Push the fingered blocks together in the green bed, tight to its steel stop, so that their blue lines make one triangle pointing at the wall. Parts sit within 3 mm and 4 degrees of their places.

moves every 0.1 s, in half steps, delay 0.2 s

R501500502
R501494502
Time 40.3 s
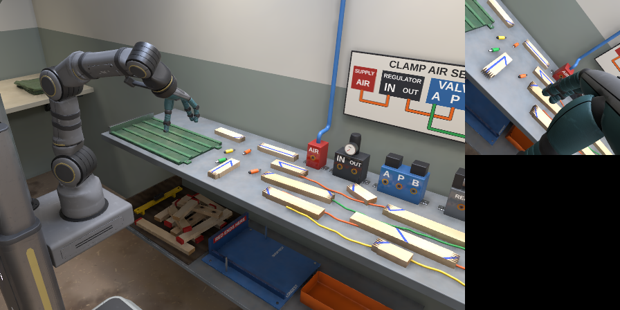C527 R466592484500600500563500578080t513490603i518589604m503590605e386567498

R501480502e500482500
R503462501e502464499
R503446501e502448499
R503440501e504446499
R501440502e502448499
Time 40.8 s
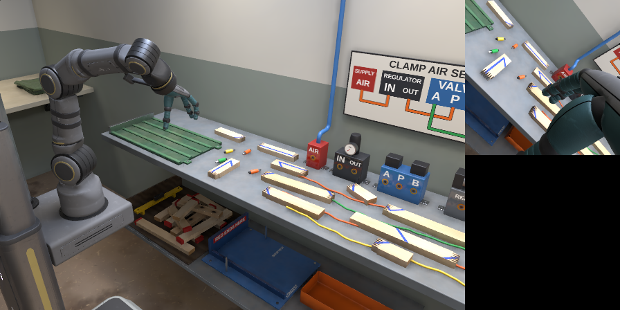C527 R466589484500600500563500578080t513490603i518589604m503590605e386565498

R501450502e500450500
R501468502e496456501
hold
hold
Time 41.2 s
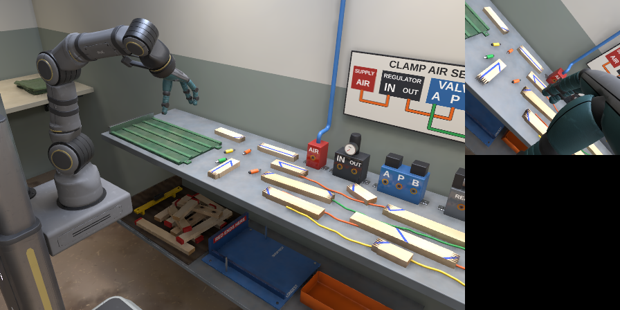C527 R466579484500600500563500578080t513490603i518589604m503590605e386556498

hold
hold
hold
hold
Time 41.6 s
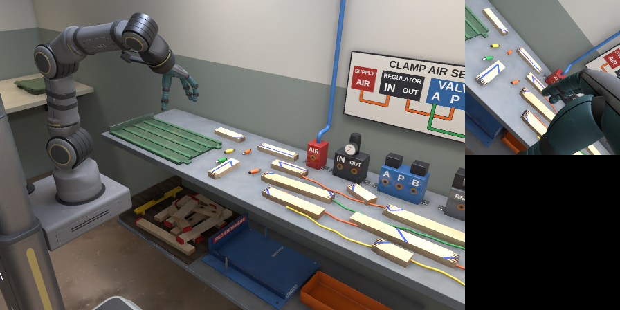C527 R466577484500600500563500578080t513490603i518589604m503590605e386553498

B501495500
B503487500
B505477499
R508502497 B507469499
B508461499
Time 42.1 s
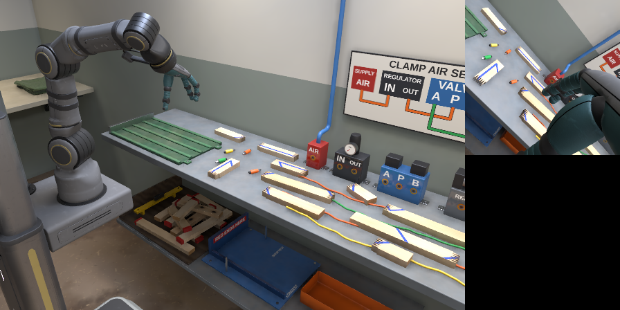C527 R468577483500600500563500578080t513490603i518589604m503590605e388553497

B510453499
B511445498
B513439498
B514434498
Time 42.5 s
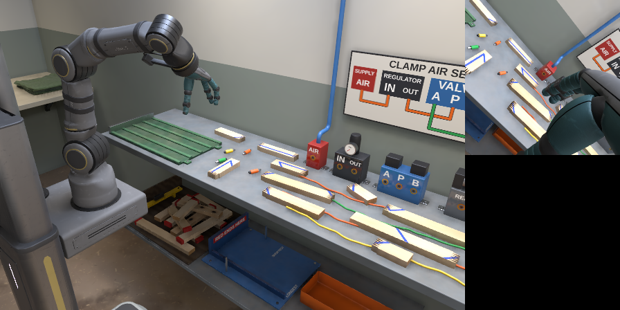C527 R483577475500600500563500577080t513490603i518589604m503590605e401553490

B515430498
B516427498
B516426498
B516425497
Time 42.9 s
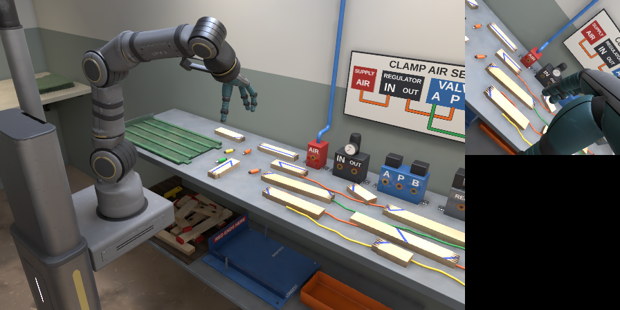C527 R507577462500600500564500577080t513490603i518589604m503590605e424553478

B516425497
B516426498
B515429498
B514433498
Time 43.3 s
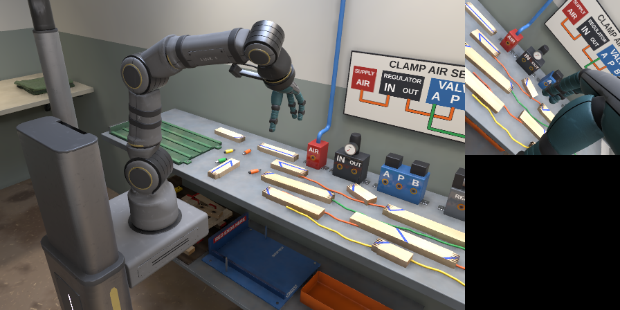C527 R534577447500600500564500577080t513490603i518589604m503590605e451553464

B513438498
B512443499
B511450499
B509458499
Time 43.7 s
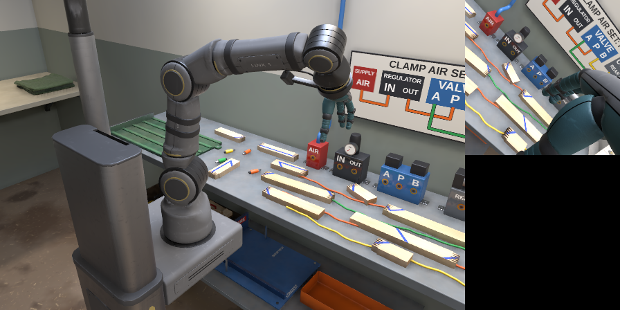C527 R558577433500600500565500576080t513490603i518589604m503590605e476553451

B507467499
B505475499
B504484499
B502492499
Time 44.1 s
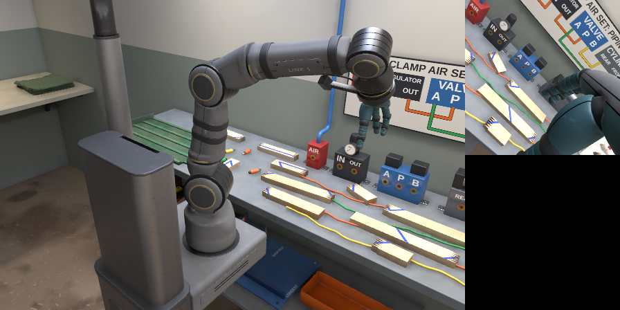C527 R572577425500600500565500576080t513490603i518589604m503590605e492553442

hold
hold
hold
hold
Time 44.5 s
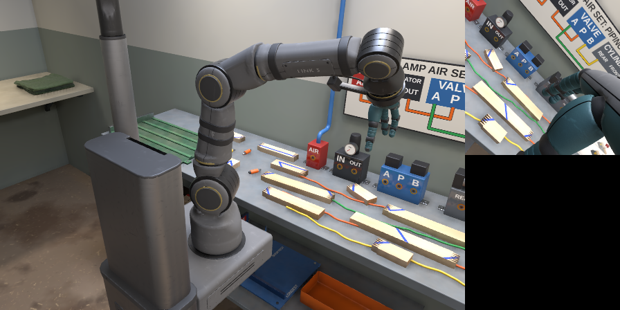C527 R575577424500600500565500576080t513490603i518589604m503590605e496553440

hold
R509510507t500505501i500495501m500494500
R517522513t500511501i500489501m500489500
R531542523t500511501i500488501m500488500
R543558531t500509500i500492500m500493500
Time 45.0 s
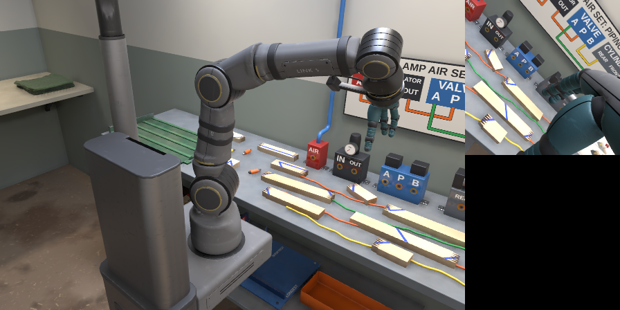C527 R575578424500600500565500576080t513491604i518588605m503589605e496553440

R556578544t500508501m500498500
R565590551500502500500t500501500i500499500m500498500
R571596555t500503500i500499500m500499500
R573598555t500514499i500491500m500495500
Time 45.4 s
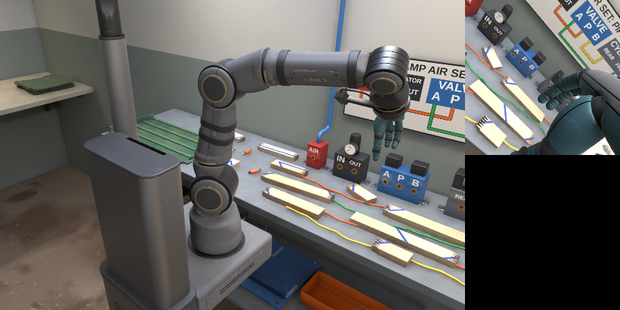C527 R582587429500600500565500576061t513503605i518576606m503578605e498553440

R575598556t500500499i500499500m500498500
R575596556499502498500t500504500i500496500m500497500
R578594557t500494500i500502500
R578592559i500501500
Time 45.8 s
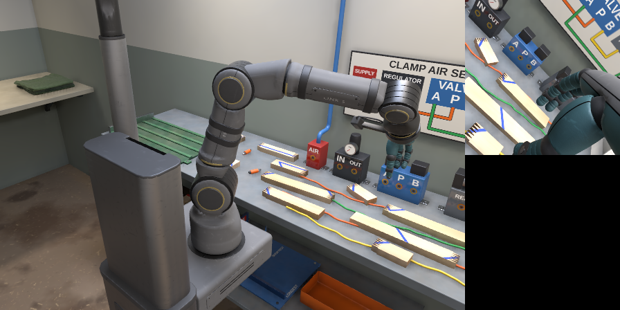C527 R594604438500600500566500575049t513511605i518571606m503574605e505554440

R578592559
R579590561500502500500
R581588560
R584588561
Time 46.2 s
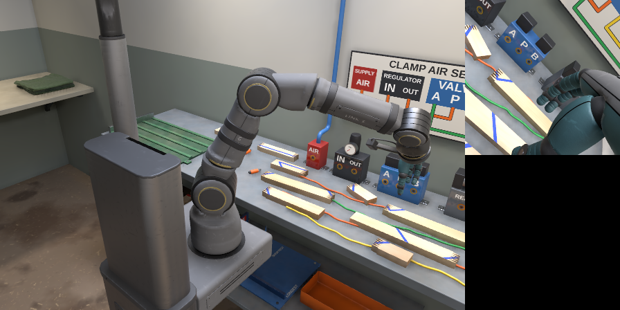C527 R608621448500600500566500575054t513506605i518573606m504573605e518558441

R586592563
R587598565501502497500
R581602560
R572598553
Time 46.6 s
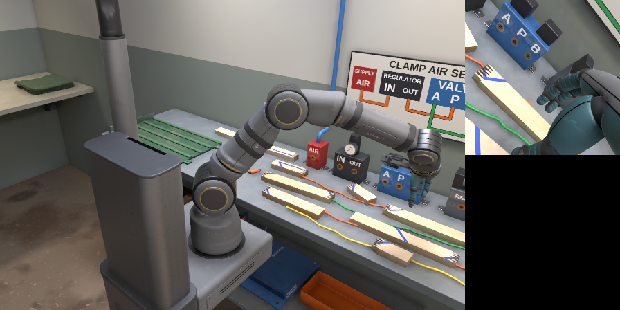C527 R622636458499600500567501574055t513506605i518573606m504573605e532568443

R558584543499502498500
R544562533
R526536520
hold
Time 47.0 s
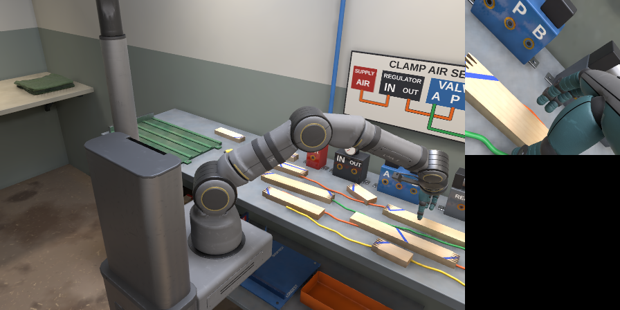C527 R635654468499600500567500574055t513506605i518573606m504573605e545583447

hold
hold
hold
hold
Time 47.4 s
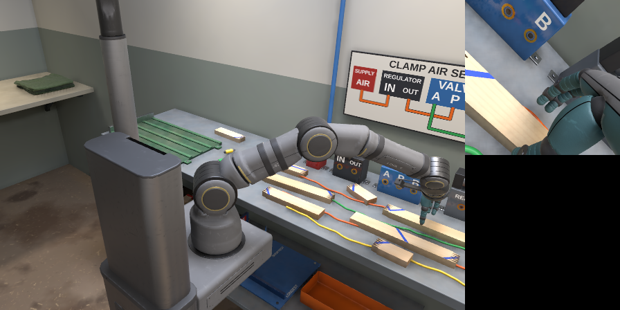C527 R638658470500600500568500573055t513506605i518573606m504573605e548588448

hold
R502498499
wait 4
R501508502
R501516504
R501524504
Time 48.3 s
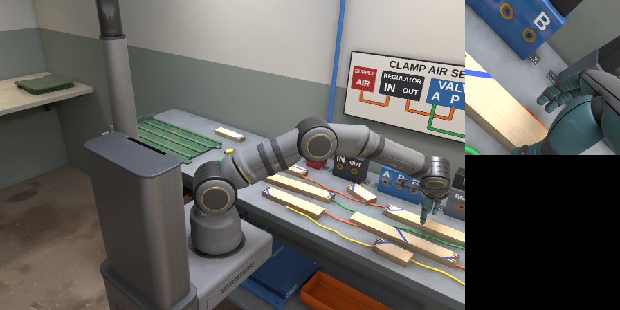C527 R639658470500600500568500573055t513506605i518573606m504573605e548588448

R501524502t500503500i500499500m500497500
R500522500t500508500i500493500m500492500
R500516500t500512500i500489500m500488500
R500510500t500501500i500499500m500499500
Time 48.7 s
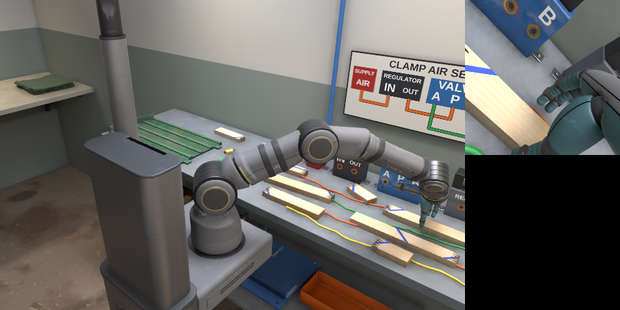C527 R639662471500600500568500573054t513506605i518573606m504573605e549590448

R500506500t500508499i500496499m500498499
Rt501518496i500491498m500495498
Rt502530492i499481496m500489498
Rm500489498
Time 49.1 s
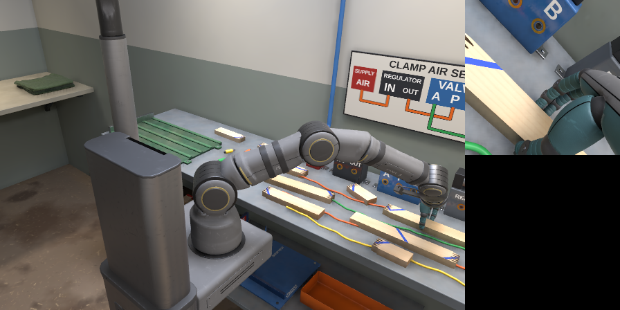C527 R639664470500600500568500573041t513512605i518567606m503567605e550591447

Rt503528491i499480495m500487497
Rt503529491
Rt503528491i500481496
Rt502527492i500482496m501489497
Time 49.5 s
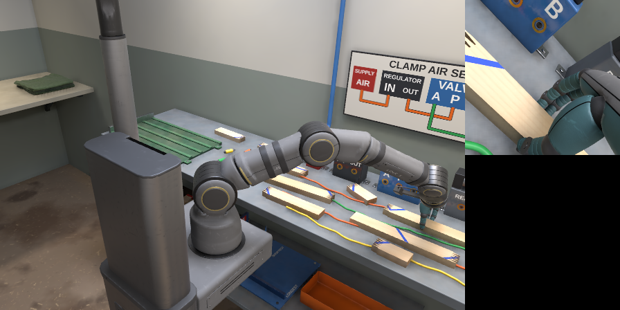C527 R639664470500600500568500573036t513516604i517564605m503565605e550591447

R498494501500498500500t502525493i500483497m501490498
R488458502500490500500t501523494i500485497
R472422504500480500500t501521495i500487497m500491498
R449406506500464500500t501519496i500488498m500492498
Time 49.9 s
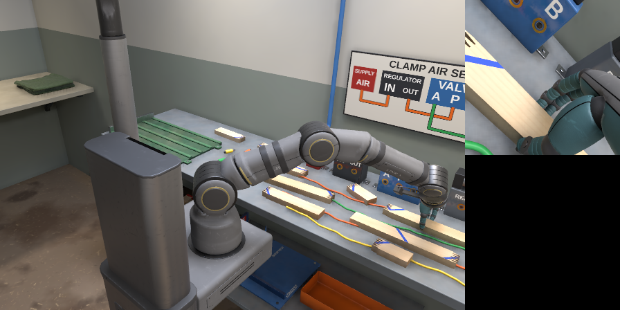C527 R639664470500600500567500574036t513516604i518564605m504565605e550591447

R427422509500450500500t501517496i500489498
R405454513500434500500t501517496i500490498m500493498
R390478518500422500500
R380494522501416502500t501520496i499488498m500492498
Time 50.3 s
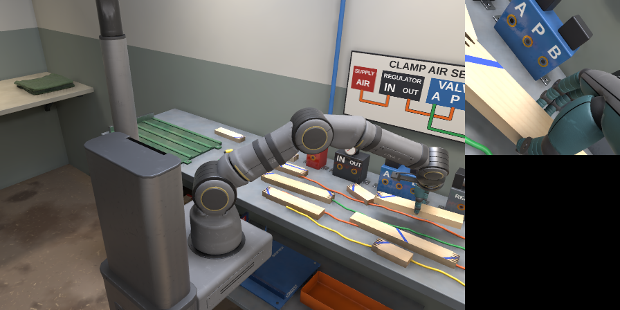C527 R630650472500600500550500587037t513515604i518564605m504565605e545582446

R379498524501412502500t501523494i499486497m500491498
R382500527501412502500t502525493i499484496m500490497
R386500532501412502500
R390500537499412503500i500485497
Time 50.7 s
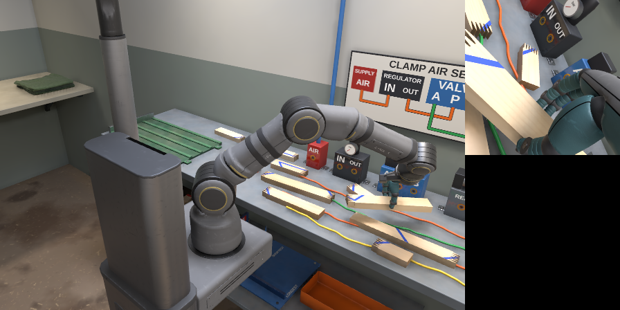C527 R609648476501600500502500600036t513515604i518564605m503565605e539575443

R394500542499412503500
R400500546499412503500
R404500553501412502500t501523494
R409500560501412502500
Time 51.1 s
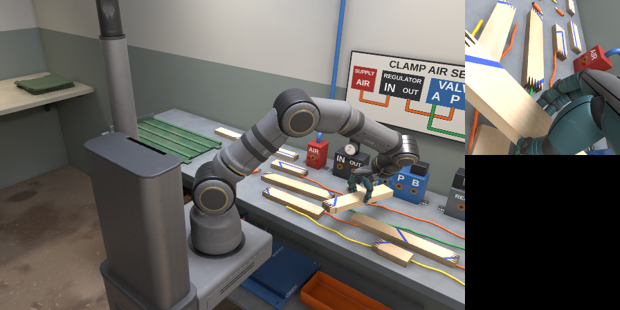C527 R590648482500600500451500587036t513515604i518564605m503564605e536571445

R413498565500412500500t501522495i499487498m500492498
R419498569500414500500
R424498574500414500500t501520495i499488498
R431500580501414502500
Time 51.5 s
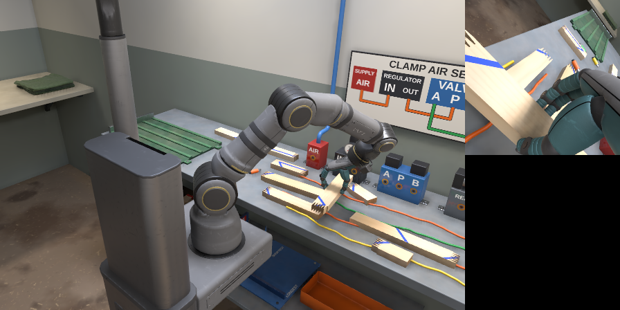C527 R576649491500600500417500556036t513515604i518564605m503564605e534570451

R433500586498414501500t501519496i500488498
R437500592498414501500t501520495m501492498
R441498596500414500500
R444500599501414502500
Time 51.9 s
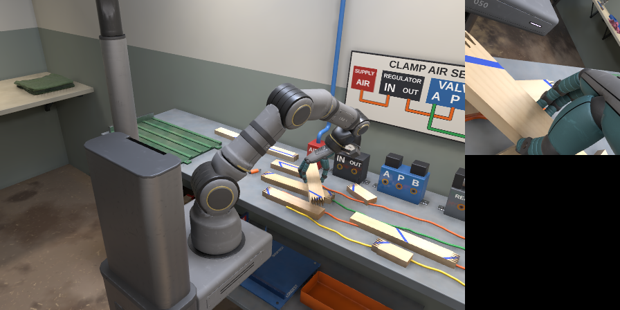C527 R562648507500600500400500500036t513515604i517564605m503564605e535573460

R448498599501416502500t501521495i500487497
R452500591500424500500
R461500580500434500500
R469500562502448499500
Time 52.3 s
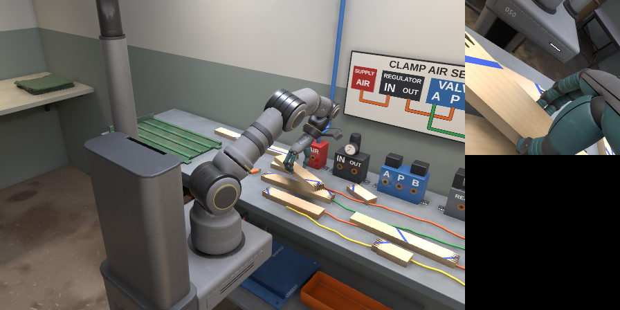C527 R554648522499600500411499455036t513515604i518564605m504564605e534580475

R478498546500462500500t501522494i499487497m500491498
R489498527502478499500t501523494
hold
Ri500486497
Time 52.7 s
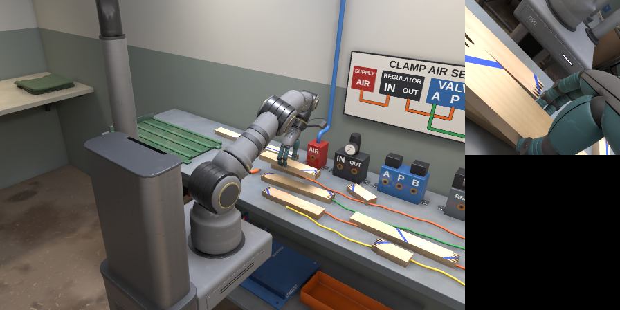C527 R548648535500600499433499426036t512515604i518564605m504564605e530589487

hold
hold
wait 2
B500503500
B501509500
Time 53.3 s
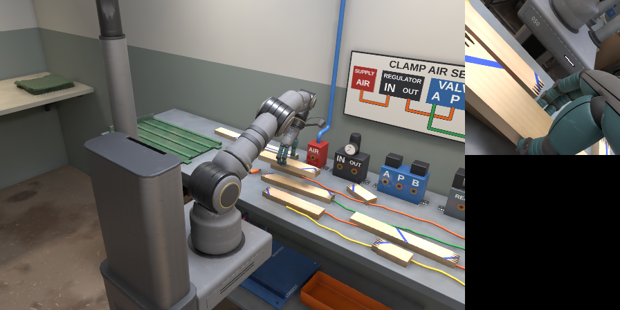C527 R547648536500600500435500424036t512515604i518564605m503565605e529590488

B501517500
B502524500
B502531500
B502537500
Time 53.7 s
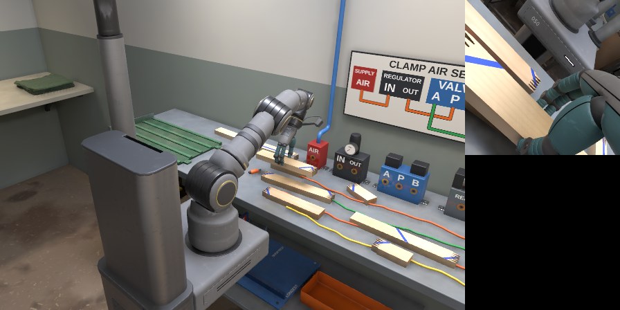C527 R545648539500600500435500424036t512515604i518564605m503565605e527590490

B502543500
B503549500
B504555500
B504560500
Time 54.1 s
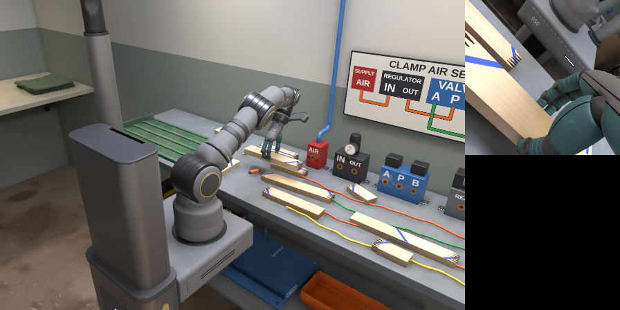C527 R534648550500600500435500424036t512515604i518564605m503565605e517590500

B504565500
B504569500
B505572501
Rt503522495 B505575501
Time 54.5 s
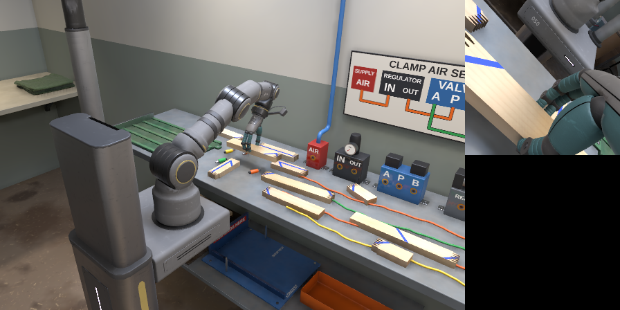C527 R516648567500600500435500424036t512515604i518564605m503565605e501590516

B505577500
B505579500
B505580500
Rt501522495i499487498 B505580500
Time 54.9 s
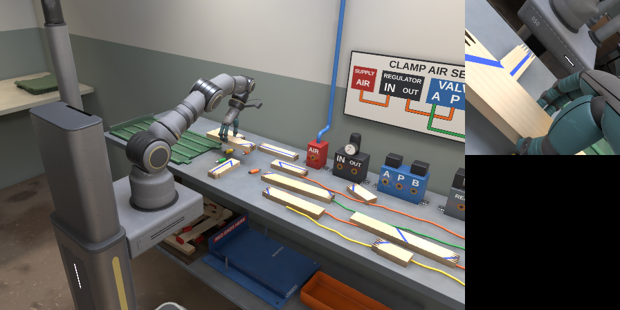C527 R497649585500600500435500424036t513515604i518564605m503564605e479590537

B505579500
B505578500
B505577500
Rt501521495i500488498m500492498 B505575500
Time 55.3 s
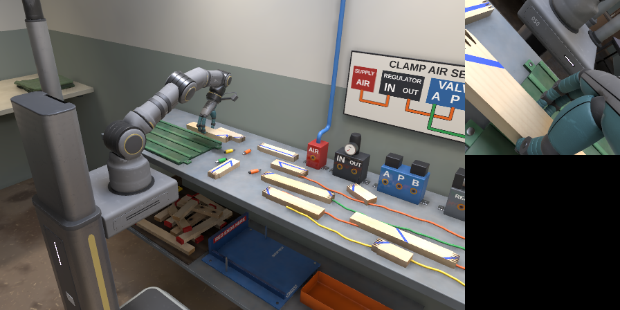C527 R472648610500600500435500424036t513515605i517564605m503564605e457590559

Rt500520495 B505572501
B504569501
B504564500
B504560500
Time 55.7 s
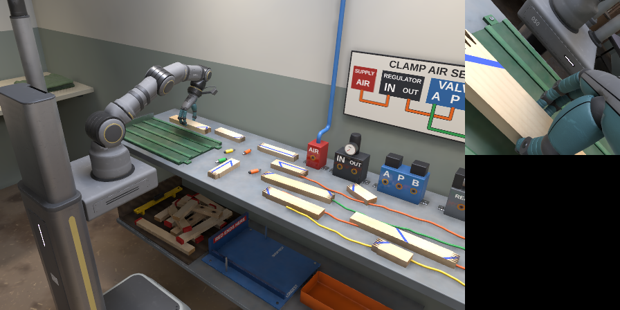C527 R450648631500600500435500424036t513515605i517564605m503564605e435590580

B504554500
B503549500
B503543500
B502537500
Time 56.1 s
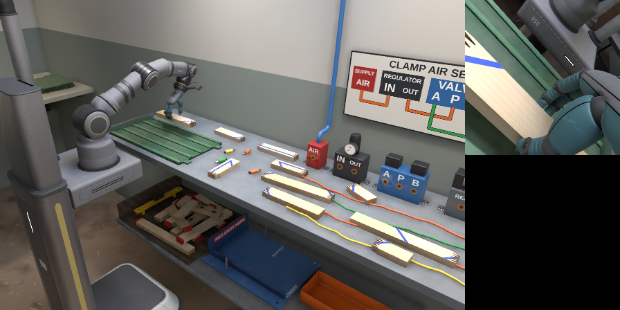C527 R433649647500600500435500424036t513515604i517564605m503564605e418590597

B502530500
B501523500
B501516500
B501509500
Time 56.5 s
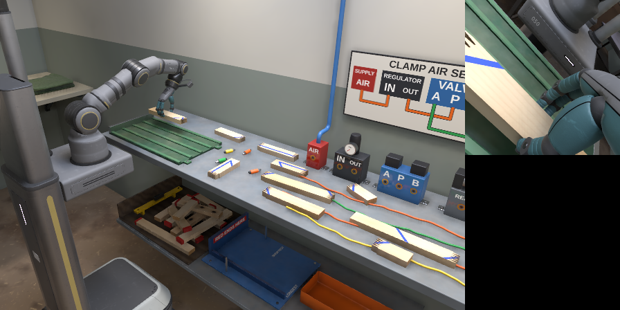C527 R423648657500600500435500424036t513515604i517564605m503564605e407590608

hold
hold
hold
hold
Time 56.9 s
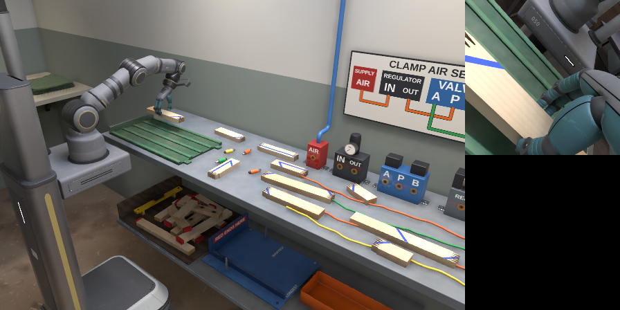C527 R421649659500600500435500424036t513515604i517564605m503564605e403590611

hold
R501516502505500496500
R501534504508498493500
R502546506511498490500
R502548506512498492500
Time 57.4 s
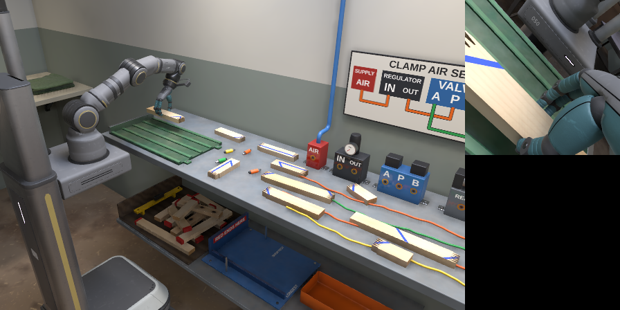C527 R421649659500600501435501424036t513515604i517564605m503564605e403590611

R501542504510500492500
R500534500
R501522497
R499514498
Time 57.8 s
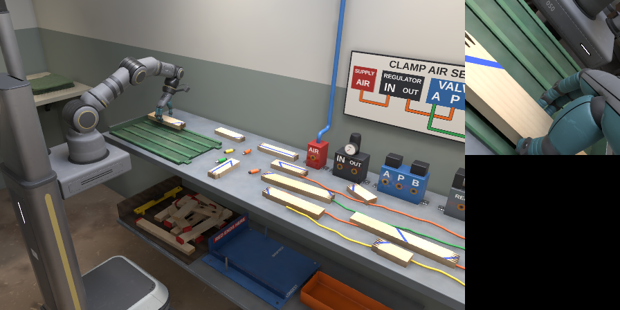C527 R422658661506600507436509424036t513515604i517564605m503564605e404589610

R497508497499500503500
R494504496497500503500
R493502498492500507500
R493504505489500510500
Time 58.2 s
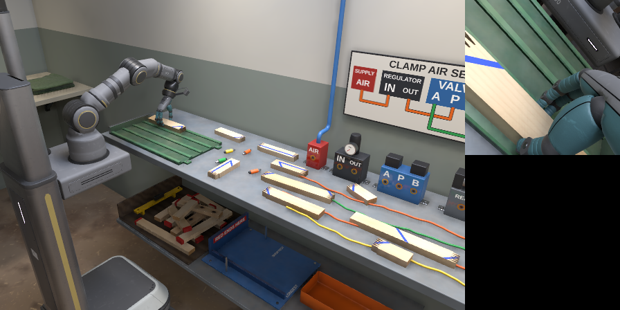C527 R421661660507599508436510424036t513515604i517564605m503564605e404589610

R488504515489500510500
R480502522492500507500
R475500524
R474498522498500501500
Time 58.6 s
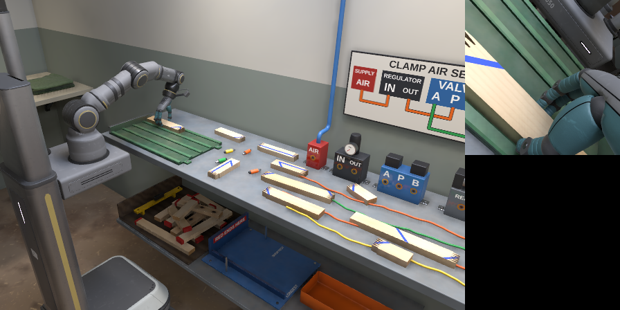C527 R420662661501600502436503424036t513515604i517564605m503564605e404594613

R484500514
R492498507
hold
Rt498520495
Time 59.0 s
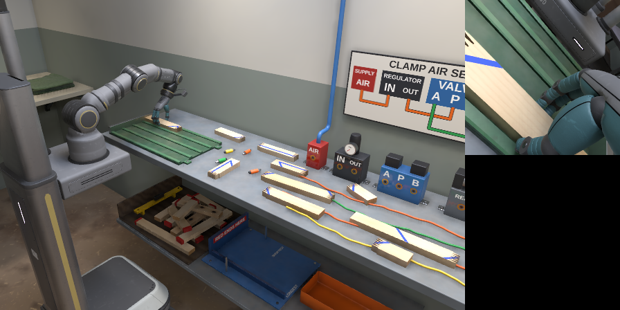C527 R416662664500600500436500424036t514515605i518564605m503564605e402597616

hold
Rt498515497i500491498m500493498
R497498503t499505499i500497499m500498499
R499498503t500499500i500501500m500501500
Rt500499500m500501500
R502498499t500498500i500502500m500502500
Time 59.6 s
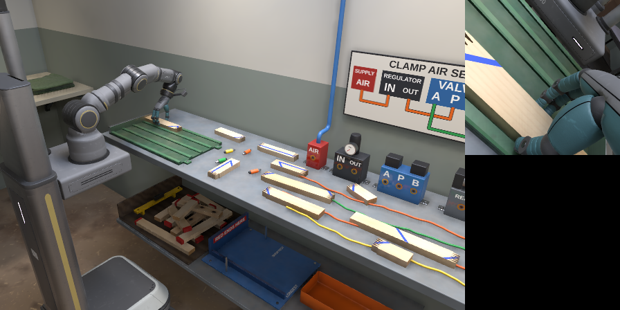C527 R416662665500600500436500423038t515515604i518565605m504565605e402598616

Rt500498500i500502500m500502500
R503496497t500496500i500504500m500504500
Ri500503500m500502500
R503490497t499497500i499501500
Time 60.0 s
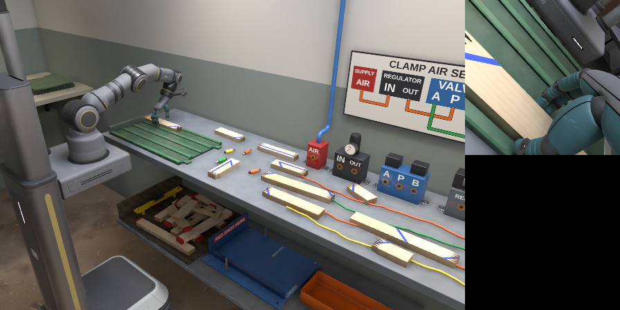C527 R416662665500600500436500423043t515512605i518568605m504568605e402598616

R507458489500508500500t499499500m500499500
R515422478500518500500t498497500i500502500m500502500
R528418458500536500500t499496500i500504500m500504500
R540440441500550500500
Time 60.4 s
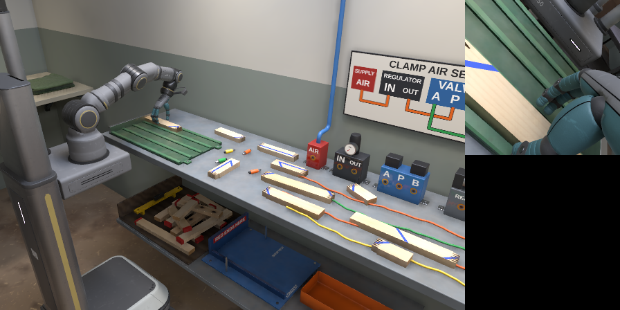C527 R416658664500600500434500425047t514509605i518570605m503569605e402596615

R553472422500566500500i500502500
R561488410501576502500
R567498402501582502500
R569500401501584502500
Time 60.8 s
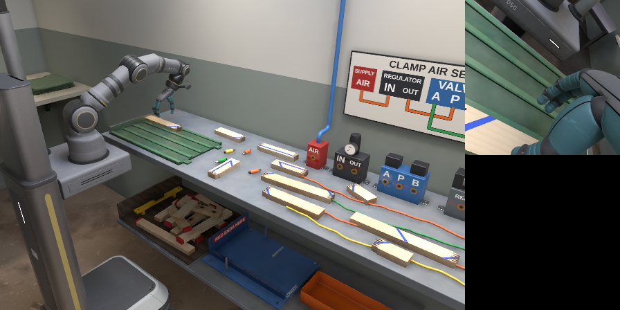C527 R423648653501600500414501449055t513506605i518573605m503573605e406585605

R568500399498586501500
R567498402500586500500
R566498400500584500500
R567498402500584500500
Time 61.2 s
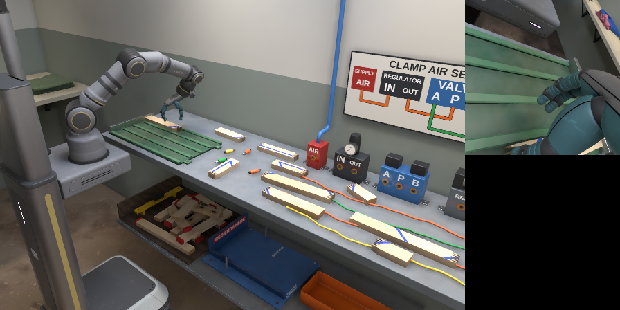C527 R435648636500600500400500499055t513506605i518573605m503573605e410576588

R567500402500584500500
R567500402500584500500
R567500402500584500500
R567500402500584500500
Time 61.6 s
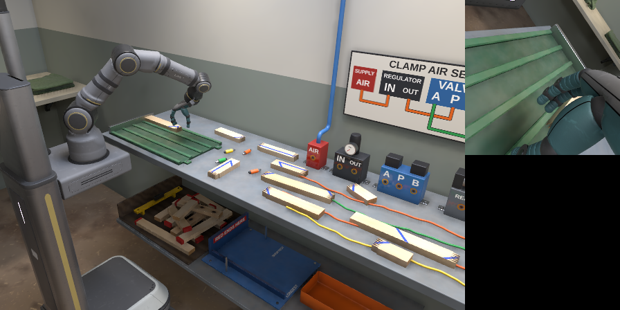C527 R446648618500600501413500548055t513506605i518573605m503573605e408570575

R567500402500584500500
R567500402500584500500
R567498402500584500500
R567500402500584500500
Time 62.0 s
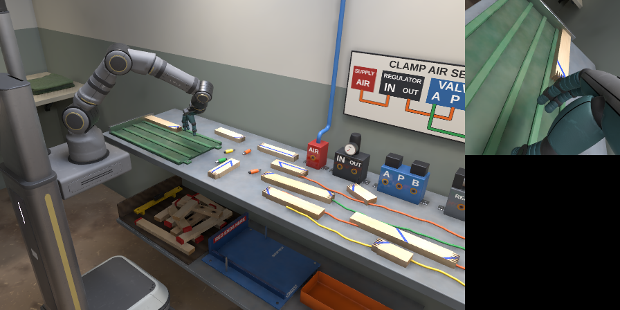C527 R458648601500600500448500585055t513506605i518573605m503573605e406567566

R567500402500584500500
R568500404500586500500
R568498404498586501500
R566498404497584499500
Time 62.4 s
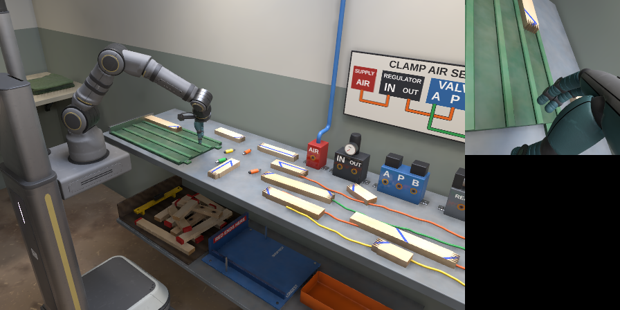C527 R470648583500600500497500600055t513506605i518573605m503573605e404566560

R558498413499576498500
R552500424499566498500
R541500443500550500500
R531500457500538500500
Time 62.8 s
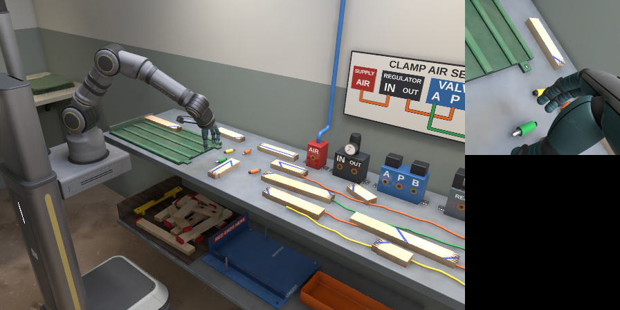C527 R480648567500600500545500589055t513506605i518573605m503573605e403566556

R517500477
R507500489499510498500
hold
hold
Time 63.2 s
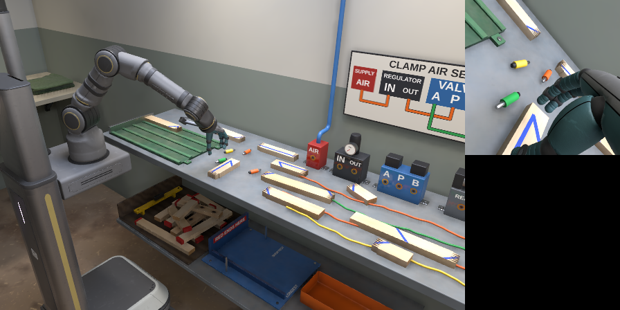C527 R485648559500600500563500577055t513506605i518573605m503573605e403567555

hold
hold
hold
R499500504
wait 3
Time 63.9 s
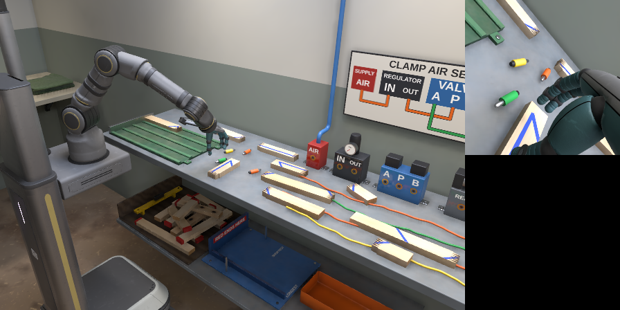C527 R485648559501600500564500577055t513506605i518573605m503573605e403566555

hold
B499495500
B498485500
B497472500
B496461500
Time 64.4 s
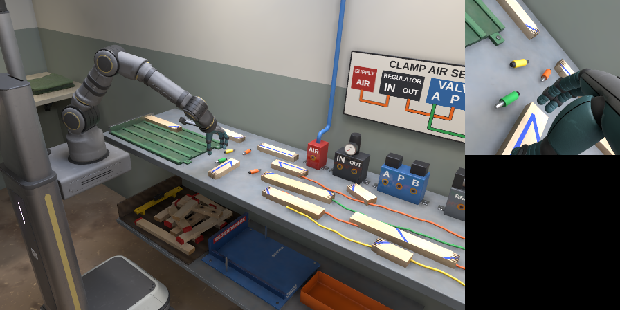C527 R485648560501600500564500577055t513506605i518573605m503573605e403566555

B494451500
B493443500
B492436500
B492432500
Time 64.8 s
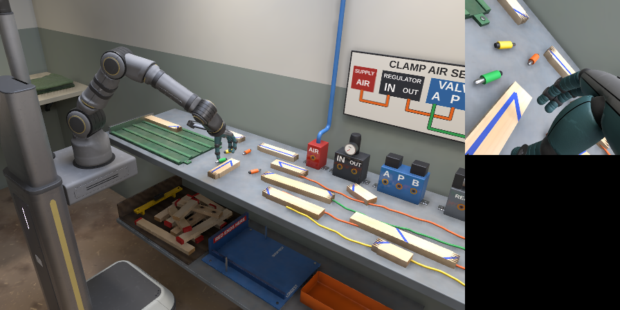C527 R495648549501600500564500577055t513506605i518573605m503573605e413566545

B491429500
B491428500
B492428499
B492431499
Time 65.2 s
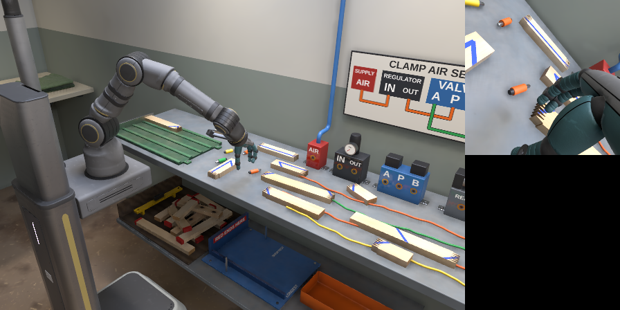C527 R513648529501600500564500577055t513506605i518573605m503573605e431566525

B493437500
B493444500
B494453500
B495462500
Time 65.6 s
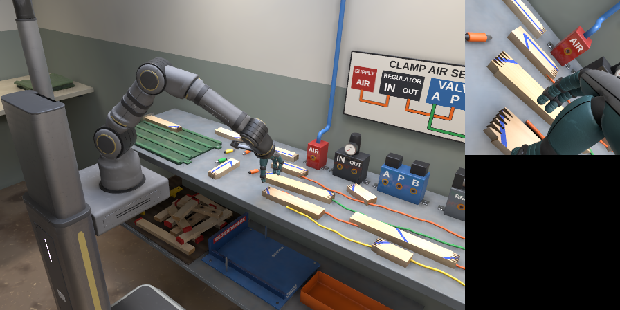C527 R532648509500600500564500577055t513506605i518573605m503573605e450566505

B497473500
B499485500
hold
hold
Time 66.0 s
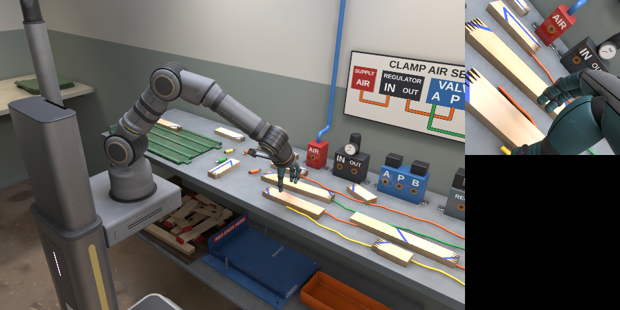C527 R543648497500600500564500577055t513506605i518573605m503573605e461566493

hold
hold
hold
R504508505
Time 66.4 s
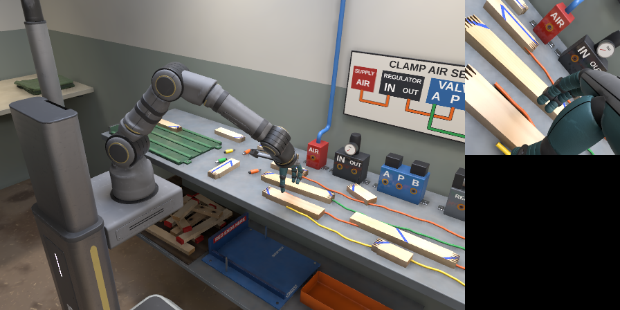C527 R544648496501600500564500577055t513506605i518573605m503573605e461566492

R507516508
R513532512
R516542515
R519546517
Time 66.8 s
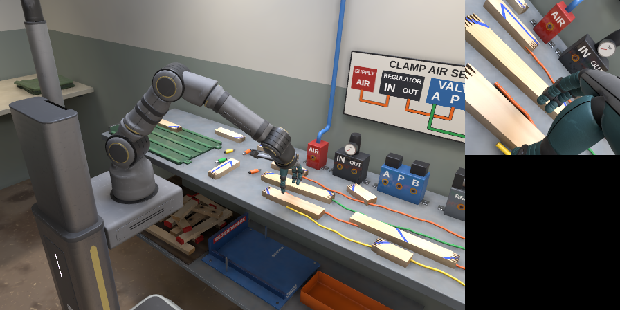C527 R544649497500600500564500577055t513506605i518573605m503573605e462567492

R519542517
R513528512
hold
R501502502
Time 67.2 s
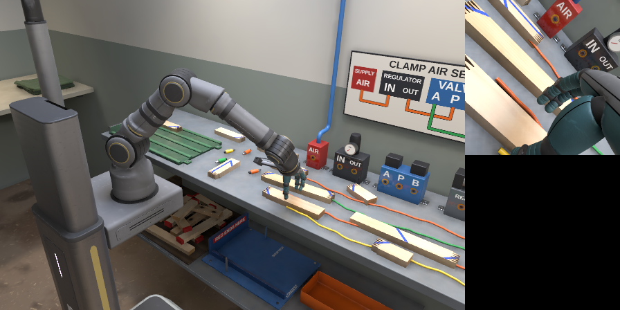C527 R547657499500600500564500577055t513506605i518573605m503573605e467571492

hold
hold
hold
hold
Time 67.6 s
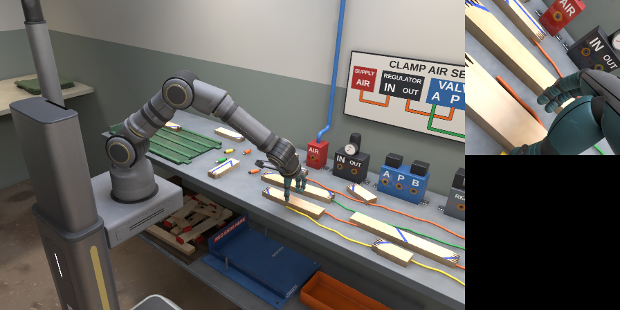C527 R548658500500600500564500577055t513506605i518573605m503573605e467572492

R501508502
R501516502
R501524502
R500524500t500503500i500498500m500497500
R500522500t500508500i500492500m500492500
R500516500t500512500i500488500m500488500
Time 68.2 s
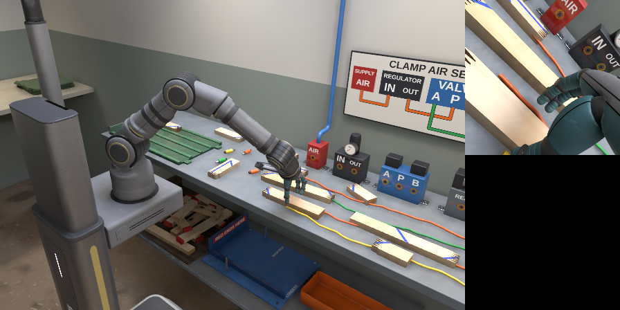C527 R548661500500600500564500577055t513506605i518573605m503573605e468572491

R500510500t500504500i500498500m500499500
R500506500t500513498i500493499m500496499
Rt501523495i499487497m500494498
R501502502t502528492i499481496m500490498
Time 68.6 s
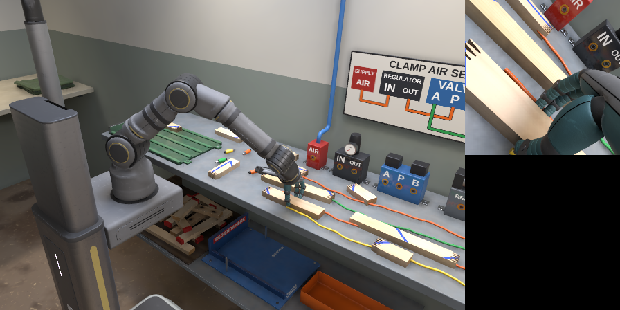C527 R548664500501600500564500577040t513513605i518565606m503565606e469574491

Rm500490497
Rt503528491i500479495m500488497
hold
Ri500480495
Rt502527492i499482496m501489498
R499494503t502525493i499483496m501490498
R491460512t502523494i499485497m500491498
R483422525t502520495i500486497
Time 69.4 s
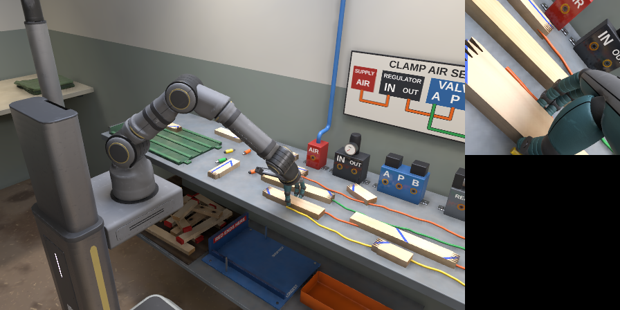C527 R548664500501600500564500577036t513516604i518564605m503565605e470574491

R468408547t501519496i500487498m500492498
R455422565t501518496i500488498m501493498
R441454585t501517496
R431478599
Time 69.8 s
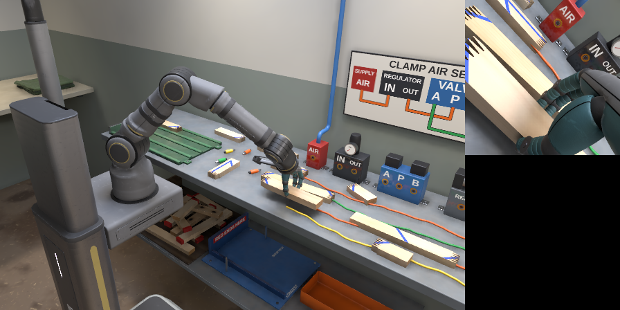C527 R545654503501600500564500577036t513515605i518564605m503565605e464568493

R424496608t501520495i500487497
R423500610t501523494i500485497m500491498
R424500608500502500500t501525493i500484496
R425500610
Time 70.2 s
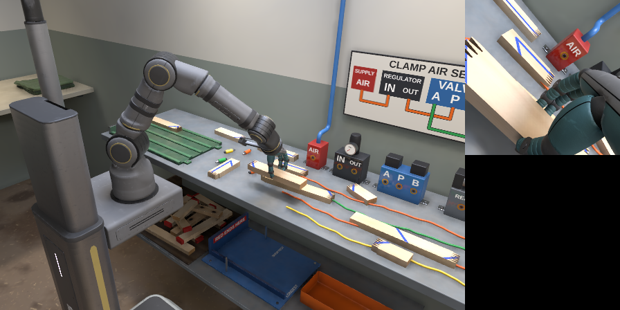C527 R534648520501600500564500577037t513515604i518564605m504565605e453560500

R425500610t502525493
R423500610
R424498608t502524494i499485497
R422498609
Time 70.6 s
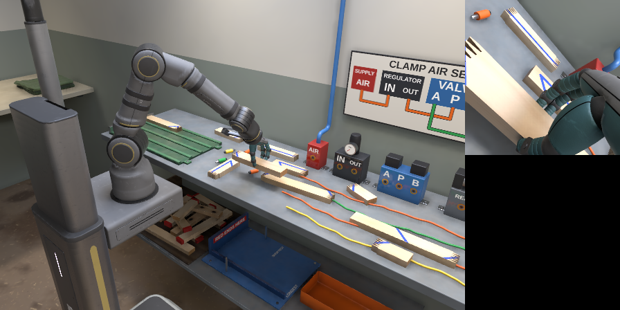C527 R521649539501600500565500576036t513515604i518564605m504565605e444556505

R424498608t502522494i499486497
R424500608t502521495i499487497m500492498
R425500610t502520495
R425500610
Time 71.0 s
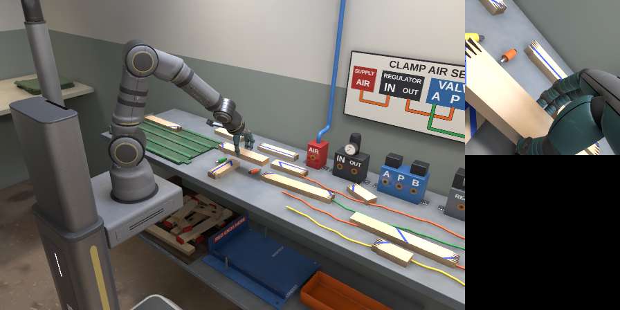C527 R508649558501600500565500576036t513515604i518564605m504565605e437554508

R425498610
R425498610i500487498
R423498610
R423498612t502521495
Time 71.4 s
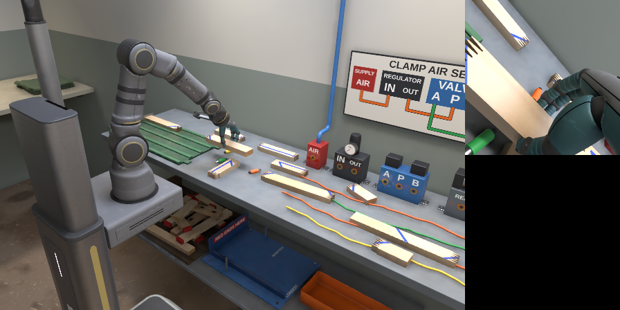C527 R494649577501600499564500576036t513515604i518564605m504565605e435554513

R421498611
R423498610
R422498609503502501500
R424500608
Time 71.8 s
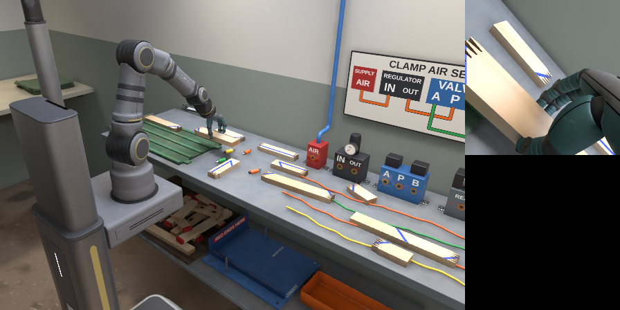C527 R481649597501600499565500576036t513515604i518564605m504565605e431556522

R429500598
R439500585
R455498565
R468498547
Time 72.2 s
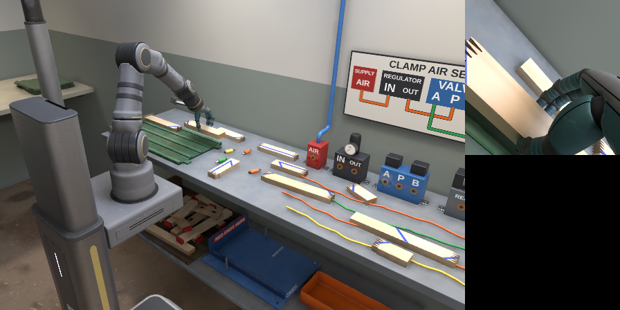C527 R468649616500600500565500576036t513515604i518564605m504565605e427560533

R482498526
hold
hold
Rt502520495
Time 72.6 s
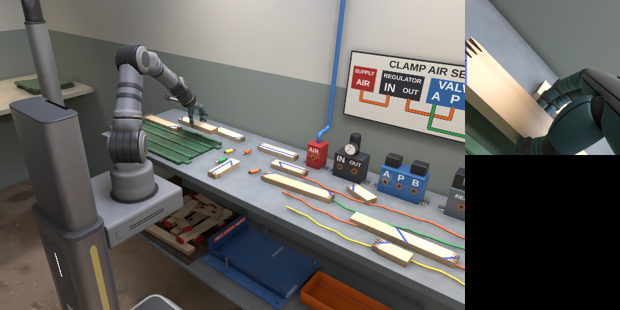C527 R461649626500600500565500576036t513515604i518564605m504565605e424563539

hold
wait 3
R503498497
hold
hold
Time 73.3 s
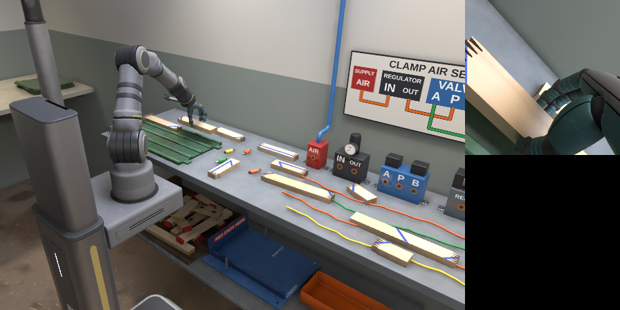C527 R461649626500600500565499576036t514515604i518564605m504565605e424563539

hold
hold
R502516499495500504500
R499534498490498508500
R499550498486498509500
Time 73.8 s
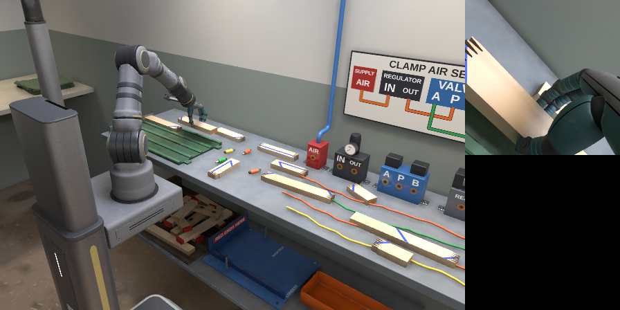C527 R461649626500600500565500576036t514515604i518564605m504565605e424563539

R499550498488498508500
R501544497492500507500
R501536497
R502522499
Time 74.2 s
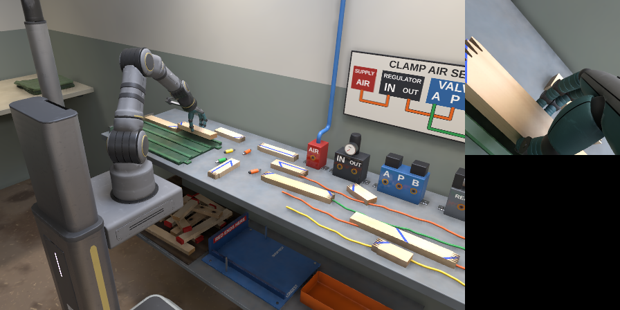C527 R461656625496600494564507576036t514515604i518564605m504565605e427566543

R503514501
R504506505502500499500
R503504508503500497500
R498504507508500493500
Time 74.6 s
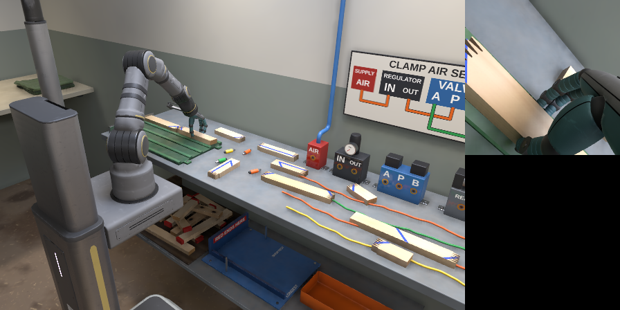C527 R461661625494599492564510576036t514515604i518564605m504565605e428568545

R493504505513500489500
R484502508513500489500
R474502518
R468500524
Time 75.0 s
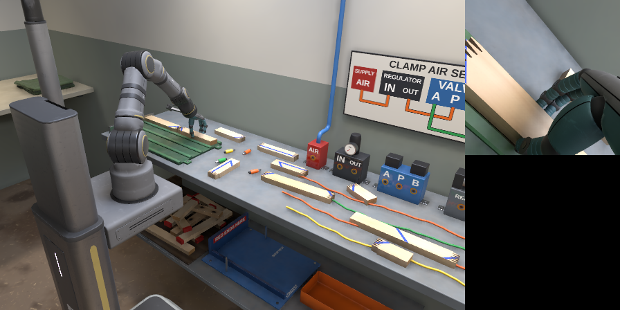C527 R461662626497600496565505576036t514515604i518564605m504564605e425568546

R472500523502500499500
R482500515
hold
R495498504
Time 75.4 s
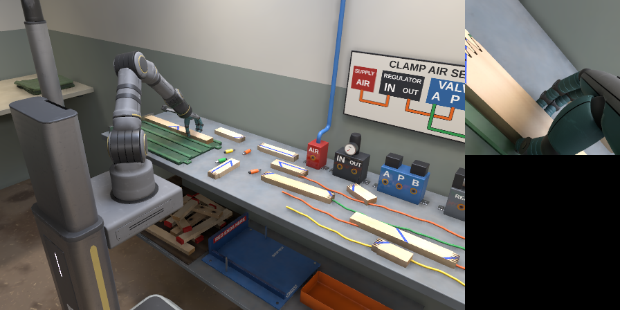C527 R456662630501600500565500576036t514515604i518564605m504564605e420570548

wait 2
R499500503t501511498i500494499m500496499
R500498500t501500500i500499500m500499500
R502498499t500499500i500501500m500501500
R504498499t501499500i500502500m500502500
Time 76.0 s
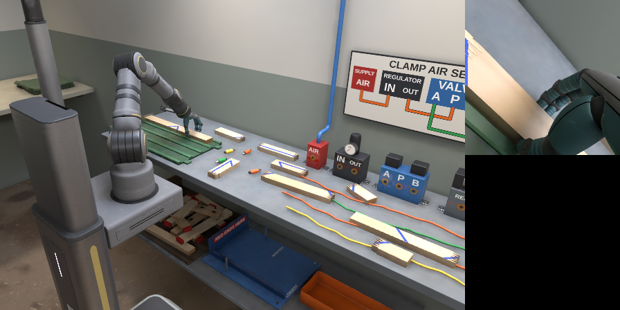C527 R455662631501600500565499576037t512514604i518564605m503564605e419570548

R504498499t501499500i500502500m500503500
R504496499t501498500i500503500m500503500
Rt500496500i500503500m500503500
R503490497t500497500
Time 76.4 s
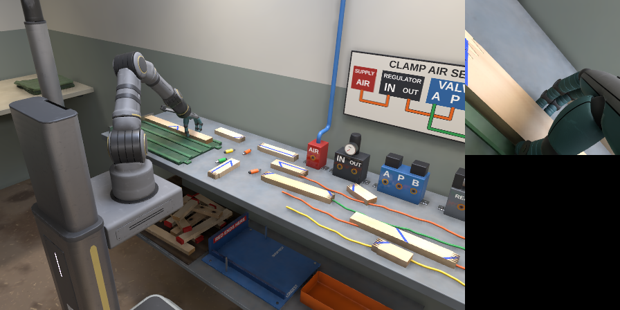C527 R455662631501600500565499576042t512512604i518566605m503567605e419570548

R508456487500508500500m500501500
R515422471500516500500t500498500i500503500m500502500
R527418450500530500500t500496500i500505500m500504500
R538442429498542501500i500504500
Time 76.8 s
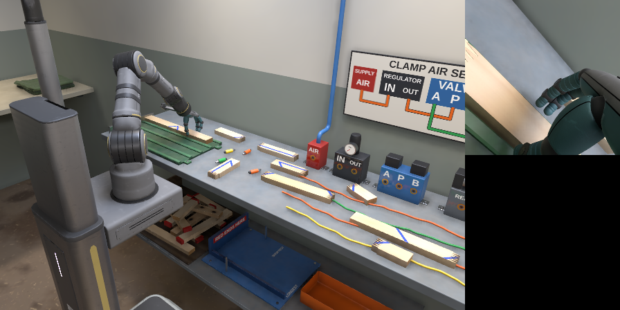C527 R456658630501600500566499575047t512509604i518569605m503569605e420569547

R548472409498554501500
R557488392498564501500
R563498384500570500500
R564500382500572500500
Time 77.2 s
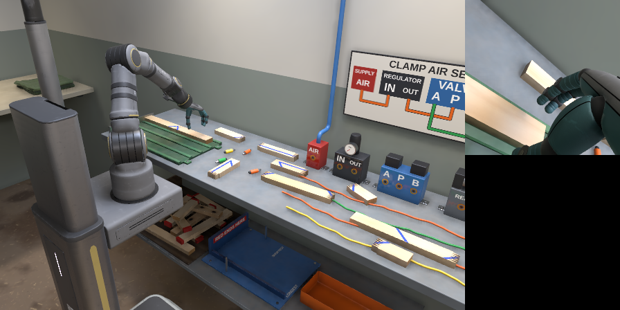C527 R462648617500600500583500556055t512505604i518573605m503573605e418562538

R564500382500572500500
R563500380497572499500
R563500380497574499500
R563502380497574499500
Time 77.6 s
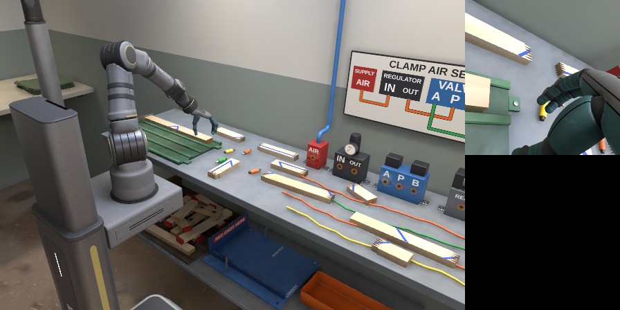C527 R473648596500600501599500516055t512505604i518573605m503573605e417559531

R564510382500574500500
R563522384498572501500
R557536392498564501500
R550544408498556501500
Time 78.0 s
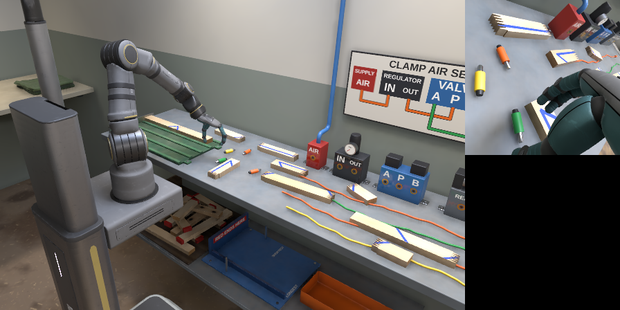C527 R483649575500600500596500472055t512505604i518573605m503573605e418557528

R538544427499544498500
R530538447499532498500
R517524471500518500500
hold
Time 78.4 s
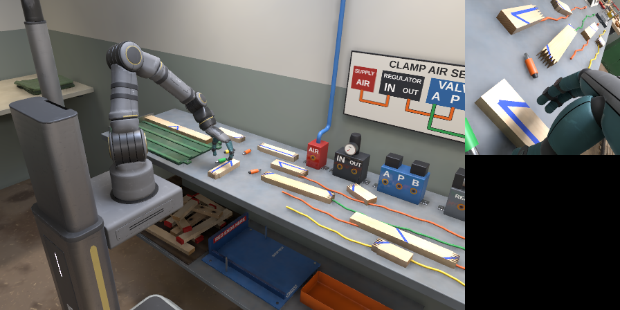C527 R491656560500600500582500442055t512505604i518573605m503573605e420560534

hold
hold
hold
hold
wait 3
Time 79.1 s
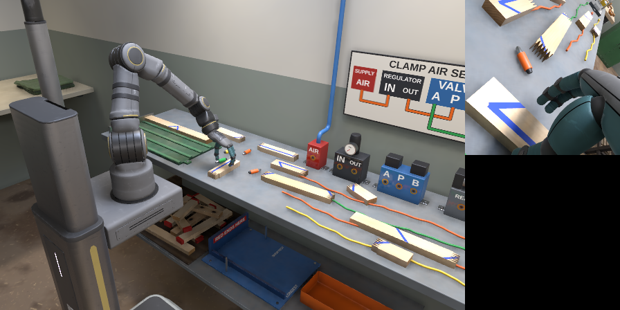C527 R492658557500600500578500438055t512505604i518573605m503573605e421561537

R503508501
R503518501
R503524501
R502524499t501504500i500498500m500497500
R502520499t500509500i500492500m500492500
R502516499t500512500i500489500m500489500
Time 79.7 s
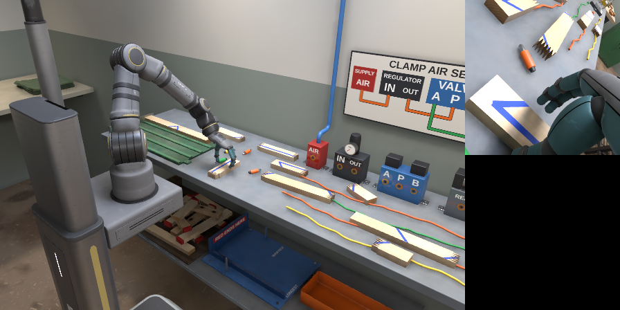C527 R493661557500600500578500438055t512505604i518573605m503573605e421562539

R502510499t500507500i500496500m500498500
R500506500t501517497i500491498m500495498
R500504500t502526493i499485497m501492498
Rt503528492i499483496m501490497
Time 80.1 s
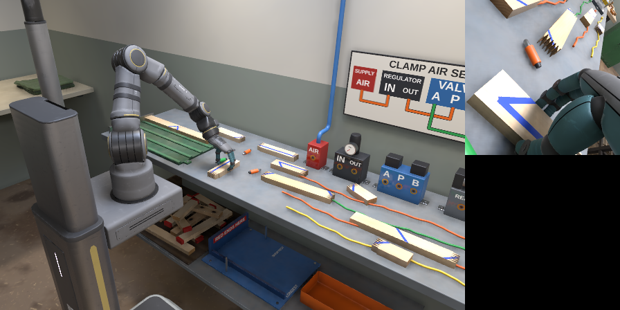C527 R493664557500600500578500438039t512513605i518565606m503565606e421564541

Rt503528491i499480495m501488497
Rm500488497
hold
Rt502527492i500481496
hold
R500494500t502525493i500483496m500490498
R492460507500496500500t502523494i499484497m500491498
R478422516500492500500t502521494i499486497
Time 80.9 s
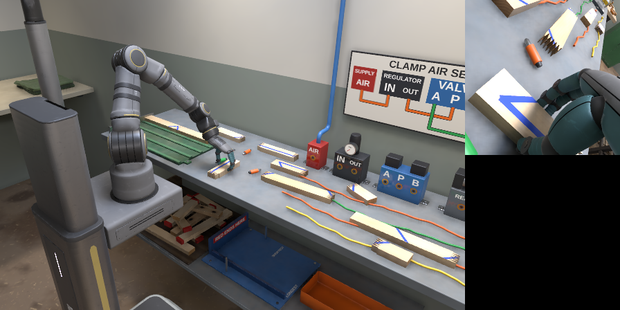C527 R493664557500600500578500438036t513516604i518564605m503565605e421564541

R458410530500482500500t502520495m501492498
R438426541500476500500t501519496i500487498
R420458556500468500500
R407480565500464500500t501521495i500486497
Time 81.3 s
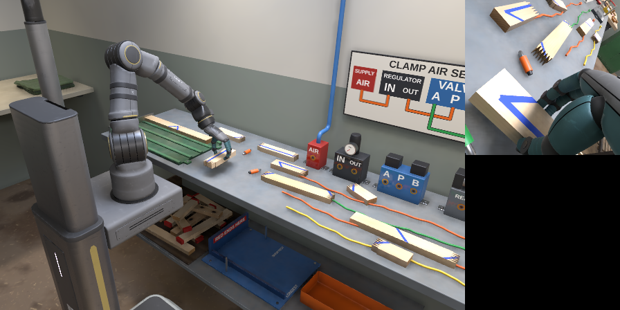C527 R489654560500600500581500441036t513516604i517565605m503565605e420559532

R398494572498460501500m500492498
R395498574498458501500
R395500574500458500500t502523494
R397500573501458502500m500491498
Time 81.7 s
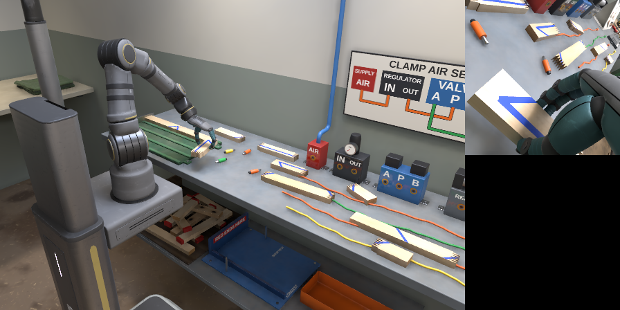C527 R472649572500600499593499463036t512515604i518564605m504565605e418556523

R397500573501458502500i499486497
R397500573501458502500
R397500573500458500500
R397500573500458500500
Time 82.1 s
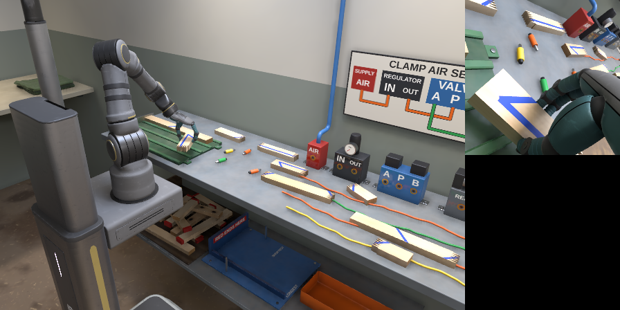C527 R453649586500600499599500487036t512515604i518564605m503565605e414556524

R398500572500458500500
R397500573501458502500
R397498573501460502500
R397498573501460502500
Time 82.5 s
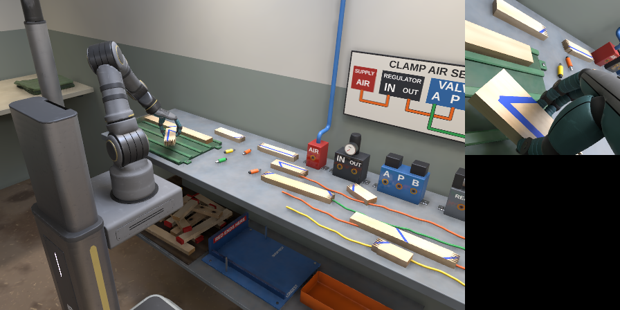C527 R435649599501600499599499513036t512515604i517564605m503564605e408558527

R397498573501458502500
R398500572501458502500
R398498572501458502500
R398498572503458501500
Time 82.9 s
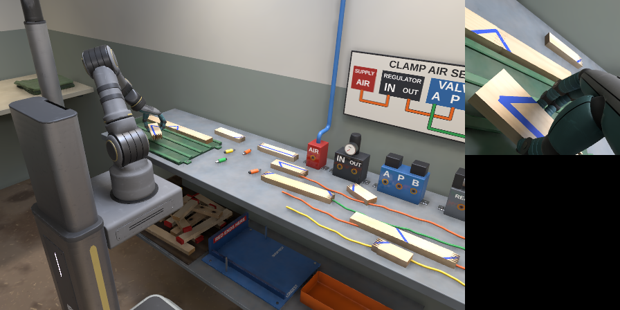C527 R416649612501600499593500537036t512515604i517564605m503564605e402562532

R397498573503458501500
R398500571503460501500
R408500565500462500500
R422498555500468500500
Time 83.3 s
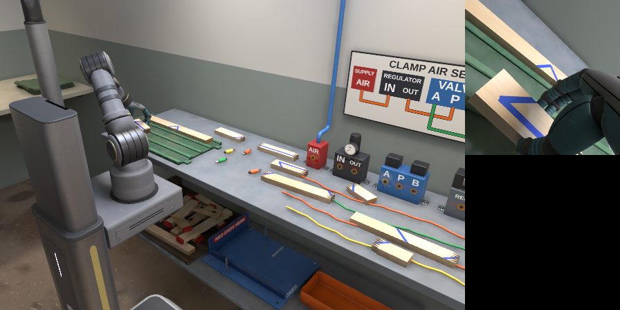C527 R398649625501600500580500560036t512515604i517564605m503564605e397568537

R440498545500474500500
R456498533501482502500
R477498519
R490498508501494502500
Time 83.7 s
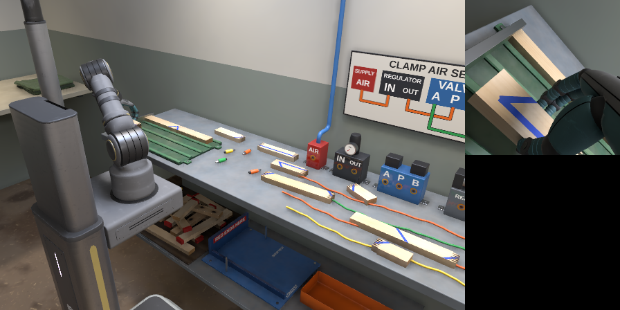C527 R384649635501600499568500574036t512515604i517564605m503564605e393575544

hold
hold
hold
R502514499497500503500
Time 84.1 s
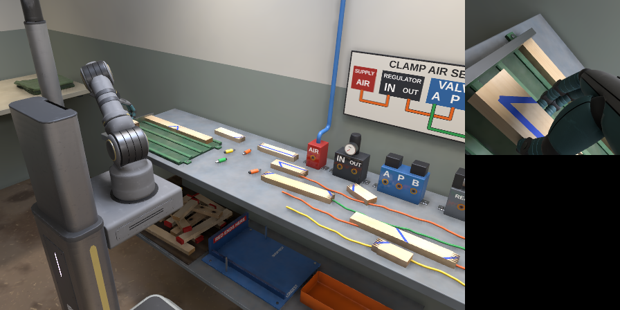C527 R382649637501600499565500576036t512515604i517564605m503564605e393577545

R498532501492500507500
R496548501489500510500
R496548501489500510500
R500542500492500507500
R502534499
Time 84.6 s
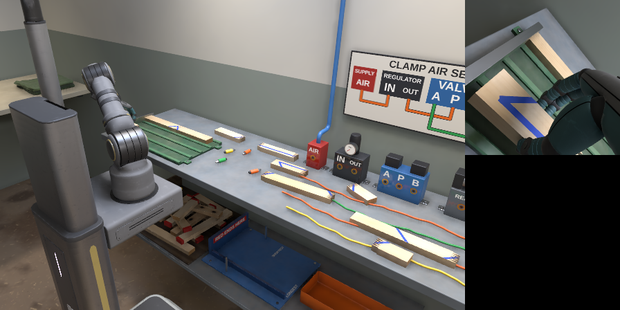C527 R381653637497600496565505576036t512515604i517564605m503564605e393579547

R502524499
R503514501
R504508505
R505504507504500499500
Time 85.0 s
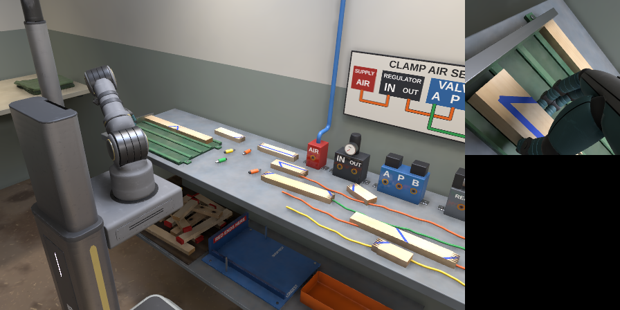C527 R381660637494600492565510576036t512515604i517564605m503564605e394582550

R500504506509500495500
R495502504514500491500
R489502504513500489500
R488502508
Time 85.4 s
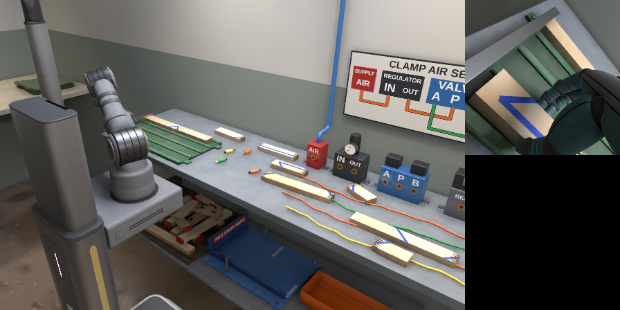C527 R381662638495600494565508576036t512515604i517564605m503564605e393583550

R487500511
R487500511
Rt503522494i501487497m500493498
hold
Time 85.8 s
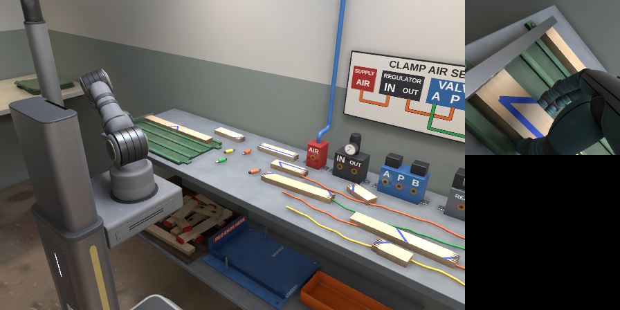C527 R379662639501600499565500576036t512515604i517564605m503564605e390585550

hold
R497498503t505517497i500491499m500495499
R499498503t502506500i499497500m500498500
R501498502t500499500i499501500m500501500
R504498499t500499500i500501500m500501500
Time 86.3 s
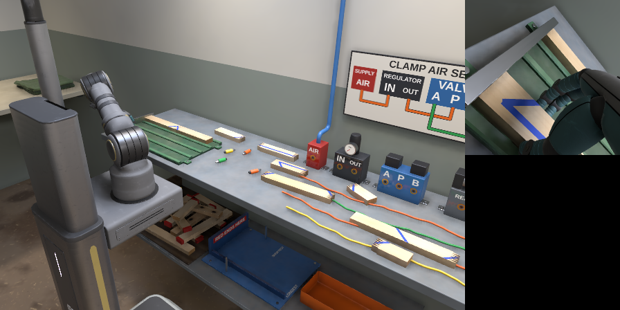C527 R378662640501600499565500576037t509515604i518564605m503564605e389586550

R504496499t500499500i500502500m500502500
Rt500498500i500502500m500503500
R504496499t500497500i500504500m500504500
R506490498i500502500m500502500
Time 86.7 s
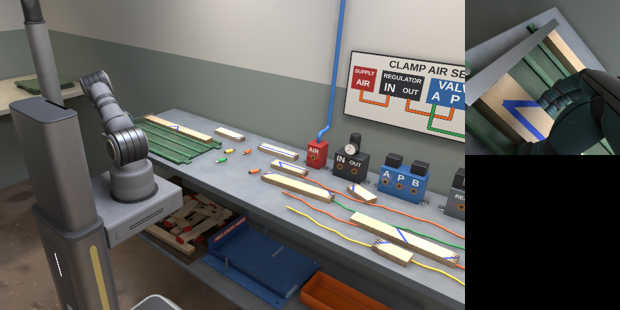C527 R378662640500600500565500576040t509512604i517565605m503566605e389585550

R515456495t501497500
R529422492t503497500i500502500m501502500
R554416485t503495500i500505500m501504500
R577440479
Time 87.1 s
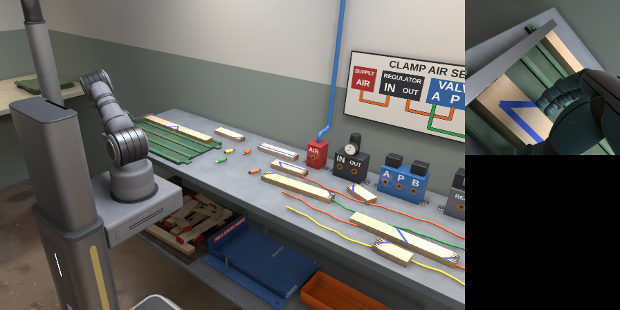C527 R379660639500600499565500576046t509510604i517568605m503569605e390584549

R601472473t501498500m500503500
R616490467500500500500
R625498464t501500500
R630498464
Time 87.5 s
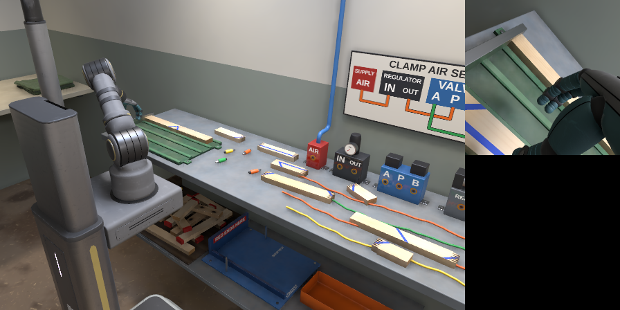C527 R390648636500600500565500576055t512505604i517573605m503572605e396573544

R628498465
R628498465
R627500463
R629500462500498500500
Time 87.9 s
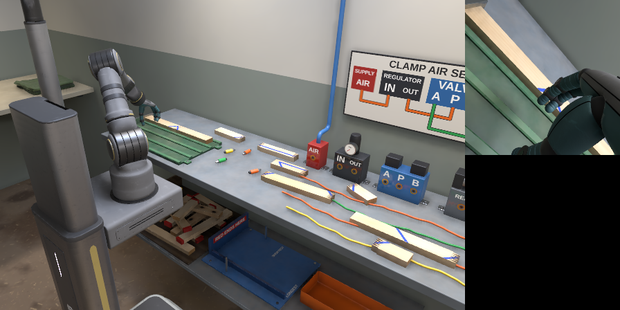C527 R412648630500600500565500576055t513505604i517573605m503573605e405565538

R628500465
R630498464
R628498465
R627498463
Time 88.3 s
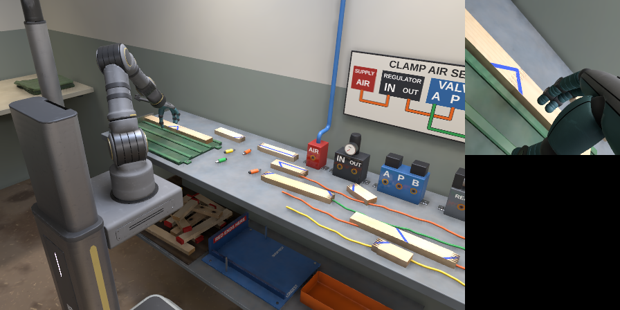C527 R434648623500600500564500577055t513505604i517573605m503573605e413561534

R627500463
R628500465
R628500465
R628498465
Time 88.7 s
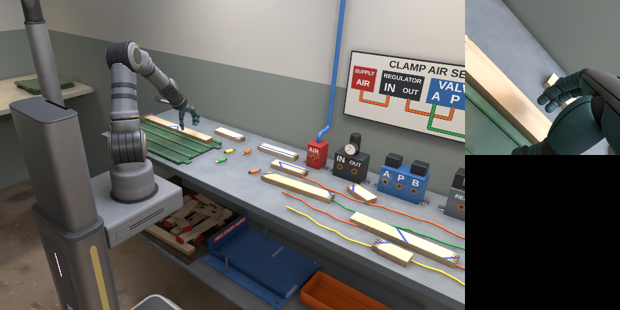C527 R456648617500600500564500577055t513505604i517573605m503573605e421559532

R628498465
R629500462499498498500
R630500464
R629500462
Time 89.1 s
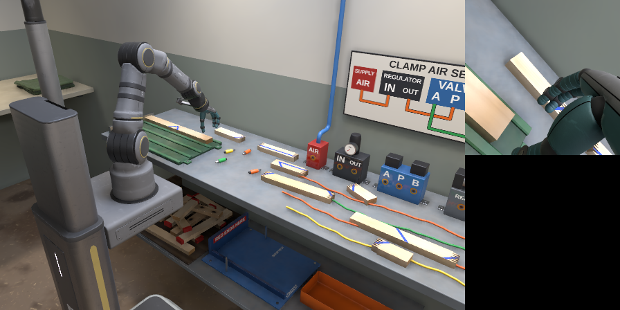C527 R478648610500600500564500577055t513505604i517573605m503573605e431559531

R629498462
R629498462
R629500462
R629502462
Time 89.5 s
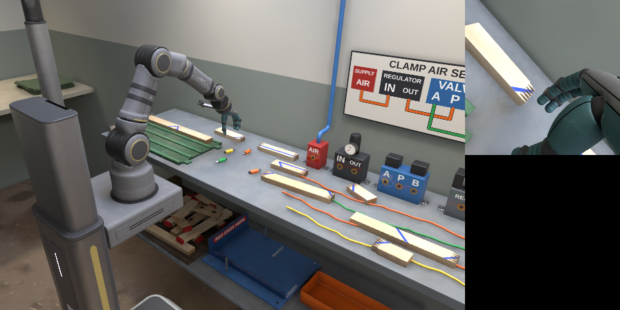C527 R500648604501600500563500577055t513505604i517573605m503573605e444561529

R629510462
R625520464
R614534468
R598544471500498500500
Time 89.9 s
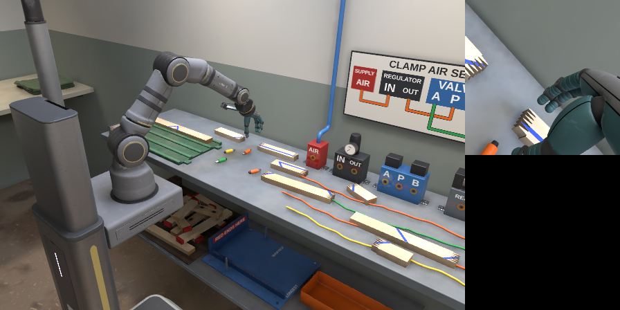C527 R523649597501600500563500577055t513505604i517573605m503573605e458567526

R577544477
R556538484
R533524490
hold
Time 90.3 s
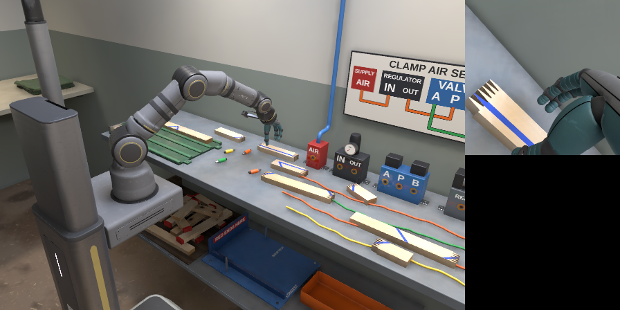C527 R541655592500600499563500578055t513505604i517573605m503573605e470578525

hold
hold
hold
hold
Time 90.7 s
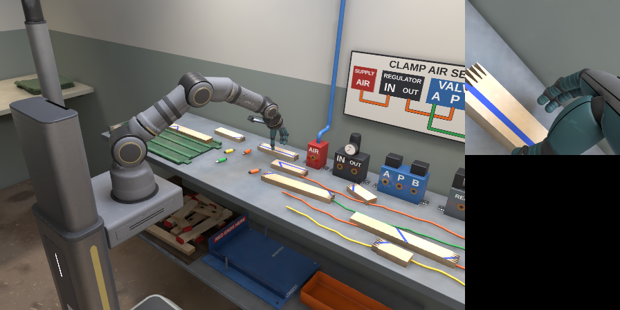C527 R545659590500600500563500578055t513505604i517573605m503573605e473582525

hold
R499498503
hold
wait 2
R500508500
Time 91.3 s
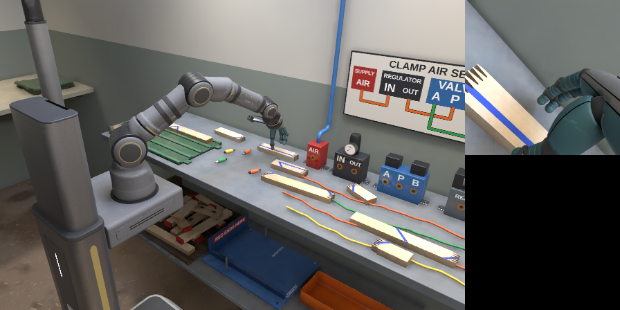C527 R545658591500600500562500578055t513505604i517573605m503573605e473581525

R500518500
R500524500
R500524500t500504500i500497500m500497500
R500520500t500510500i500491500m500492500
R500516500t500504500i500495500m500494500
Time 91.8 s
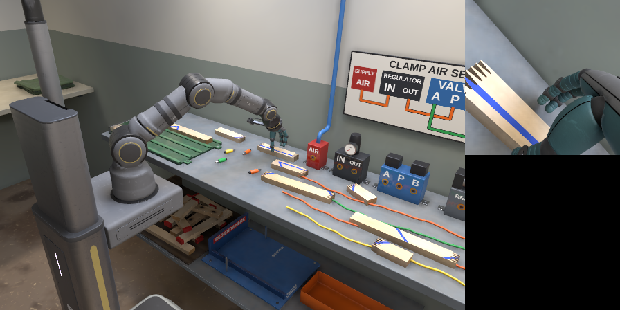C527 R545661591500600500563500578055t513505604i517573605m503573605e473582525

R500510500t500509500i500495500m500497500
R500506500t500501500m500498500
Rt500504500i500495500m500495500
Rt500498500i501500500
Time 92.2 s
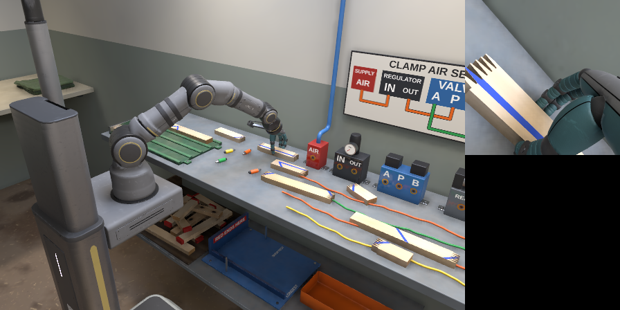C527 R545664591500600500563500578041t513513604i517567605m503567605e474584525

Rt500503500i500498500m500499500
Rt501515498i500492499m500497499
Rt502527494i499484497m500494498
Rt503530491i499481495m500491497
Rt502528491
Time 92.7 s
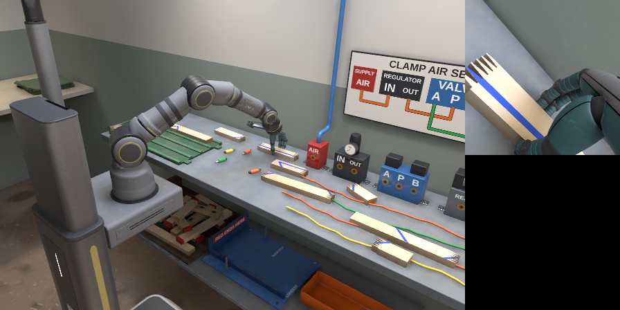C527 R545664591500600500563500578038t513514604i518565605m503565605e474584526

R497494499t502529491i500479495m501488497
R487458500m501489497
R470420504t502527491i500480495
R443408508t502525493i499483496m500491498
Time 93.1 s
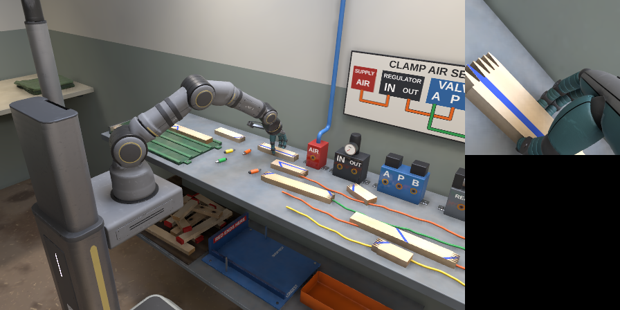C527 R545664591500600500563500578036t513516604i517564605m503565605e474584525

R419424510500502500500t502522494i499486497m500492498
R394456512t502520495i499487497
R377478518t501518496i500488498m500493499
R365494521
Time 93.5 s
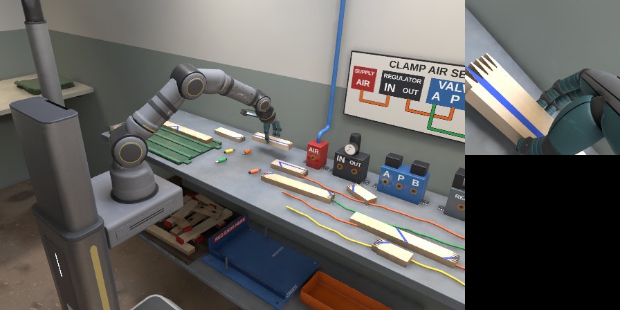C527 R536651592501600500563500578036t513515604i518564605m504565605e466573524

R363500519t501517497m500494499
R362500518
R363500519501502502500t501518496m500493498
R364498519t502520495i499487497
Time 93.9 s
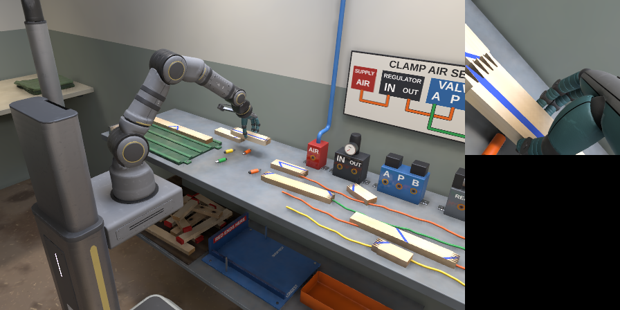C527 R514649596501600500563499577037t513515604i518564605m504565605e452563524

R364500519
R364498519t502522495i499486497m500492498
R363500519t502524494i500485497
R361498522t502525494i500484497
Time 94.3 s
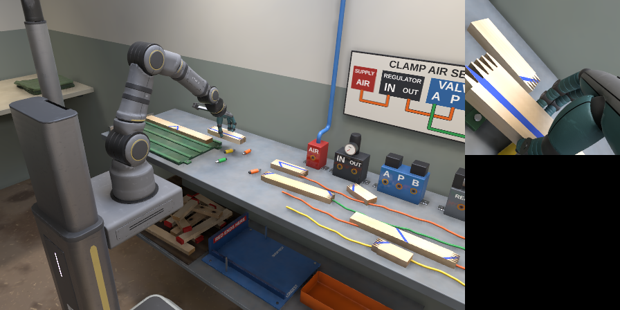C527 R490649599501600500564499577037t513515604i518564605m503564605e437557525

R361500520
R361500520500502500500t502524494i499485497
R361500520t502523494
R361500520t502521495i499486497m500493498
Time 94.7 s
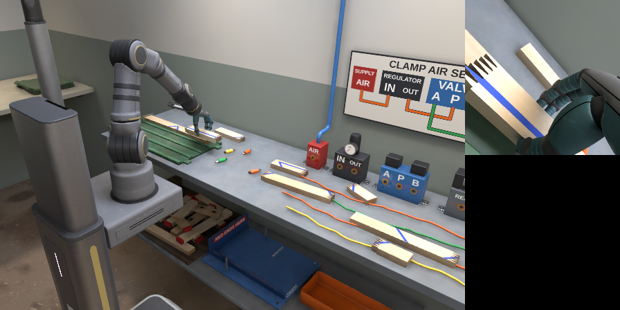C527 R466649603501600500564500577036t513515605i518564606m503564605e425555523

R363500519t502520495i500487497
R363498519
R364498519
R377498518t501520495
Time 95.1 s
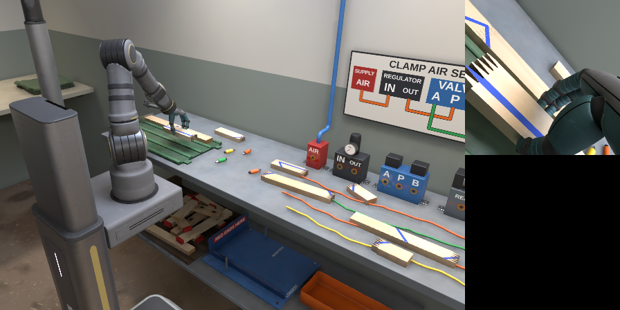C527 R442649607501600500565499576036t513515605i517564605m503564605e419555522

R395500514499502503500
R419500512
R441500508t501522495
R465498504
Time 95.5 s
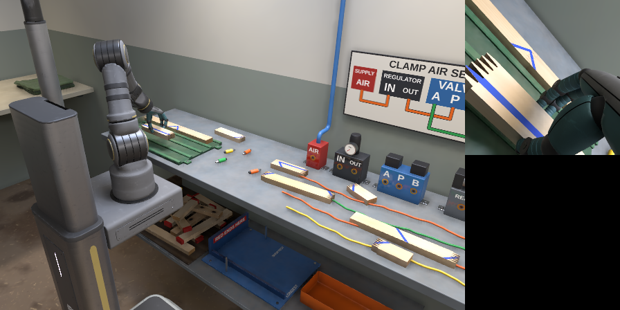C527 R419649610501600500565499576036t513515604i518564605m503564605e413556525

hold
hold
hold
hold
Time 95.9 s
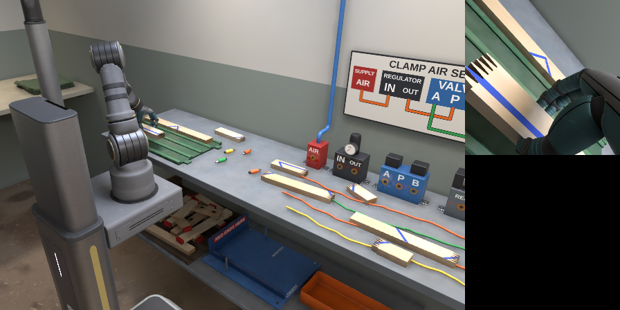C527 R411649611500600500565500576036t513515604i518564605m503564605e410558526

hold
R504500499
R506500500
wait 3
R502516499497500503500
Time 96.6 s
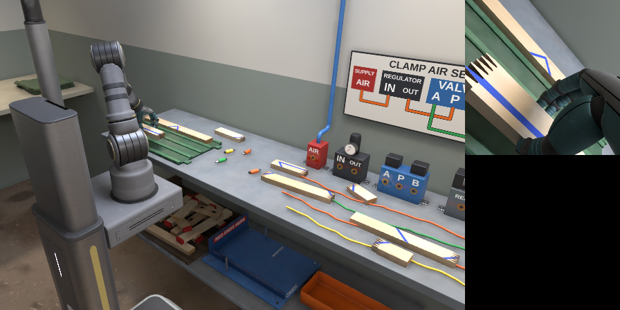C527 R411649611500600500565500576036t512515604i518564605m503564605e410557526

R500534500492500507500
R498548501488500508500
R498548501488500508500
R500542500492500507500
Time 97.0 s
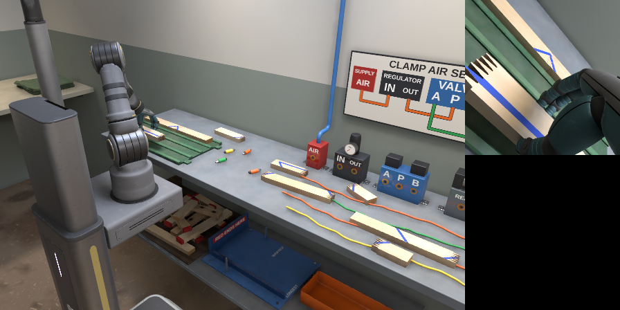C527 R411652611498600497565504576036t512515604i518564605m503564605e410558527

R502534499
R502524499
R502516499
R506508504
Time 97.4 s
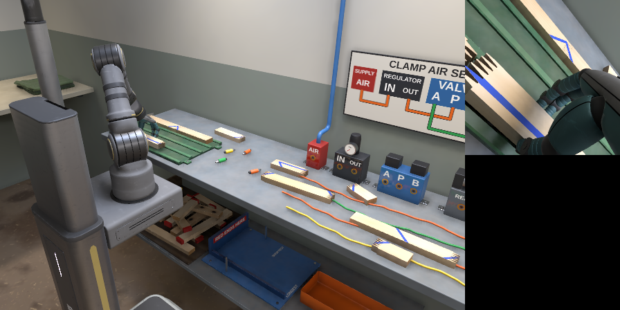C527 R411660611494600492565510575036t512515604i518564605m503564605e408561532

R505504507504500499500
R501502508509500495500
R493504505513500489500e466508493
R483502510513500489500
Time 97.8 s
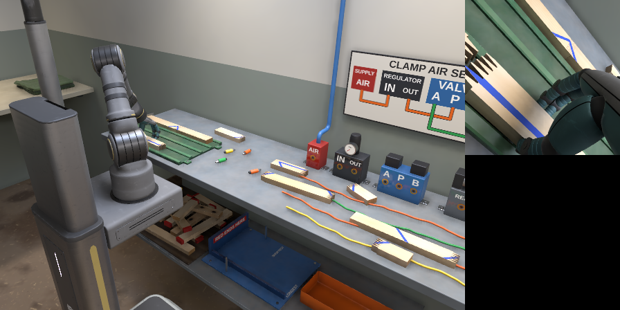C527 R411662612495600493565509575037t512515604i518564605m503564605e408562534

R475500520
R471500525
R474500522502500499500t502523494i499486497
R484500514
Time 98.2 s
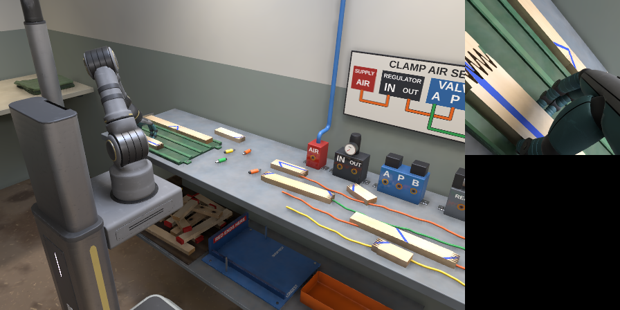C527 R408662614500600500565500576037t512514604i518563605m503564605e402563534

R491498510
hold
Rt507523494
hold
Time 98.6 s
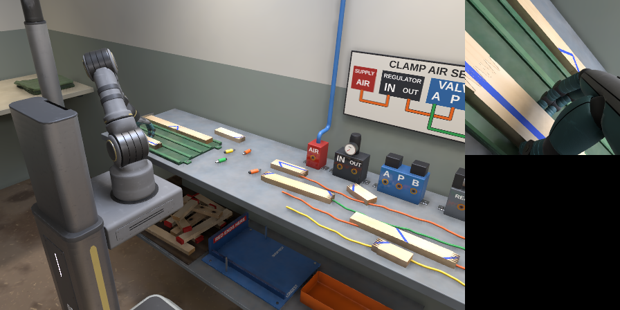C527 R405662616501600500566500575036t509514604i517563605m503564605e400565535

Rt506518497i500490498m501495499
R499498503t502506500i500497500m500498500
R501498502t500499500i500501500m500501500
R502498499t500499500i500501500
R506498498t500499500i500502500m500502500
Rt500498500i500502500m500503500
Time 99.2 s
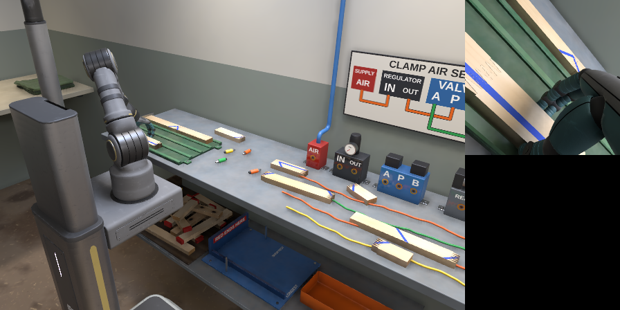C527 R405662617500600500565500576040t509512604i516564605m503565605e400565535

R506496498t500497500i500504500m500504500
Rt500497500i500503500m500502500
R506490498
R516456498t502499500i501501500
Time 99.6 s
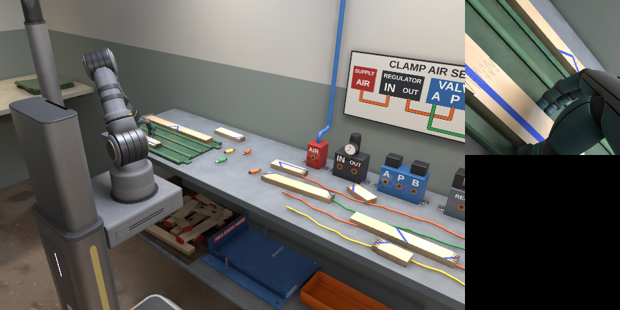C527 R405662617500600500565500576045t508510604i516567605m503568605e401565535

R532422499t503498500i501503500m500503500
R557418499t503497500i501505500m501505500
R580442497
R605472496t502498500
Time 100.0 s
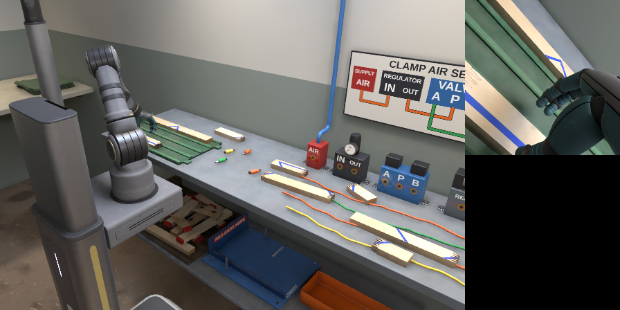C527 R409654616500600500565500576049t510508604i517570605m503570605e404562532

R622488497m500501500
R634496495500498500500
R635498492
R636500489
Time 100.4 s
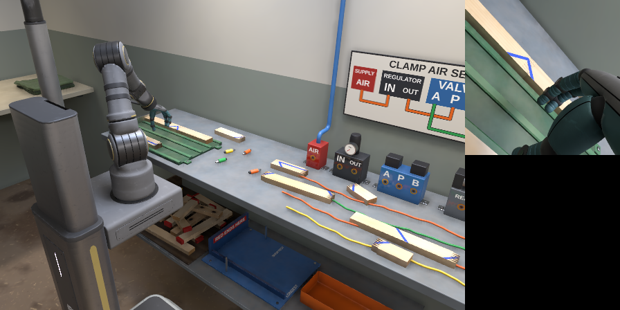C527 R427648616500600500565500576055t513506604i518573605m504573605e412558528

R636500488
R636500488
R634498484
R633498480499498498500
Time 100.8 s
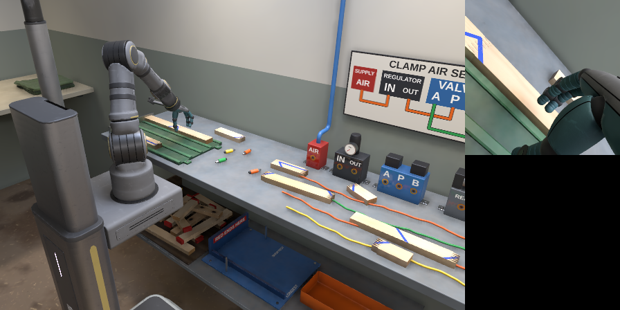C527 R450648614500600500564500576055t513506604i518573605m504573605e419557528

R634498476
R632500470
R632500466500498500500
R629500458
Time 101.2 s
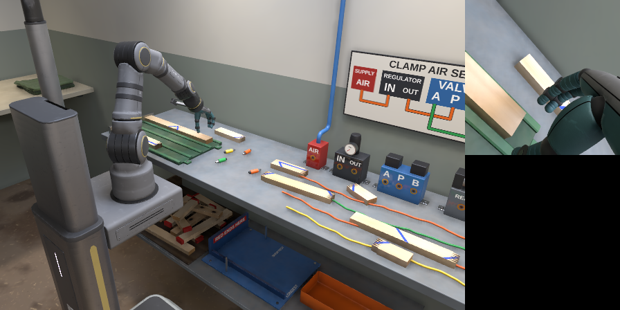C527 R473648610501600500564500577055t513506604i518573605m504573605e427558529

R628498454
R625498447
R623500441
R621500434500498500500
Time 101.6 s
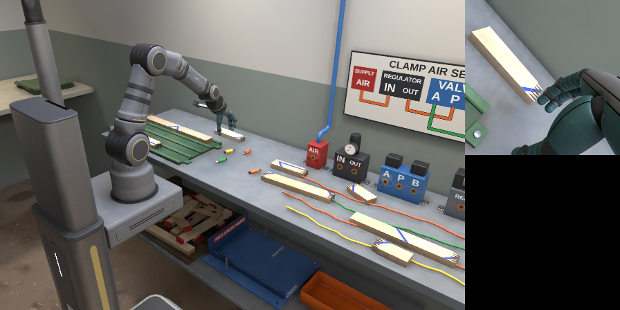C527 R495648603500600500563500577055t513506604i518573605m504573605e439559528

R617500429
R613500424
R609500419
R605500414
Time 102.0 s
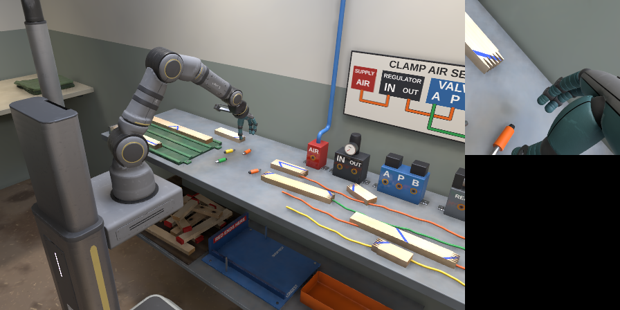C527 R516648591500600500562500578055t513506604i518573605m504573605e452562522

R599500409500498500500
R597508408
R594520407
R584536413
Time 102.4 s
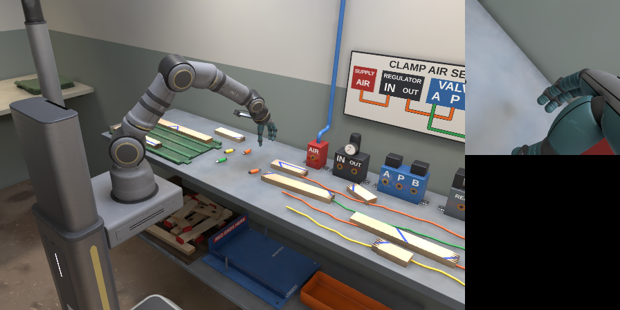C527 R534648576500600500562500578055t513506604i518573605m504573605e461566514

R572544423
R553544441
R540538456
R523524475499498498500
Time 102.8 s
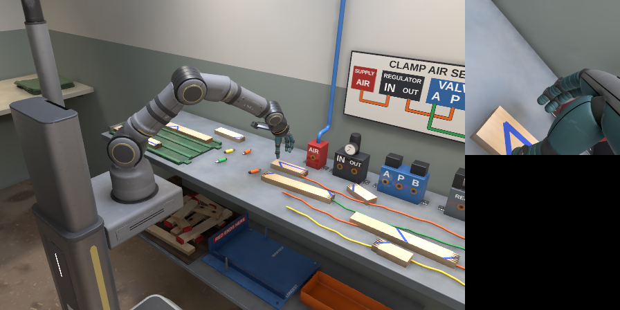C527 R548654561500600500562500579055t513506604i518573605m504573605e470573506

hold
hold
hold
hold
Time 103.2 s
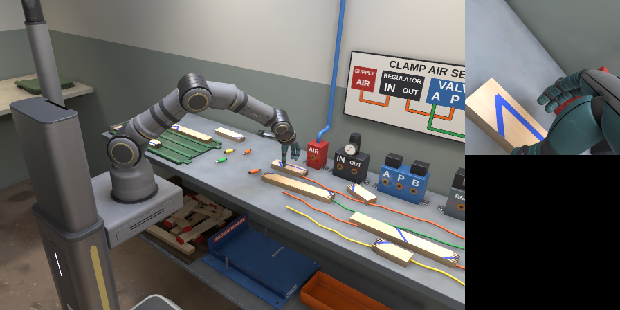C527 R552658556501600500561500579055t513506604i518573605m504573605e474578504

R500500500
R498500501
hold
R498500501
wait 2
R500508500
R500516500
R498524501
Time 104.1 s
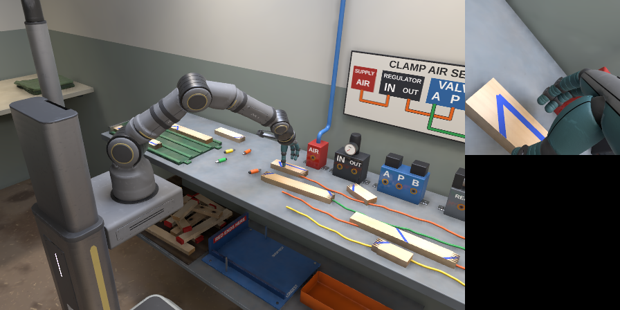C527 R552659556501600500561500579055t513506604i518573605m504573605e474577503

R499524503t500503500i500497500m500497500
R501522502t500509500i500491500m500492500
R501516502t500504500i500495500m500494500
R500510500t500509500i500495500m500498500
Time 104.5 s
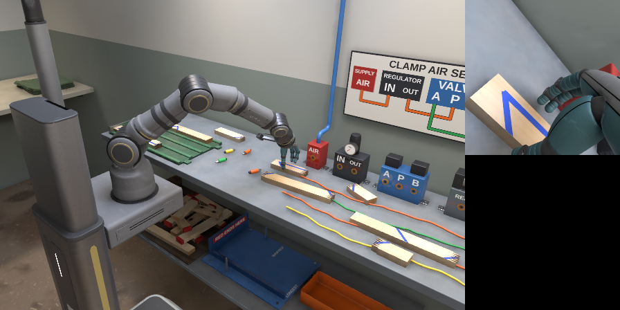C527 R551662556501600500561500579054t513506604i518573605m504573605e475579503

R500506500t500501500m500498500
Rt500504500i500495500m500495500
R500502500t500498500i501500500
Rt500501500i500499500m500498500
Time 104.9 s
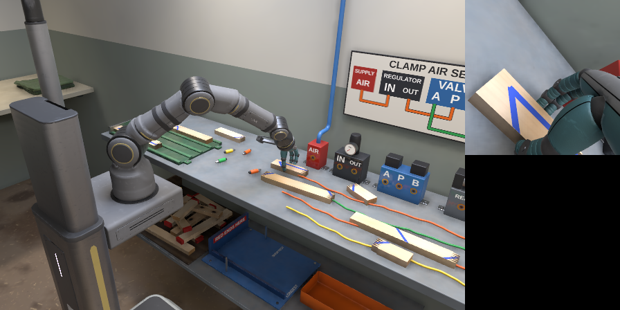C527 R551664556501600500561500579041t513513605i517566605m504567605e476580503

Rt501513498i500493499m500498499
Rt502525494i499485497m500494498
Rt502531491i499481495m500491497
Rt502529491
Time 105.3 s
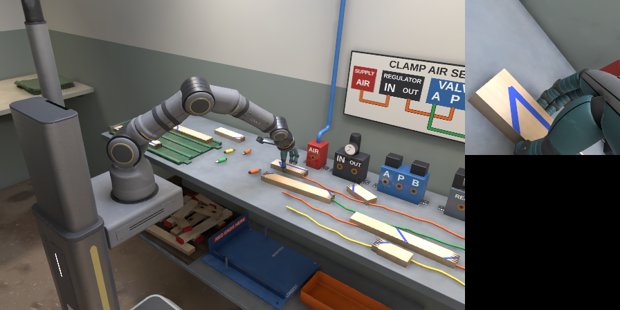C527 R551665556501600500561500579039t513513605i518565605m504564605e476580503

R498492501t502529491i500479495m500489497
R491458503500492500500
R477420506500482500500t502528492i500480496
R455408512500466500500t502526493i499483496m500490498
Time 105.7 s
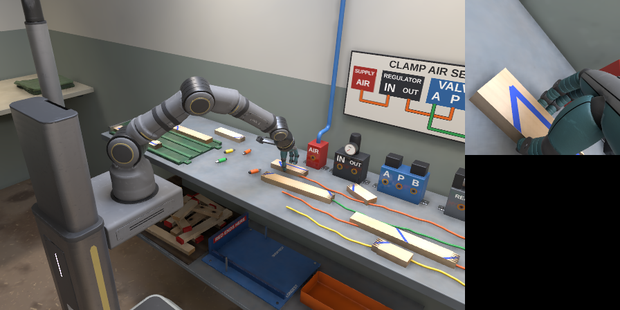C527 R551664556501600500561500579036t513515604i518564605m503564605e476580503

R438424516500452500500t502523494i499485496m500492498
R418456521501436502500t502520496i499487497m500493499
R405480525501424502500t502517497i500489498m501494499
R395496527501416502500t501516497
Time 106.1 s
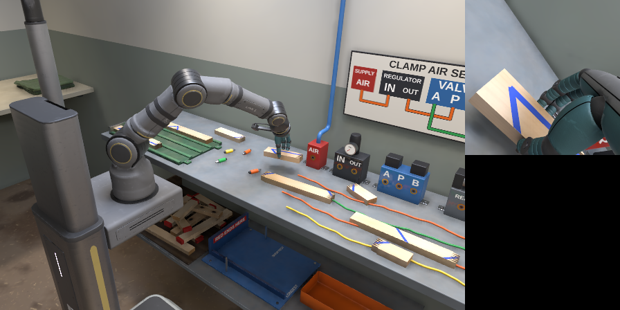C527 R543650559501600500543500590036t512515604i518564605m503564605e471574501

R391500528501414502500t501515497i500490498m500495499
R391500528501414502500t501516497
R394500529500414500500t502520495i499488497m500493498
R394502529500414500500t502522495i499486497m500492498
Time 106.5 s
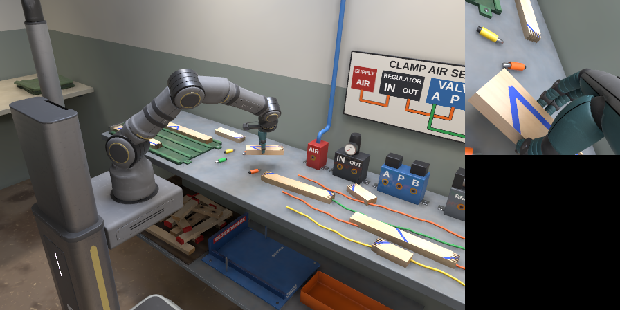C527 R525649563501600500495500600037t513514605i518564605m504564605e470573496

R394502529500416500500t502523494i499485497
R391500528499416503500t502525494i500484497m500491498
R391500528499416503500
R393500528499416503500
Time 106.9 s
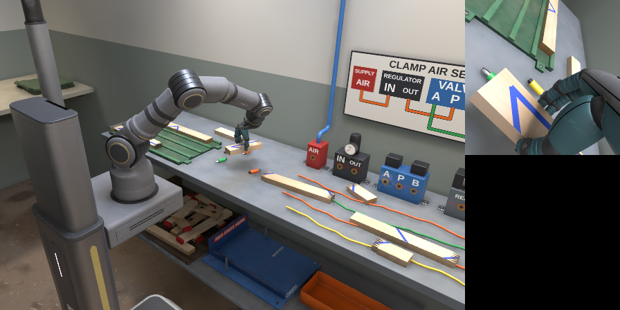C527 R507649569501600501446500584036t513515604i517564605m503564605e470573497

R394500529500416500500t502524494m501492498
R393500528500416500500t501522495i499486497m501493498e510512539
R394498529500416500500t501520495i499487497m500493498
R395498527499416503500i499488497
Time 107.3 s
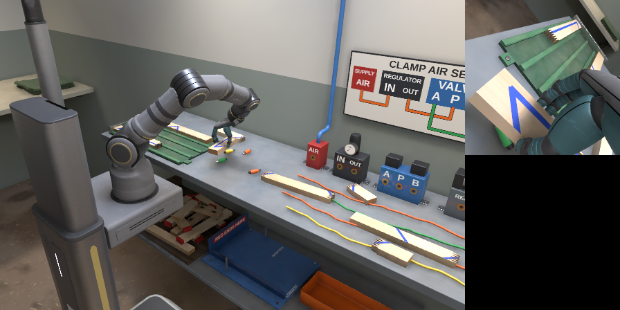C527 R488649574501600501412500547036t513515605i518563605m504564605e471574503

R396498529498416501500t501519496
R393500528500416500500
R393500528500416500500t502521495i500487497
R393498528501418502500t502522495i500486497
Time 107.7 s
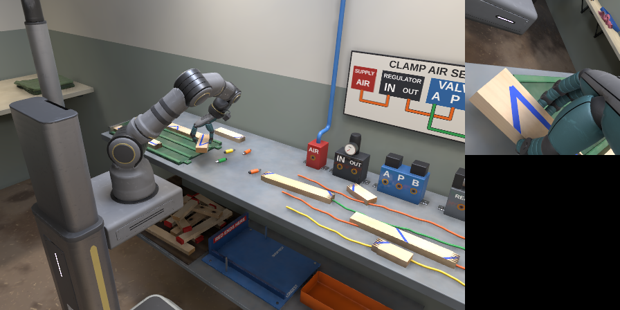C527 R469649579500600500400500497036t513514605i517564605m503564605e472576511

R397498526499418503500
R407498525500426500500
R418500521500436500500
R436500517500450500500
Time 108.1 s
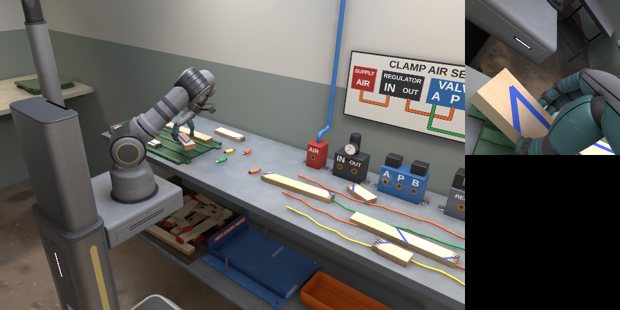C527 R451649584499600500414500449036t513515605i518563605m503564605e471578524

R453498512500464500500
R475498507500478500500
hold
hold
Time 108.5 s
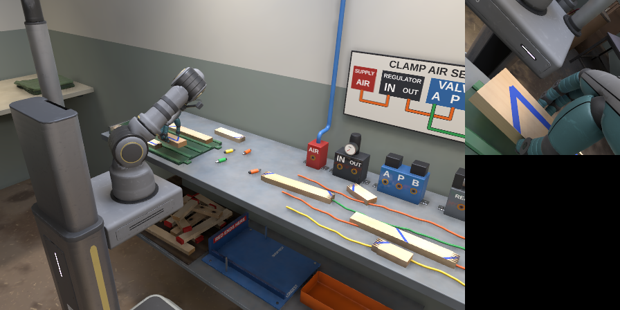C527 R440649587500600500433500426036t513515605i518563605m503564605e467581534

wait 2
R500500500
R500508500502500499500
R500526500507500495500
R502542499513498493500
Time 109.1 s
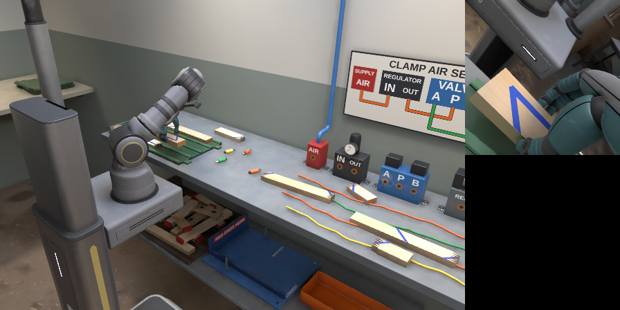C527 R439649587500600500435500424036t513515605i518563605m503564605e466581535

R502550499514498493500
R504548499513498493500
R502540499
R502530499504500499500
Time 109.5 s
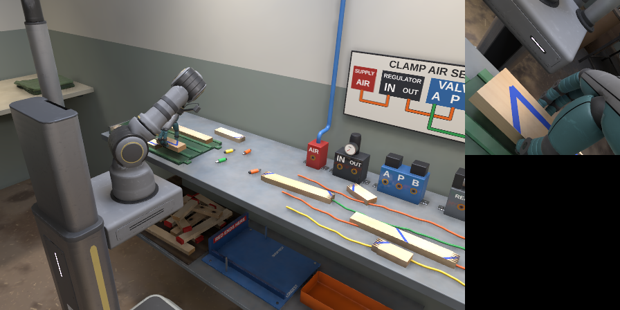C527 R439655588503600506436506424036t513515605i518563605m503564605e467581535

R499518498
R499510496
R496504495499500503500
R495504498495500504500
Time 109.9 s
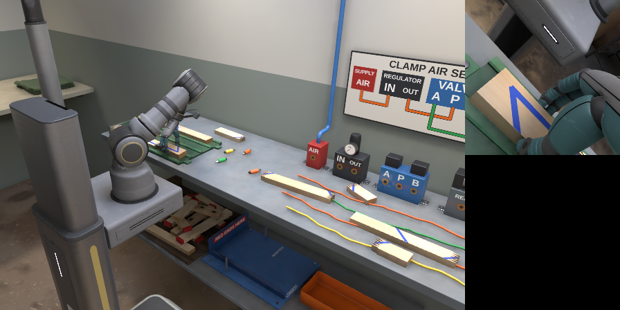C527 R439661588505600509436510424036t513515605i518563605m503564605e468582535

R494504502489500510500
R490504512487500511500
R482502521489500510500
R475502526
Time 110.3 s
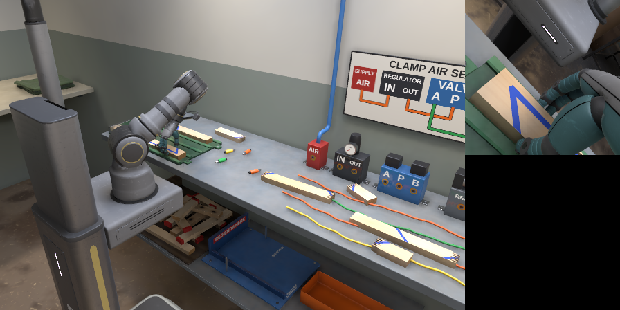C527 R438662587502600506436506424036t513515605i518563605m503564605e468584536

R471500525
R478500521t501522494m501492498
hold
R492500507t497523494
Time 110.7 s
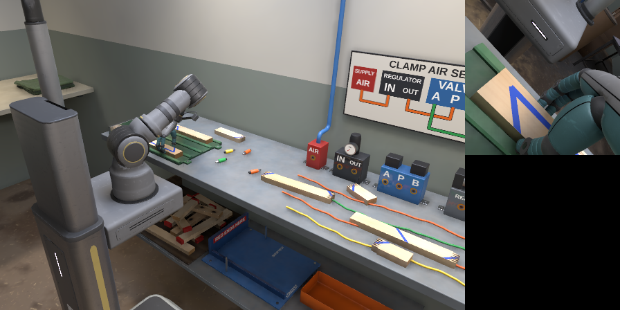C527 R434663591498600501436499423036t513515605i518564605m503564605e467588542

Rt496524494i499484497
Rm499491498
hold
Rt497512498i499492499m500496499
R497500503500500500500t501500500i500500499m501500500
R499498503499500498500t500499500i500501500m501501500
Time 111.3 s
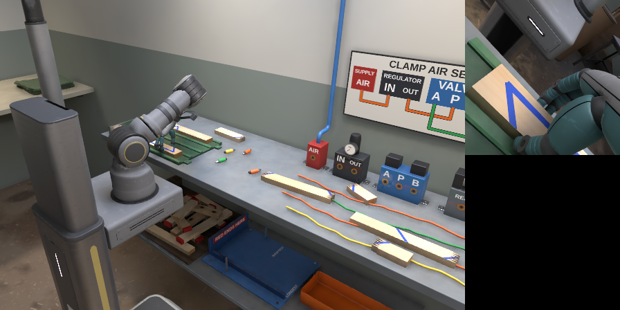C527 R433663592498600501436499423036t516515604i518564605m504564605e466589543

R502498499t500499500i500502500m500502500
R506498498t499499500i500502500m500502500
R505496496499500498500t500498500i500502500m500503500
R504496499t500496500i500503500m500503500
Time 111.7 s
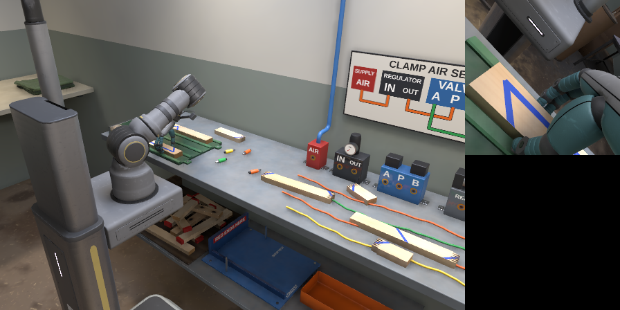C527 R433663592499600500436500423041t517513605i518566605m505566605e466589543

Rm500502500
R507476495t498498500i500501500
R517436490t497500500m499500500
R535414479t497496500i499504500m499504500
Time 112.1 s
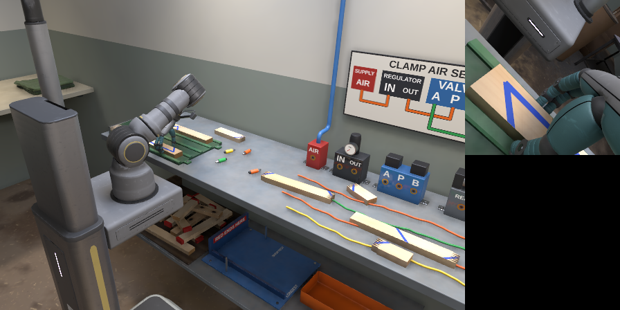C527 R433662592500600500436500423047t516509605i518569605m505569605e465588543

R554426468500502500500
R576456456
R595480445
R606492439498502501500e532488435
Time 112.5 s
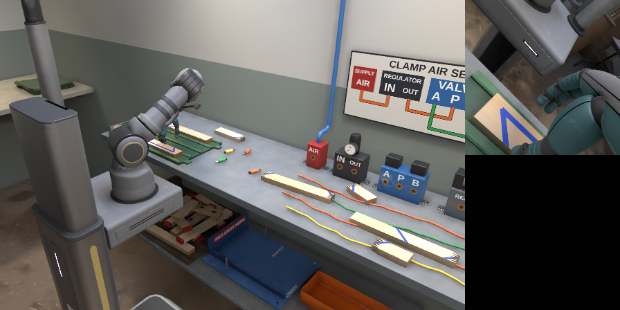C527 R440650588500600501435500424053t513506605i518572605m504572605e466582537

R611500435498504501500
R611500437
R611500437
R611498437499502498500
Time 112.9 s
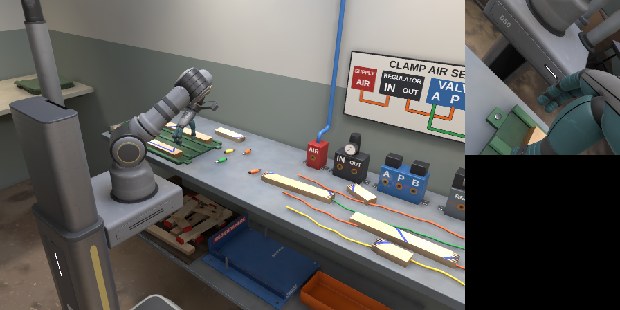C527 R455648579499600500434500425054t513506605i517573605m504573605e471579526

R611500437t499500500
R604500440499502498500
R593500446500502500500
R576500456
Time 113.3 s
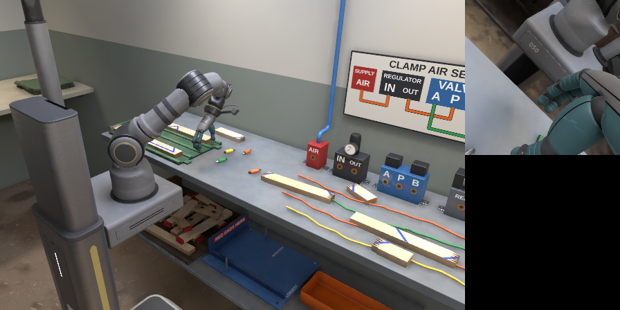C527 R477648566499600500433500426055t513505605i517573605m504573605e473578516

R558500466500502500500
R539500478
hold
hold
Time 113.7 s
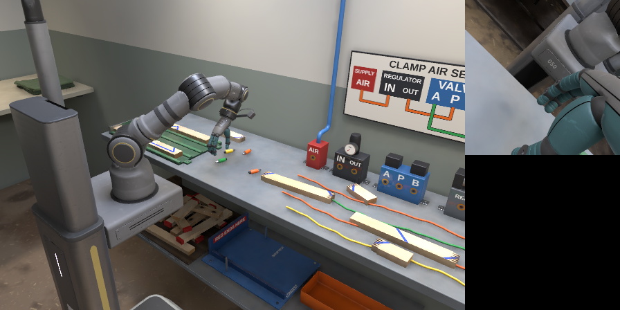C527 R490648559499600500432500427055t513505605i517573605m504573605e475580511

hold
hold
B500499500
B499494500
B499487500
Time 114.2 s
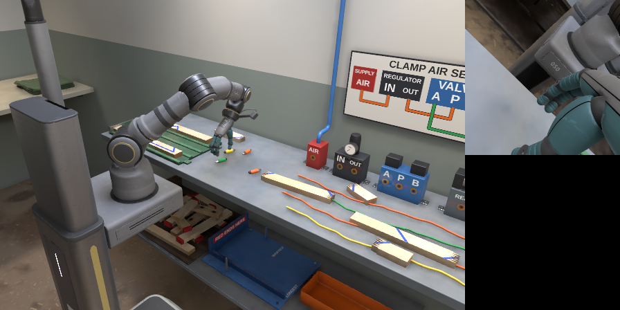C527 R491648558499600500432500427055t513505605i517573605m504573605e476580511

B498479500
B498471500
B497464500
B496458500
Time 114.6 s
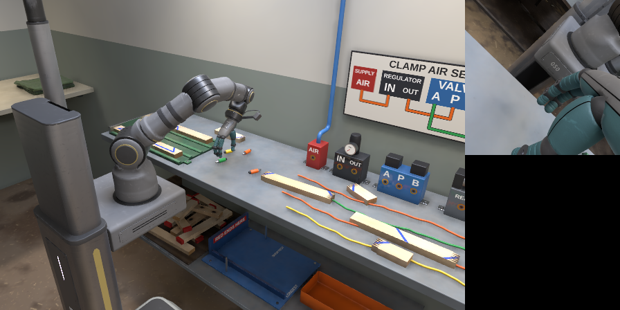C527 R495648554500600500432500427055t513505605i517573605m504573605e479580508

B495452500
B495446500
B495441500
B495436500
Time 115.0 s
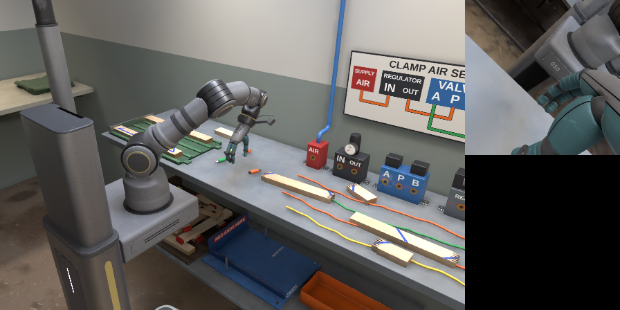C527 R507648541500600500432500427055t513505605i517573605m504573605e490580496

B494432500
B494428499
B493425499
B493423500
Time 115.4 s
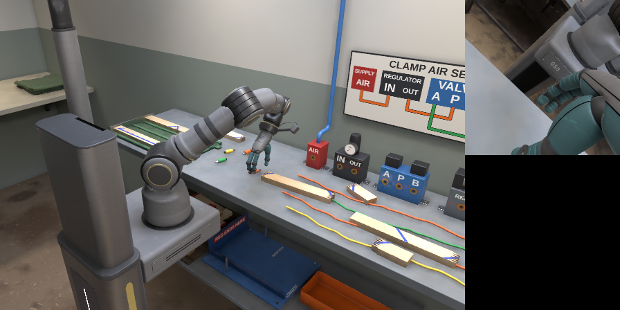C527 R525648523499600500432500427055t513505605i517573605m504573605e507580479

B493422500
B493421500
B493420500
B493421500
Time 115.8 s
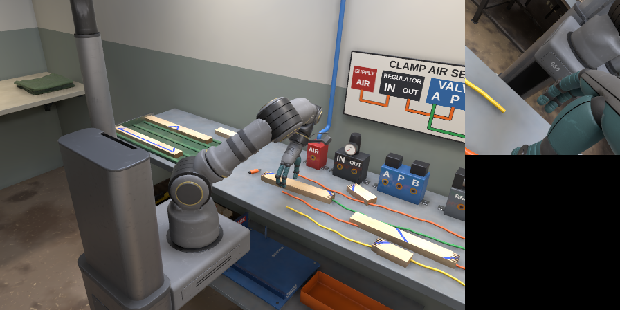C527 R547648501499600500432500427055t513505605i517573605m504573605e529580457

B493423499
B493425499
B494427500
B494431500
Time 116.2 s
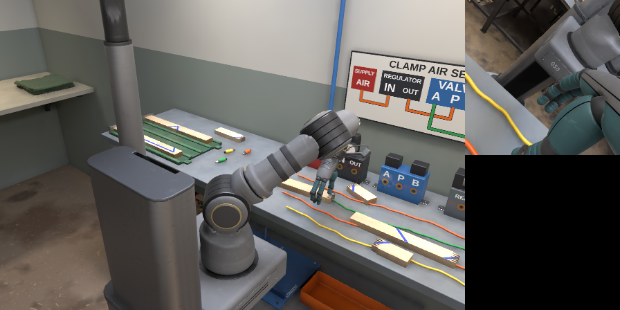C527 R569648478499600500432500427055t513505605i517573605m504573605e551580434

B494435500
B494440500
B495445500
B496451500
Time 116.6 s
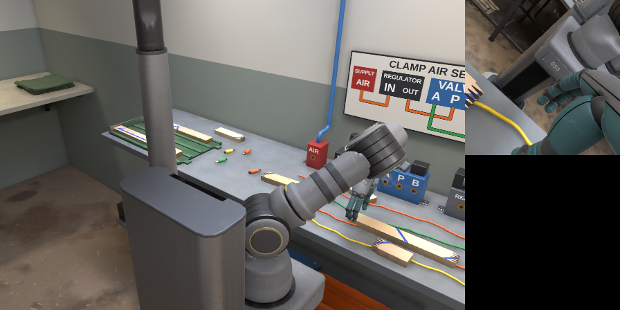C527 R586648461499600500432500427055t513505605i517573605m504573605e570580414

B497457500
B497463500
B497470500
B498477500
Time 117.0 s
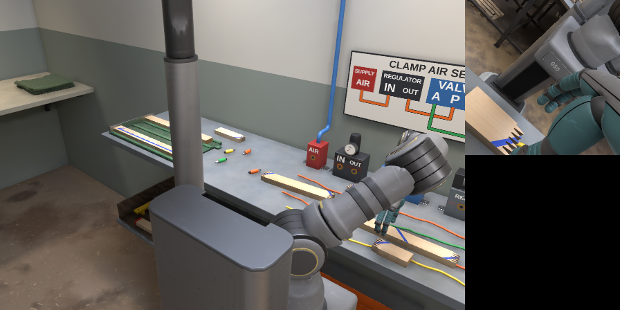C527 R602648445499600500432500427055t513505605i517573605m504573605e584580400

B499485500
B499492500
hold
hold
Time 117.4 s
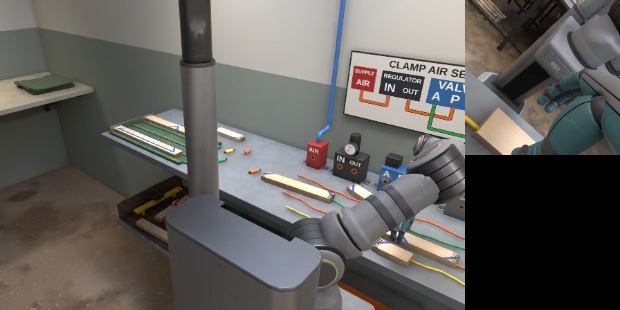C527 R608648439499600500432500427055t513505605i517573605m504573605e591580392

hold
hold
R498508501
R497516503
R494532506
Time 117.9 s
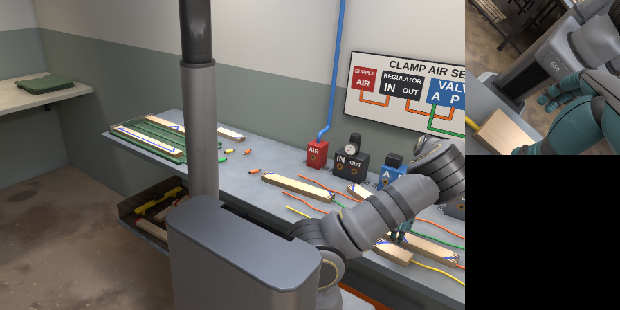C527 R607648439499600500432500427055t513505605i517573605m504573605e592580392

R491542510
R491546510499500498500
R491542510
R494526506
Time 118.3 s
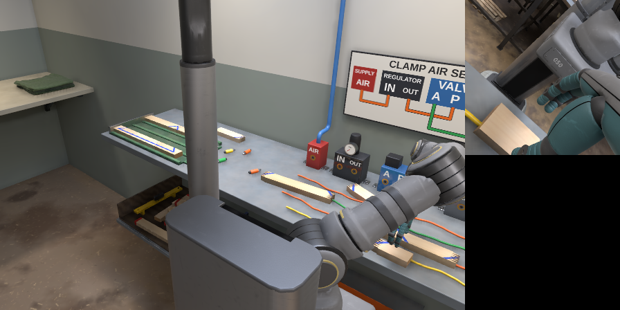C527 R606653439499600500432500427055t513505605i517573605m504573605e593582393

R497512503
R500502500
hold
hold
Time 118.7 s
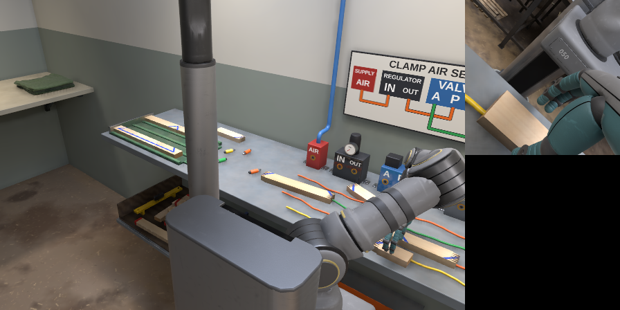C527 R605659441500600500432500427055t513505605i517573605m504573605e594584394

R500508500
R500516500
R502524499
R502524499t500502500i500497500m500497500
R502520499t500507500i500492500m500492500
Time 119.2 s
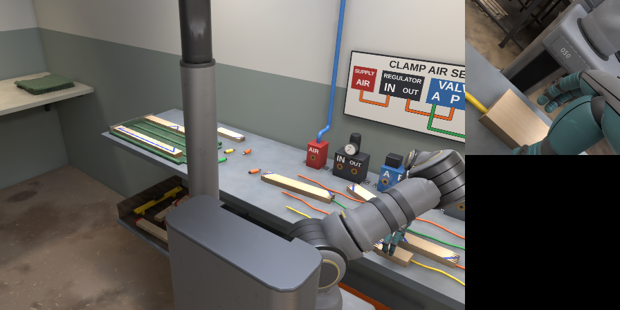C527 R605660441500600500432500427055t513505605i517573605m504573605e594584395

R500516500t500511500i500489500m500489500
R500510500t500502500i500499500m500499500
R500506500t501512498i500493499m500496499
Rt502522495i500487497m500493498
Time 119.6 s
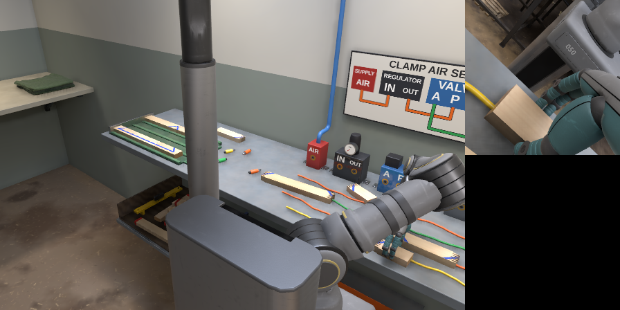C527 R605664441500600500432500427040t513512605i517565605m504565606e595586395

R500502500t502530491i500480495m500489497
Rt502527492
Rt502528492i499479495m500488497
hold
Rt502527492i499480495
Rt502526493i500482496m500490498
R499494503500502500500t501523494i500484497m500491498
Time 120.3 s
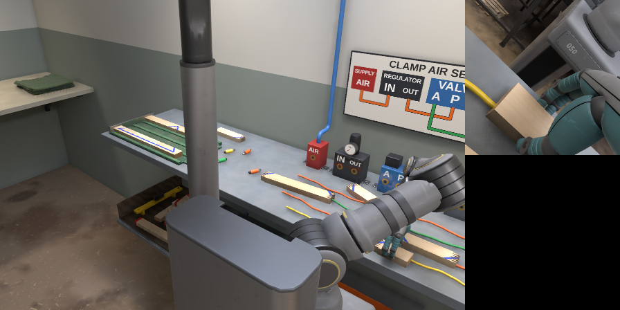C527 R605665441500600500432500427036t513515604i517563605m503564605e595586395

R493458509500508500500t501521495i500486497m500492498
R483422519500518500500t501519496i499487497
R468408535500534500500t501517496i499488497m500493498
R452424551500550500500t501516497i500489498
R438456569501566502500i500489498m500494499
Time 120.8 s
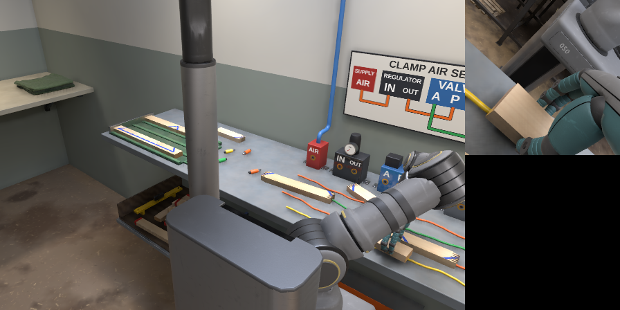C527 R604659442500600500429500430036t513515604i518564605m503564605e594584395

R428480579501576502500t501520495i500487497m500493498
R422496585501582502500t502523494i499486497m501492498
R421500588500584500500t502524494i499485497
R419500588500584500500t502525493i500484496m500491497
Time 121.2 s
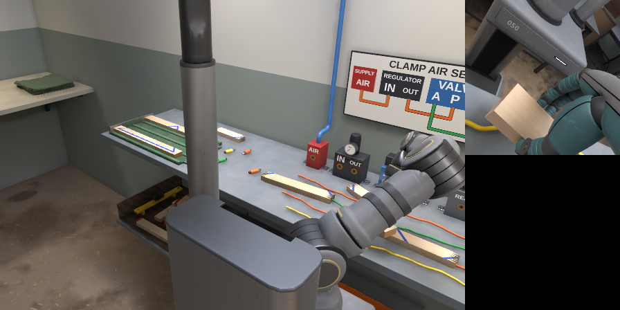C527 R594649453500600500409500459037t513514604i518563605m503564605e591580396

R419500588503586501500i500483496
R421500588503586501500m500491498
R421500588503586501500t502524494i499484496
R419500588503584501500
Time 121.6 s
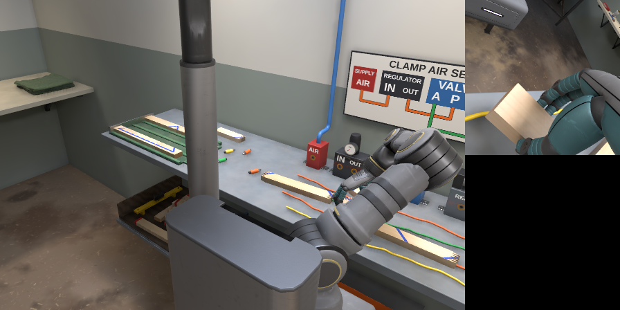C527 R580649468501600499400501509036t513515604i518563605m503564605e587576398

R419502588502584499500t501522495i500485497m500492498
R419502588502586499500t501520495i500486497
R421502588500586500500t501519496i500487498m500493498
R421500588502586499500t501518496i500488498
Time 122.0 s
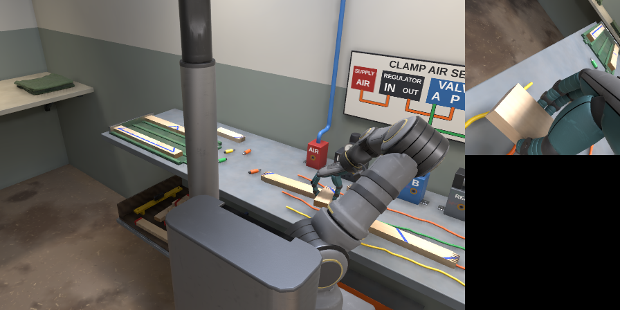C527 R568649482500600499414500551036t513515604i517563605m503564605e581570401

R421500588502584499500
R424500584502580499500e390476556
R428498579502576499500t501519496e386488556
R431498575502572499500t501520496i499487497e383498554
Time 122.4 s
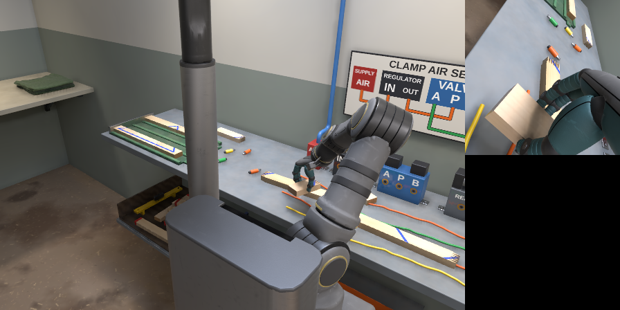C527 R553649500500600498456501590037t513514604i518563605m503564605e566564410

R431496575504572499500e377510555
R431496580503574497500t501521495i499486497e373526556
R428496583503578497500t502522495m500492498
R428496585503580497500t502523495i500486497
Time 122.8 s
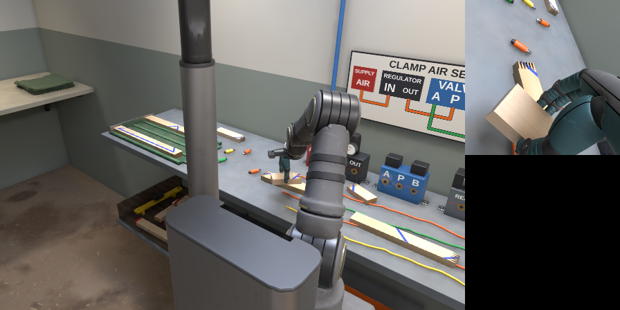C527 R540649513499600498500502600037t512514604i518563605m503564605e547563420

R432496577503574497500t502523494i500485497
R443498565503562497500
R456498550501548497500
R470500534501534497500t502522495i499486497m501492498
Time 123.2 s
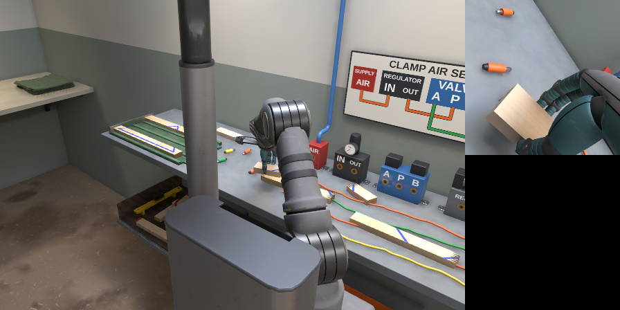C527 R528649528499600499545501589036t512514604i518563605m503564605e527573431

hold
hold
Rt502520495i500487497m500493498
Rt501520496
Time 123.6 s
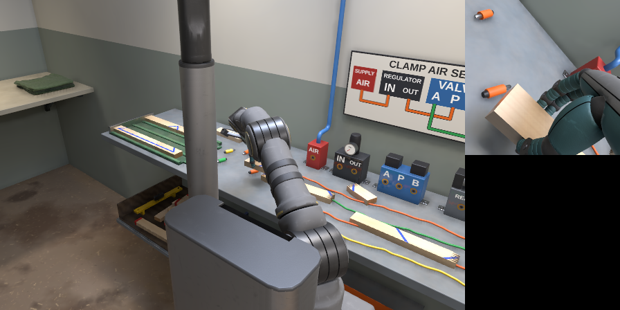C527 R521649535500600500565500576036t512514604i517563605m504564605e520584438

Rt501519496
hold
R502498499
R504498499t502521495
hold
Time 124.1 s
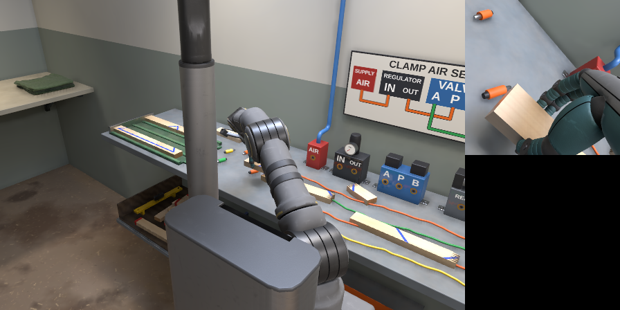C527 R521649535500600500565500576037t512514604i517563605m504563605e520584438

Rt502523495i500486497
Rm500492498
hold
Ri499486497
Rt502522495
B500502500
B500508500
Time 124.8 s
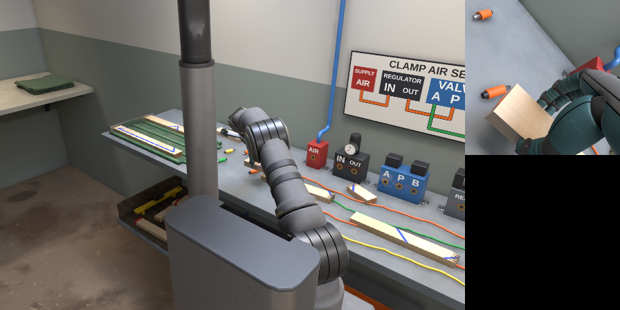C527 R521649535500600500565500576036t513514604i518563605m504563605e520584438

R502498499 B500515500
B500523500
B500529500
B500536500
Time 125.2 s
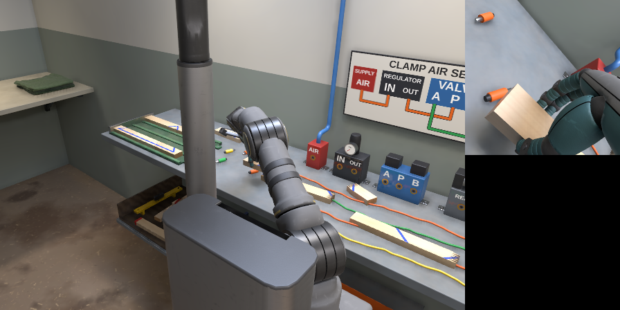C527 R520649537500600500565500576036t513514604i517563605m503563605e518584440

B500542499
B500548499
B500554499
B500559500
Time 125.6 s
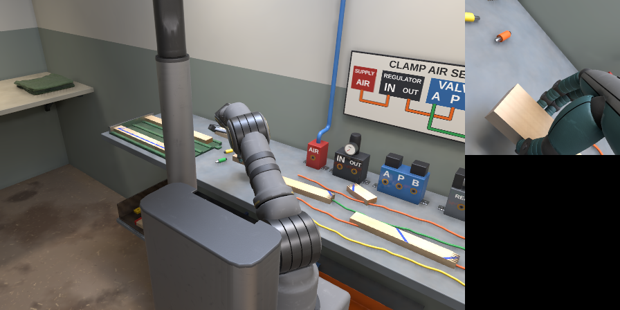C527 R510649546500600500565500576036t513514604i517563605m503563605e508584448

B500564500
B500568500
B500572499
B500574499
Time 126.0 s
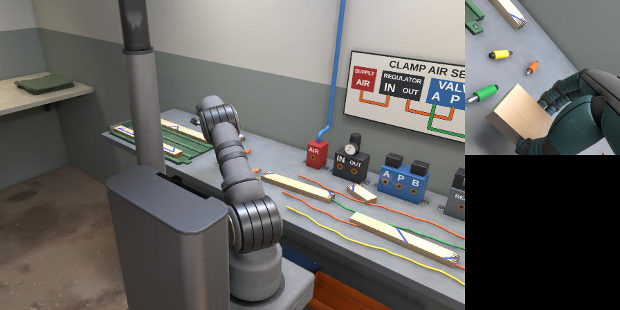C527 R492649561500600500565500576036t513514604i517563605m503563605e491584463

B500577499
B500578500
B501580499
B501580499
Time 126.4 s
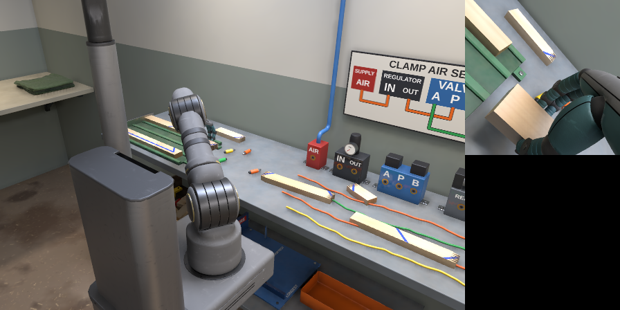C527 R471649580500600500565500576036t513514604i517563605m503563605e469584482

B500580499
B500579500
B500577500
B500575499
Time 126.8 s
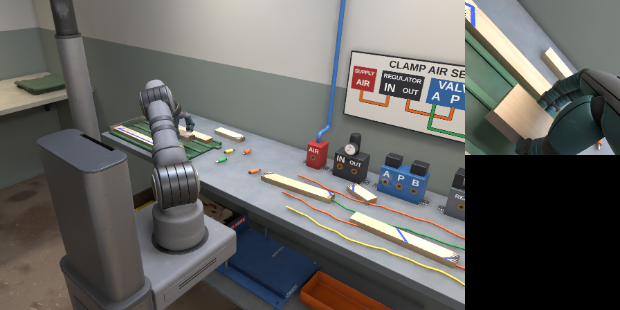C527 R447649601500600500566500576036t513514604i517563605m503563605e445584503

B500573499
B500570499
B500565500
B500560500
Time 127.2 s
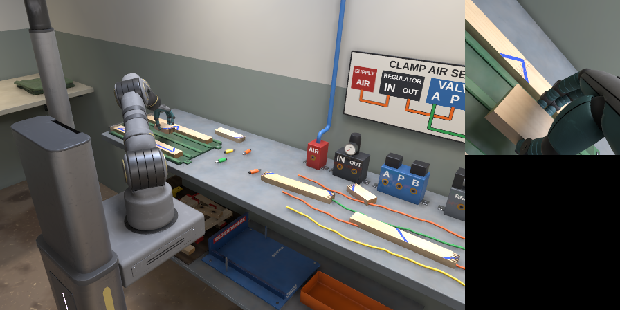C527 R425649621500600500566500575036t513514604i517563605m503563605e423584523

B500555500
B500550499
B500544499
B500538500
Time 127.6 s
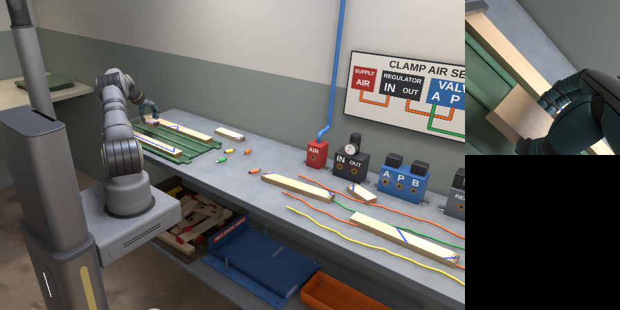C527 R406649637500600500566500575036t513514604i517563605m503563605e404584539

B500532500
B500525500
B500517500
B500510500
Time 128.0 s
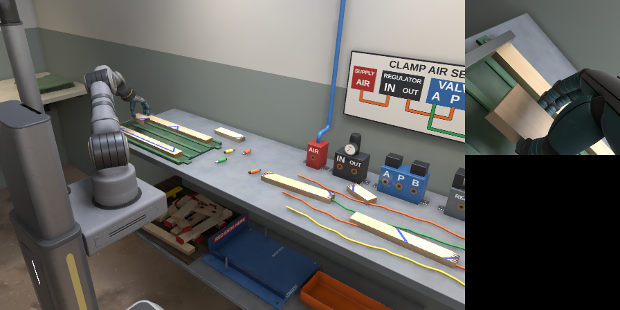C527 R394649647500600500566500575036t513514604i517563605m503563605e392584550

hold
hold
hold
hold
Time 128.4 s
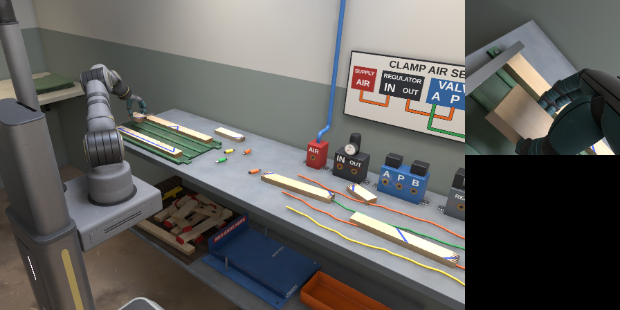C527 R391649651500600500566500575036t513514604i517563605m503563605e389584553

hold
R491514503
R482532504500498500500
R477548506
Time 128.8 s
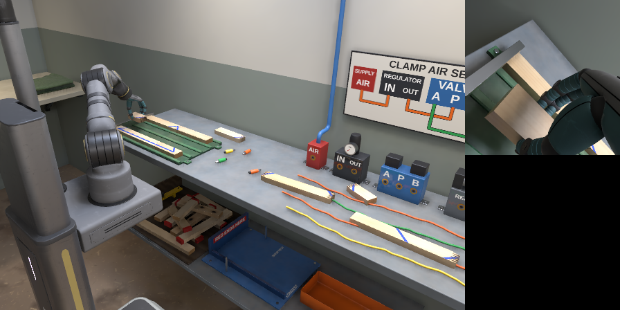C527 R391649650500600500566500575036t513514604i517563605m503563605e389584553

R480554505
R489548504
R494542502501498502500
R498528501
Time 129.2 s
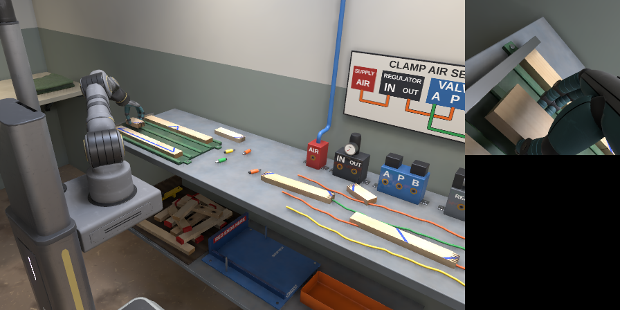C527 R387657652500600500565500576036t513514604i517563605m503563605e387588555

R498520501
R492510507
R485504512
R484500514
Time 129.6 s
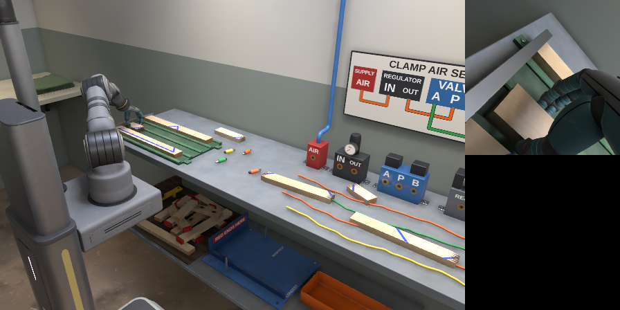C527 R386662652500600500565500576036t513514604i517563605m503563605e386591556

R485500512
hold
hold
hold
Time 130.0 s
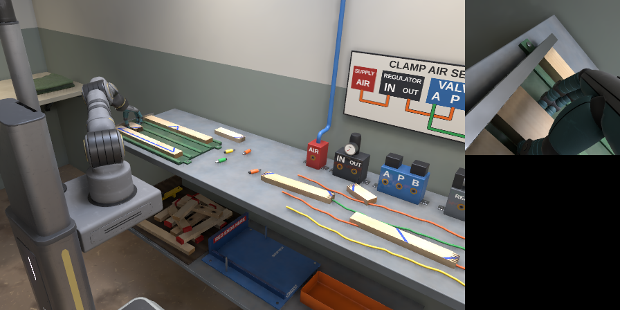C527 R384663654500600500565500576036t511514604i517563605m503563605e386595558

hold
R497498503t503511499i500493499m500497499
R499498503t501500500i500499500m500499500
R502498499t500499500i500501500m500501500
R504498499500500500500t500499500i500502500m500502500
R505496496t500499500i500502500m500503500
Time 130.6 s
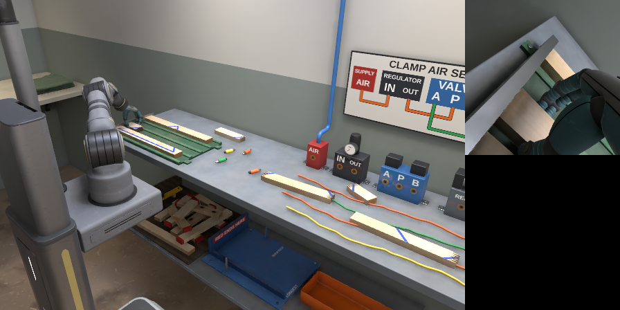C527 R383663654500600500565500576038t509513604i516563605m503564605e386596558

Rt500498500i500503500m500503500
R504496499t500497500i500503500m500503500
R506490498t501497500
R515456495t502499500i501502500
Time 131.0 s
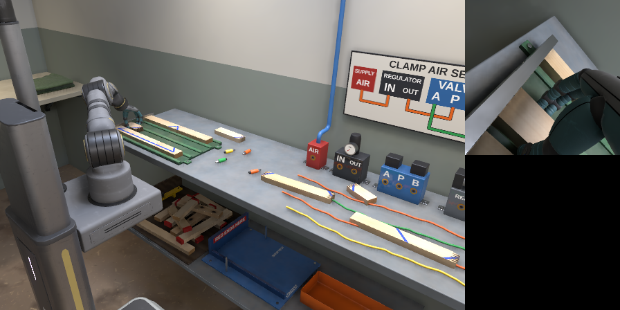C527 R384662654500600500565500576043t509511604i516566605m503567605e386596558

R532422489t503498500i501503500m500503500
R557416480t502496500i501505500m500505500
R579438472t502497500
R602470464500498500500
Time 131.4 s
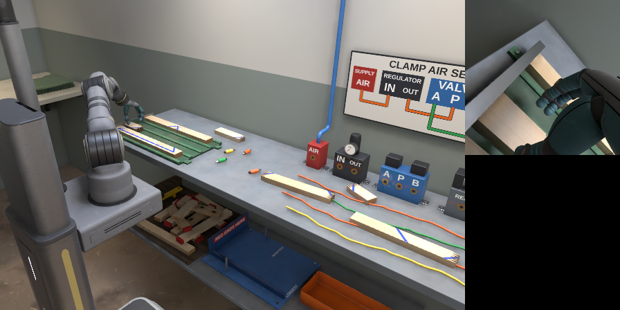C527 R387654653500600500565500576049t511508604i517569605m503570605e387591556

R619488459
R630496454
R634498452
R630500449
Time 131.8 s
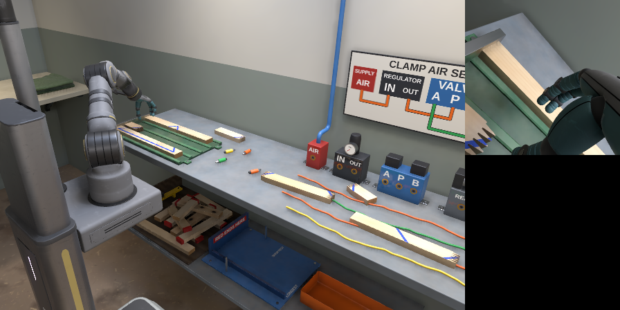C527 R404649647500600501564500577054t513506604i518573605m503573605e393579551

R630500449500498500500
R630498447
R629498445
R628498442
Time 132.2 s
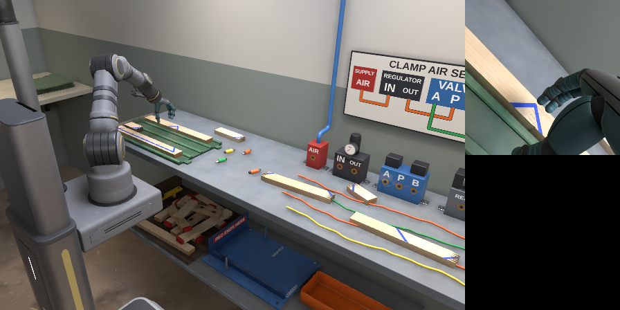C527 R427649638500600501563500577054t513506604i518573605m503573605e402571545

R627500440500498500500
R626498438
R624500437
R623498433
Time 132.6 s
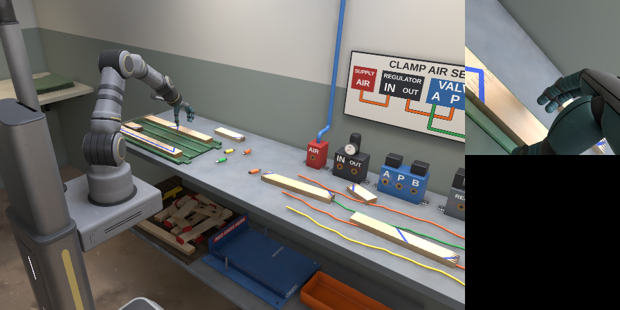C527 R449649628500600501563500578054t513506604i518573605m503573605e411566540

R621500429
R620498425498498501500
R617500422
R613498419500498500500
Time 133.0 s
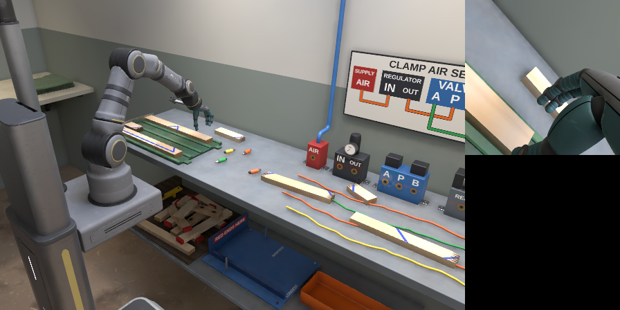C527 R470649615500600501562500578054t513506604i518573605m503573605e422564534

R612498415
R611498412499498498500
R607500409
R604500405500498500500
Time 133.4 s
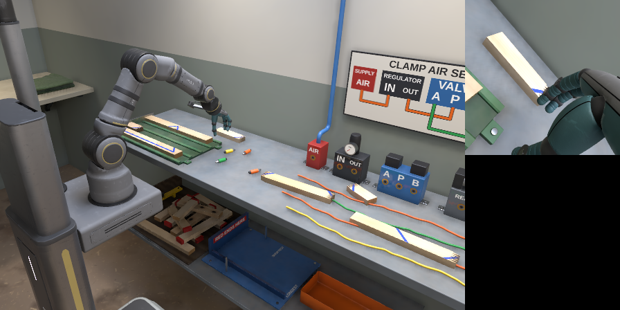C527 R490648601500600501561500579054t513506604i518573605m503573605e433564525

R601500402
R600500400
R597500397500498500500
R595500396
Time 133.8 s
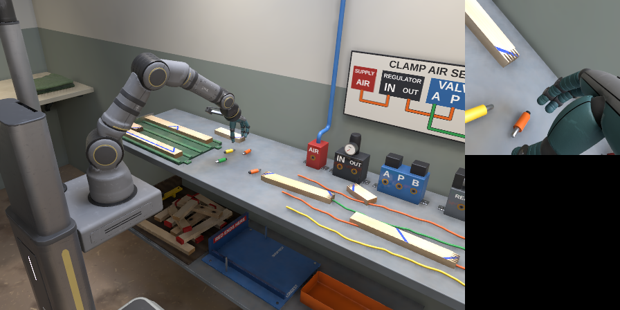C527 R508648584500600500561500580054t513506604i518573605m503573605e442565515

R592500395
R589500394
R587500392500498500500
R584500389
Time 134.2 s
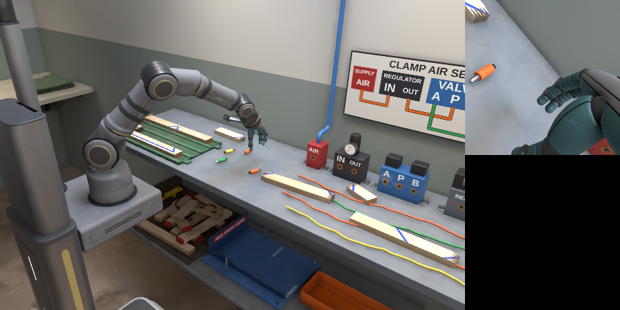C527 R524648566500600501560500580054t513506604i518573605m503573605e450569505

R584502389
R581510388
R580520391
R573534400
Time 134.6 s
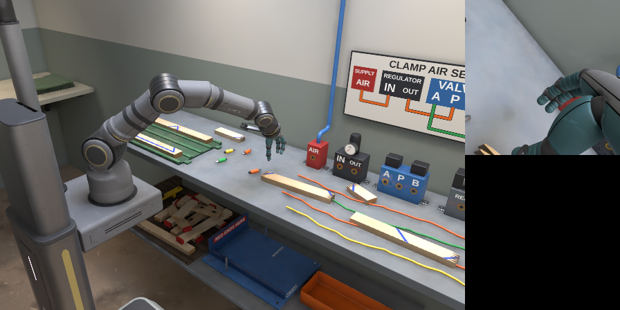C527 R539648547500600501559499581054t513506604i518573605m503573605e456576496

R562544412500498500500
R548546432
R535540449
R520524472497500499500
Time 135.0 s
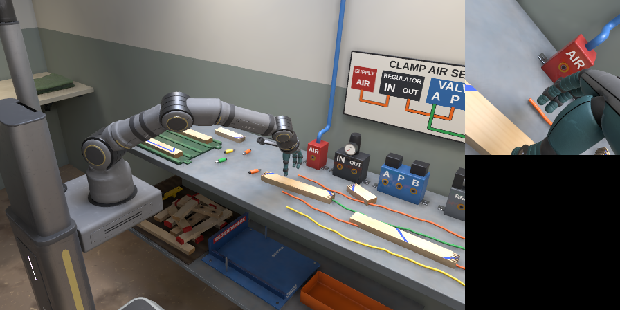C527 R551654529500600501559499581054t513506604i518573605m503573605e463587490

hold
hold
hold
hold
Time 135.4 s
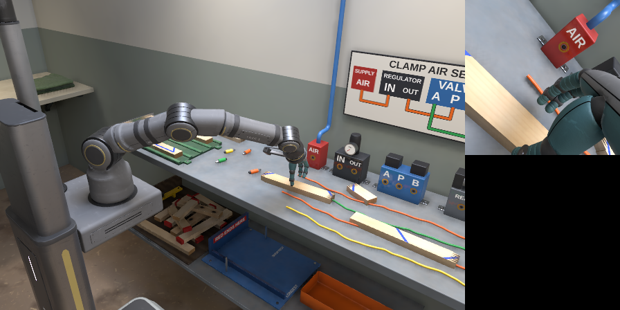C527 R554659524500600500558500581054t513506604i518573605m503573605e466594489

hold
R499500503
R498500505
hold
R499498503
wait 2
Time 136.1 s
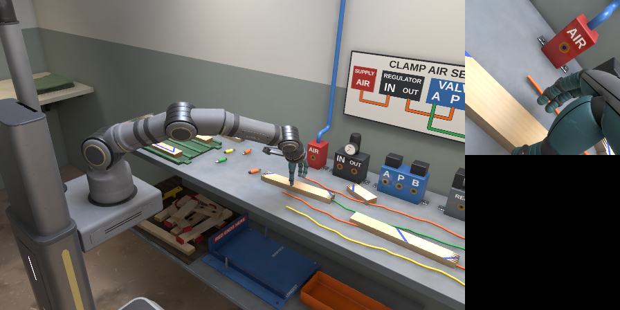C527 R554659524500600500558500581054t513506604i518573605m503573605e466593489

R500508500
R500516500
R500524500
R499526503t500504500i500497500m500497500
R499522503t500509500i500491500m500492500
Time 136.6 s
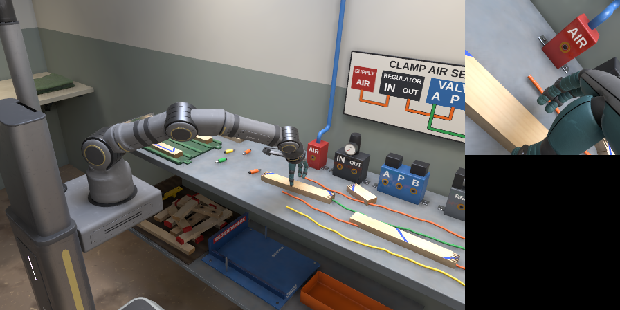C527 R554660524500600500558500581054t513506604i518573605m503573605e466594489

R501516502t500502500i500498500m500497500
R500510500t500509500i500495500m501497500
Rt501519497i500489499m501494499
Rt502530493i500481497m500490498
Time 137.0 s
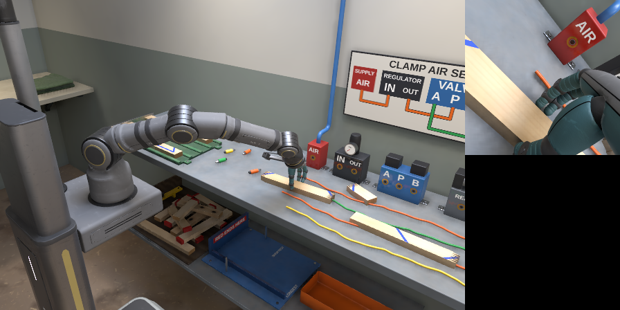C527 R554664524500600500558500581044t513511605i518567605m503568605e467595488

Rt502527492i500482496m500491498
Rt503528491i499479495m500489498
Rt503528491
Rm500488497
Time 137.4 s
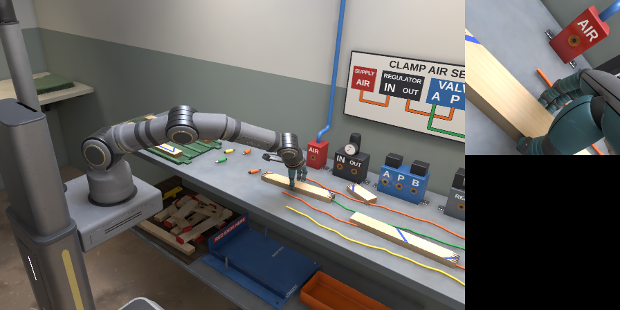C527 R554665524500600500558500581036t513517604i518565605m503566605e467596488

Rt502527491i500480495m500489497
Rt502524493i500482496m500491498
R499494503t502522494i500484497
R488458508t502520495i499485497m500492498
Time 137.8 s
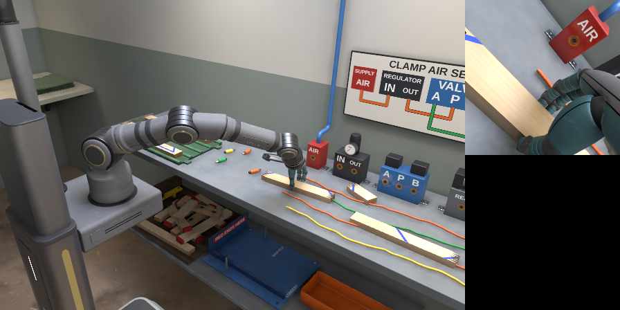C527 R554665524500600500558500581036t513517604i518565605m503565605e467596488

R474422518t502519495i499486497m500493498
R455406533t501518496
R436424546500502500500i500487498e451416494
R416454562t501520495i500486497e446418498
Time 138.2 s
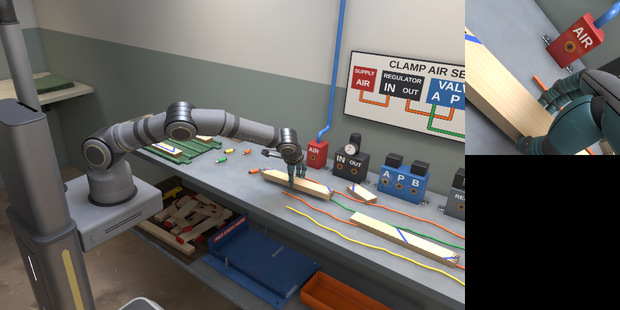C527 R552659526500600500558500581036t513516604i518565605m503565605e465591488

R402478571t501521494
R392494577501502502500t501523494i500485497m501493498
R390500580t502524493i499484496m501492498
R390500578t502526493i499483496m500491498
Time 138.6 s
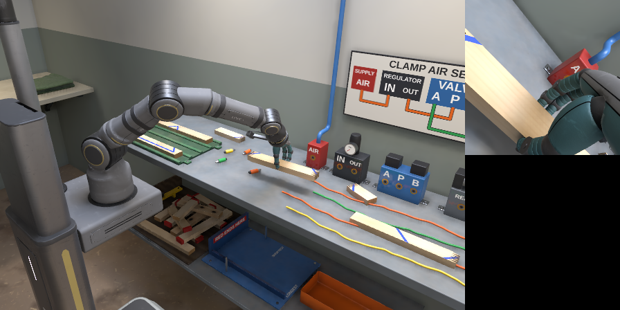C527 R539649535501600500559500581036t513516604i518565605m503565605e456576488

R390500580500502500500
R390500578
R390500580t502525493
R390498580t502524494i500484497m501492499
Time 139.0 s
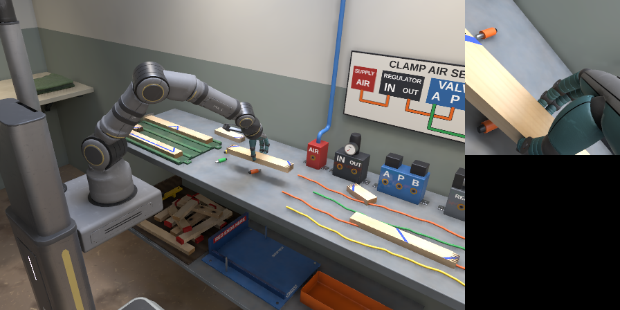C527 R520649549500600500560500580036t512516604i517564605m503565605e446566493

R392498579501502502500t502523494i500485497
R392500577
R392500577t502522495m500493498
R392500579500502500500t502521495i500486497
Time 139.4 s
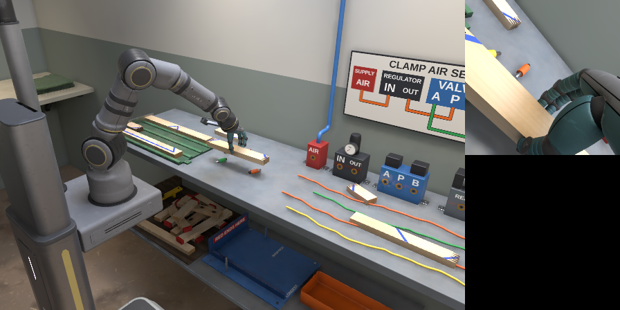C527 R501649563501600500561500579036t513516604i517564605m504565606e436559500

R392498579t502520495
R392498579500502500500i500487497
R390498580501502502500
R388498580
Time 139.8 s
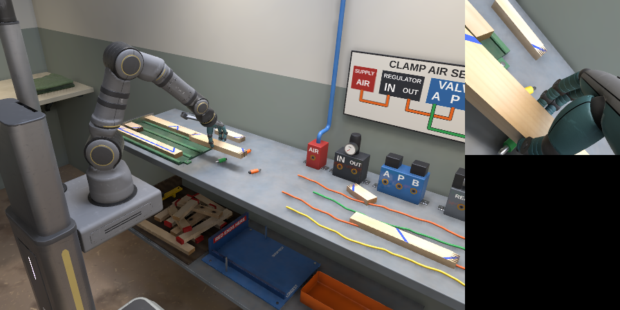C527 R482649577500600500562500578036t513515604i518564605m504565605e425556509

R388498580501502502500t502522494i499486497
R388498580500502500500
R388500580
R388500580500502500500
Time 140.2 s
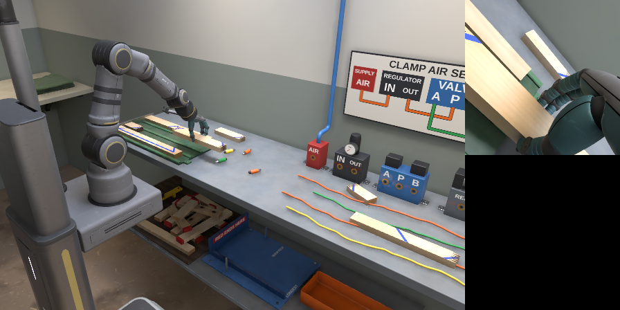C527 R463649591500600500563500578036t513516604i518564605m504565605e416555515

R390500580
R390498580503502501500
R392498577503502501500
R402498569
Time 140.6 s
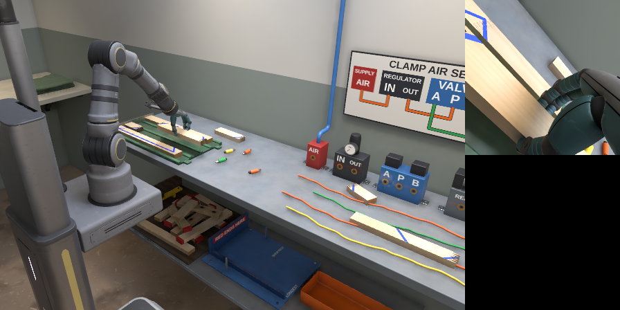C527 R444649605500600500564500577036t513516604i518564605m504565605e411556522

R415498560500502500500
R436500546
R453500534
R473498520
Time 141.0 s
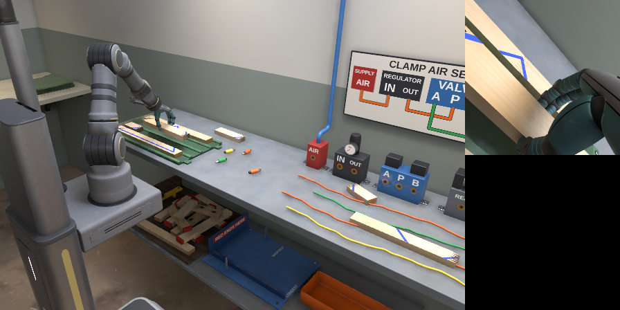C527 R426649618500600500565500576036t513516604i518564605m504565605e406560530

R490498508
hold
hold
hold
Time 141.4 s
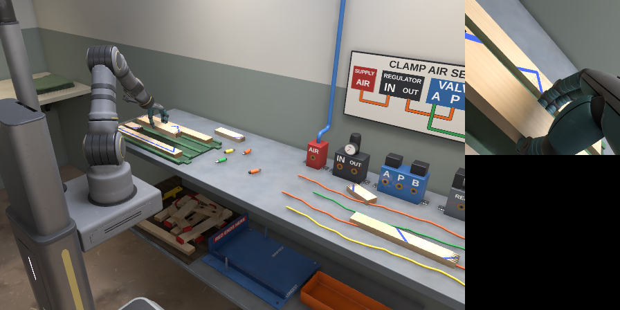C527 R420649623500600500565500576036t513516604i518564605m504565605e405562534

hold
R504498499
R505498496
hold
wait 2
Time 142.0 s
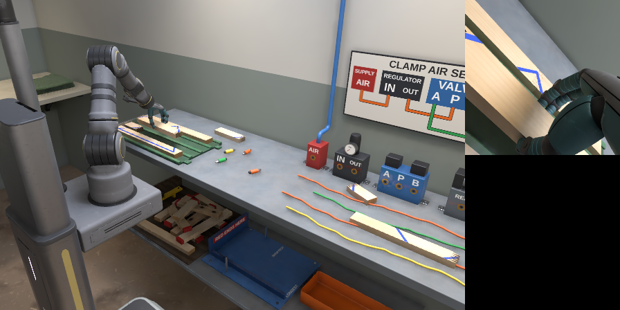C527 R420649623500600500565500576036t513516604i518564605m504565605e405562533

hold
R500516500495502504500
R499534498492502507500
R497550499488500508500
R499550498488500508500
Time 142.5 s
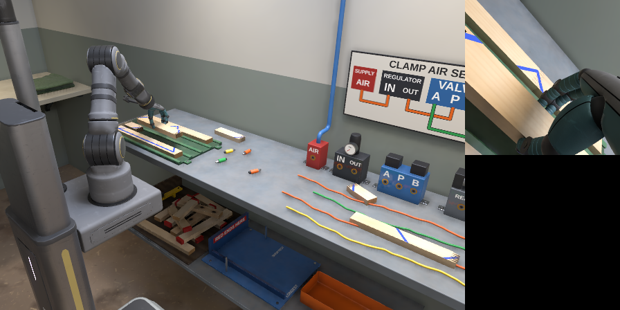C527 R420650622499600499565501576036t513516604i518564605m504565605e405562534

R499544498489500506500
R502534499
R502524499
R503516501
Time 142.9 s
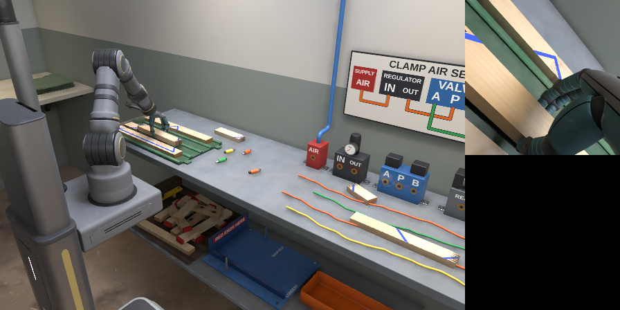C527 R419659622495600492565509575036t513516604i518564605m504565605e406565539

R503508503502500499500
R505504507503500497500
R500502506508500493500t502523494i500484497m500491498
R493502505513500489500
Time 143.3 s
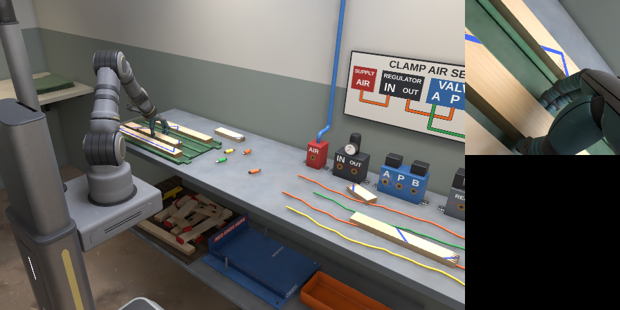C527 R420662623495600492565509575036t513516604i518565605m504565605e406567541

R481502511514500491500
R473502518i499485497m500492498
R470500523503500497500t502522495i499486497m500493498
R472500523
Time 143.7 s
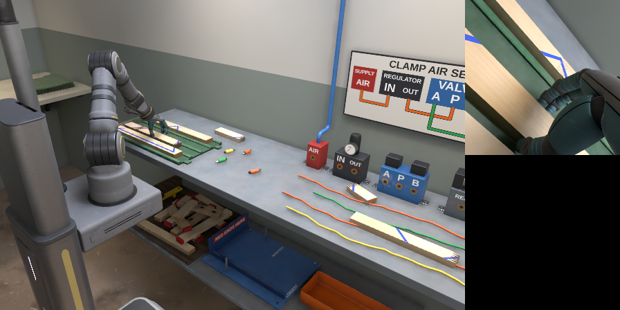C527 R418663624500600498566501575036t513515604i518564605m504565605e402567541

R482500515
Rt503521495
Rt506522495
Ri500487498
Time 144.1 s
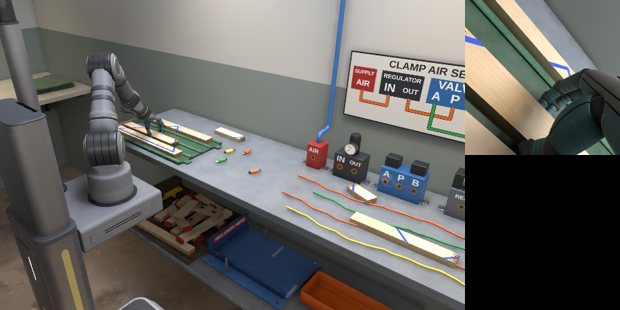C527 R415663627502600499566500575036t510515604i517564605m503565605e399569543

hold
Rt506517497i500490499m500495499
R497500503503498501500t502506500i500496500m500498500
R501500502t500499500i500501500m500501500
R504498499t500499500m500501500
R505498496501500502500t500499500i500502500m500502500
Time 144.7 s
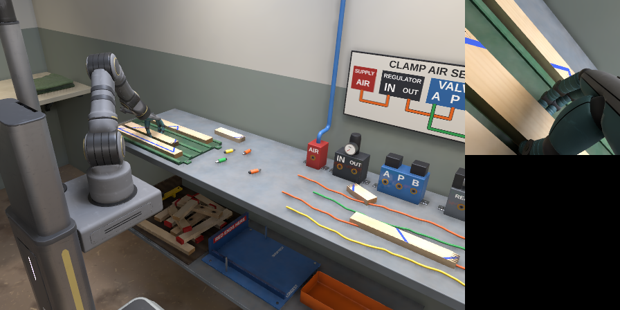C527 R414663628502600500566499575038t509514604i517565606m503565605e399569543

Rt500498500i500502500m500503500
R506496498501500502500t500497500i500504500m500504500
R504496499i500503500m500502500
R506490498t501497500i500501500
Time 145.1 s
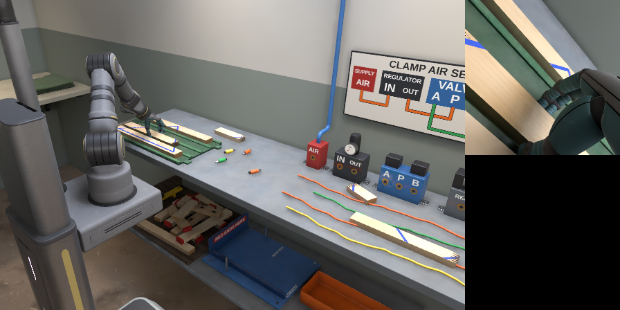C527 R414663628501600500566499576043t509512604i517567606m503568605e399569543

R513458493501502502500t502499500i501500500
R527422486500504500500t503497500i501502500m501502500
R548416474500508500500t503496500i501504500m501504500
R566438464500510500500
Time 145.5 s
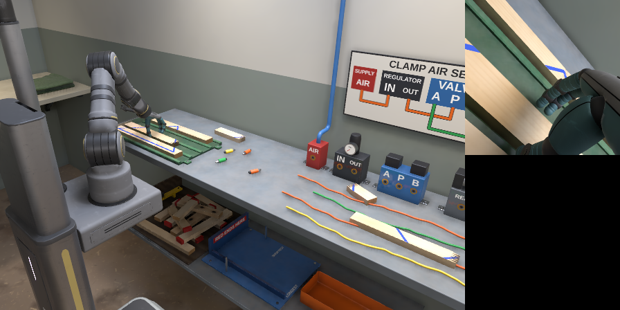C527 R415659627500600500566500575047t510509604i517569606m503569605e400568542

R586470455500512500500
R600488447500514500500
R610496444498516501500
R611500441498516501500
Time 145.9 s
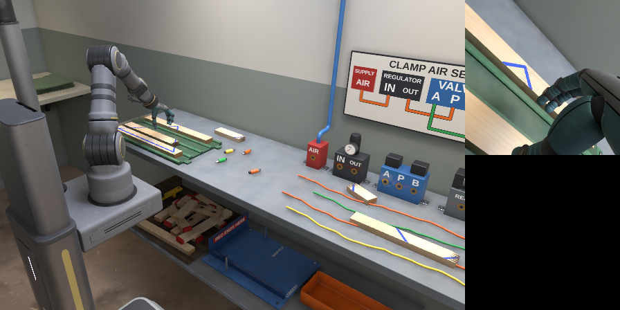C527 R427649621500600501570499571054t513506604i518573606m504573605e405561533

R611500441500516500500
R611500441500516500500
R611498441500516500500
R611498443500518500500
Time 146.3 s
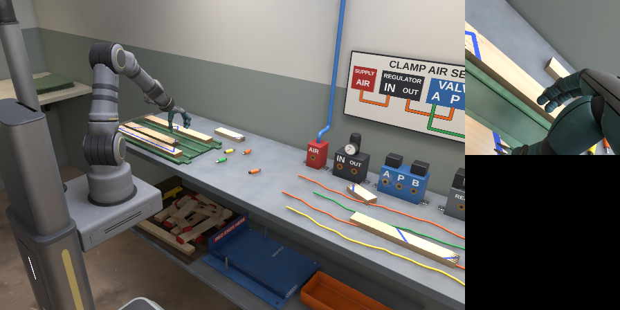C527 R446649610500600500577500564054t513506604i518573606m504573605e409559528

R609498442500518500500
R611500441500516500500
R609500442500516500500
R610500444500516500500
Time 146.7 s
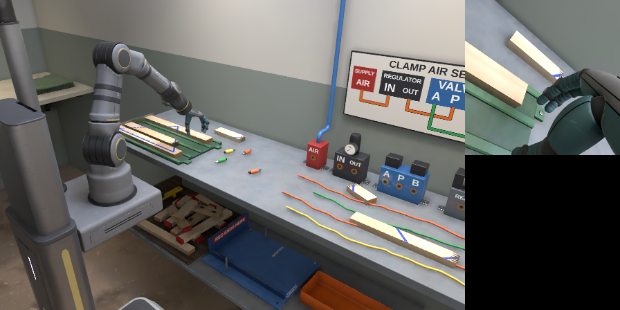C527 R465648600500600500583500556054t513506604i518573606m504573605e413558525

R598500448499514498500
R588500454499512498500
R568498465499510498500
R550498474500508500500
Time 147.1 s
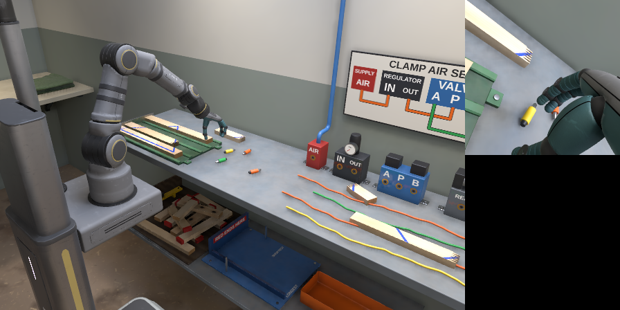C527 R483649590500600500588500548054t513506604i518573606m504573605e419558524

R529500485
hold
hold
hold
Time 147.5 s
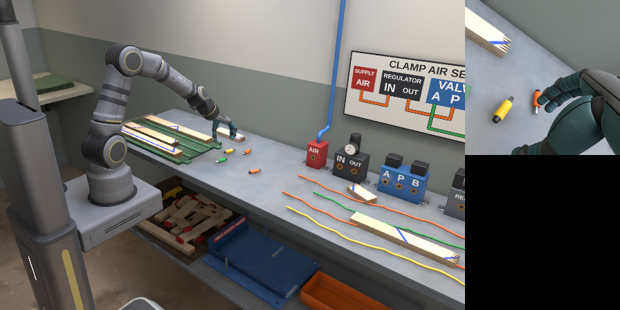C527 R491648586500600500590500544054t513506604i518573606m504573605e422559524

hold
hold
R500500500
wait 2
R500500500 B500498500
B501493500
B502485500
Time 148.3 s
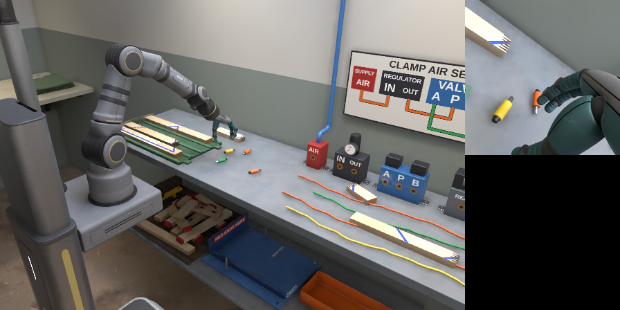C527 R491649586500600500590499544054t513506604i518573606m504573605e423559524

B503476500
B503467501
B504458501
B505451501
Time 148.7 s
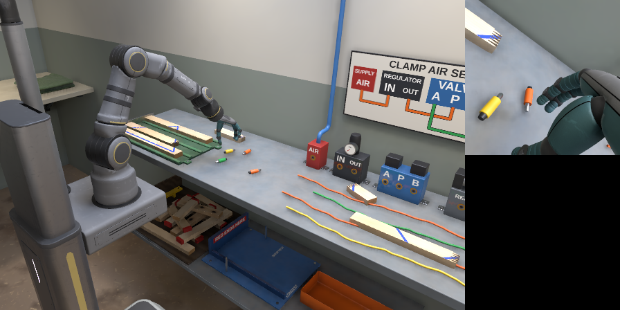C527 R496649582501600500590499544054t513506604i518573606m504573605e427559521

B506445501
B506439501
B507434501
B507430501
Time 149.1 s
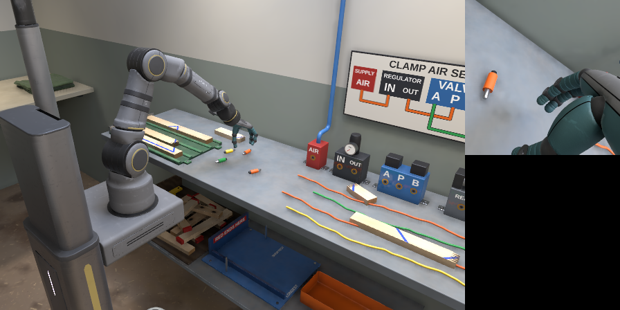C527 R512649571500600500590499545054t513506604i518573606m504573605e442559511

B508427501
B508424501
B508422501
B508422502
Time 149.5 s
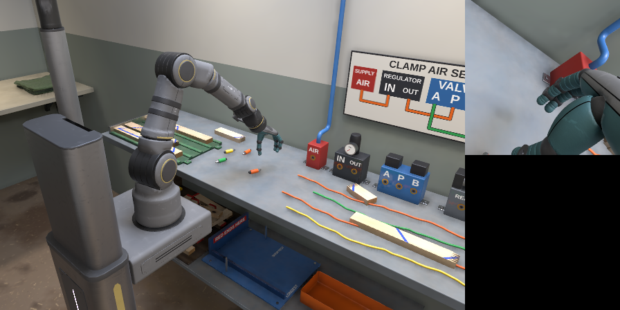C527 R535649555500600500589499545054t513506604i518573606m504573605e464559495

B508423502
B508426501
B507428501
B507432501
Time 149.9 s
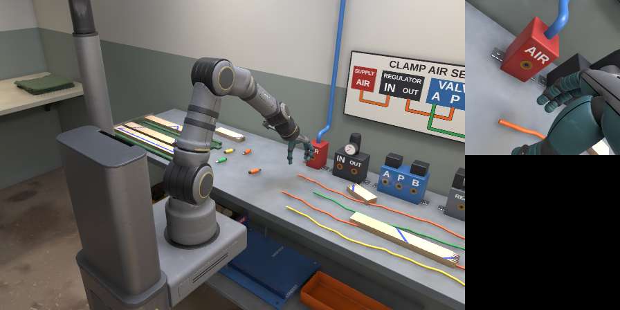C527 R557649539500600500589499545054t513506604i518573606m504573605e489559477

B506436501
B506442501
B505448501
B505455501
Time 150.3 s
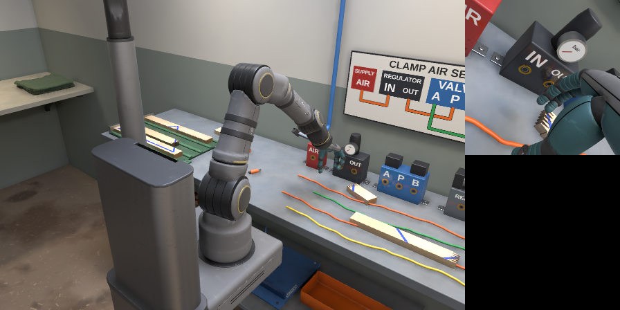C527 R582649522500600500589500545054t513506604i518573606m504573605e512559462

B504463500
B503471500
B502480500
B501488501
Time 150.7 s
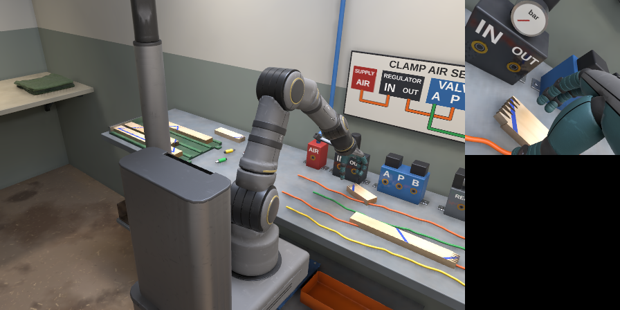C527 R596649512500600500589500546054t513506604i518573606m504573605e527559451

hold
hold
hold
hold
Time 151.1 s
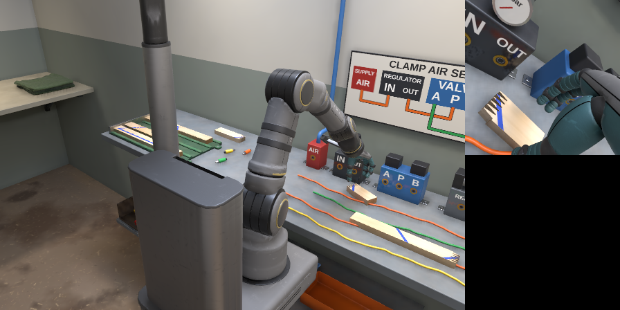C527 R600649510500600500589500546054t513506604i518573606m504573605e532559448

hold
R506508500
R511516502
R522532503
R529542504500502500500
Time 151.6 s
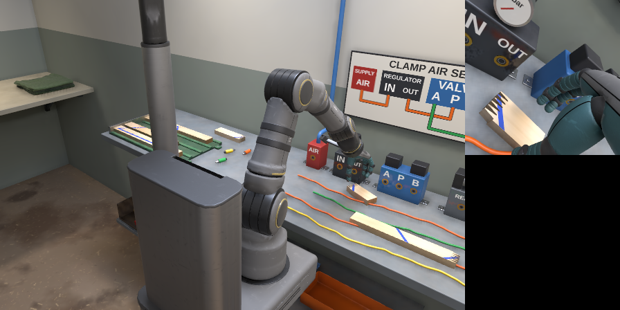C527 R600649510500600500589499546054t513506604i518573606m504573605e532559448

R531546504
R529542504
R518526502
R509512501
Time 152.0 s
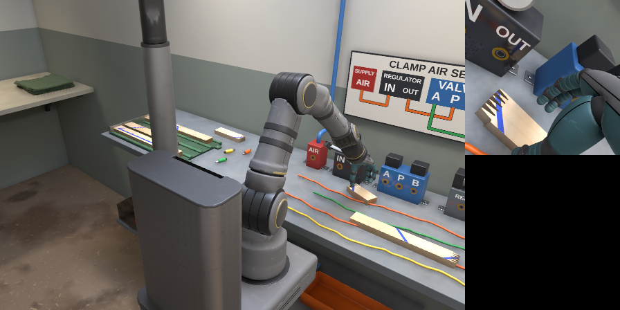C527 R604655511500600500589500545054t513506604i518573606m504573605e536563453

R502502499
hold
hold
R502508499
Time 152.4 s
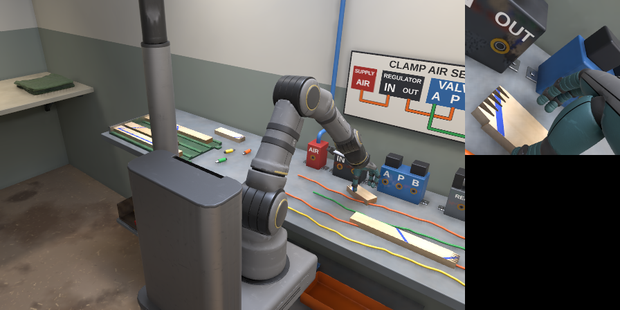C527 R606659511500600500589499545054t513506604i518573606m504573605e537565455

R502516499
R500524500
R500524500t500503500i500498500m500497500
R500522500t500509500i500492500m500492500
R502516499t500511500i500489500m500489500
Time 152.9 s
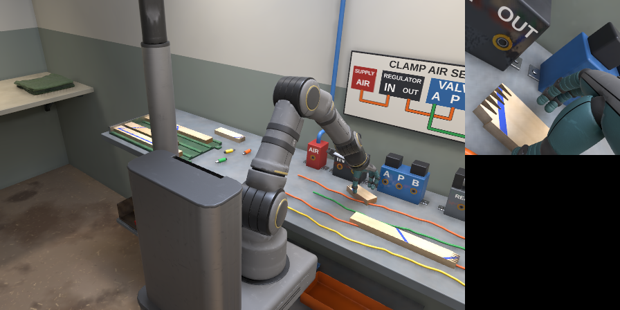C527 R606661511500600500589499545054t513506604i518573606m504573605e538565456

R502510499t500508500i500496500m500498500
R502506499t501517497i500490498m500495499
Rt502527492i499484496m500492497
Rt502528492i499482496m500490497
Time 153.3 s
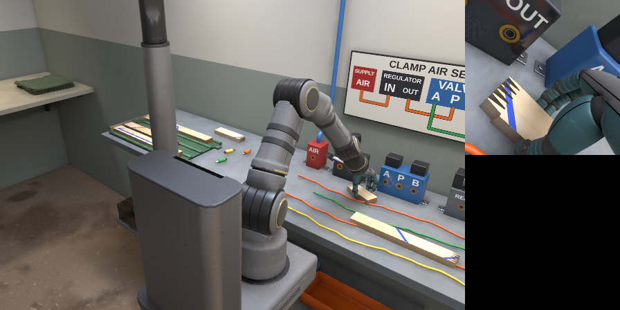C527 R606664511500600500589499545039t513513605i518565606m504565605e538567458

Rt503529491i499480495m500488497
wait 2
Rt502526492i500482496m500490498
R498494501t502525493i500483496
R489460500500496500500t502523494i500484497m500491498
R474422499500490500500t502522494i499485497
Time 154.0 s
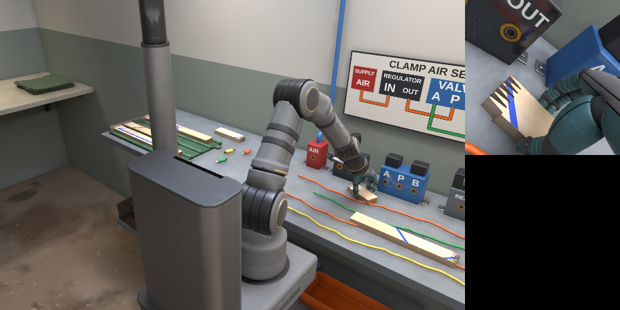C527 R606665511500600500589499545036t513516604i518564605m504565605e538567458

R451408494500482500500t502520495i499486497
R428422494500476500500t501519495i499487497m500492498
R406456493500468500500t501519496i500487498
R392480494500462500500
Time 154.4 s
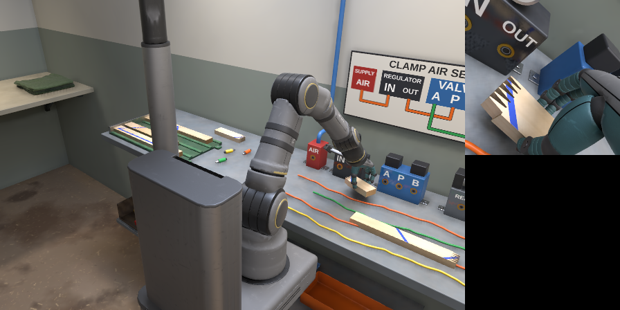C527 R602654511501600500587499549036t513516604i518565605m503565605e535562451

R394496493499462503500t501521495i500486497
R404500494499466503500
R426502495499474503500
R446502496500480500500
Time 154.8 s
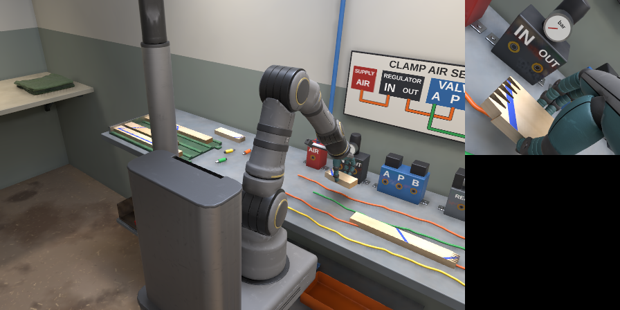C527 R585649510501600501575499566037t513515604i518564605m503565605e528556440

R470502498t502523494m500492498
R485500501
Ri499486497
hold
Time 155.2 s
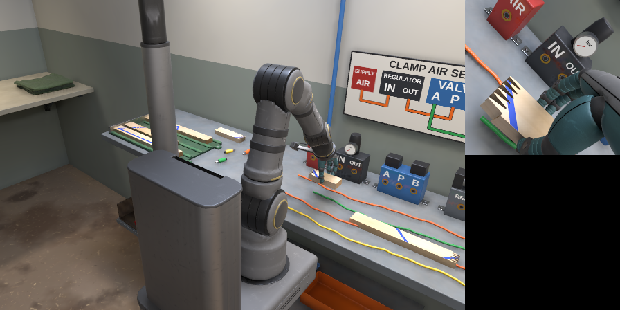C527 R574649509501600501565499576036t512515604i518564605m503565605e525554436

hold
B500502500
B499507500
B499514500
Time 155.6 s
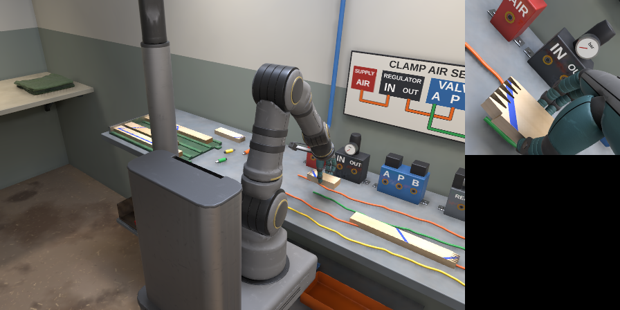C527 R573649509501600500565499576036t512515604i517564605m503565605e524554436

B498523500
B497531500
B496539499
B496546499
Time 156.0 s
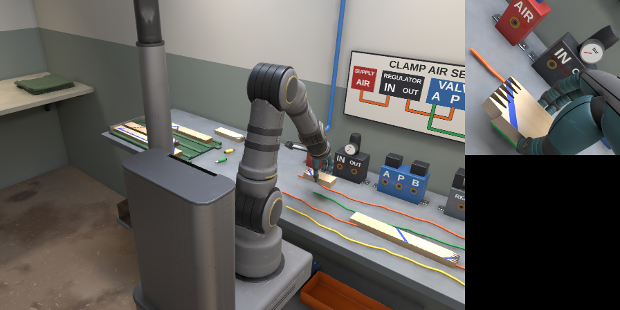C527 R569649512500600501565499576036t512515604i517564605m503565605e521554439

B495553499
B495558500
B494563499
B494568499
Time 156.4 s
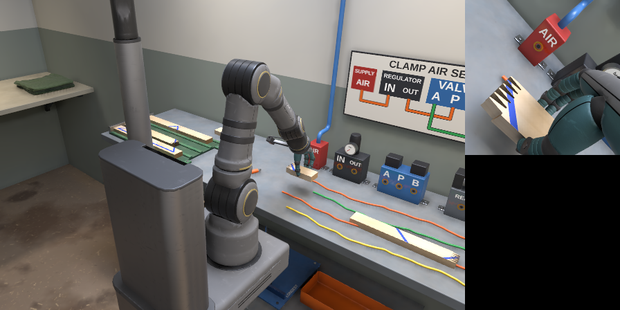C527 R555649522500600501565499576036t512515604i517564605m503565605e506554449

B493572499
B493575499
B493577499
B493578499
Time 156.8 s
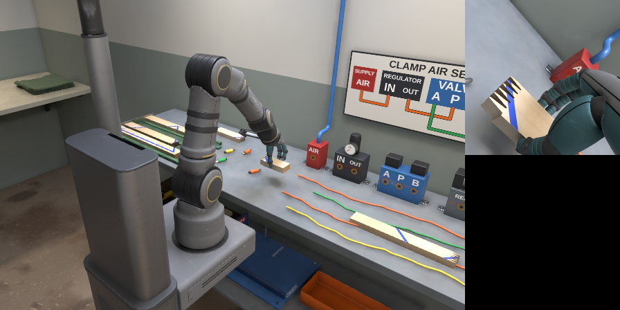C527 R534649537500600500565499576036t512515604i517564605m503565605e485554464

B493579499
B493578499
B493577499
B493574499
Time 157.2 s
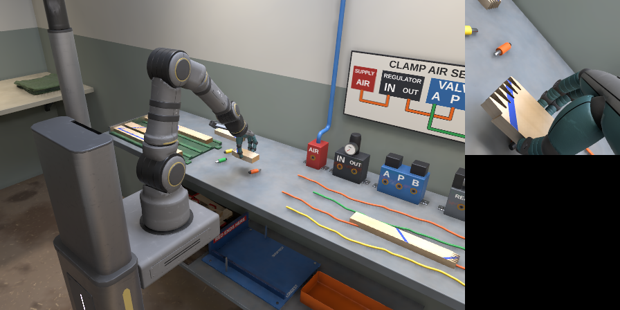C527 R509649555500600500566499575036t512515604i517564605m503565605e459554482

B493571499
B494567499
Rt501523494i500486497 B495562499
B495556500
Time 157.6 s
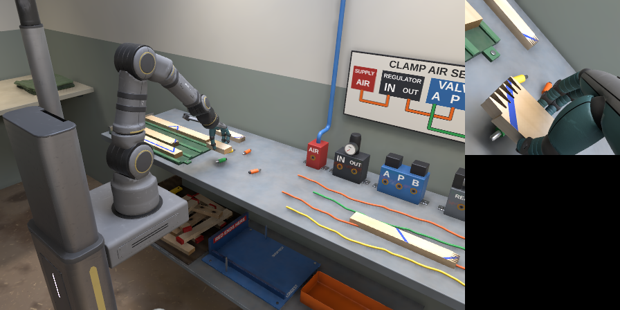C527 R484649572501600500566499575036t512515604i517564605m503565605e435554499

B495550500
B496544500
B497537499
B497529499
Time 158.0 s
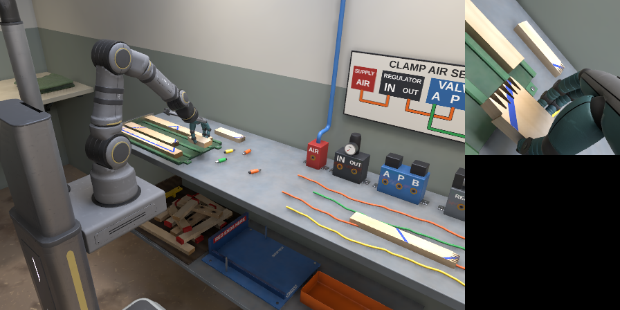C527 R466649586501600500566499575036t512515604i517564605m503565605e416554512

B498521500
B499513500
hold
hold
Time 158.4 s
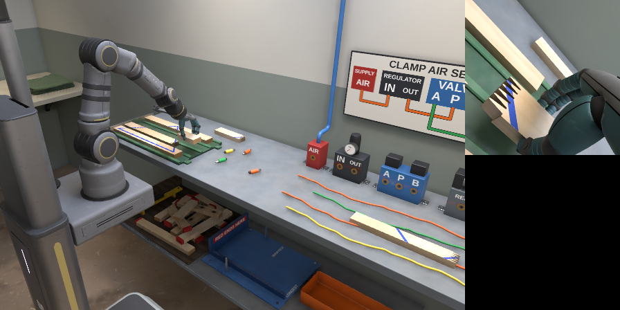C527 R456649593501600500566499575036t512515604i517564605m503565605e406554520

hold
hold
hold
hold
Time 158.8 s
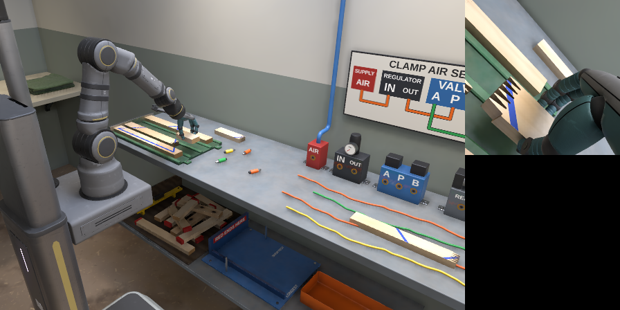C527 R455649594500600500566499575036t512515604i517564605m503565605e405554521

R492514503
R486532507
R482548509
R484552510
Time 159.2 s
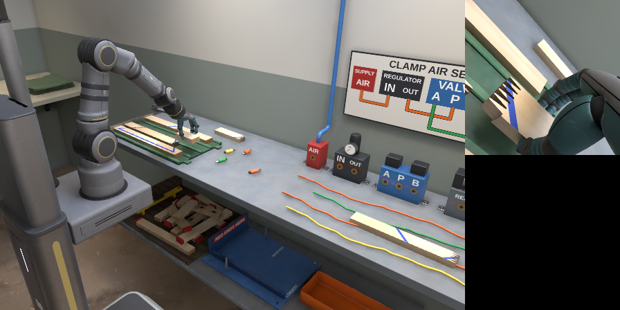C527 R455649594501600500566499575036t512515604i517564605m503565605e405554521

R491548505
R494542502
R498530501
R497520503
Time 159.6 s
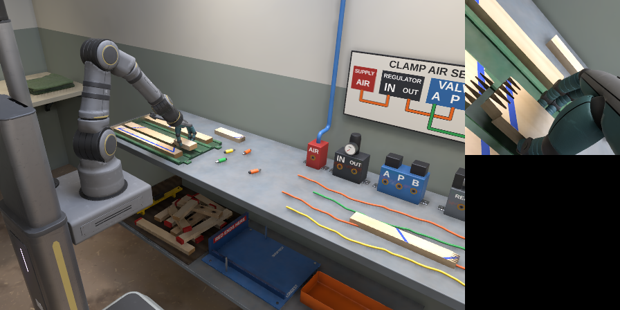C527 R452658595500600500566499575036t512515604i517564605m503565605e404556529

R486508514
R474502522
R468500529
R471500525
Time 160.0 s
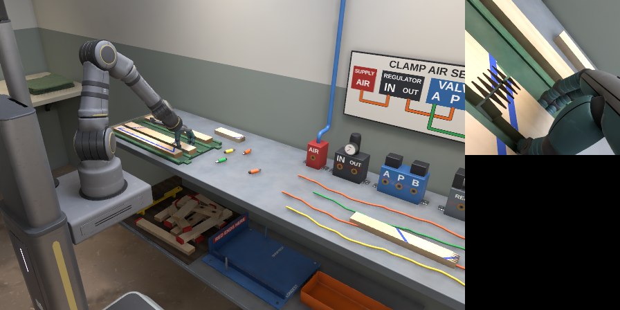C527 R450662596501600500566499575036t512515604i517564605m503565605e400558535

R483500517
R489500510501500502500
Rt506522495m501491498
hold
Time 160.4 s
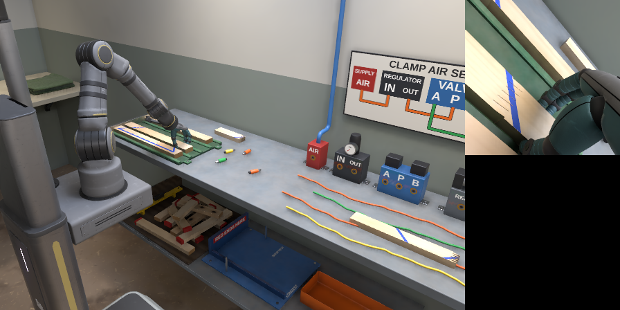C527 R446663600501600500567499575036t509516604i517564605m503565605e397559537

hold
R495500504t506516497i500490499m500494499
R499498503t502506500i500497500m500498500
R501498502t500499500i500501500m500501500
R504498499t500499500i500501500m500501500
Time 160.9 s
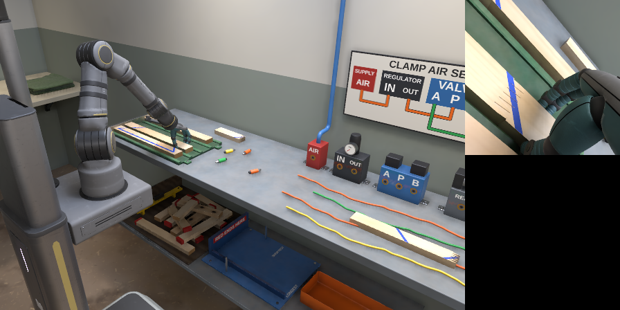C527 R446663600500600500567500574037t508515604i517565605m503565605e397559537

Rt500499500i500502500m500502500
R503496497t500498500i500502500m500502500
Rt500496500i500504500m500504500
R504492501i500503500m500503500
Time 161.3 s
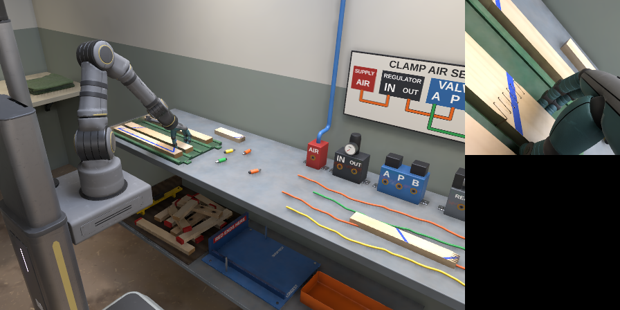C527 R446662600500600500566500575041t508513604i517567605m503567605e398558536

R513466506t503497500i500501500m500501500
R522430515t503498500
R541418526t504495500i501504500m500503500
R559434540i501504500
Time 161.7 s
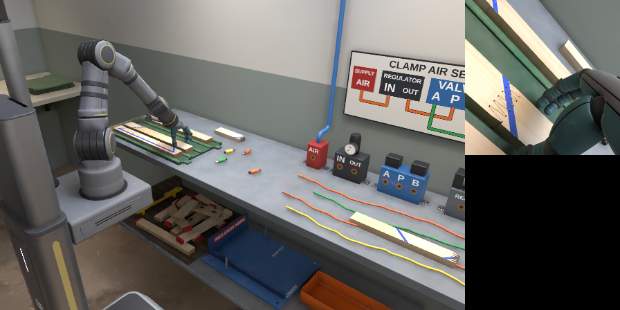C527 R447659601500600500566500575047t509509604i517569605m503570605e400558534

R580464556t502497500
R597484569500502500500
R608496576500502500500
R611500579
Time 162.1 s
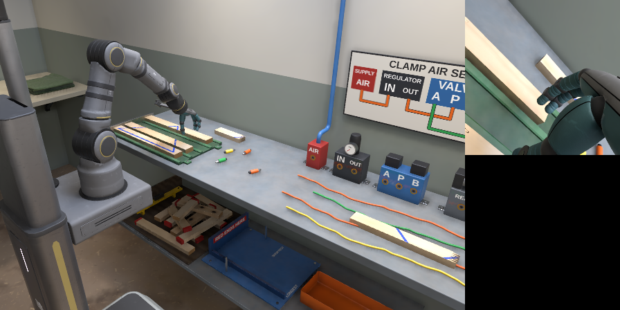C527 R457649608500600500566500575054t512505604i518573605m503572605e408557530

R613508579
R613518579502502499500
R605532573
R593544564
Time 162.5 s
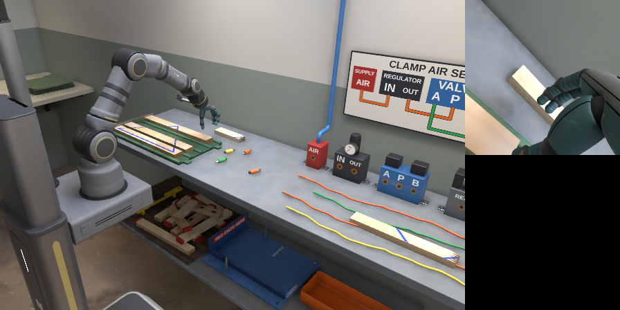C527 R477649622499600500567501574055t512505604i518573605m503573605e422566540

R574546552
R557544539
R535530526
R517516511
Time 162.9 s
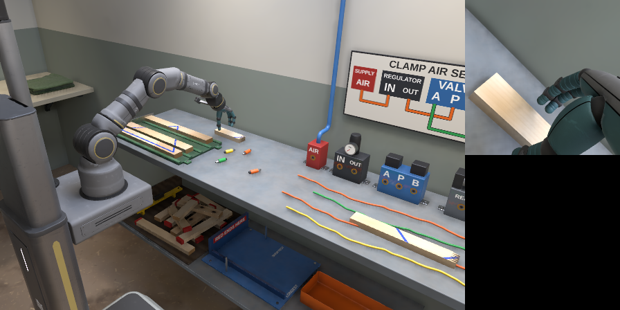C527 R492656632499600500568501573055t512505604i518573605m503573605e434583549

hold
hold
hold
R500506500
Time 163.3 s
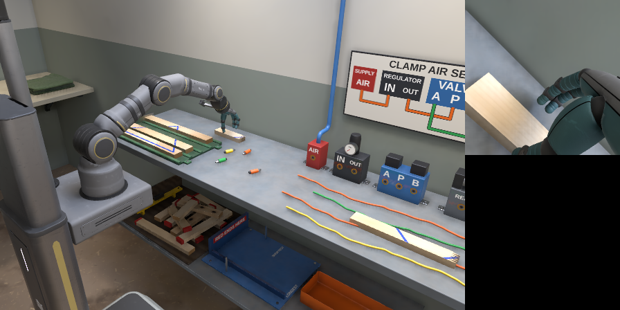C527 R496659635500600500568500574055t512505604i518573605m503573605e436590552

R500514500
R500520500
R500522500t500504500i500497500m501497500
R502520499t500509500i500492500m501492500
R502516499t500504500i500495500m500494500
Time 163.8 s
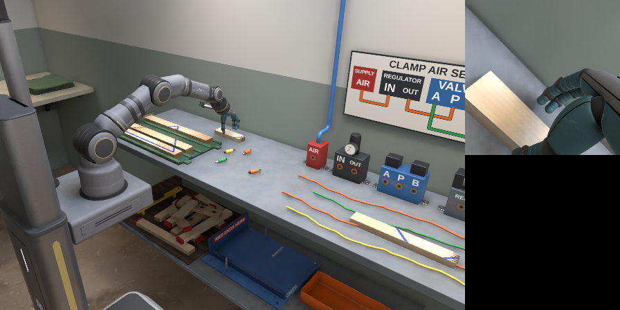C527 R496661635500600500568500574055t512505604i518573605m503573605e436591552

R502510499t501509500i500495500m500497500
Rt500501500i500498500m500498500
R500502500t500504500i500495500m500495500
Rt500501500i500498500m500499500
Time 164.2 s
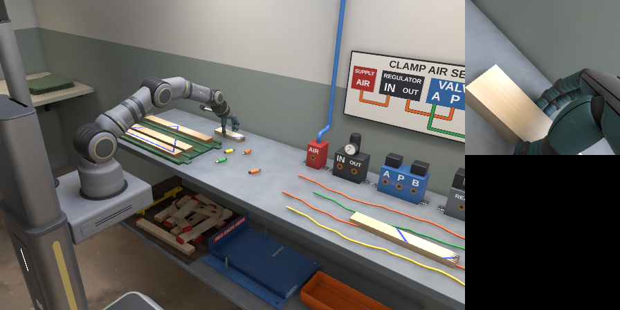C527 R496664635500600500568500574043t512512604i518567605m503567605e437592553

Rt501513498i500492499m500496499
Rt502525494i500486497m500494498
Rt503530491i499482495m500491497
hold
Rt503530491i499480495m500489497
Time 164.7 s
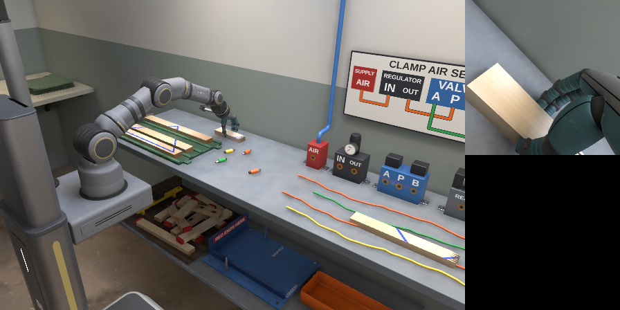C527 R496664635500600500568500574037t513515604i518564605m503565605e437592553

R497492499
R487458500t502528491i500481495
R470422506t502526493i500483496m501491498
R445410511t502523494i500485497m501492498
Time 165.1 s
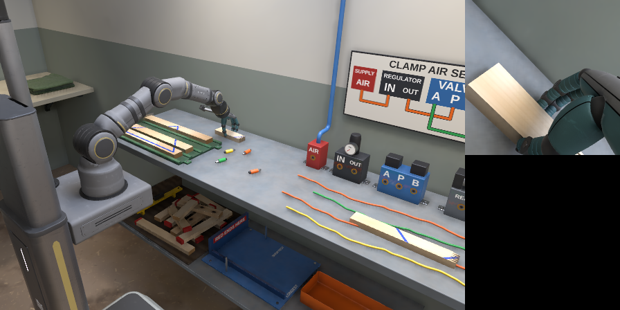C527 R495664635500600500568500574036t513515604i517564605m503564605e437592553

R423426517t501521494i500486497
R397458522t501520496i500487498m500493499
R380480528t501519496i500488498
R368496530498498501500
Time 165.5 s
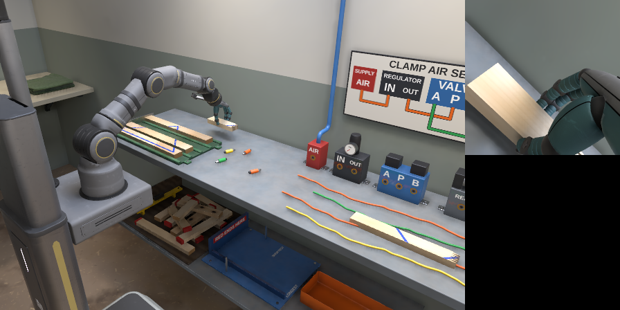C527 R486650637500600501568500574036t513515604i517564605m504564605e431583552

R368498530m500493498
R368500528t501519496
R368498528500498500500t501520495i500487497
R368498528t501522495i500486497m500492498
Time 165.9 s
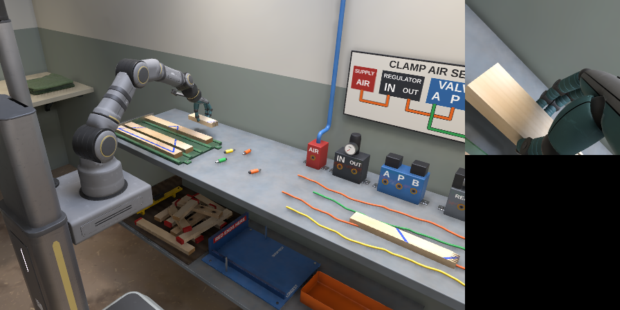C527 R463649643500600500567500574037t513515604i518564605m503564605e419576554

R368498530
R368500530500498500500t502524494i499485497
R368500530
R368500530
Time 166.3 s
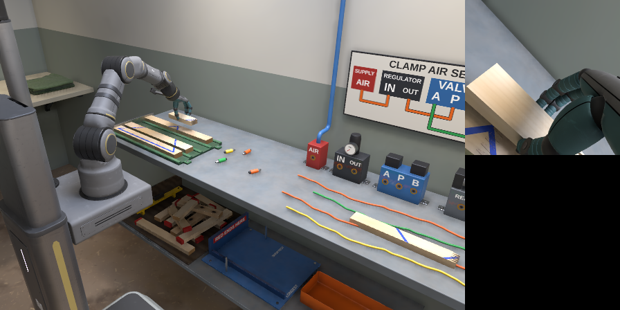C527 R443649648500600500567500575036t512515604i518564605m503564605e407574556

R370498529501498502500
R382498525
R397498522t502523494i500486497
R421498517500498500500
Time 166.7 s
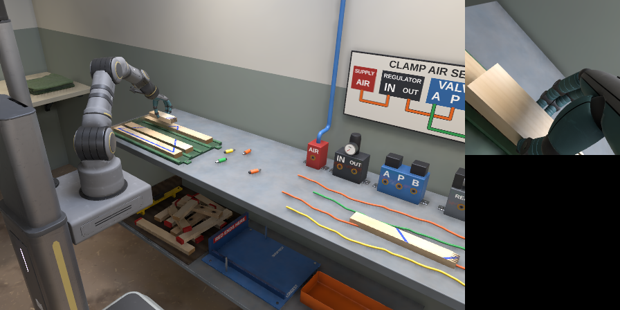C527 R416649654500600500566500575036t512515604i518564605m503564605e396576558

R443498512
R469498507
hold
hold
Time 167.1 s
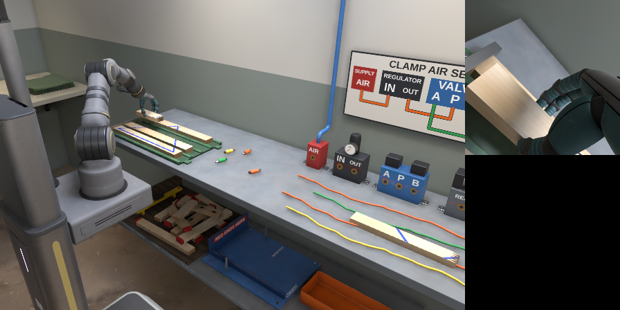C527 R403649657500600500565500576036t512515604i518564605m503564605e390579560

Rt502522495i499486497
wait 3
Rt502521495i500487497
hold
hold
R504514499503500497500
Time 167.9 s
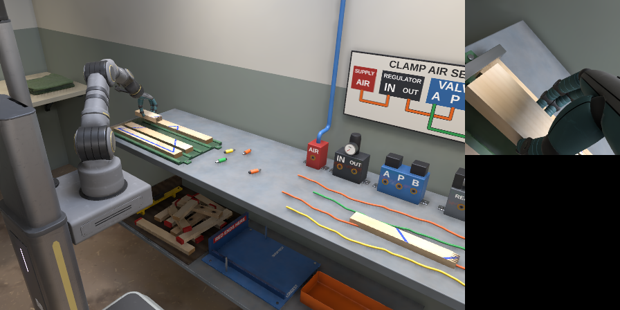C527 R402649658500600500565500576036t512515604i518564605m503564605e389579560

R504532499508500493500
R501546497511500490500
R502546499514498491500
R502542499
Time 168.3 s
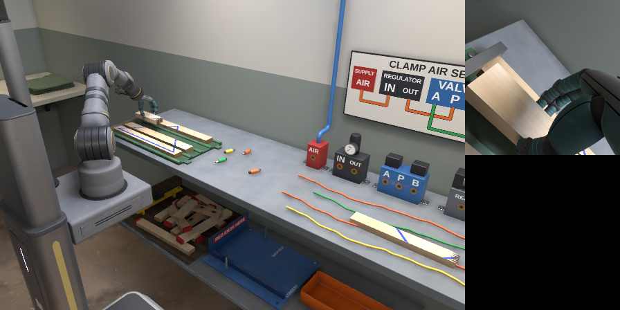C527 R402652658503600503565496576036t512515604i518564605m503564605e388580561

R502534499
R502524499
R501516497
R499508496
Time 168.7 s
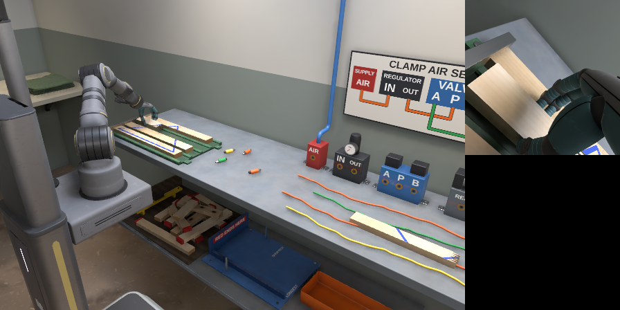C527 R402660658506600508564490576036t512515604i518564605m503564605e385582561

R494504494498502501500
R493502498491500505500
R495504504487500511500
R496502512487500511500
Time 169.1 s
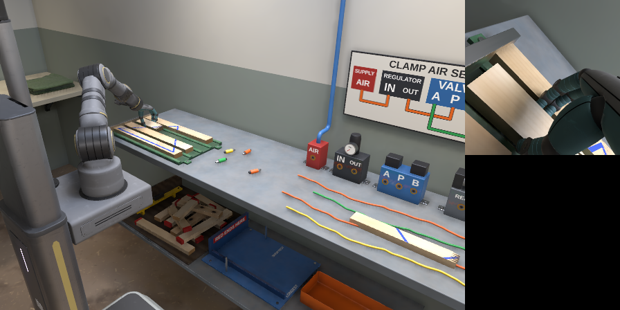C527 R401661657506600507564491576036t513515604i518564605m503564605e384582562

R492502513492500507500
R488500515495500504500
R488500513499500503500
R493500509
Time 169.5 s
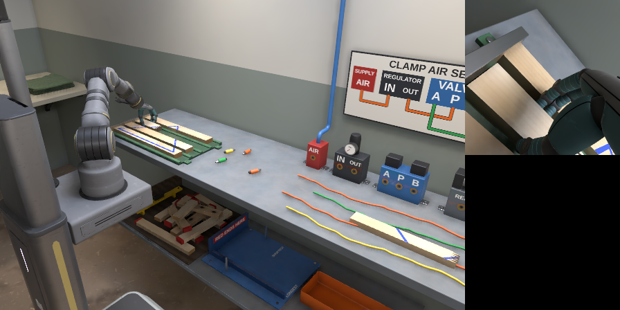C527 R400662659501600500565499576036t513515604i518564605m503564605e387585564

hold
Rt504522495i500487498
hold
hold
R497500503t503512498i500493499m501496499
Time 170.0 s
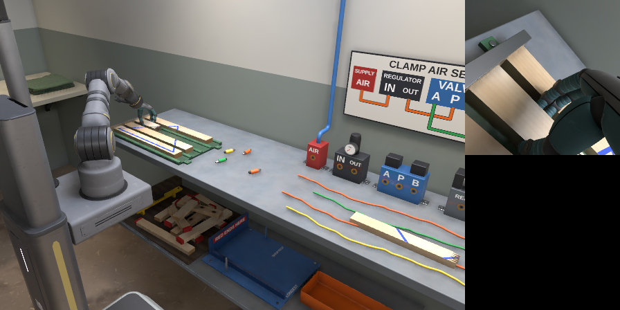C527 R399662660500600500565500576036t510514604i517563605m502564605e387587565

R500500500t500501500i500500499m500501500
R502500499t500499500i500501500
R506500498t500499500i500502500m500502500
R506498498t500499500i500502500m500503500
Rt501498500i500503500m500504500
Rt501497500m500506500
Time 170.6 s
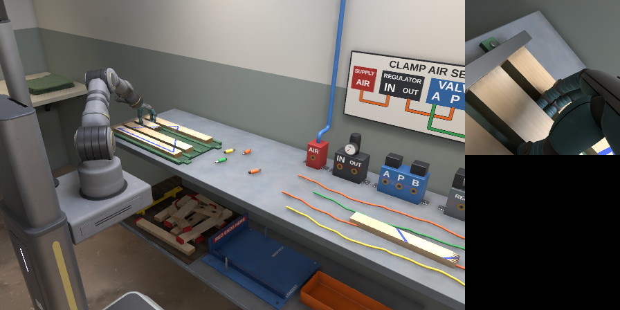C527 R399662660500600500565500576040t510512604i517565605m502564605e387586565

R506490498m500507500
R511456490500508500500t500498500
R522422477500518500500t500497500i500502500m500508501
R536420457500534500500t501496500i500505500m500505500
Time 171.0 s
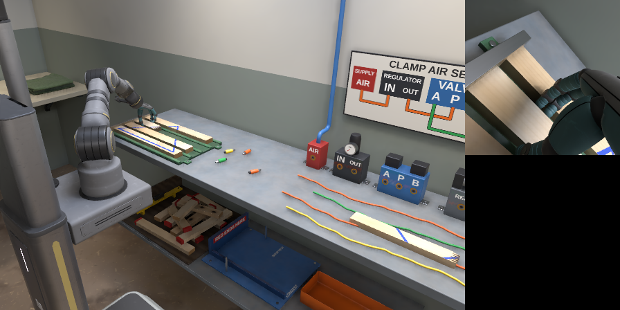C527 R399661660500600500565500576045t511509604i517568605m503567605e388586565

R551442439500546500500m501502500
R567474421500560500500t502498500
R580488408500572500500m501499500
R585498399498578501500
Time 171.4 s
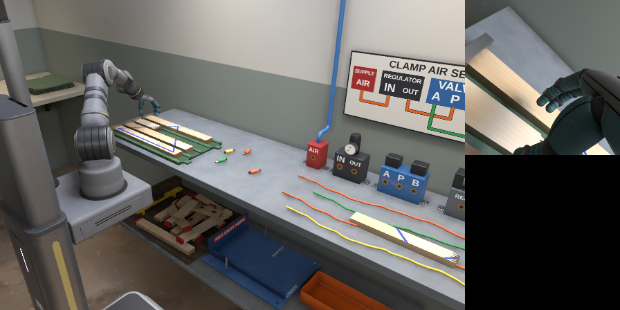C527 R404650654500600500576500564054t511506604i517572605m503574605e388578560

R586500397498580501500
R586500397498580501500
R586500397499582498500e517484488
R588500396497582499500
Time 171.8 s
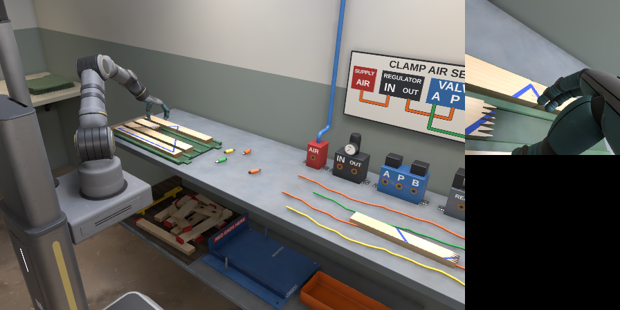C527 R418648637499600501597500525055t512505605i517573605m504574605e387573554

R588500396497582499500
R588500396498580501500
R588500396500580500500
R589500398500580500500
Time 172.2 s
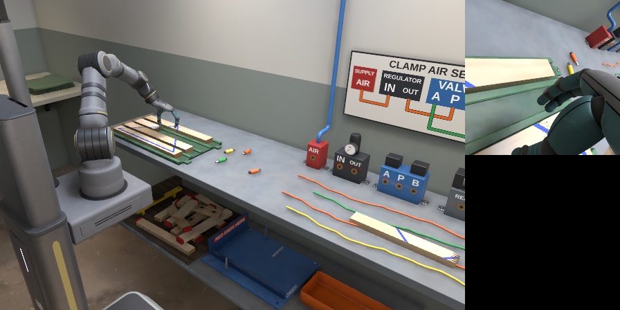C527 R431648621500600501599500483055t512505605i517573605m504574605e390570552

R587500399498580501500
R587500399498580501500
R586500397498580501500
R586500397500580500500
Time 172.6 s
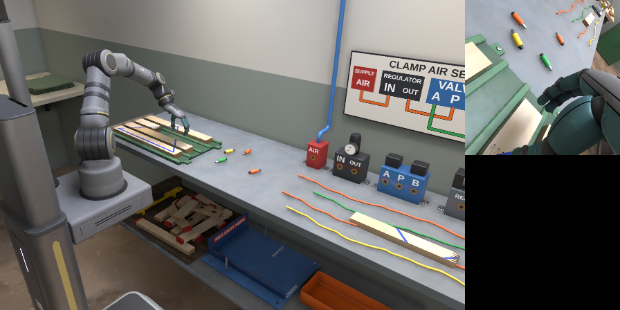C527 R448648601500600501575501434055t512505605i517573605m504574605e396569551

R586500397500578500500
R587498399500578500500
R587498399498578501500
R587498399498580501500
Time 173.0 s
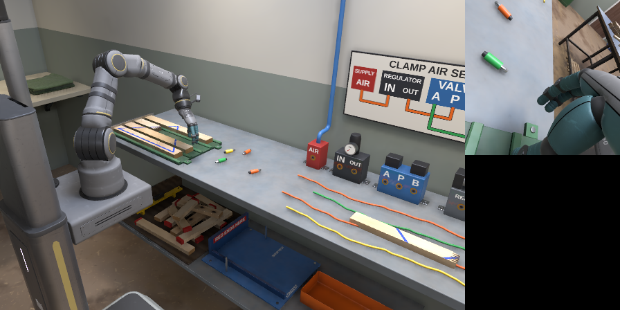C527 R462648583500600501535501406055t512505605i517573605m504574605e404570552

R586500397498580501500
R586500397499580498500
R585500399499578498500
R576500409500570500500
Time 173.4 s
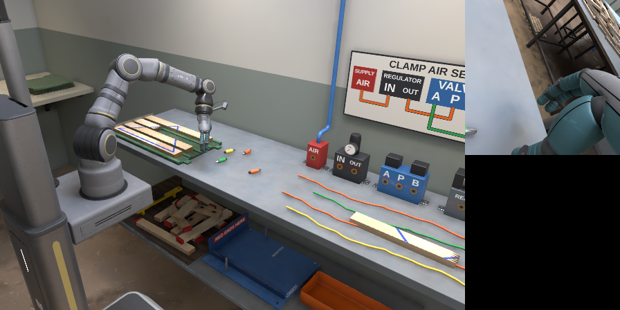C527 R477648565500600500487500401055t512505605i517573605m504574605e416574553

R567500421500560500500
R551500439500546500500
R539500454500536500500
R522500473
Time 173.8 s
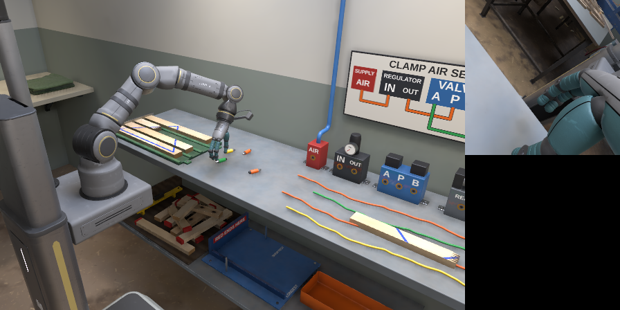C527 R491648548500600500446500416055t512505605i517573605m504574605e430581550

R510498488500510500500
hold
hold
R500500500
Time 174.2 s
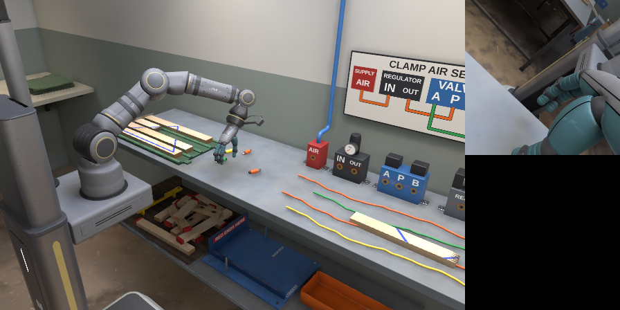C527 R496648542500600500433500426055t512505605i517573605m504574605e437584547

hold
hold
R498500501
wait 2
R500500500
hold
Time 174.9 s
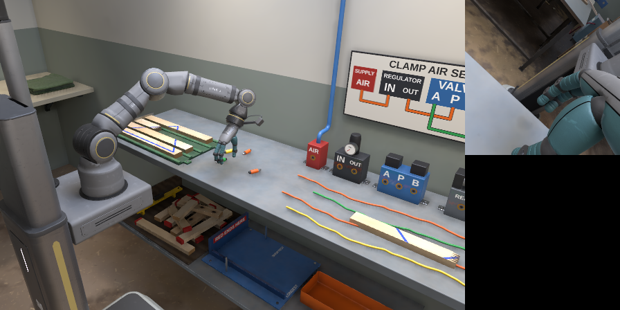C527 R495648542500600500433500426055t512505605i517573605m504574605e437584547

hold
B500498500
B501493500
B501486500
B502478500
B503469500
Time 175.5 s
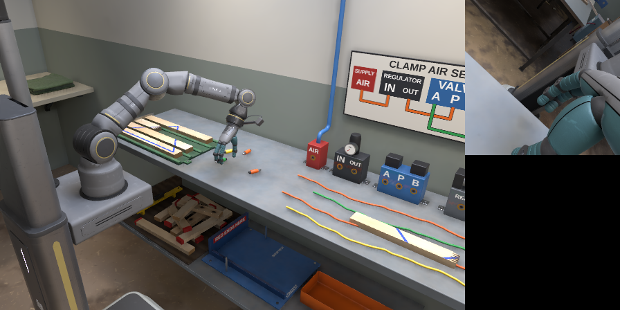C527 R496648542500600500433500426055t512505605i517573605m504574605e437584547

B504462500
B504455500
B504449500
B505442500
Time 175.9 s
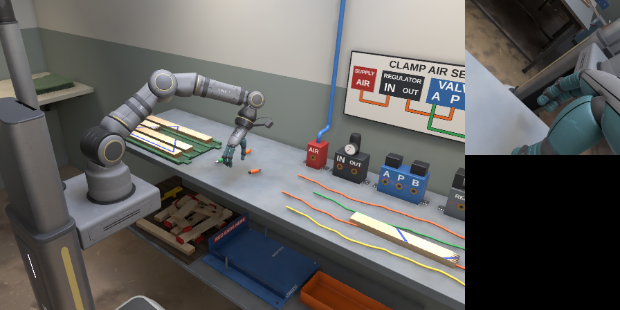C527 R505648536500600500433500426055t512505605i517573605m504574605e447584540

B506437500
B507432500
B507429500
B507426500
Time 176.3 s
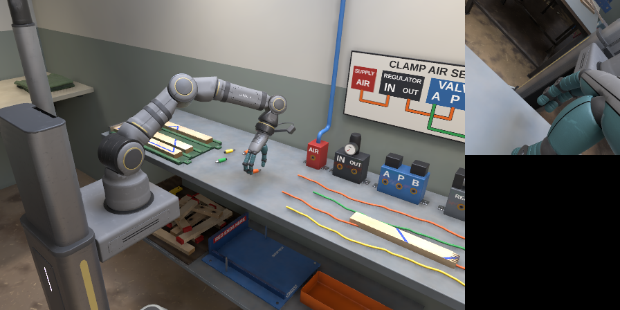C527 R523648522500600500433500426055t512505605i517573605m504574605e464584527

B507424500
B507422500
B507421500
B507422500
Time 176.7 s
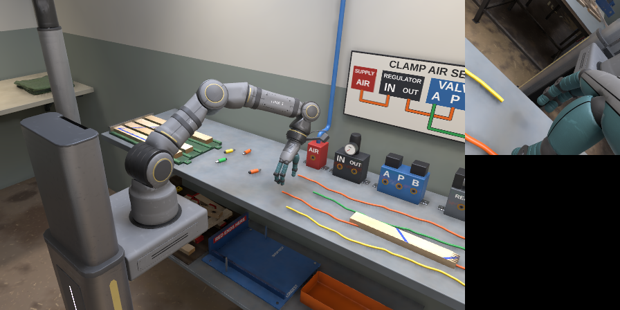C527 R547648505500600500433500426055t512505605i517573605m504574605e488584510

B507423500
B507425500
B507428501
B507432501
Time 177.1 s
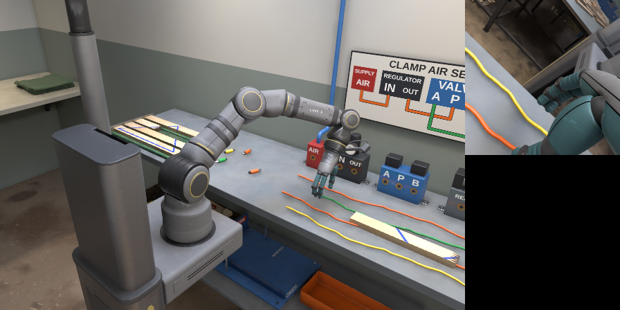C527 R572649487500600500433500426055t512505605i517573605m504574605e513584492

B506436500
B505441500
B504447500
B504454500
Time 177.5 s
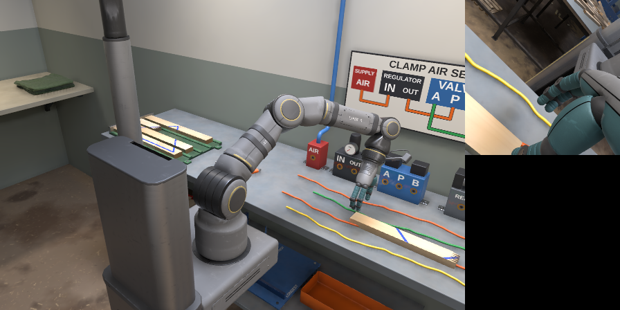C527 R595649471500600500433500426055t512505605i517573605m504574605e536584476

B504461500
B503468500
B502475500
B501483500
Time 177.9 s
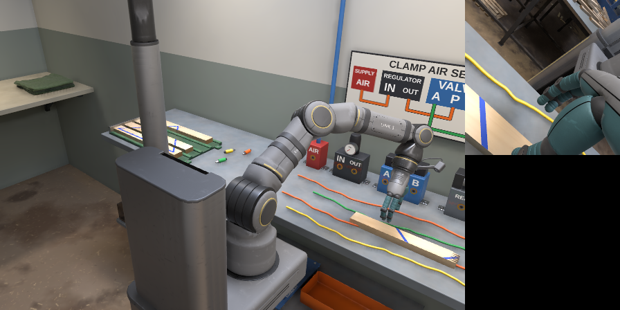C527 R610649460500600500433500426055t512505605i517573605m504574605e551584465

B501491500
hold
hold
hold
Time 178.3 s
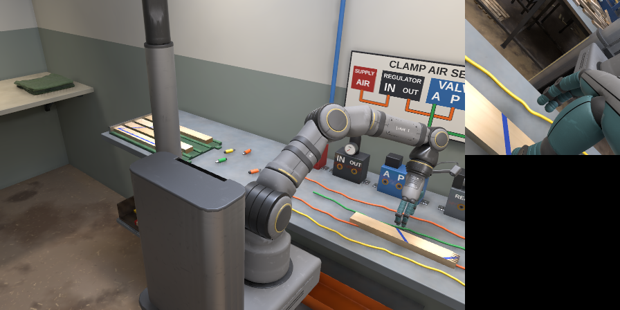C527 R617649455500600500433500426055t512505605i517573605m504574605e558584460

hold
R500508500
R499516503
R498532505
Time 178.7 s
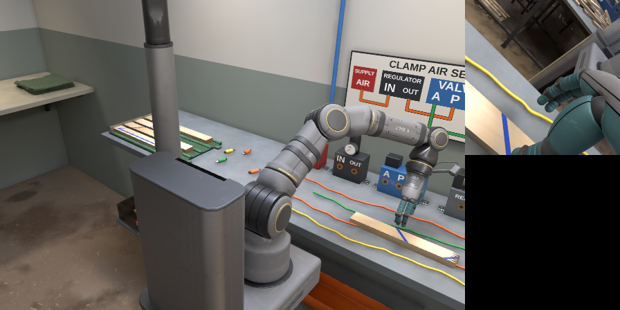C527 R616649455500600500433500426055t512505605i517573605m504574605e558584460

R496540508
R496546508
R496542506500498500500
R497528503
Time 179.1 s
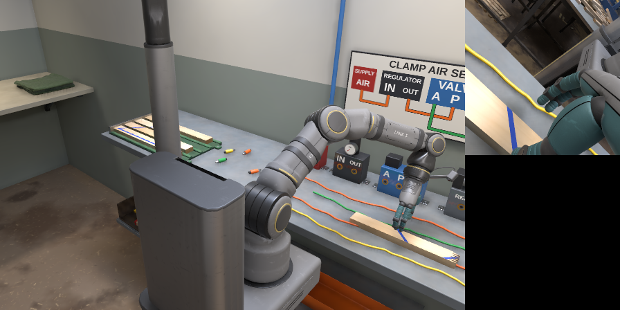C527 R616654456500600500433500426055t512505605i517573605m504574605e558586461

hold
hold
hold
R500504500
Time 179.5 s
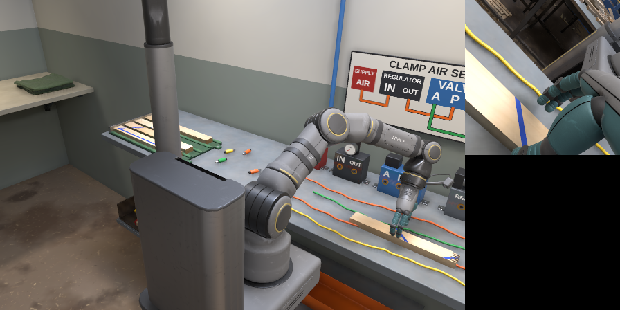C527 R615659457500600500433500425055t512505605i517573605m504574605e558588462

R500512500
R500520500
R502522499t500503500i500496500m500497500
R502520499t500508500i500491500m500492500
R500516500t500504500i500495500m500494500
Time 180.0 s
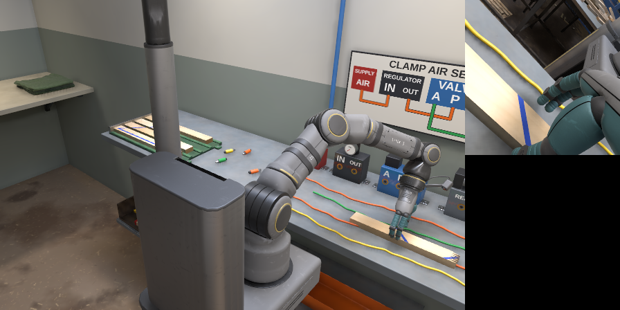C527 R615661457500600500433500425055t512505605i517573605m504573605e559588463

R500510500t501508500i500495500m500498500
R500506500t501519497i500489499m500495499
Rt502529493i500482496m500491498
Rt502528492i500481496m500490498
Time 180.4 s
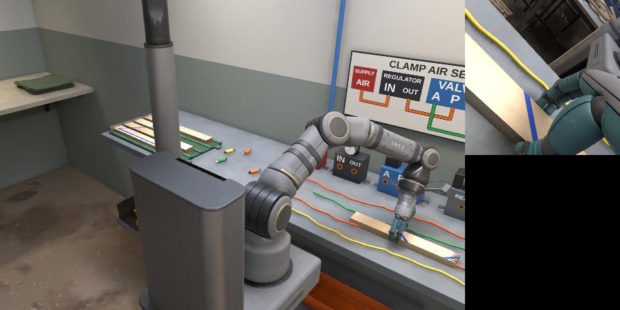C527 R615664457500600500433500425041t513513605i517566605m504568605e559590463

Rt502528492i499478495m500489498
hold
Rt503528491
Rt503526492i500481495m500492498
Rt502524493i500484496m500493498
R499494503t502522495i500485497
R489460510500492500500t502520495i500486497m500494498
R476422521500482500500t502519496m500494499
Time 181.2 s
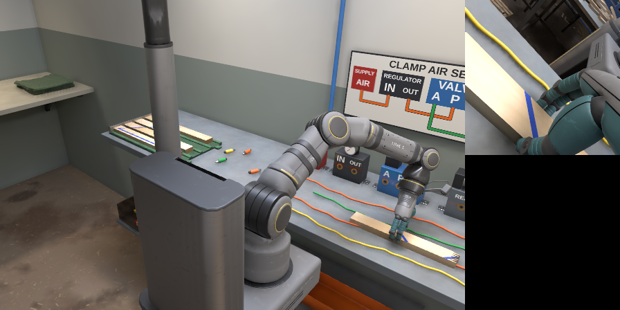C527 R615664457500600500433500425036t513515604i517564605m503565605e559590463

R456410537500464500500t501518496i500487497
R438426552500450500500m500495499
R419460569500434500500
R406482580500424500500t501520495i499486497m500494498
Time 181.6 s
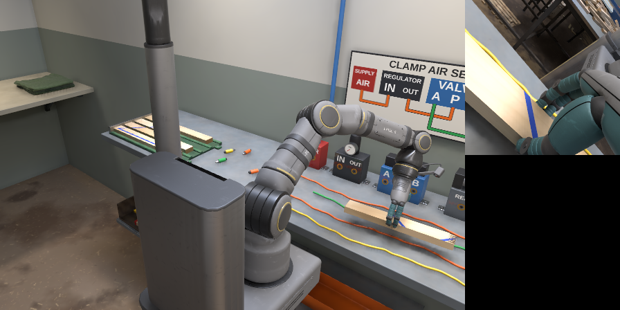C527 R611652461500600500444500417037t513515604i518564605m503565605e553583463

R397496588498416501500t502522495i499485497
R394498589498414501500t502523494i500484496m500493498
R394498591498414501500t502525493i500483496
R394500591501416502500
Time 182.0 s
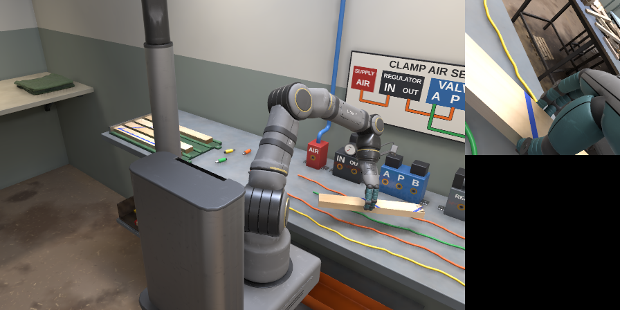C527 R594649476500600500487500401036t513515604i517564605m503565605e536572464

R396500590501416502500
R396500588501416502500
R396498588501414502500
R396498588501414502500t502523494i499484496
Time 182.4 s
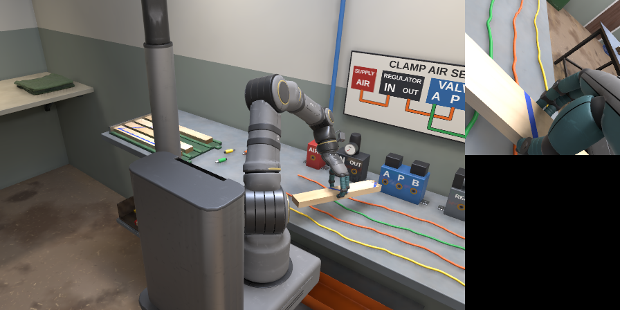C527 R576649492500600500538500408036t513515604i518564605m503565605e522566461

R396498590500416500500
R396500590500416500500t502522495i500485497
R396500590500416500500
R396498590501414502500
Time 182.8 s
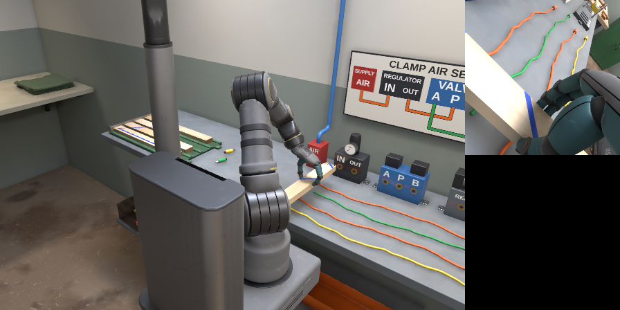C527 R557649508500600499579500439036t513515604i517564605m503564605e513564457

R398498589503414501500t502521495m501494499
R398498589503414501500t502520495i499486497
R398500589502416499500
R396498590500416500500t502521495
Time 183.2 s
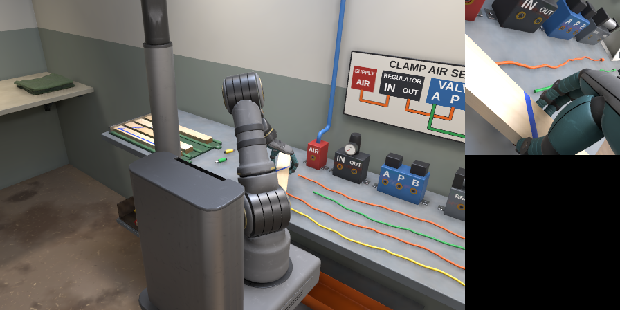C527 R539649524500600499599500487037t513515604i518564605m504565605e508564457

R396498590501416502500t502522495i500485497
R397498588501416502500
R409500579501422502500
R420500569503432501500
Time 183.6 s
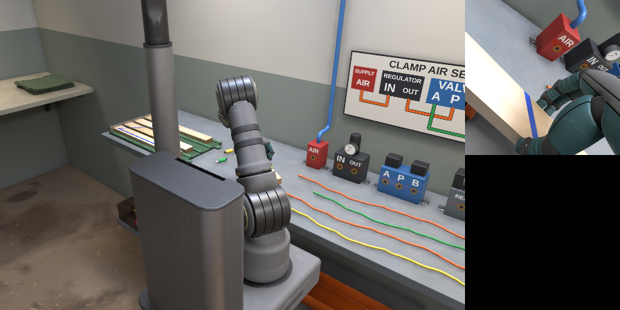C527 R520649540500600499593500538037t513515604i518564605m504565605e504566458

R441498555503448501500
R459498540503462501500
R479498524
R491498510501490502500
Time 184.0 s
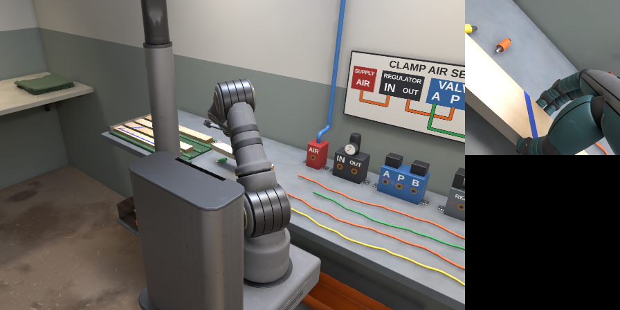C527 R507649552500600500571500571037t513515604i518564605m504565605e503568461

R501498502
hold
hold
hold
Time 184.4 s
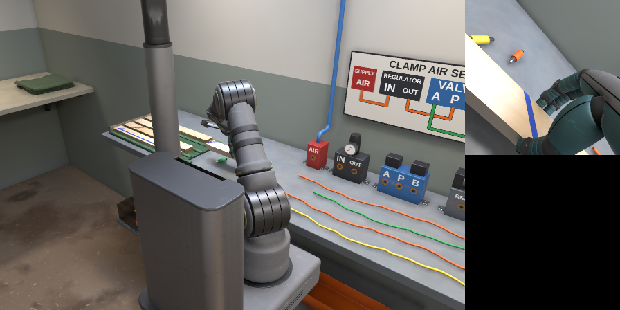C527 R504649554500600500565500576037t513515604i518564605m504565605e503569462

hold
R504498499
hold
R504498499
R504498499
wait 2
B500502500
B501510500
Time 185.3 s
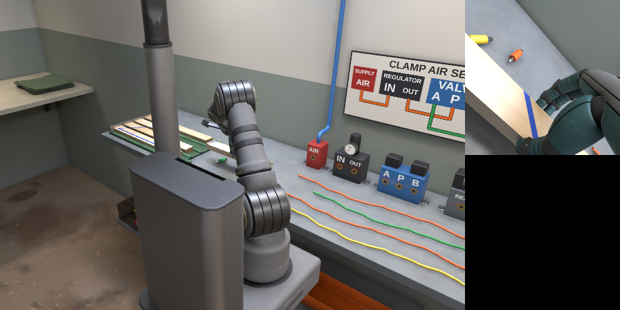C527 R505649554500600500566500575037t513515604i518564605m504565605e503569462

B503521500
R499500503499500498500 B505533500
B506543500
B506553500
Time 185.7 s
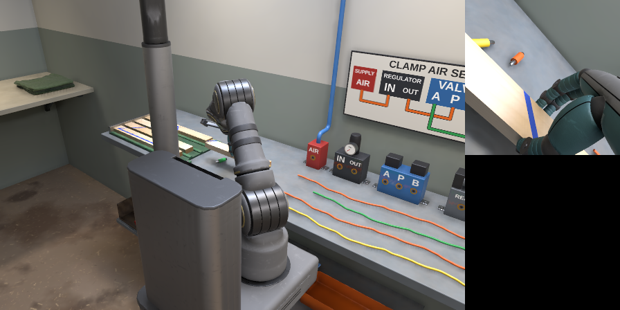C527 R503649557500600500566500575037t513515604i518564605m504565605e501569465

Rt503521495 B507561500
B508567500
B510570500
B510572500
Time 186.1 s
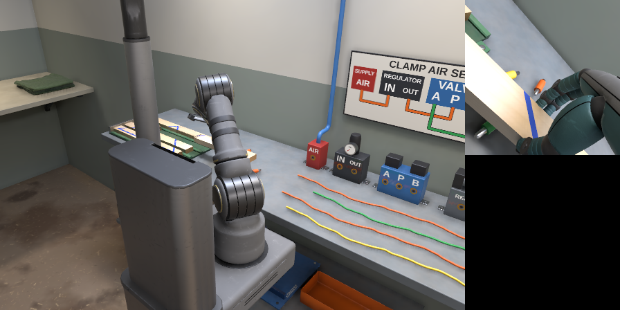C527 R489649572501600500566500575037t513515604i518564605m504565605e487569480

B510573500
B509572500
B508568500
B508562500
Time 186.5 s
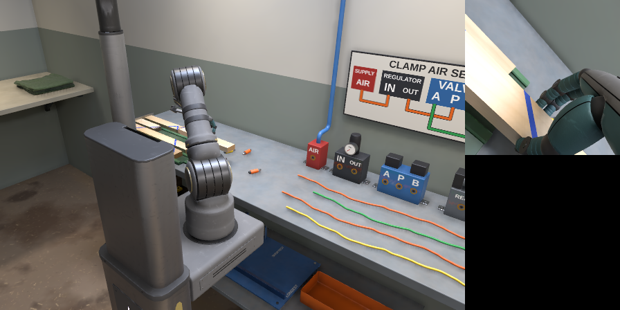C527 R473649591501600500566500575037t514515605i518564605m504565605e468569501

B507554500
B506545500
B504535500
B503524500
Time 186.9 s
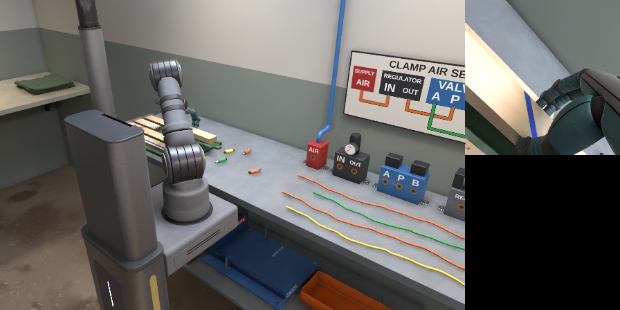C527 R453649613501600500566500575037t514515605i518564605m504565605e452569520

B502512500
hold
hold
hold
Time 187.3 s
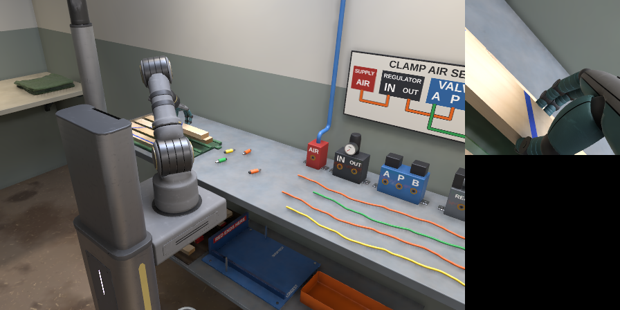C527 R446649621501600500566500575037t514515605i518564605m504565605e444569528

hold
hold
hold
R498514501505500496500
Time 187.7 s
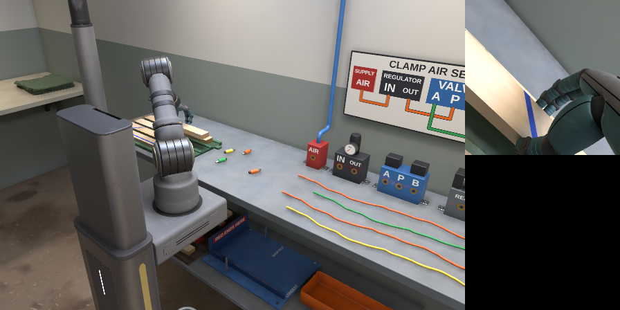C527 R446649620501600500566500575037t514515605i518564605m504565605e445569528

R494532502508498493500
R490546501512498492500
R490546501512498492500
R494542500
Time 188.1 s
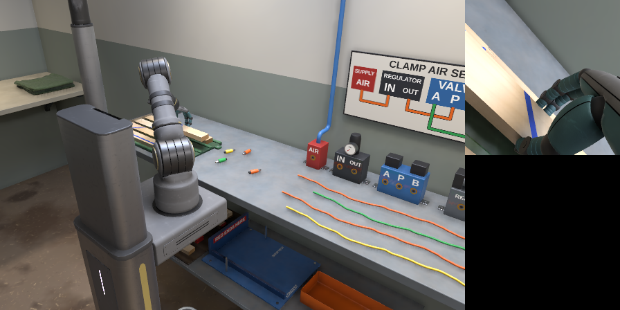C527 R446652621503600503565496576037t514515605i518564605m504565605e443570529

R498534501505500496500
R500524500
R499514498
R496508495
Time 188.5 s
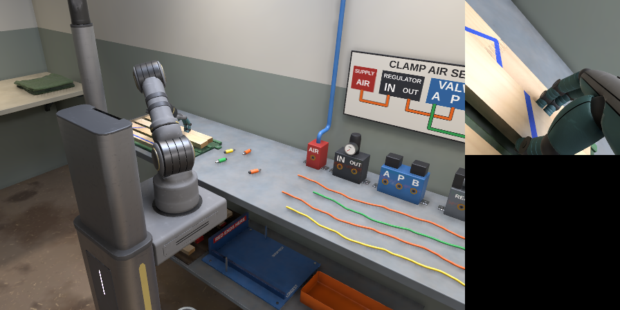C527 R445660621507599507565490576037t514515605i518564605m504565605e438573530

R496502495497500503500
R496502499492500507500
R496502508487500511500
R489502517487500511500
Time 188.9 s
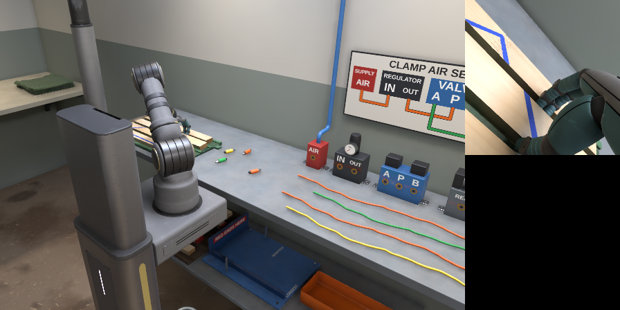C527 R444661621506600507565491576037t514515605i518564605m504564605e437574531

R479502524
R473500527
R473500525
R483500517
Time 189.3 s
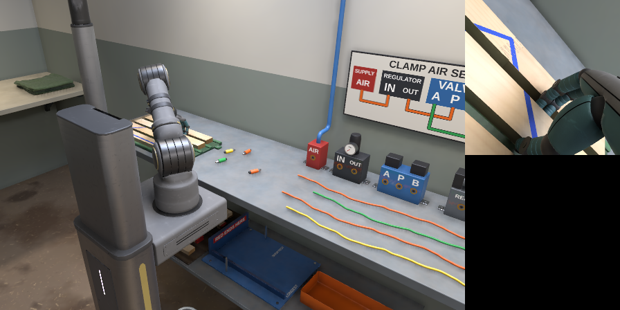C527 R441662624501600500565499576036t514515605i518564605m504564605e440576534

hold
R494500506501498502500
hold
hold
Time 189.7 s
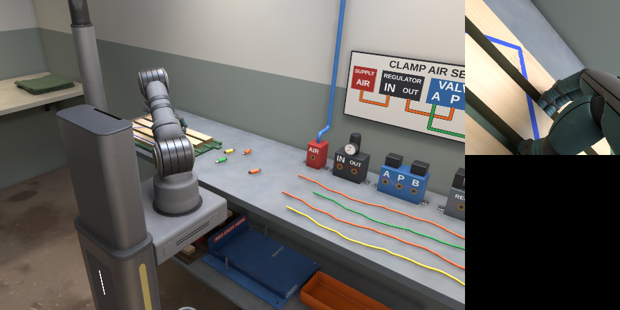C527 R439662626501600500565499576036t510515604i517563605m504564605e439579536

R497500503t504516497i499489498m500496499
R501500502t502505500i500496500m500499500
R502500499t500499500i500501500m500501500
R504498499t500499500i501501500m500502500
Rt500499500i500502500m500503500
R504496499t500498500i500502500m500503500
Rt501497500i500504500m500505500
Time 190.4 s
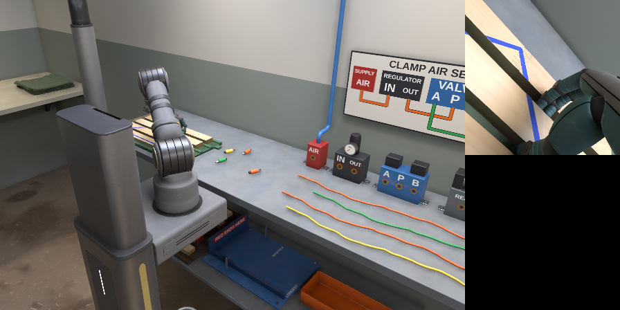C527 R438662626501600500565499576040t510512604i517565605m503565605e440579536

R506490498i500503500m501506500
R507458489
R508420476t500497500i500502500m501506500
R508404452t501492500i500507500m500508500
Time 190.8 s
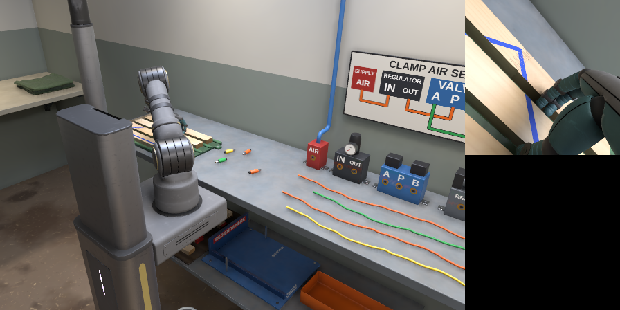C527 R439661626501600500565499576045t511510605i517568605m503568605e440578535

R510416433t501488500i500513500m499512500
R514432414t502484499i500516499m499515500
R516440403t501486499i500513499m500512500
R518446402i500508499m500507500
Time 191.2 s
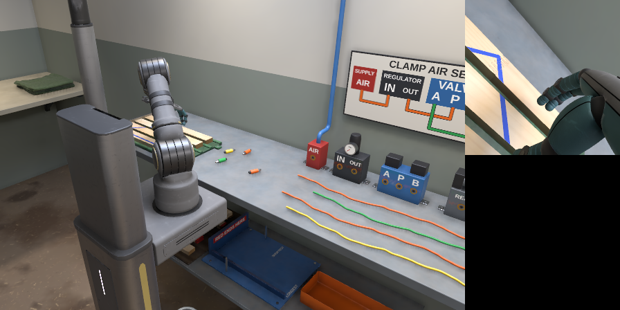C527 R440648619500600501565499576061t511503605i517575606m504578605e443569527

R515454412
R514462431
R510470450
R507482472
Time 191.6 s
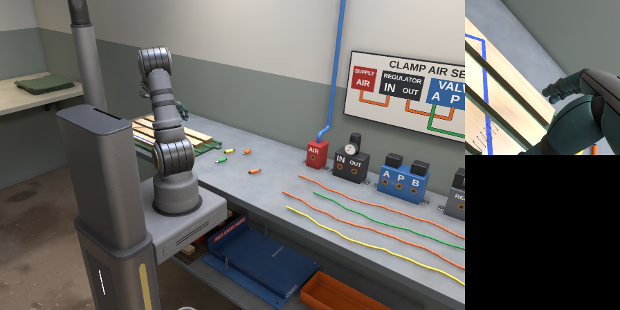C527 R442638603500600501565499576080t512490603i517589604m504589605e448558512

R506492487
R503498497
hold
hold
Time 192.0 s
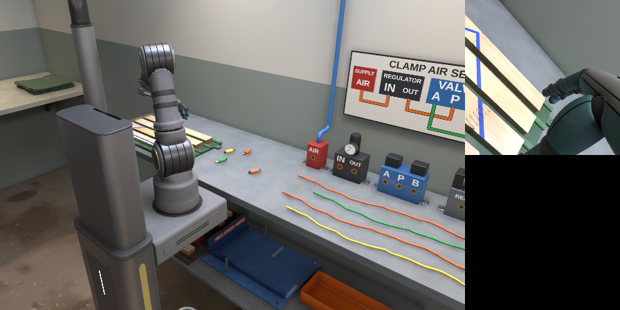C527 R443634596500600500565499576080t512489603i517589604m504589605e450555505

hold
hold
hold
hold
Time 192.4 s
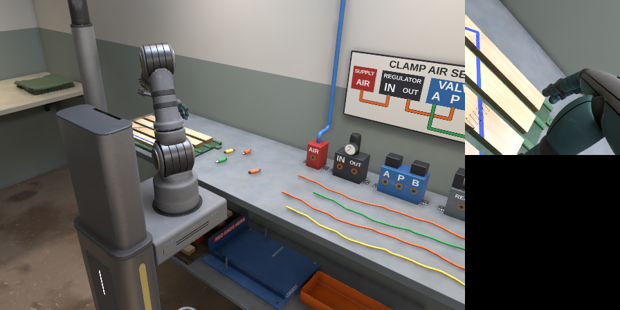C527 R443634596501600500565499576080t512489603i517589604m504589605e450555505

hold
hold
hold
hold
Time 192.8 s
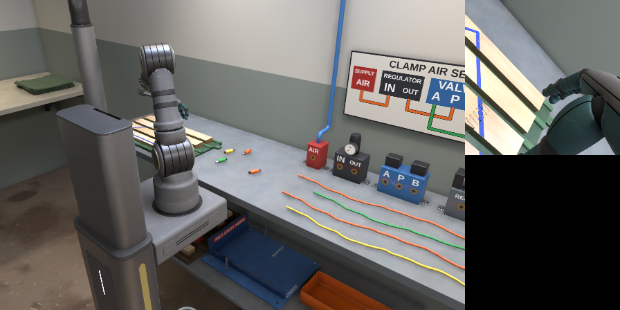C527 R443634596501600500565499576080t512489603i517589604m504589605e450555505

done
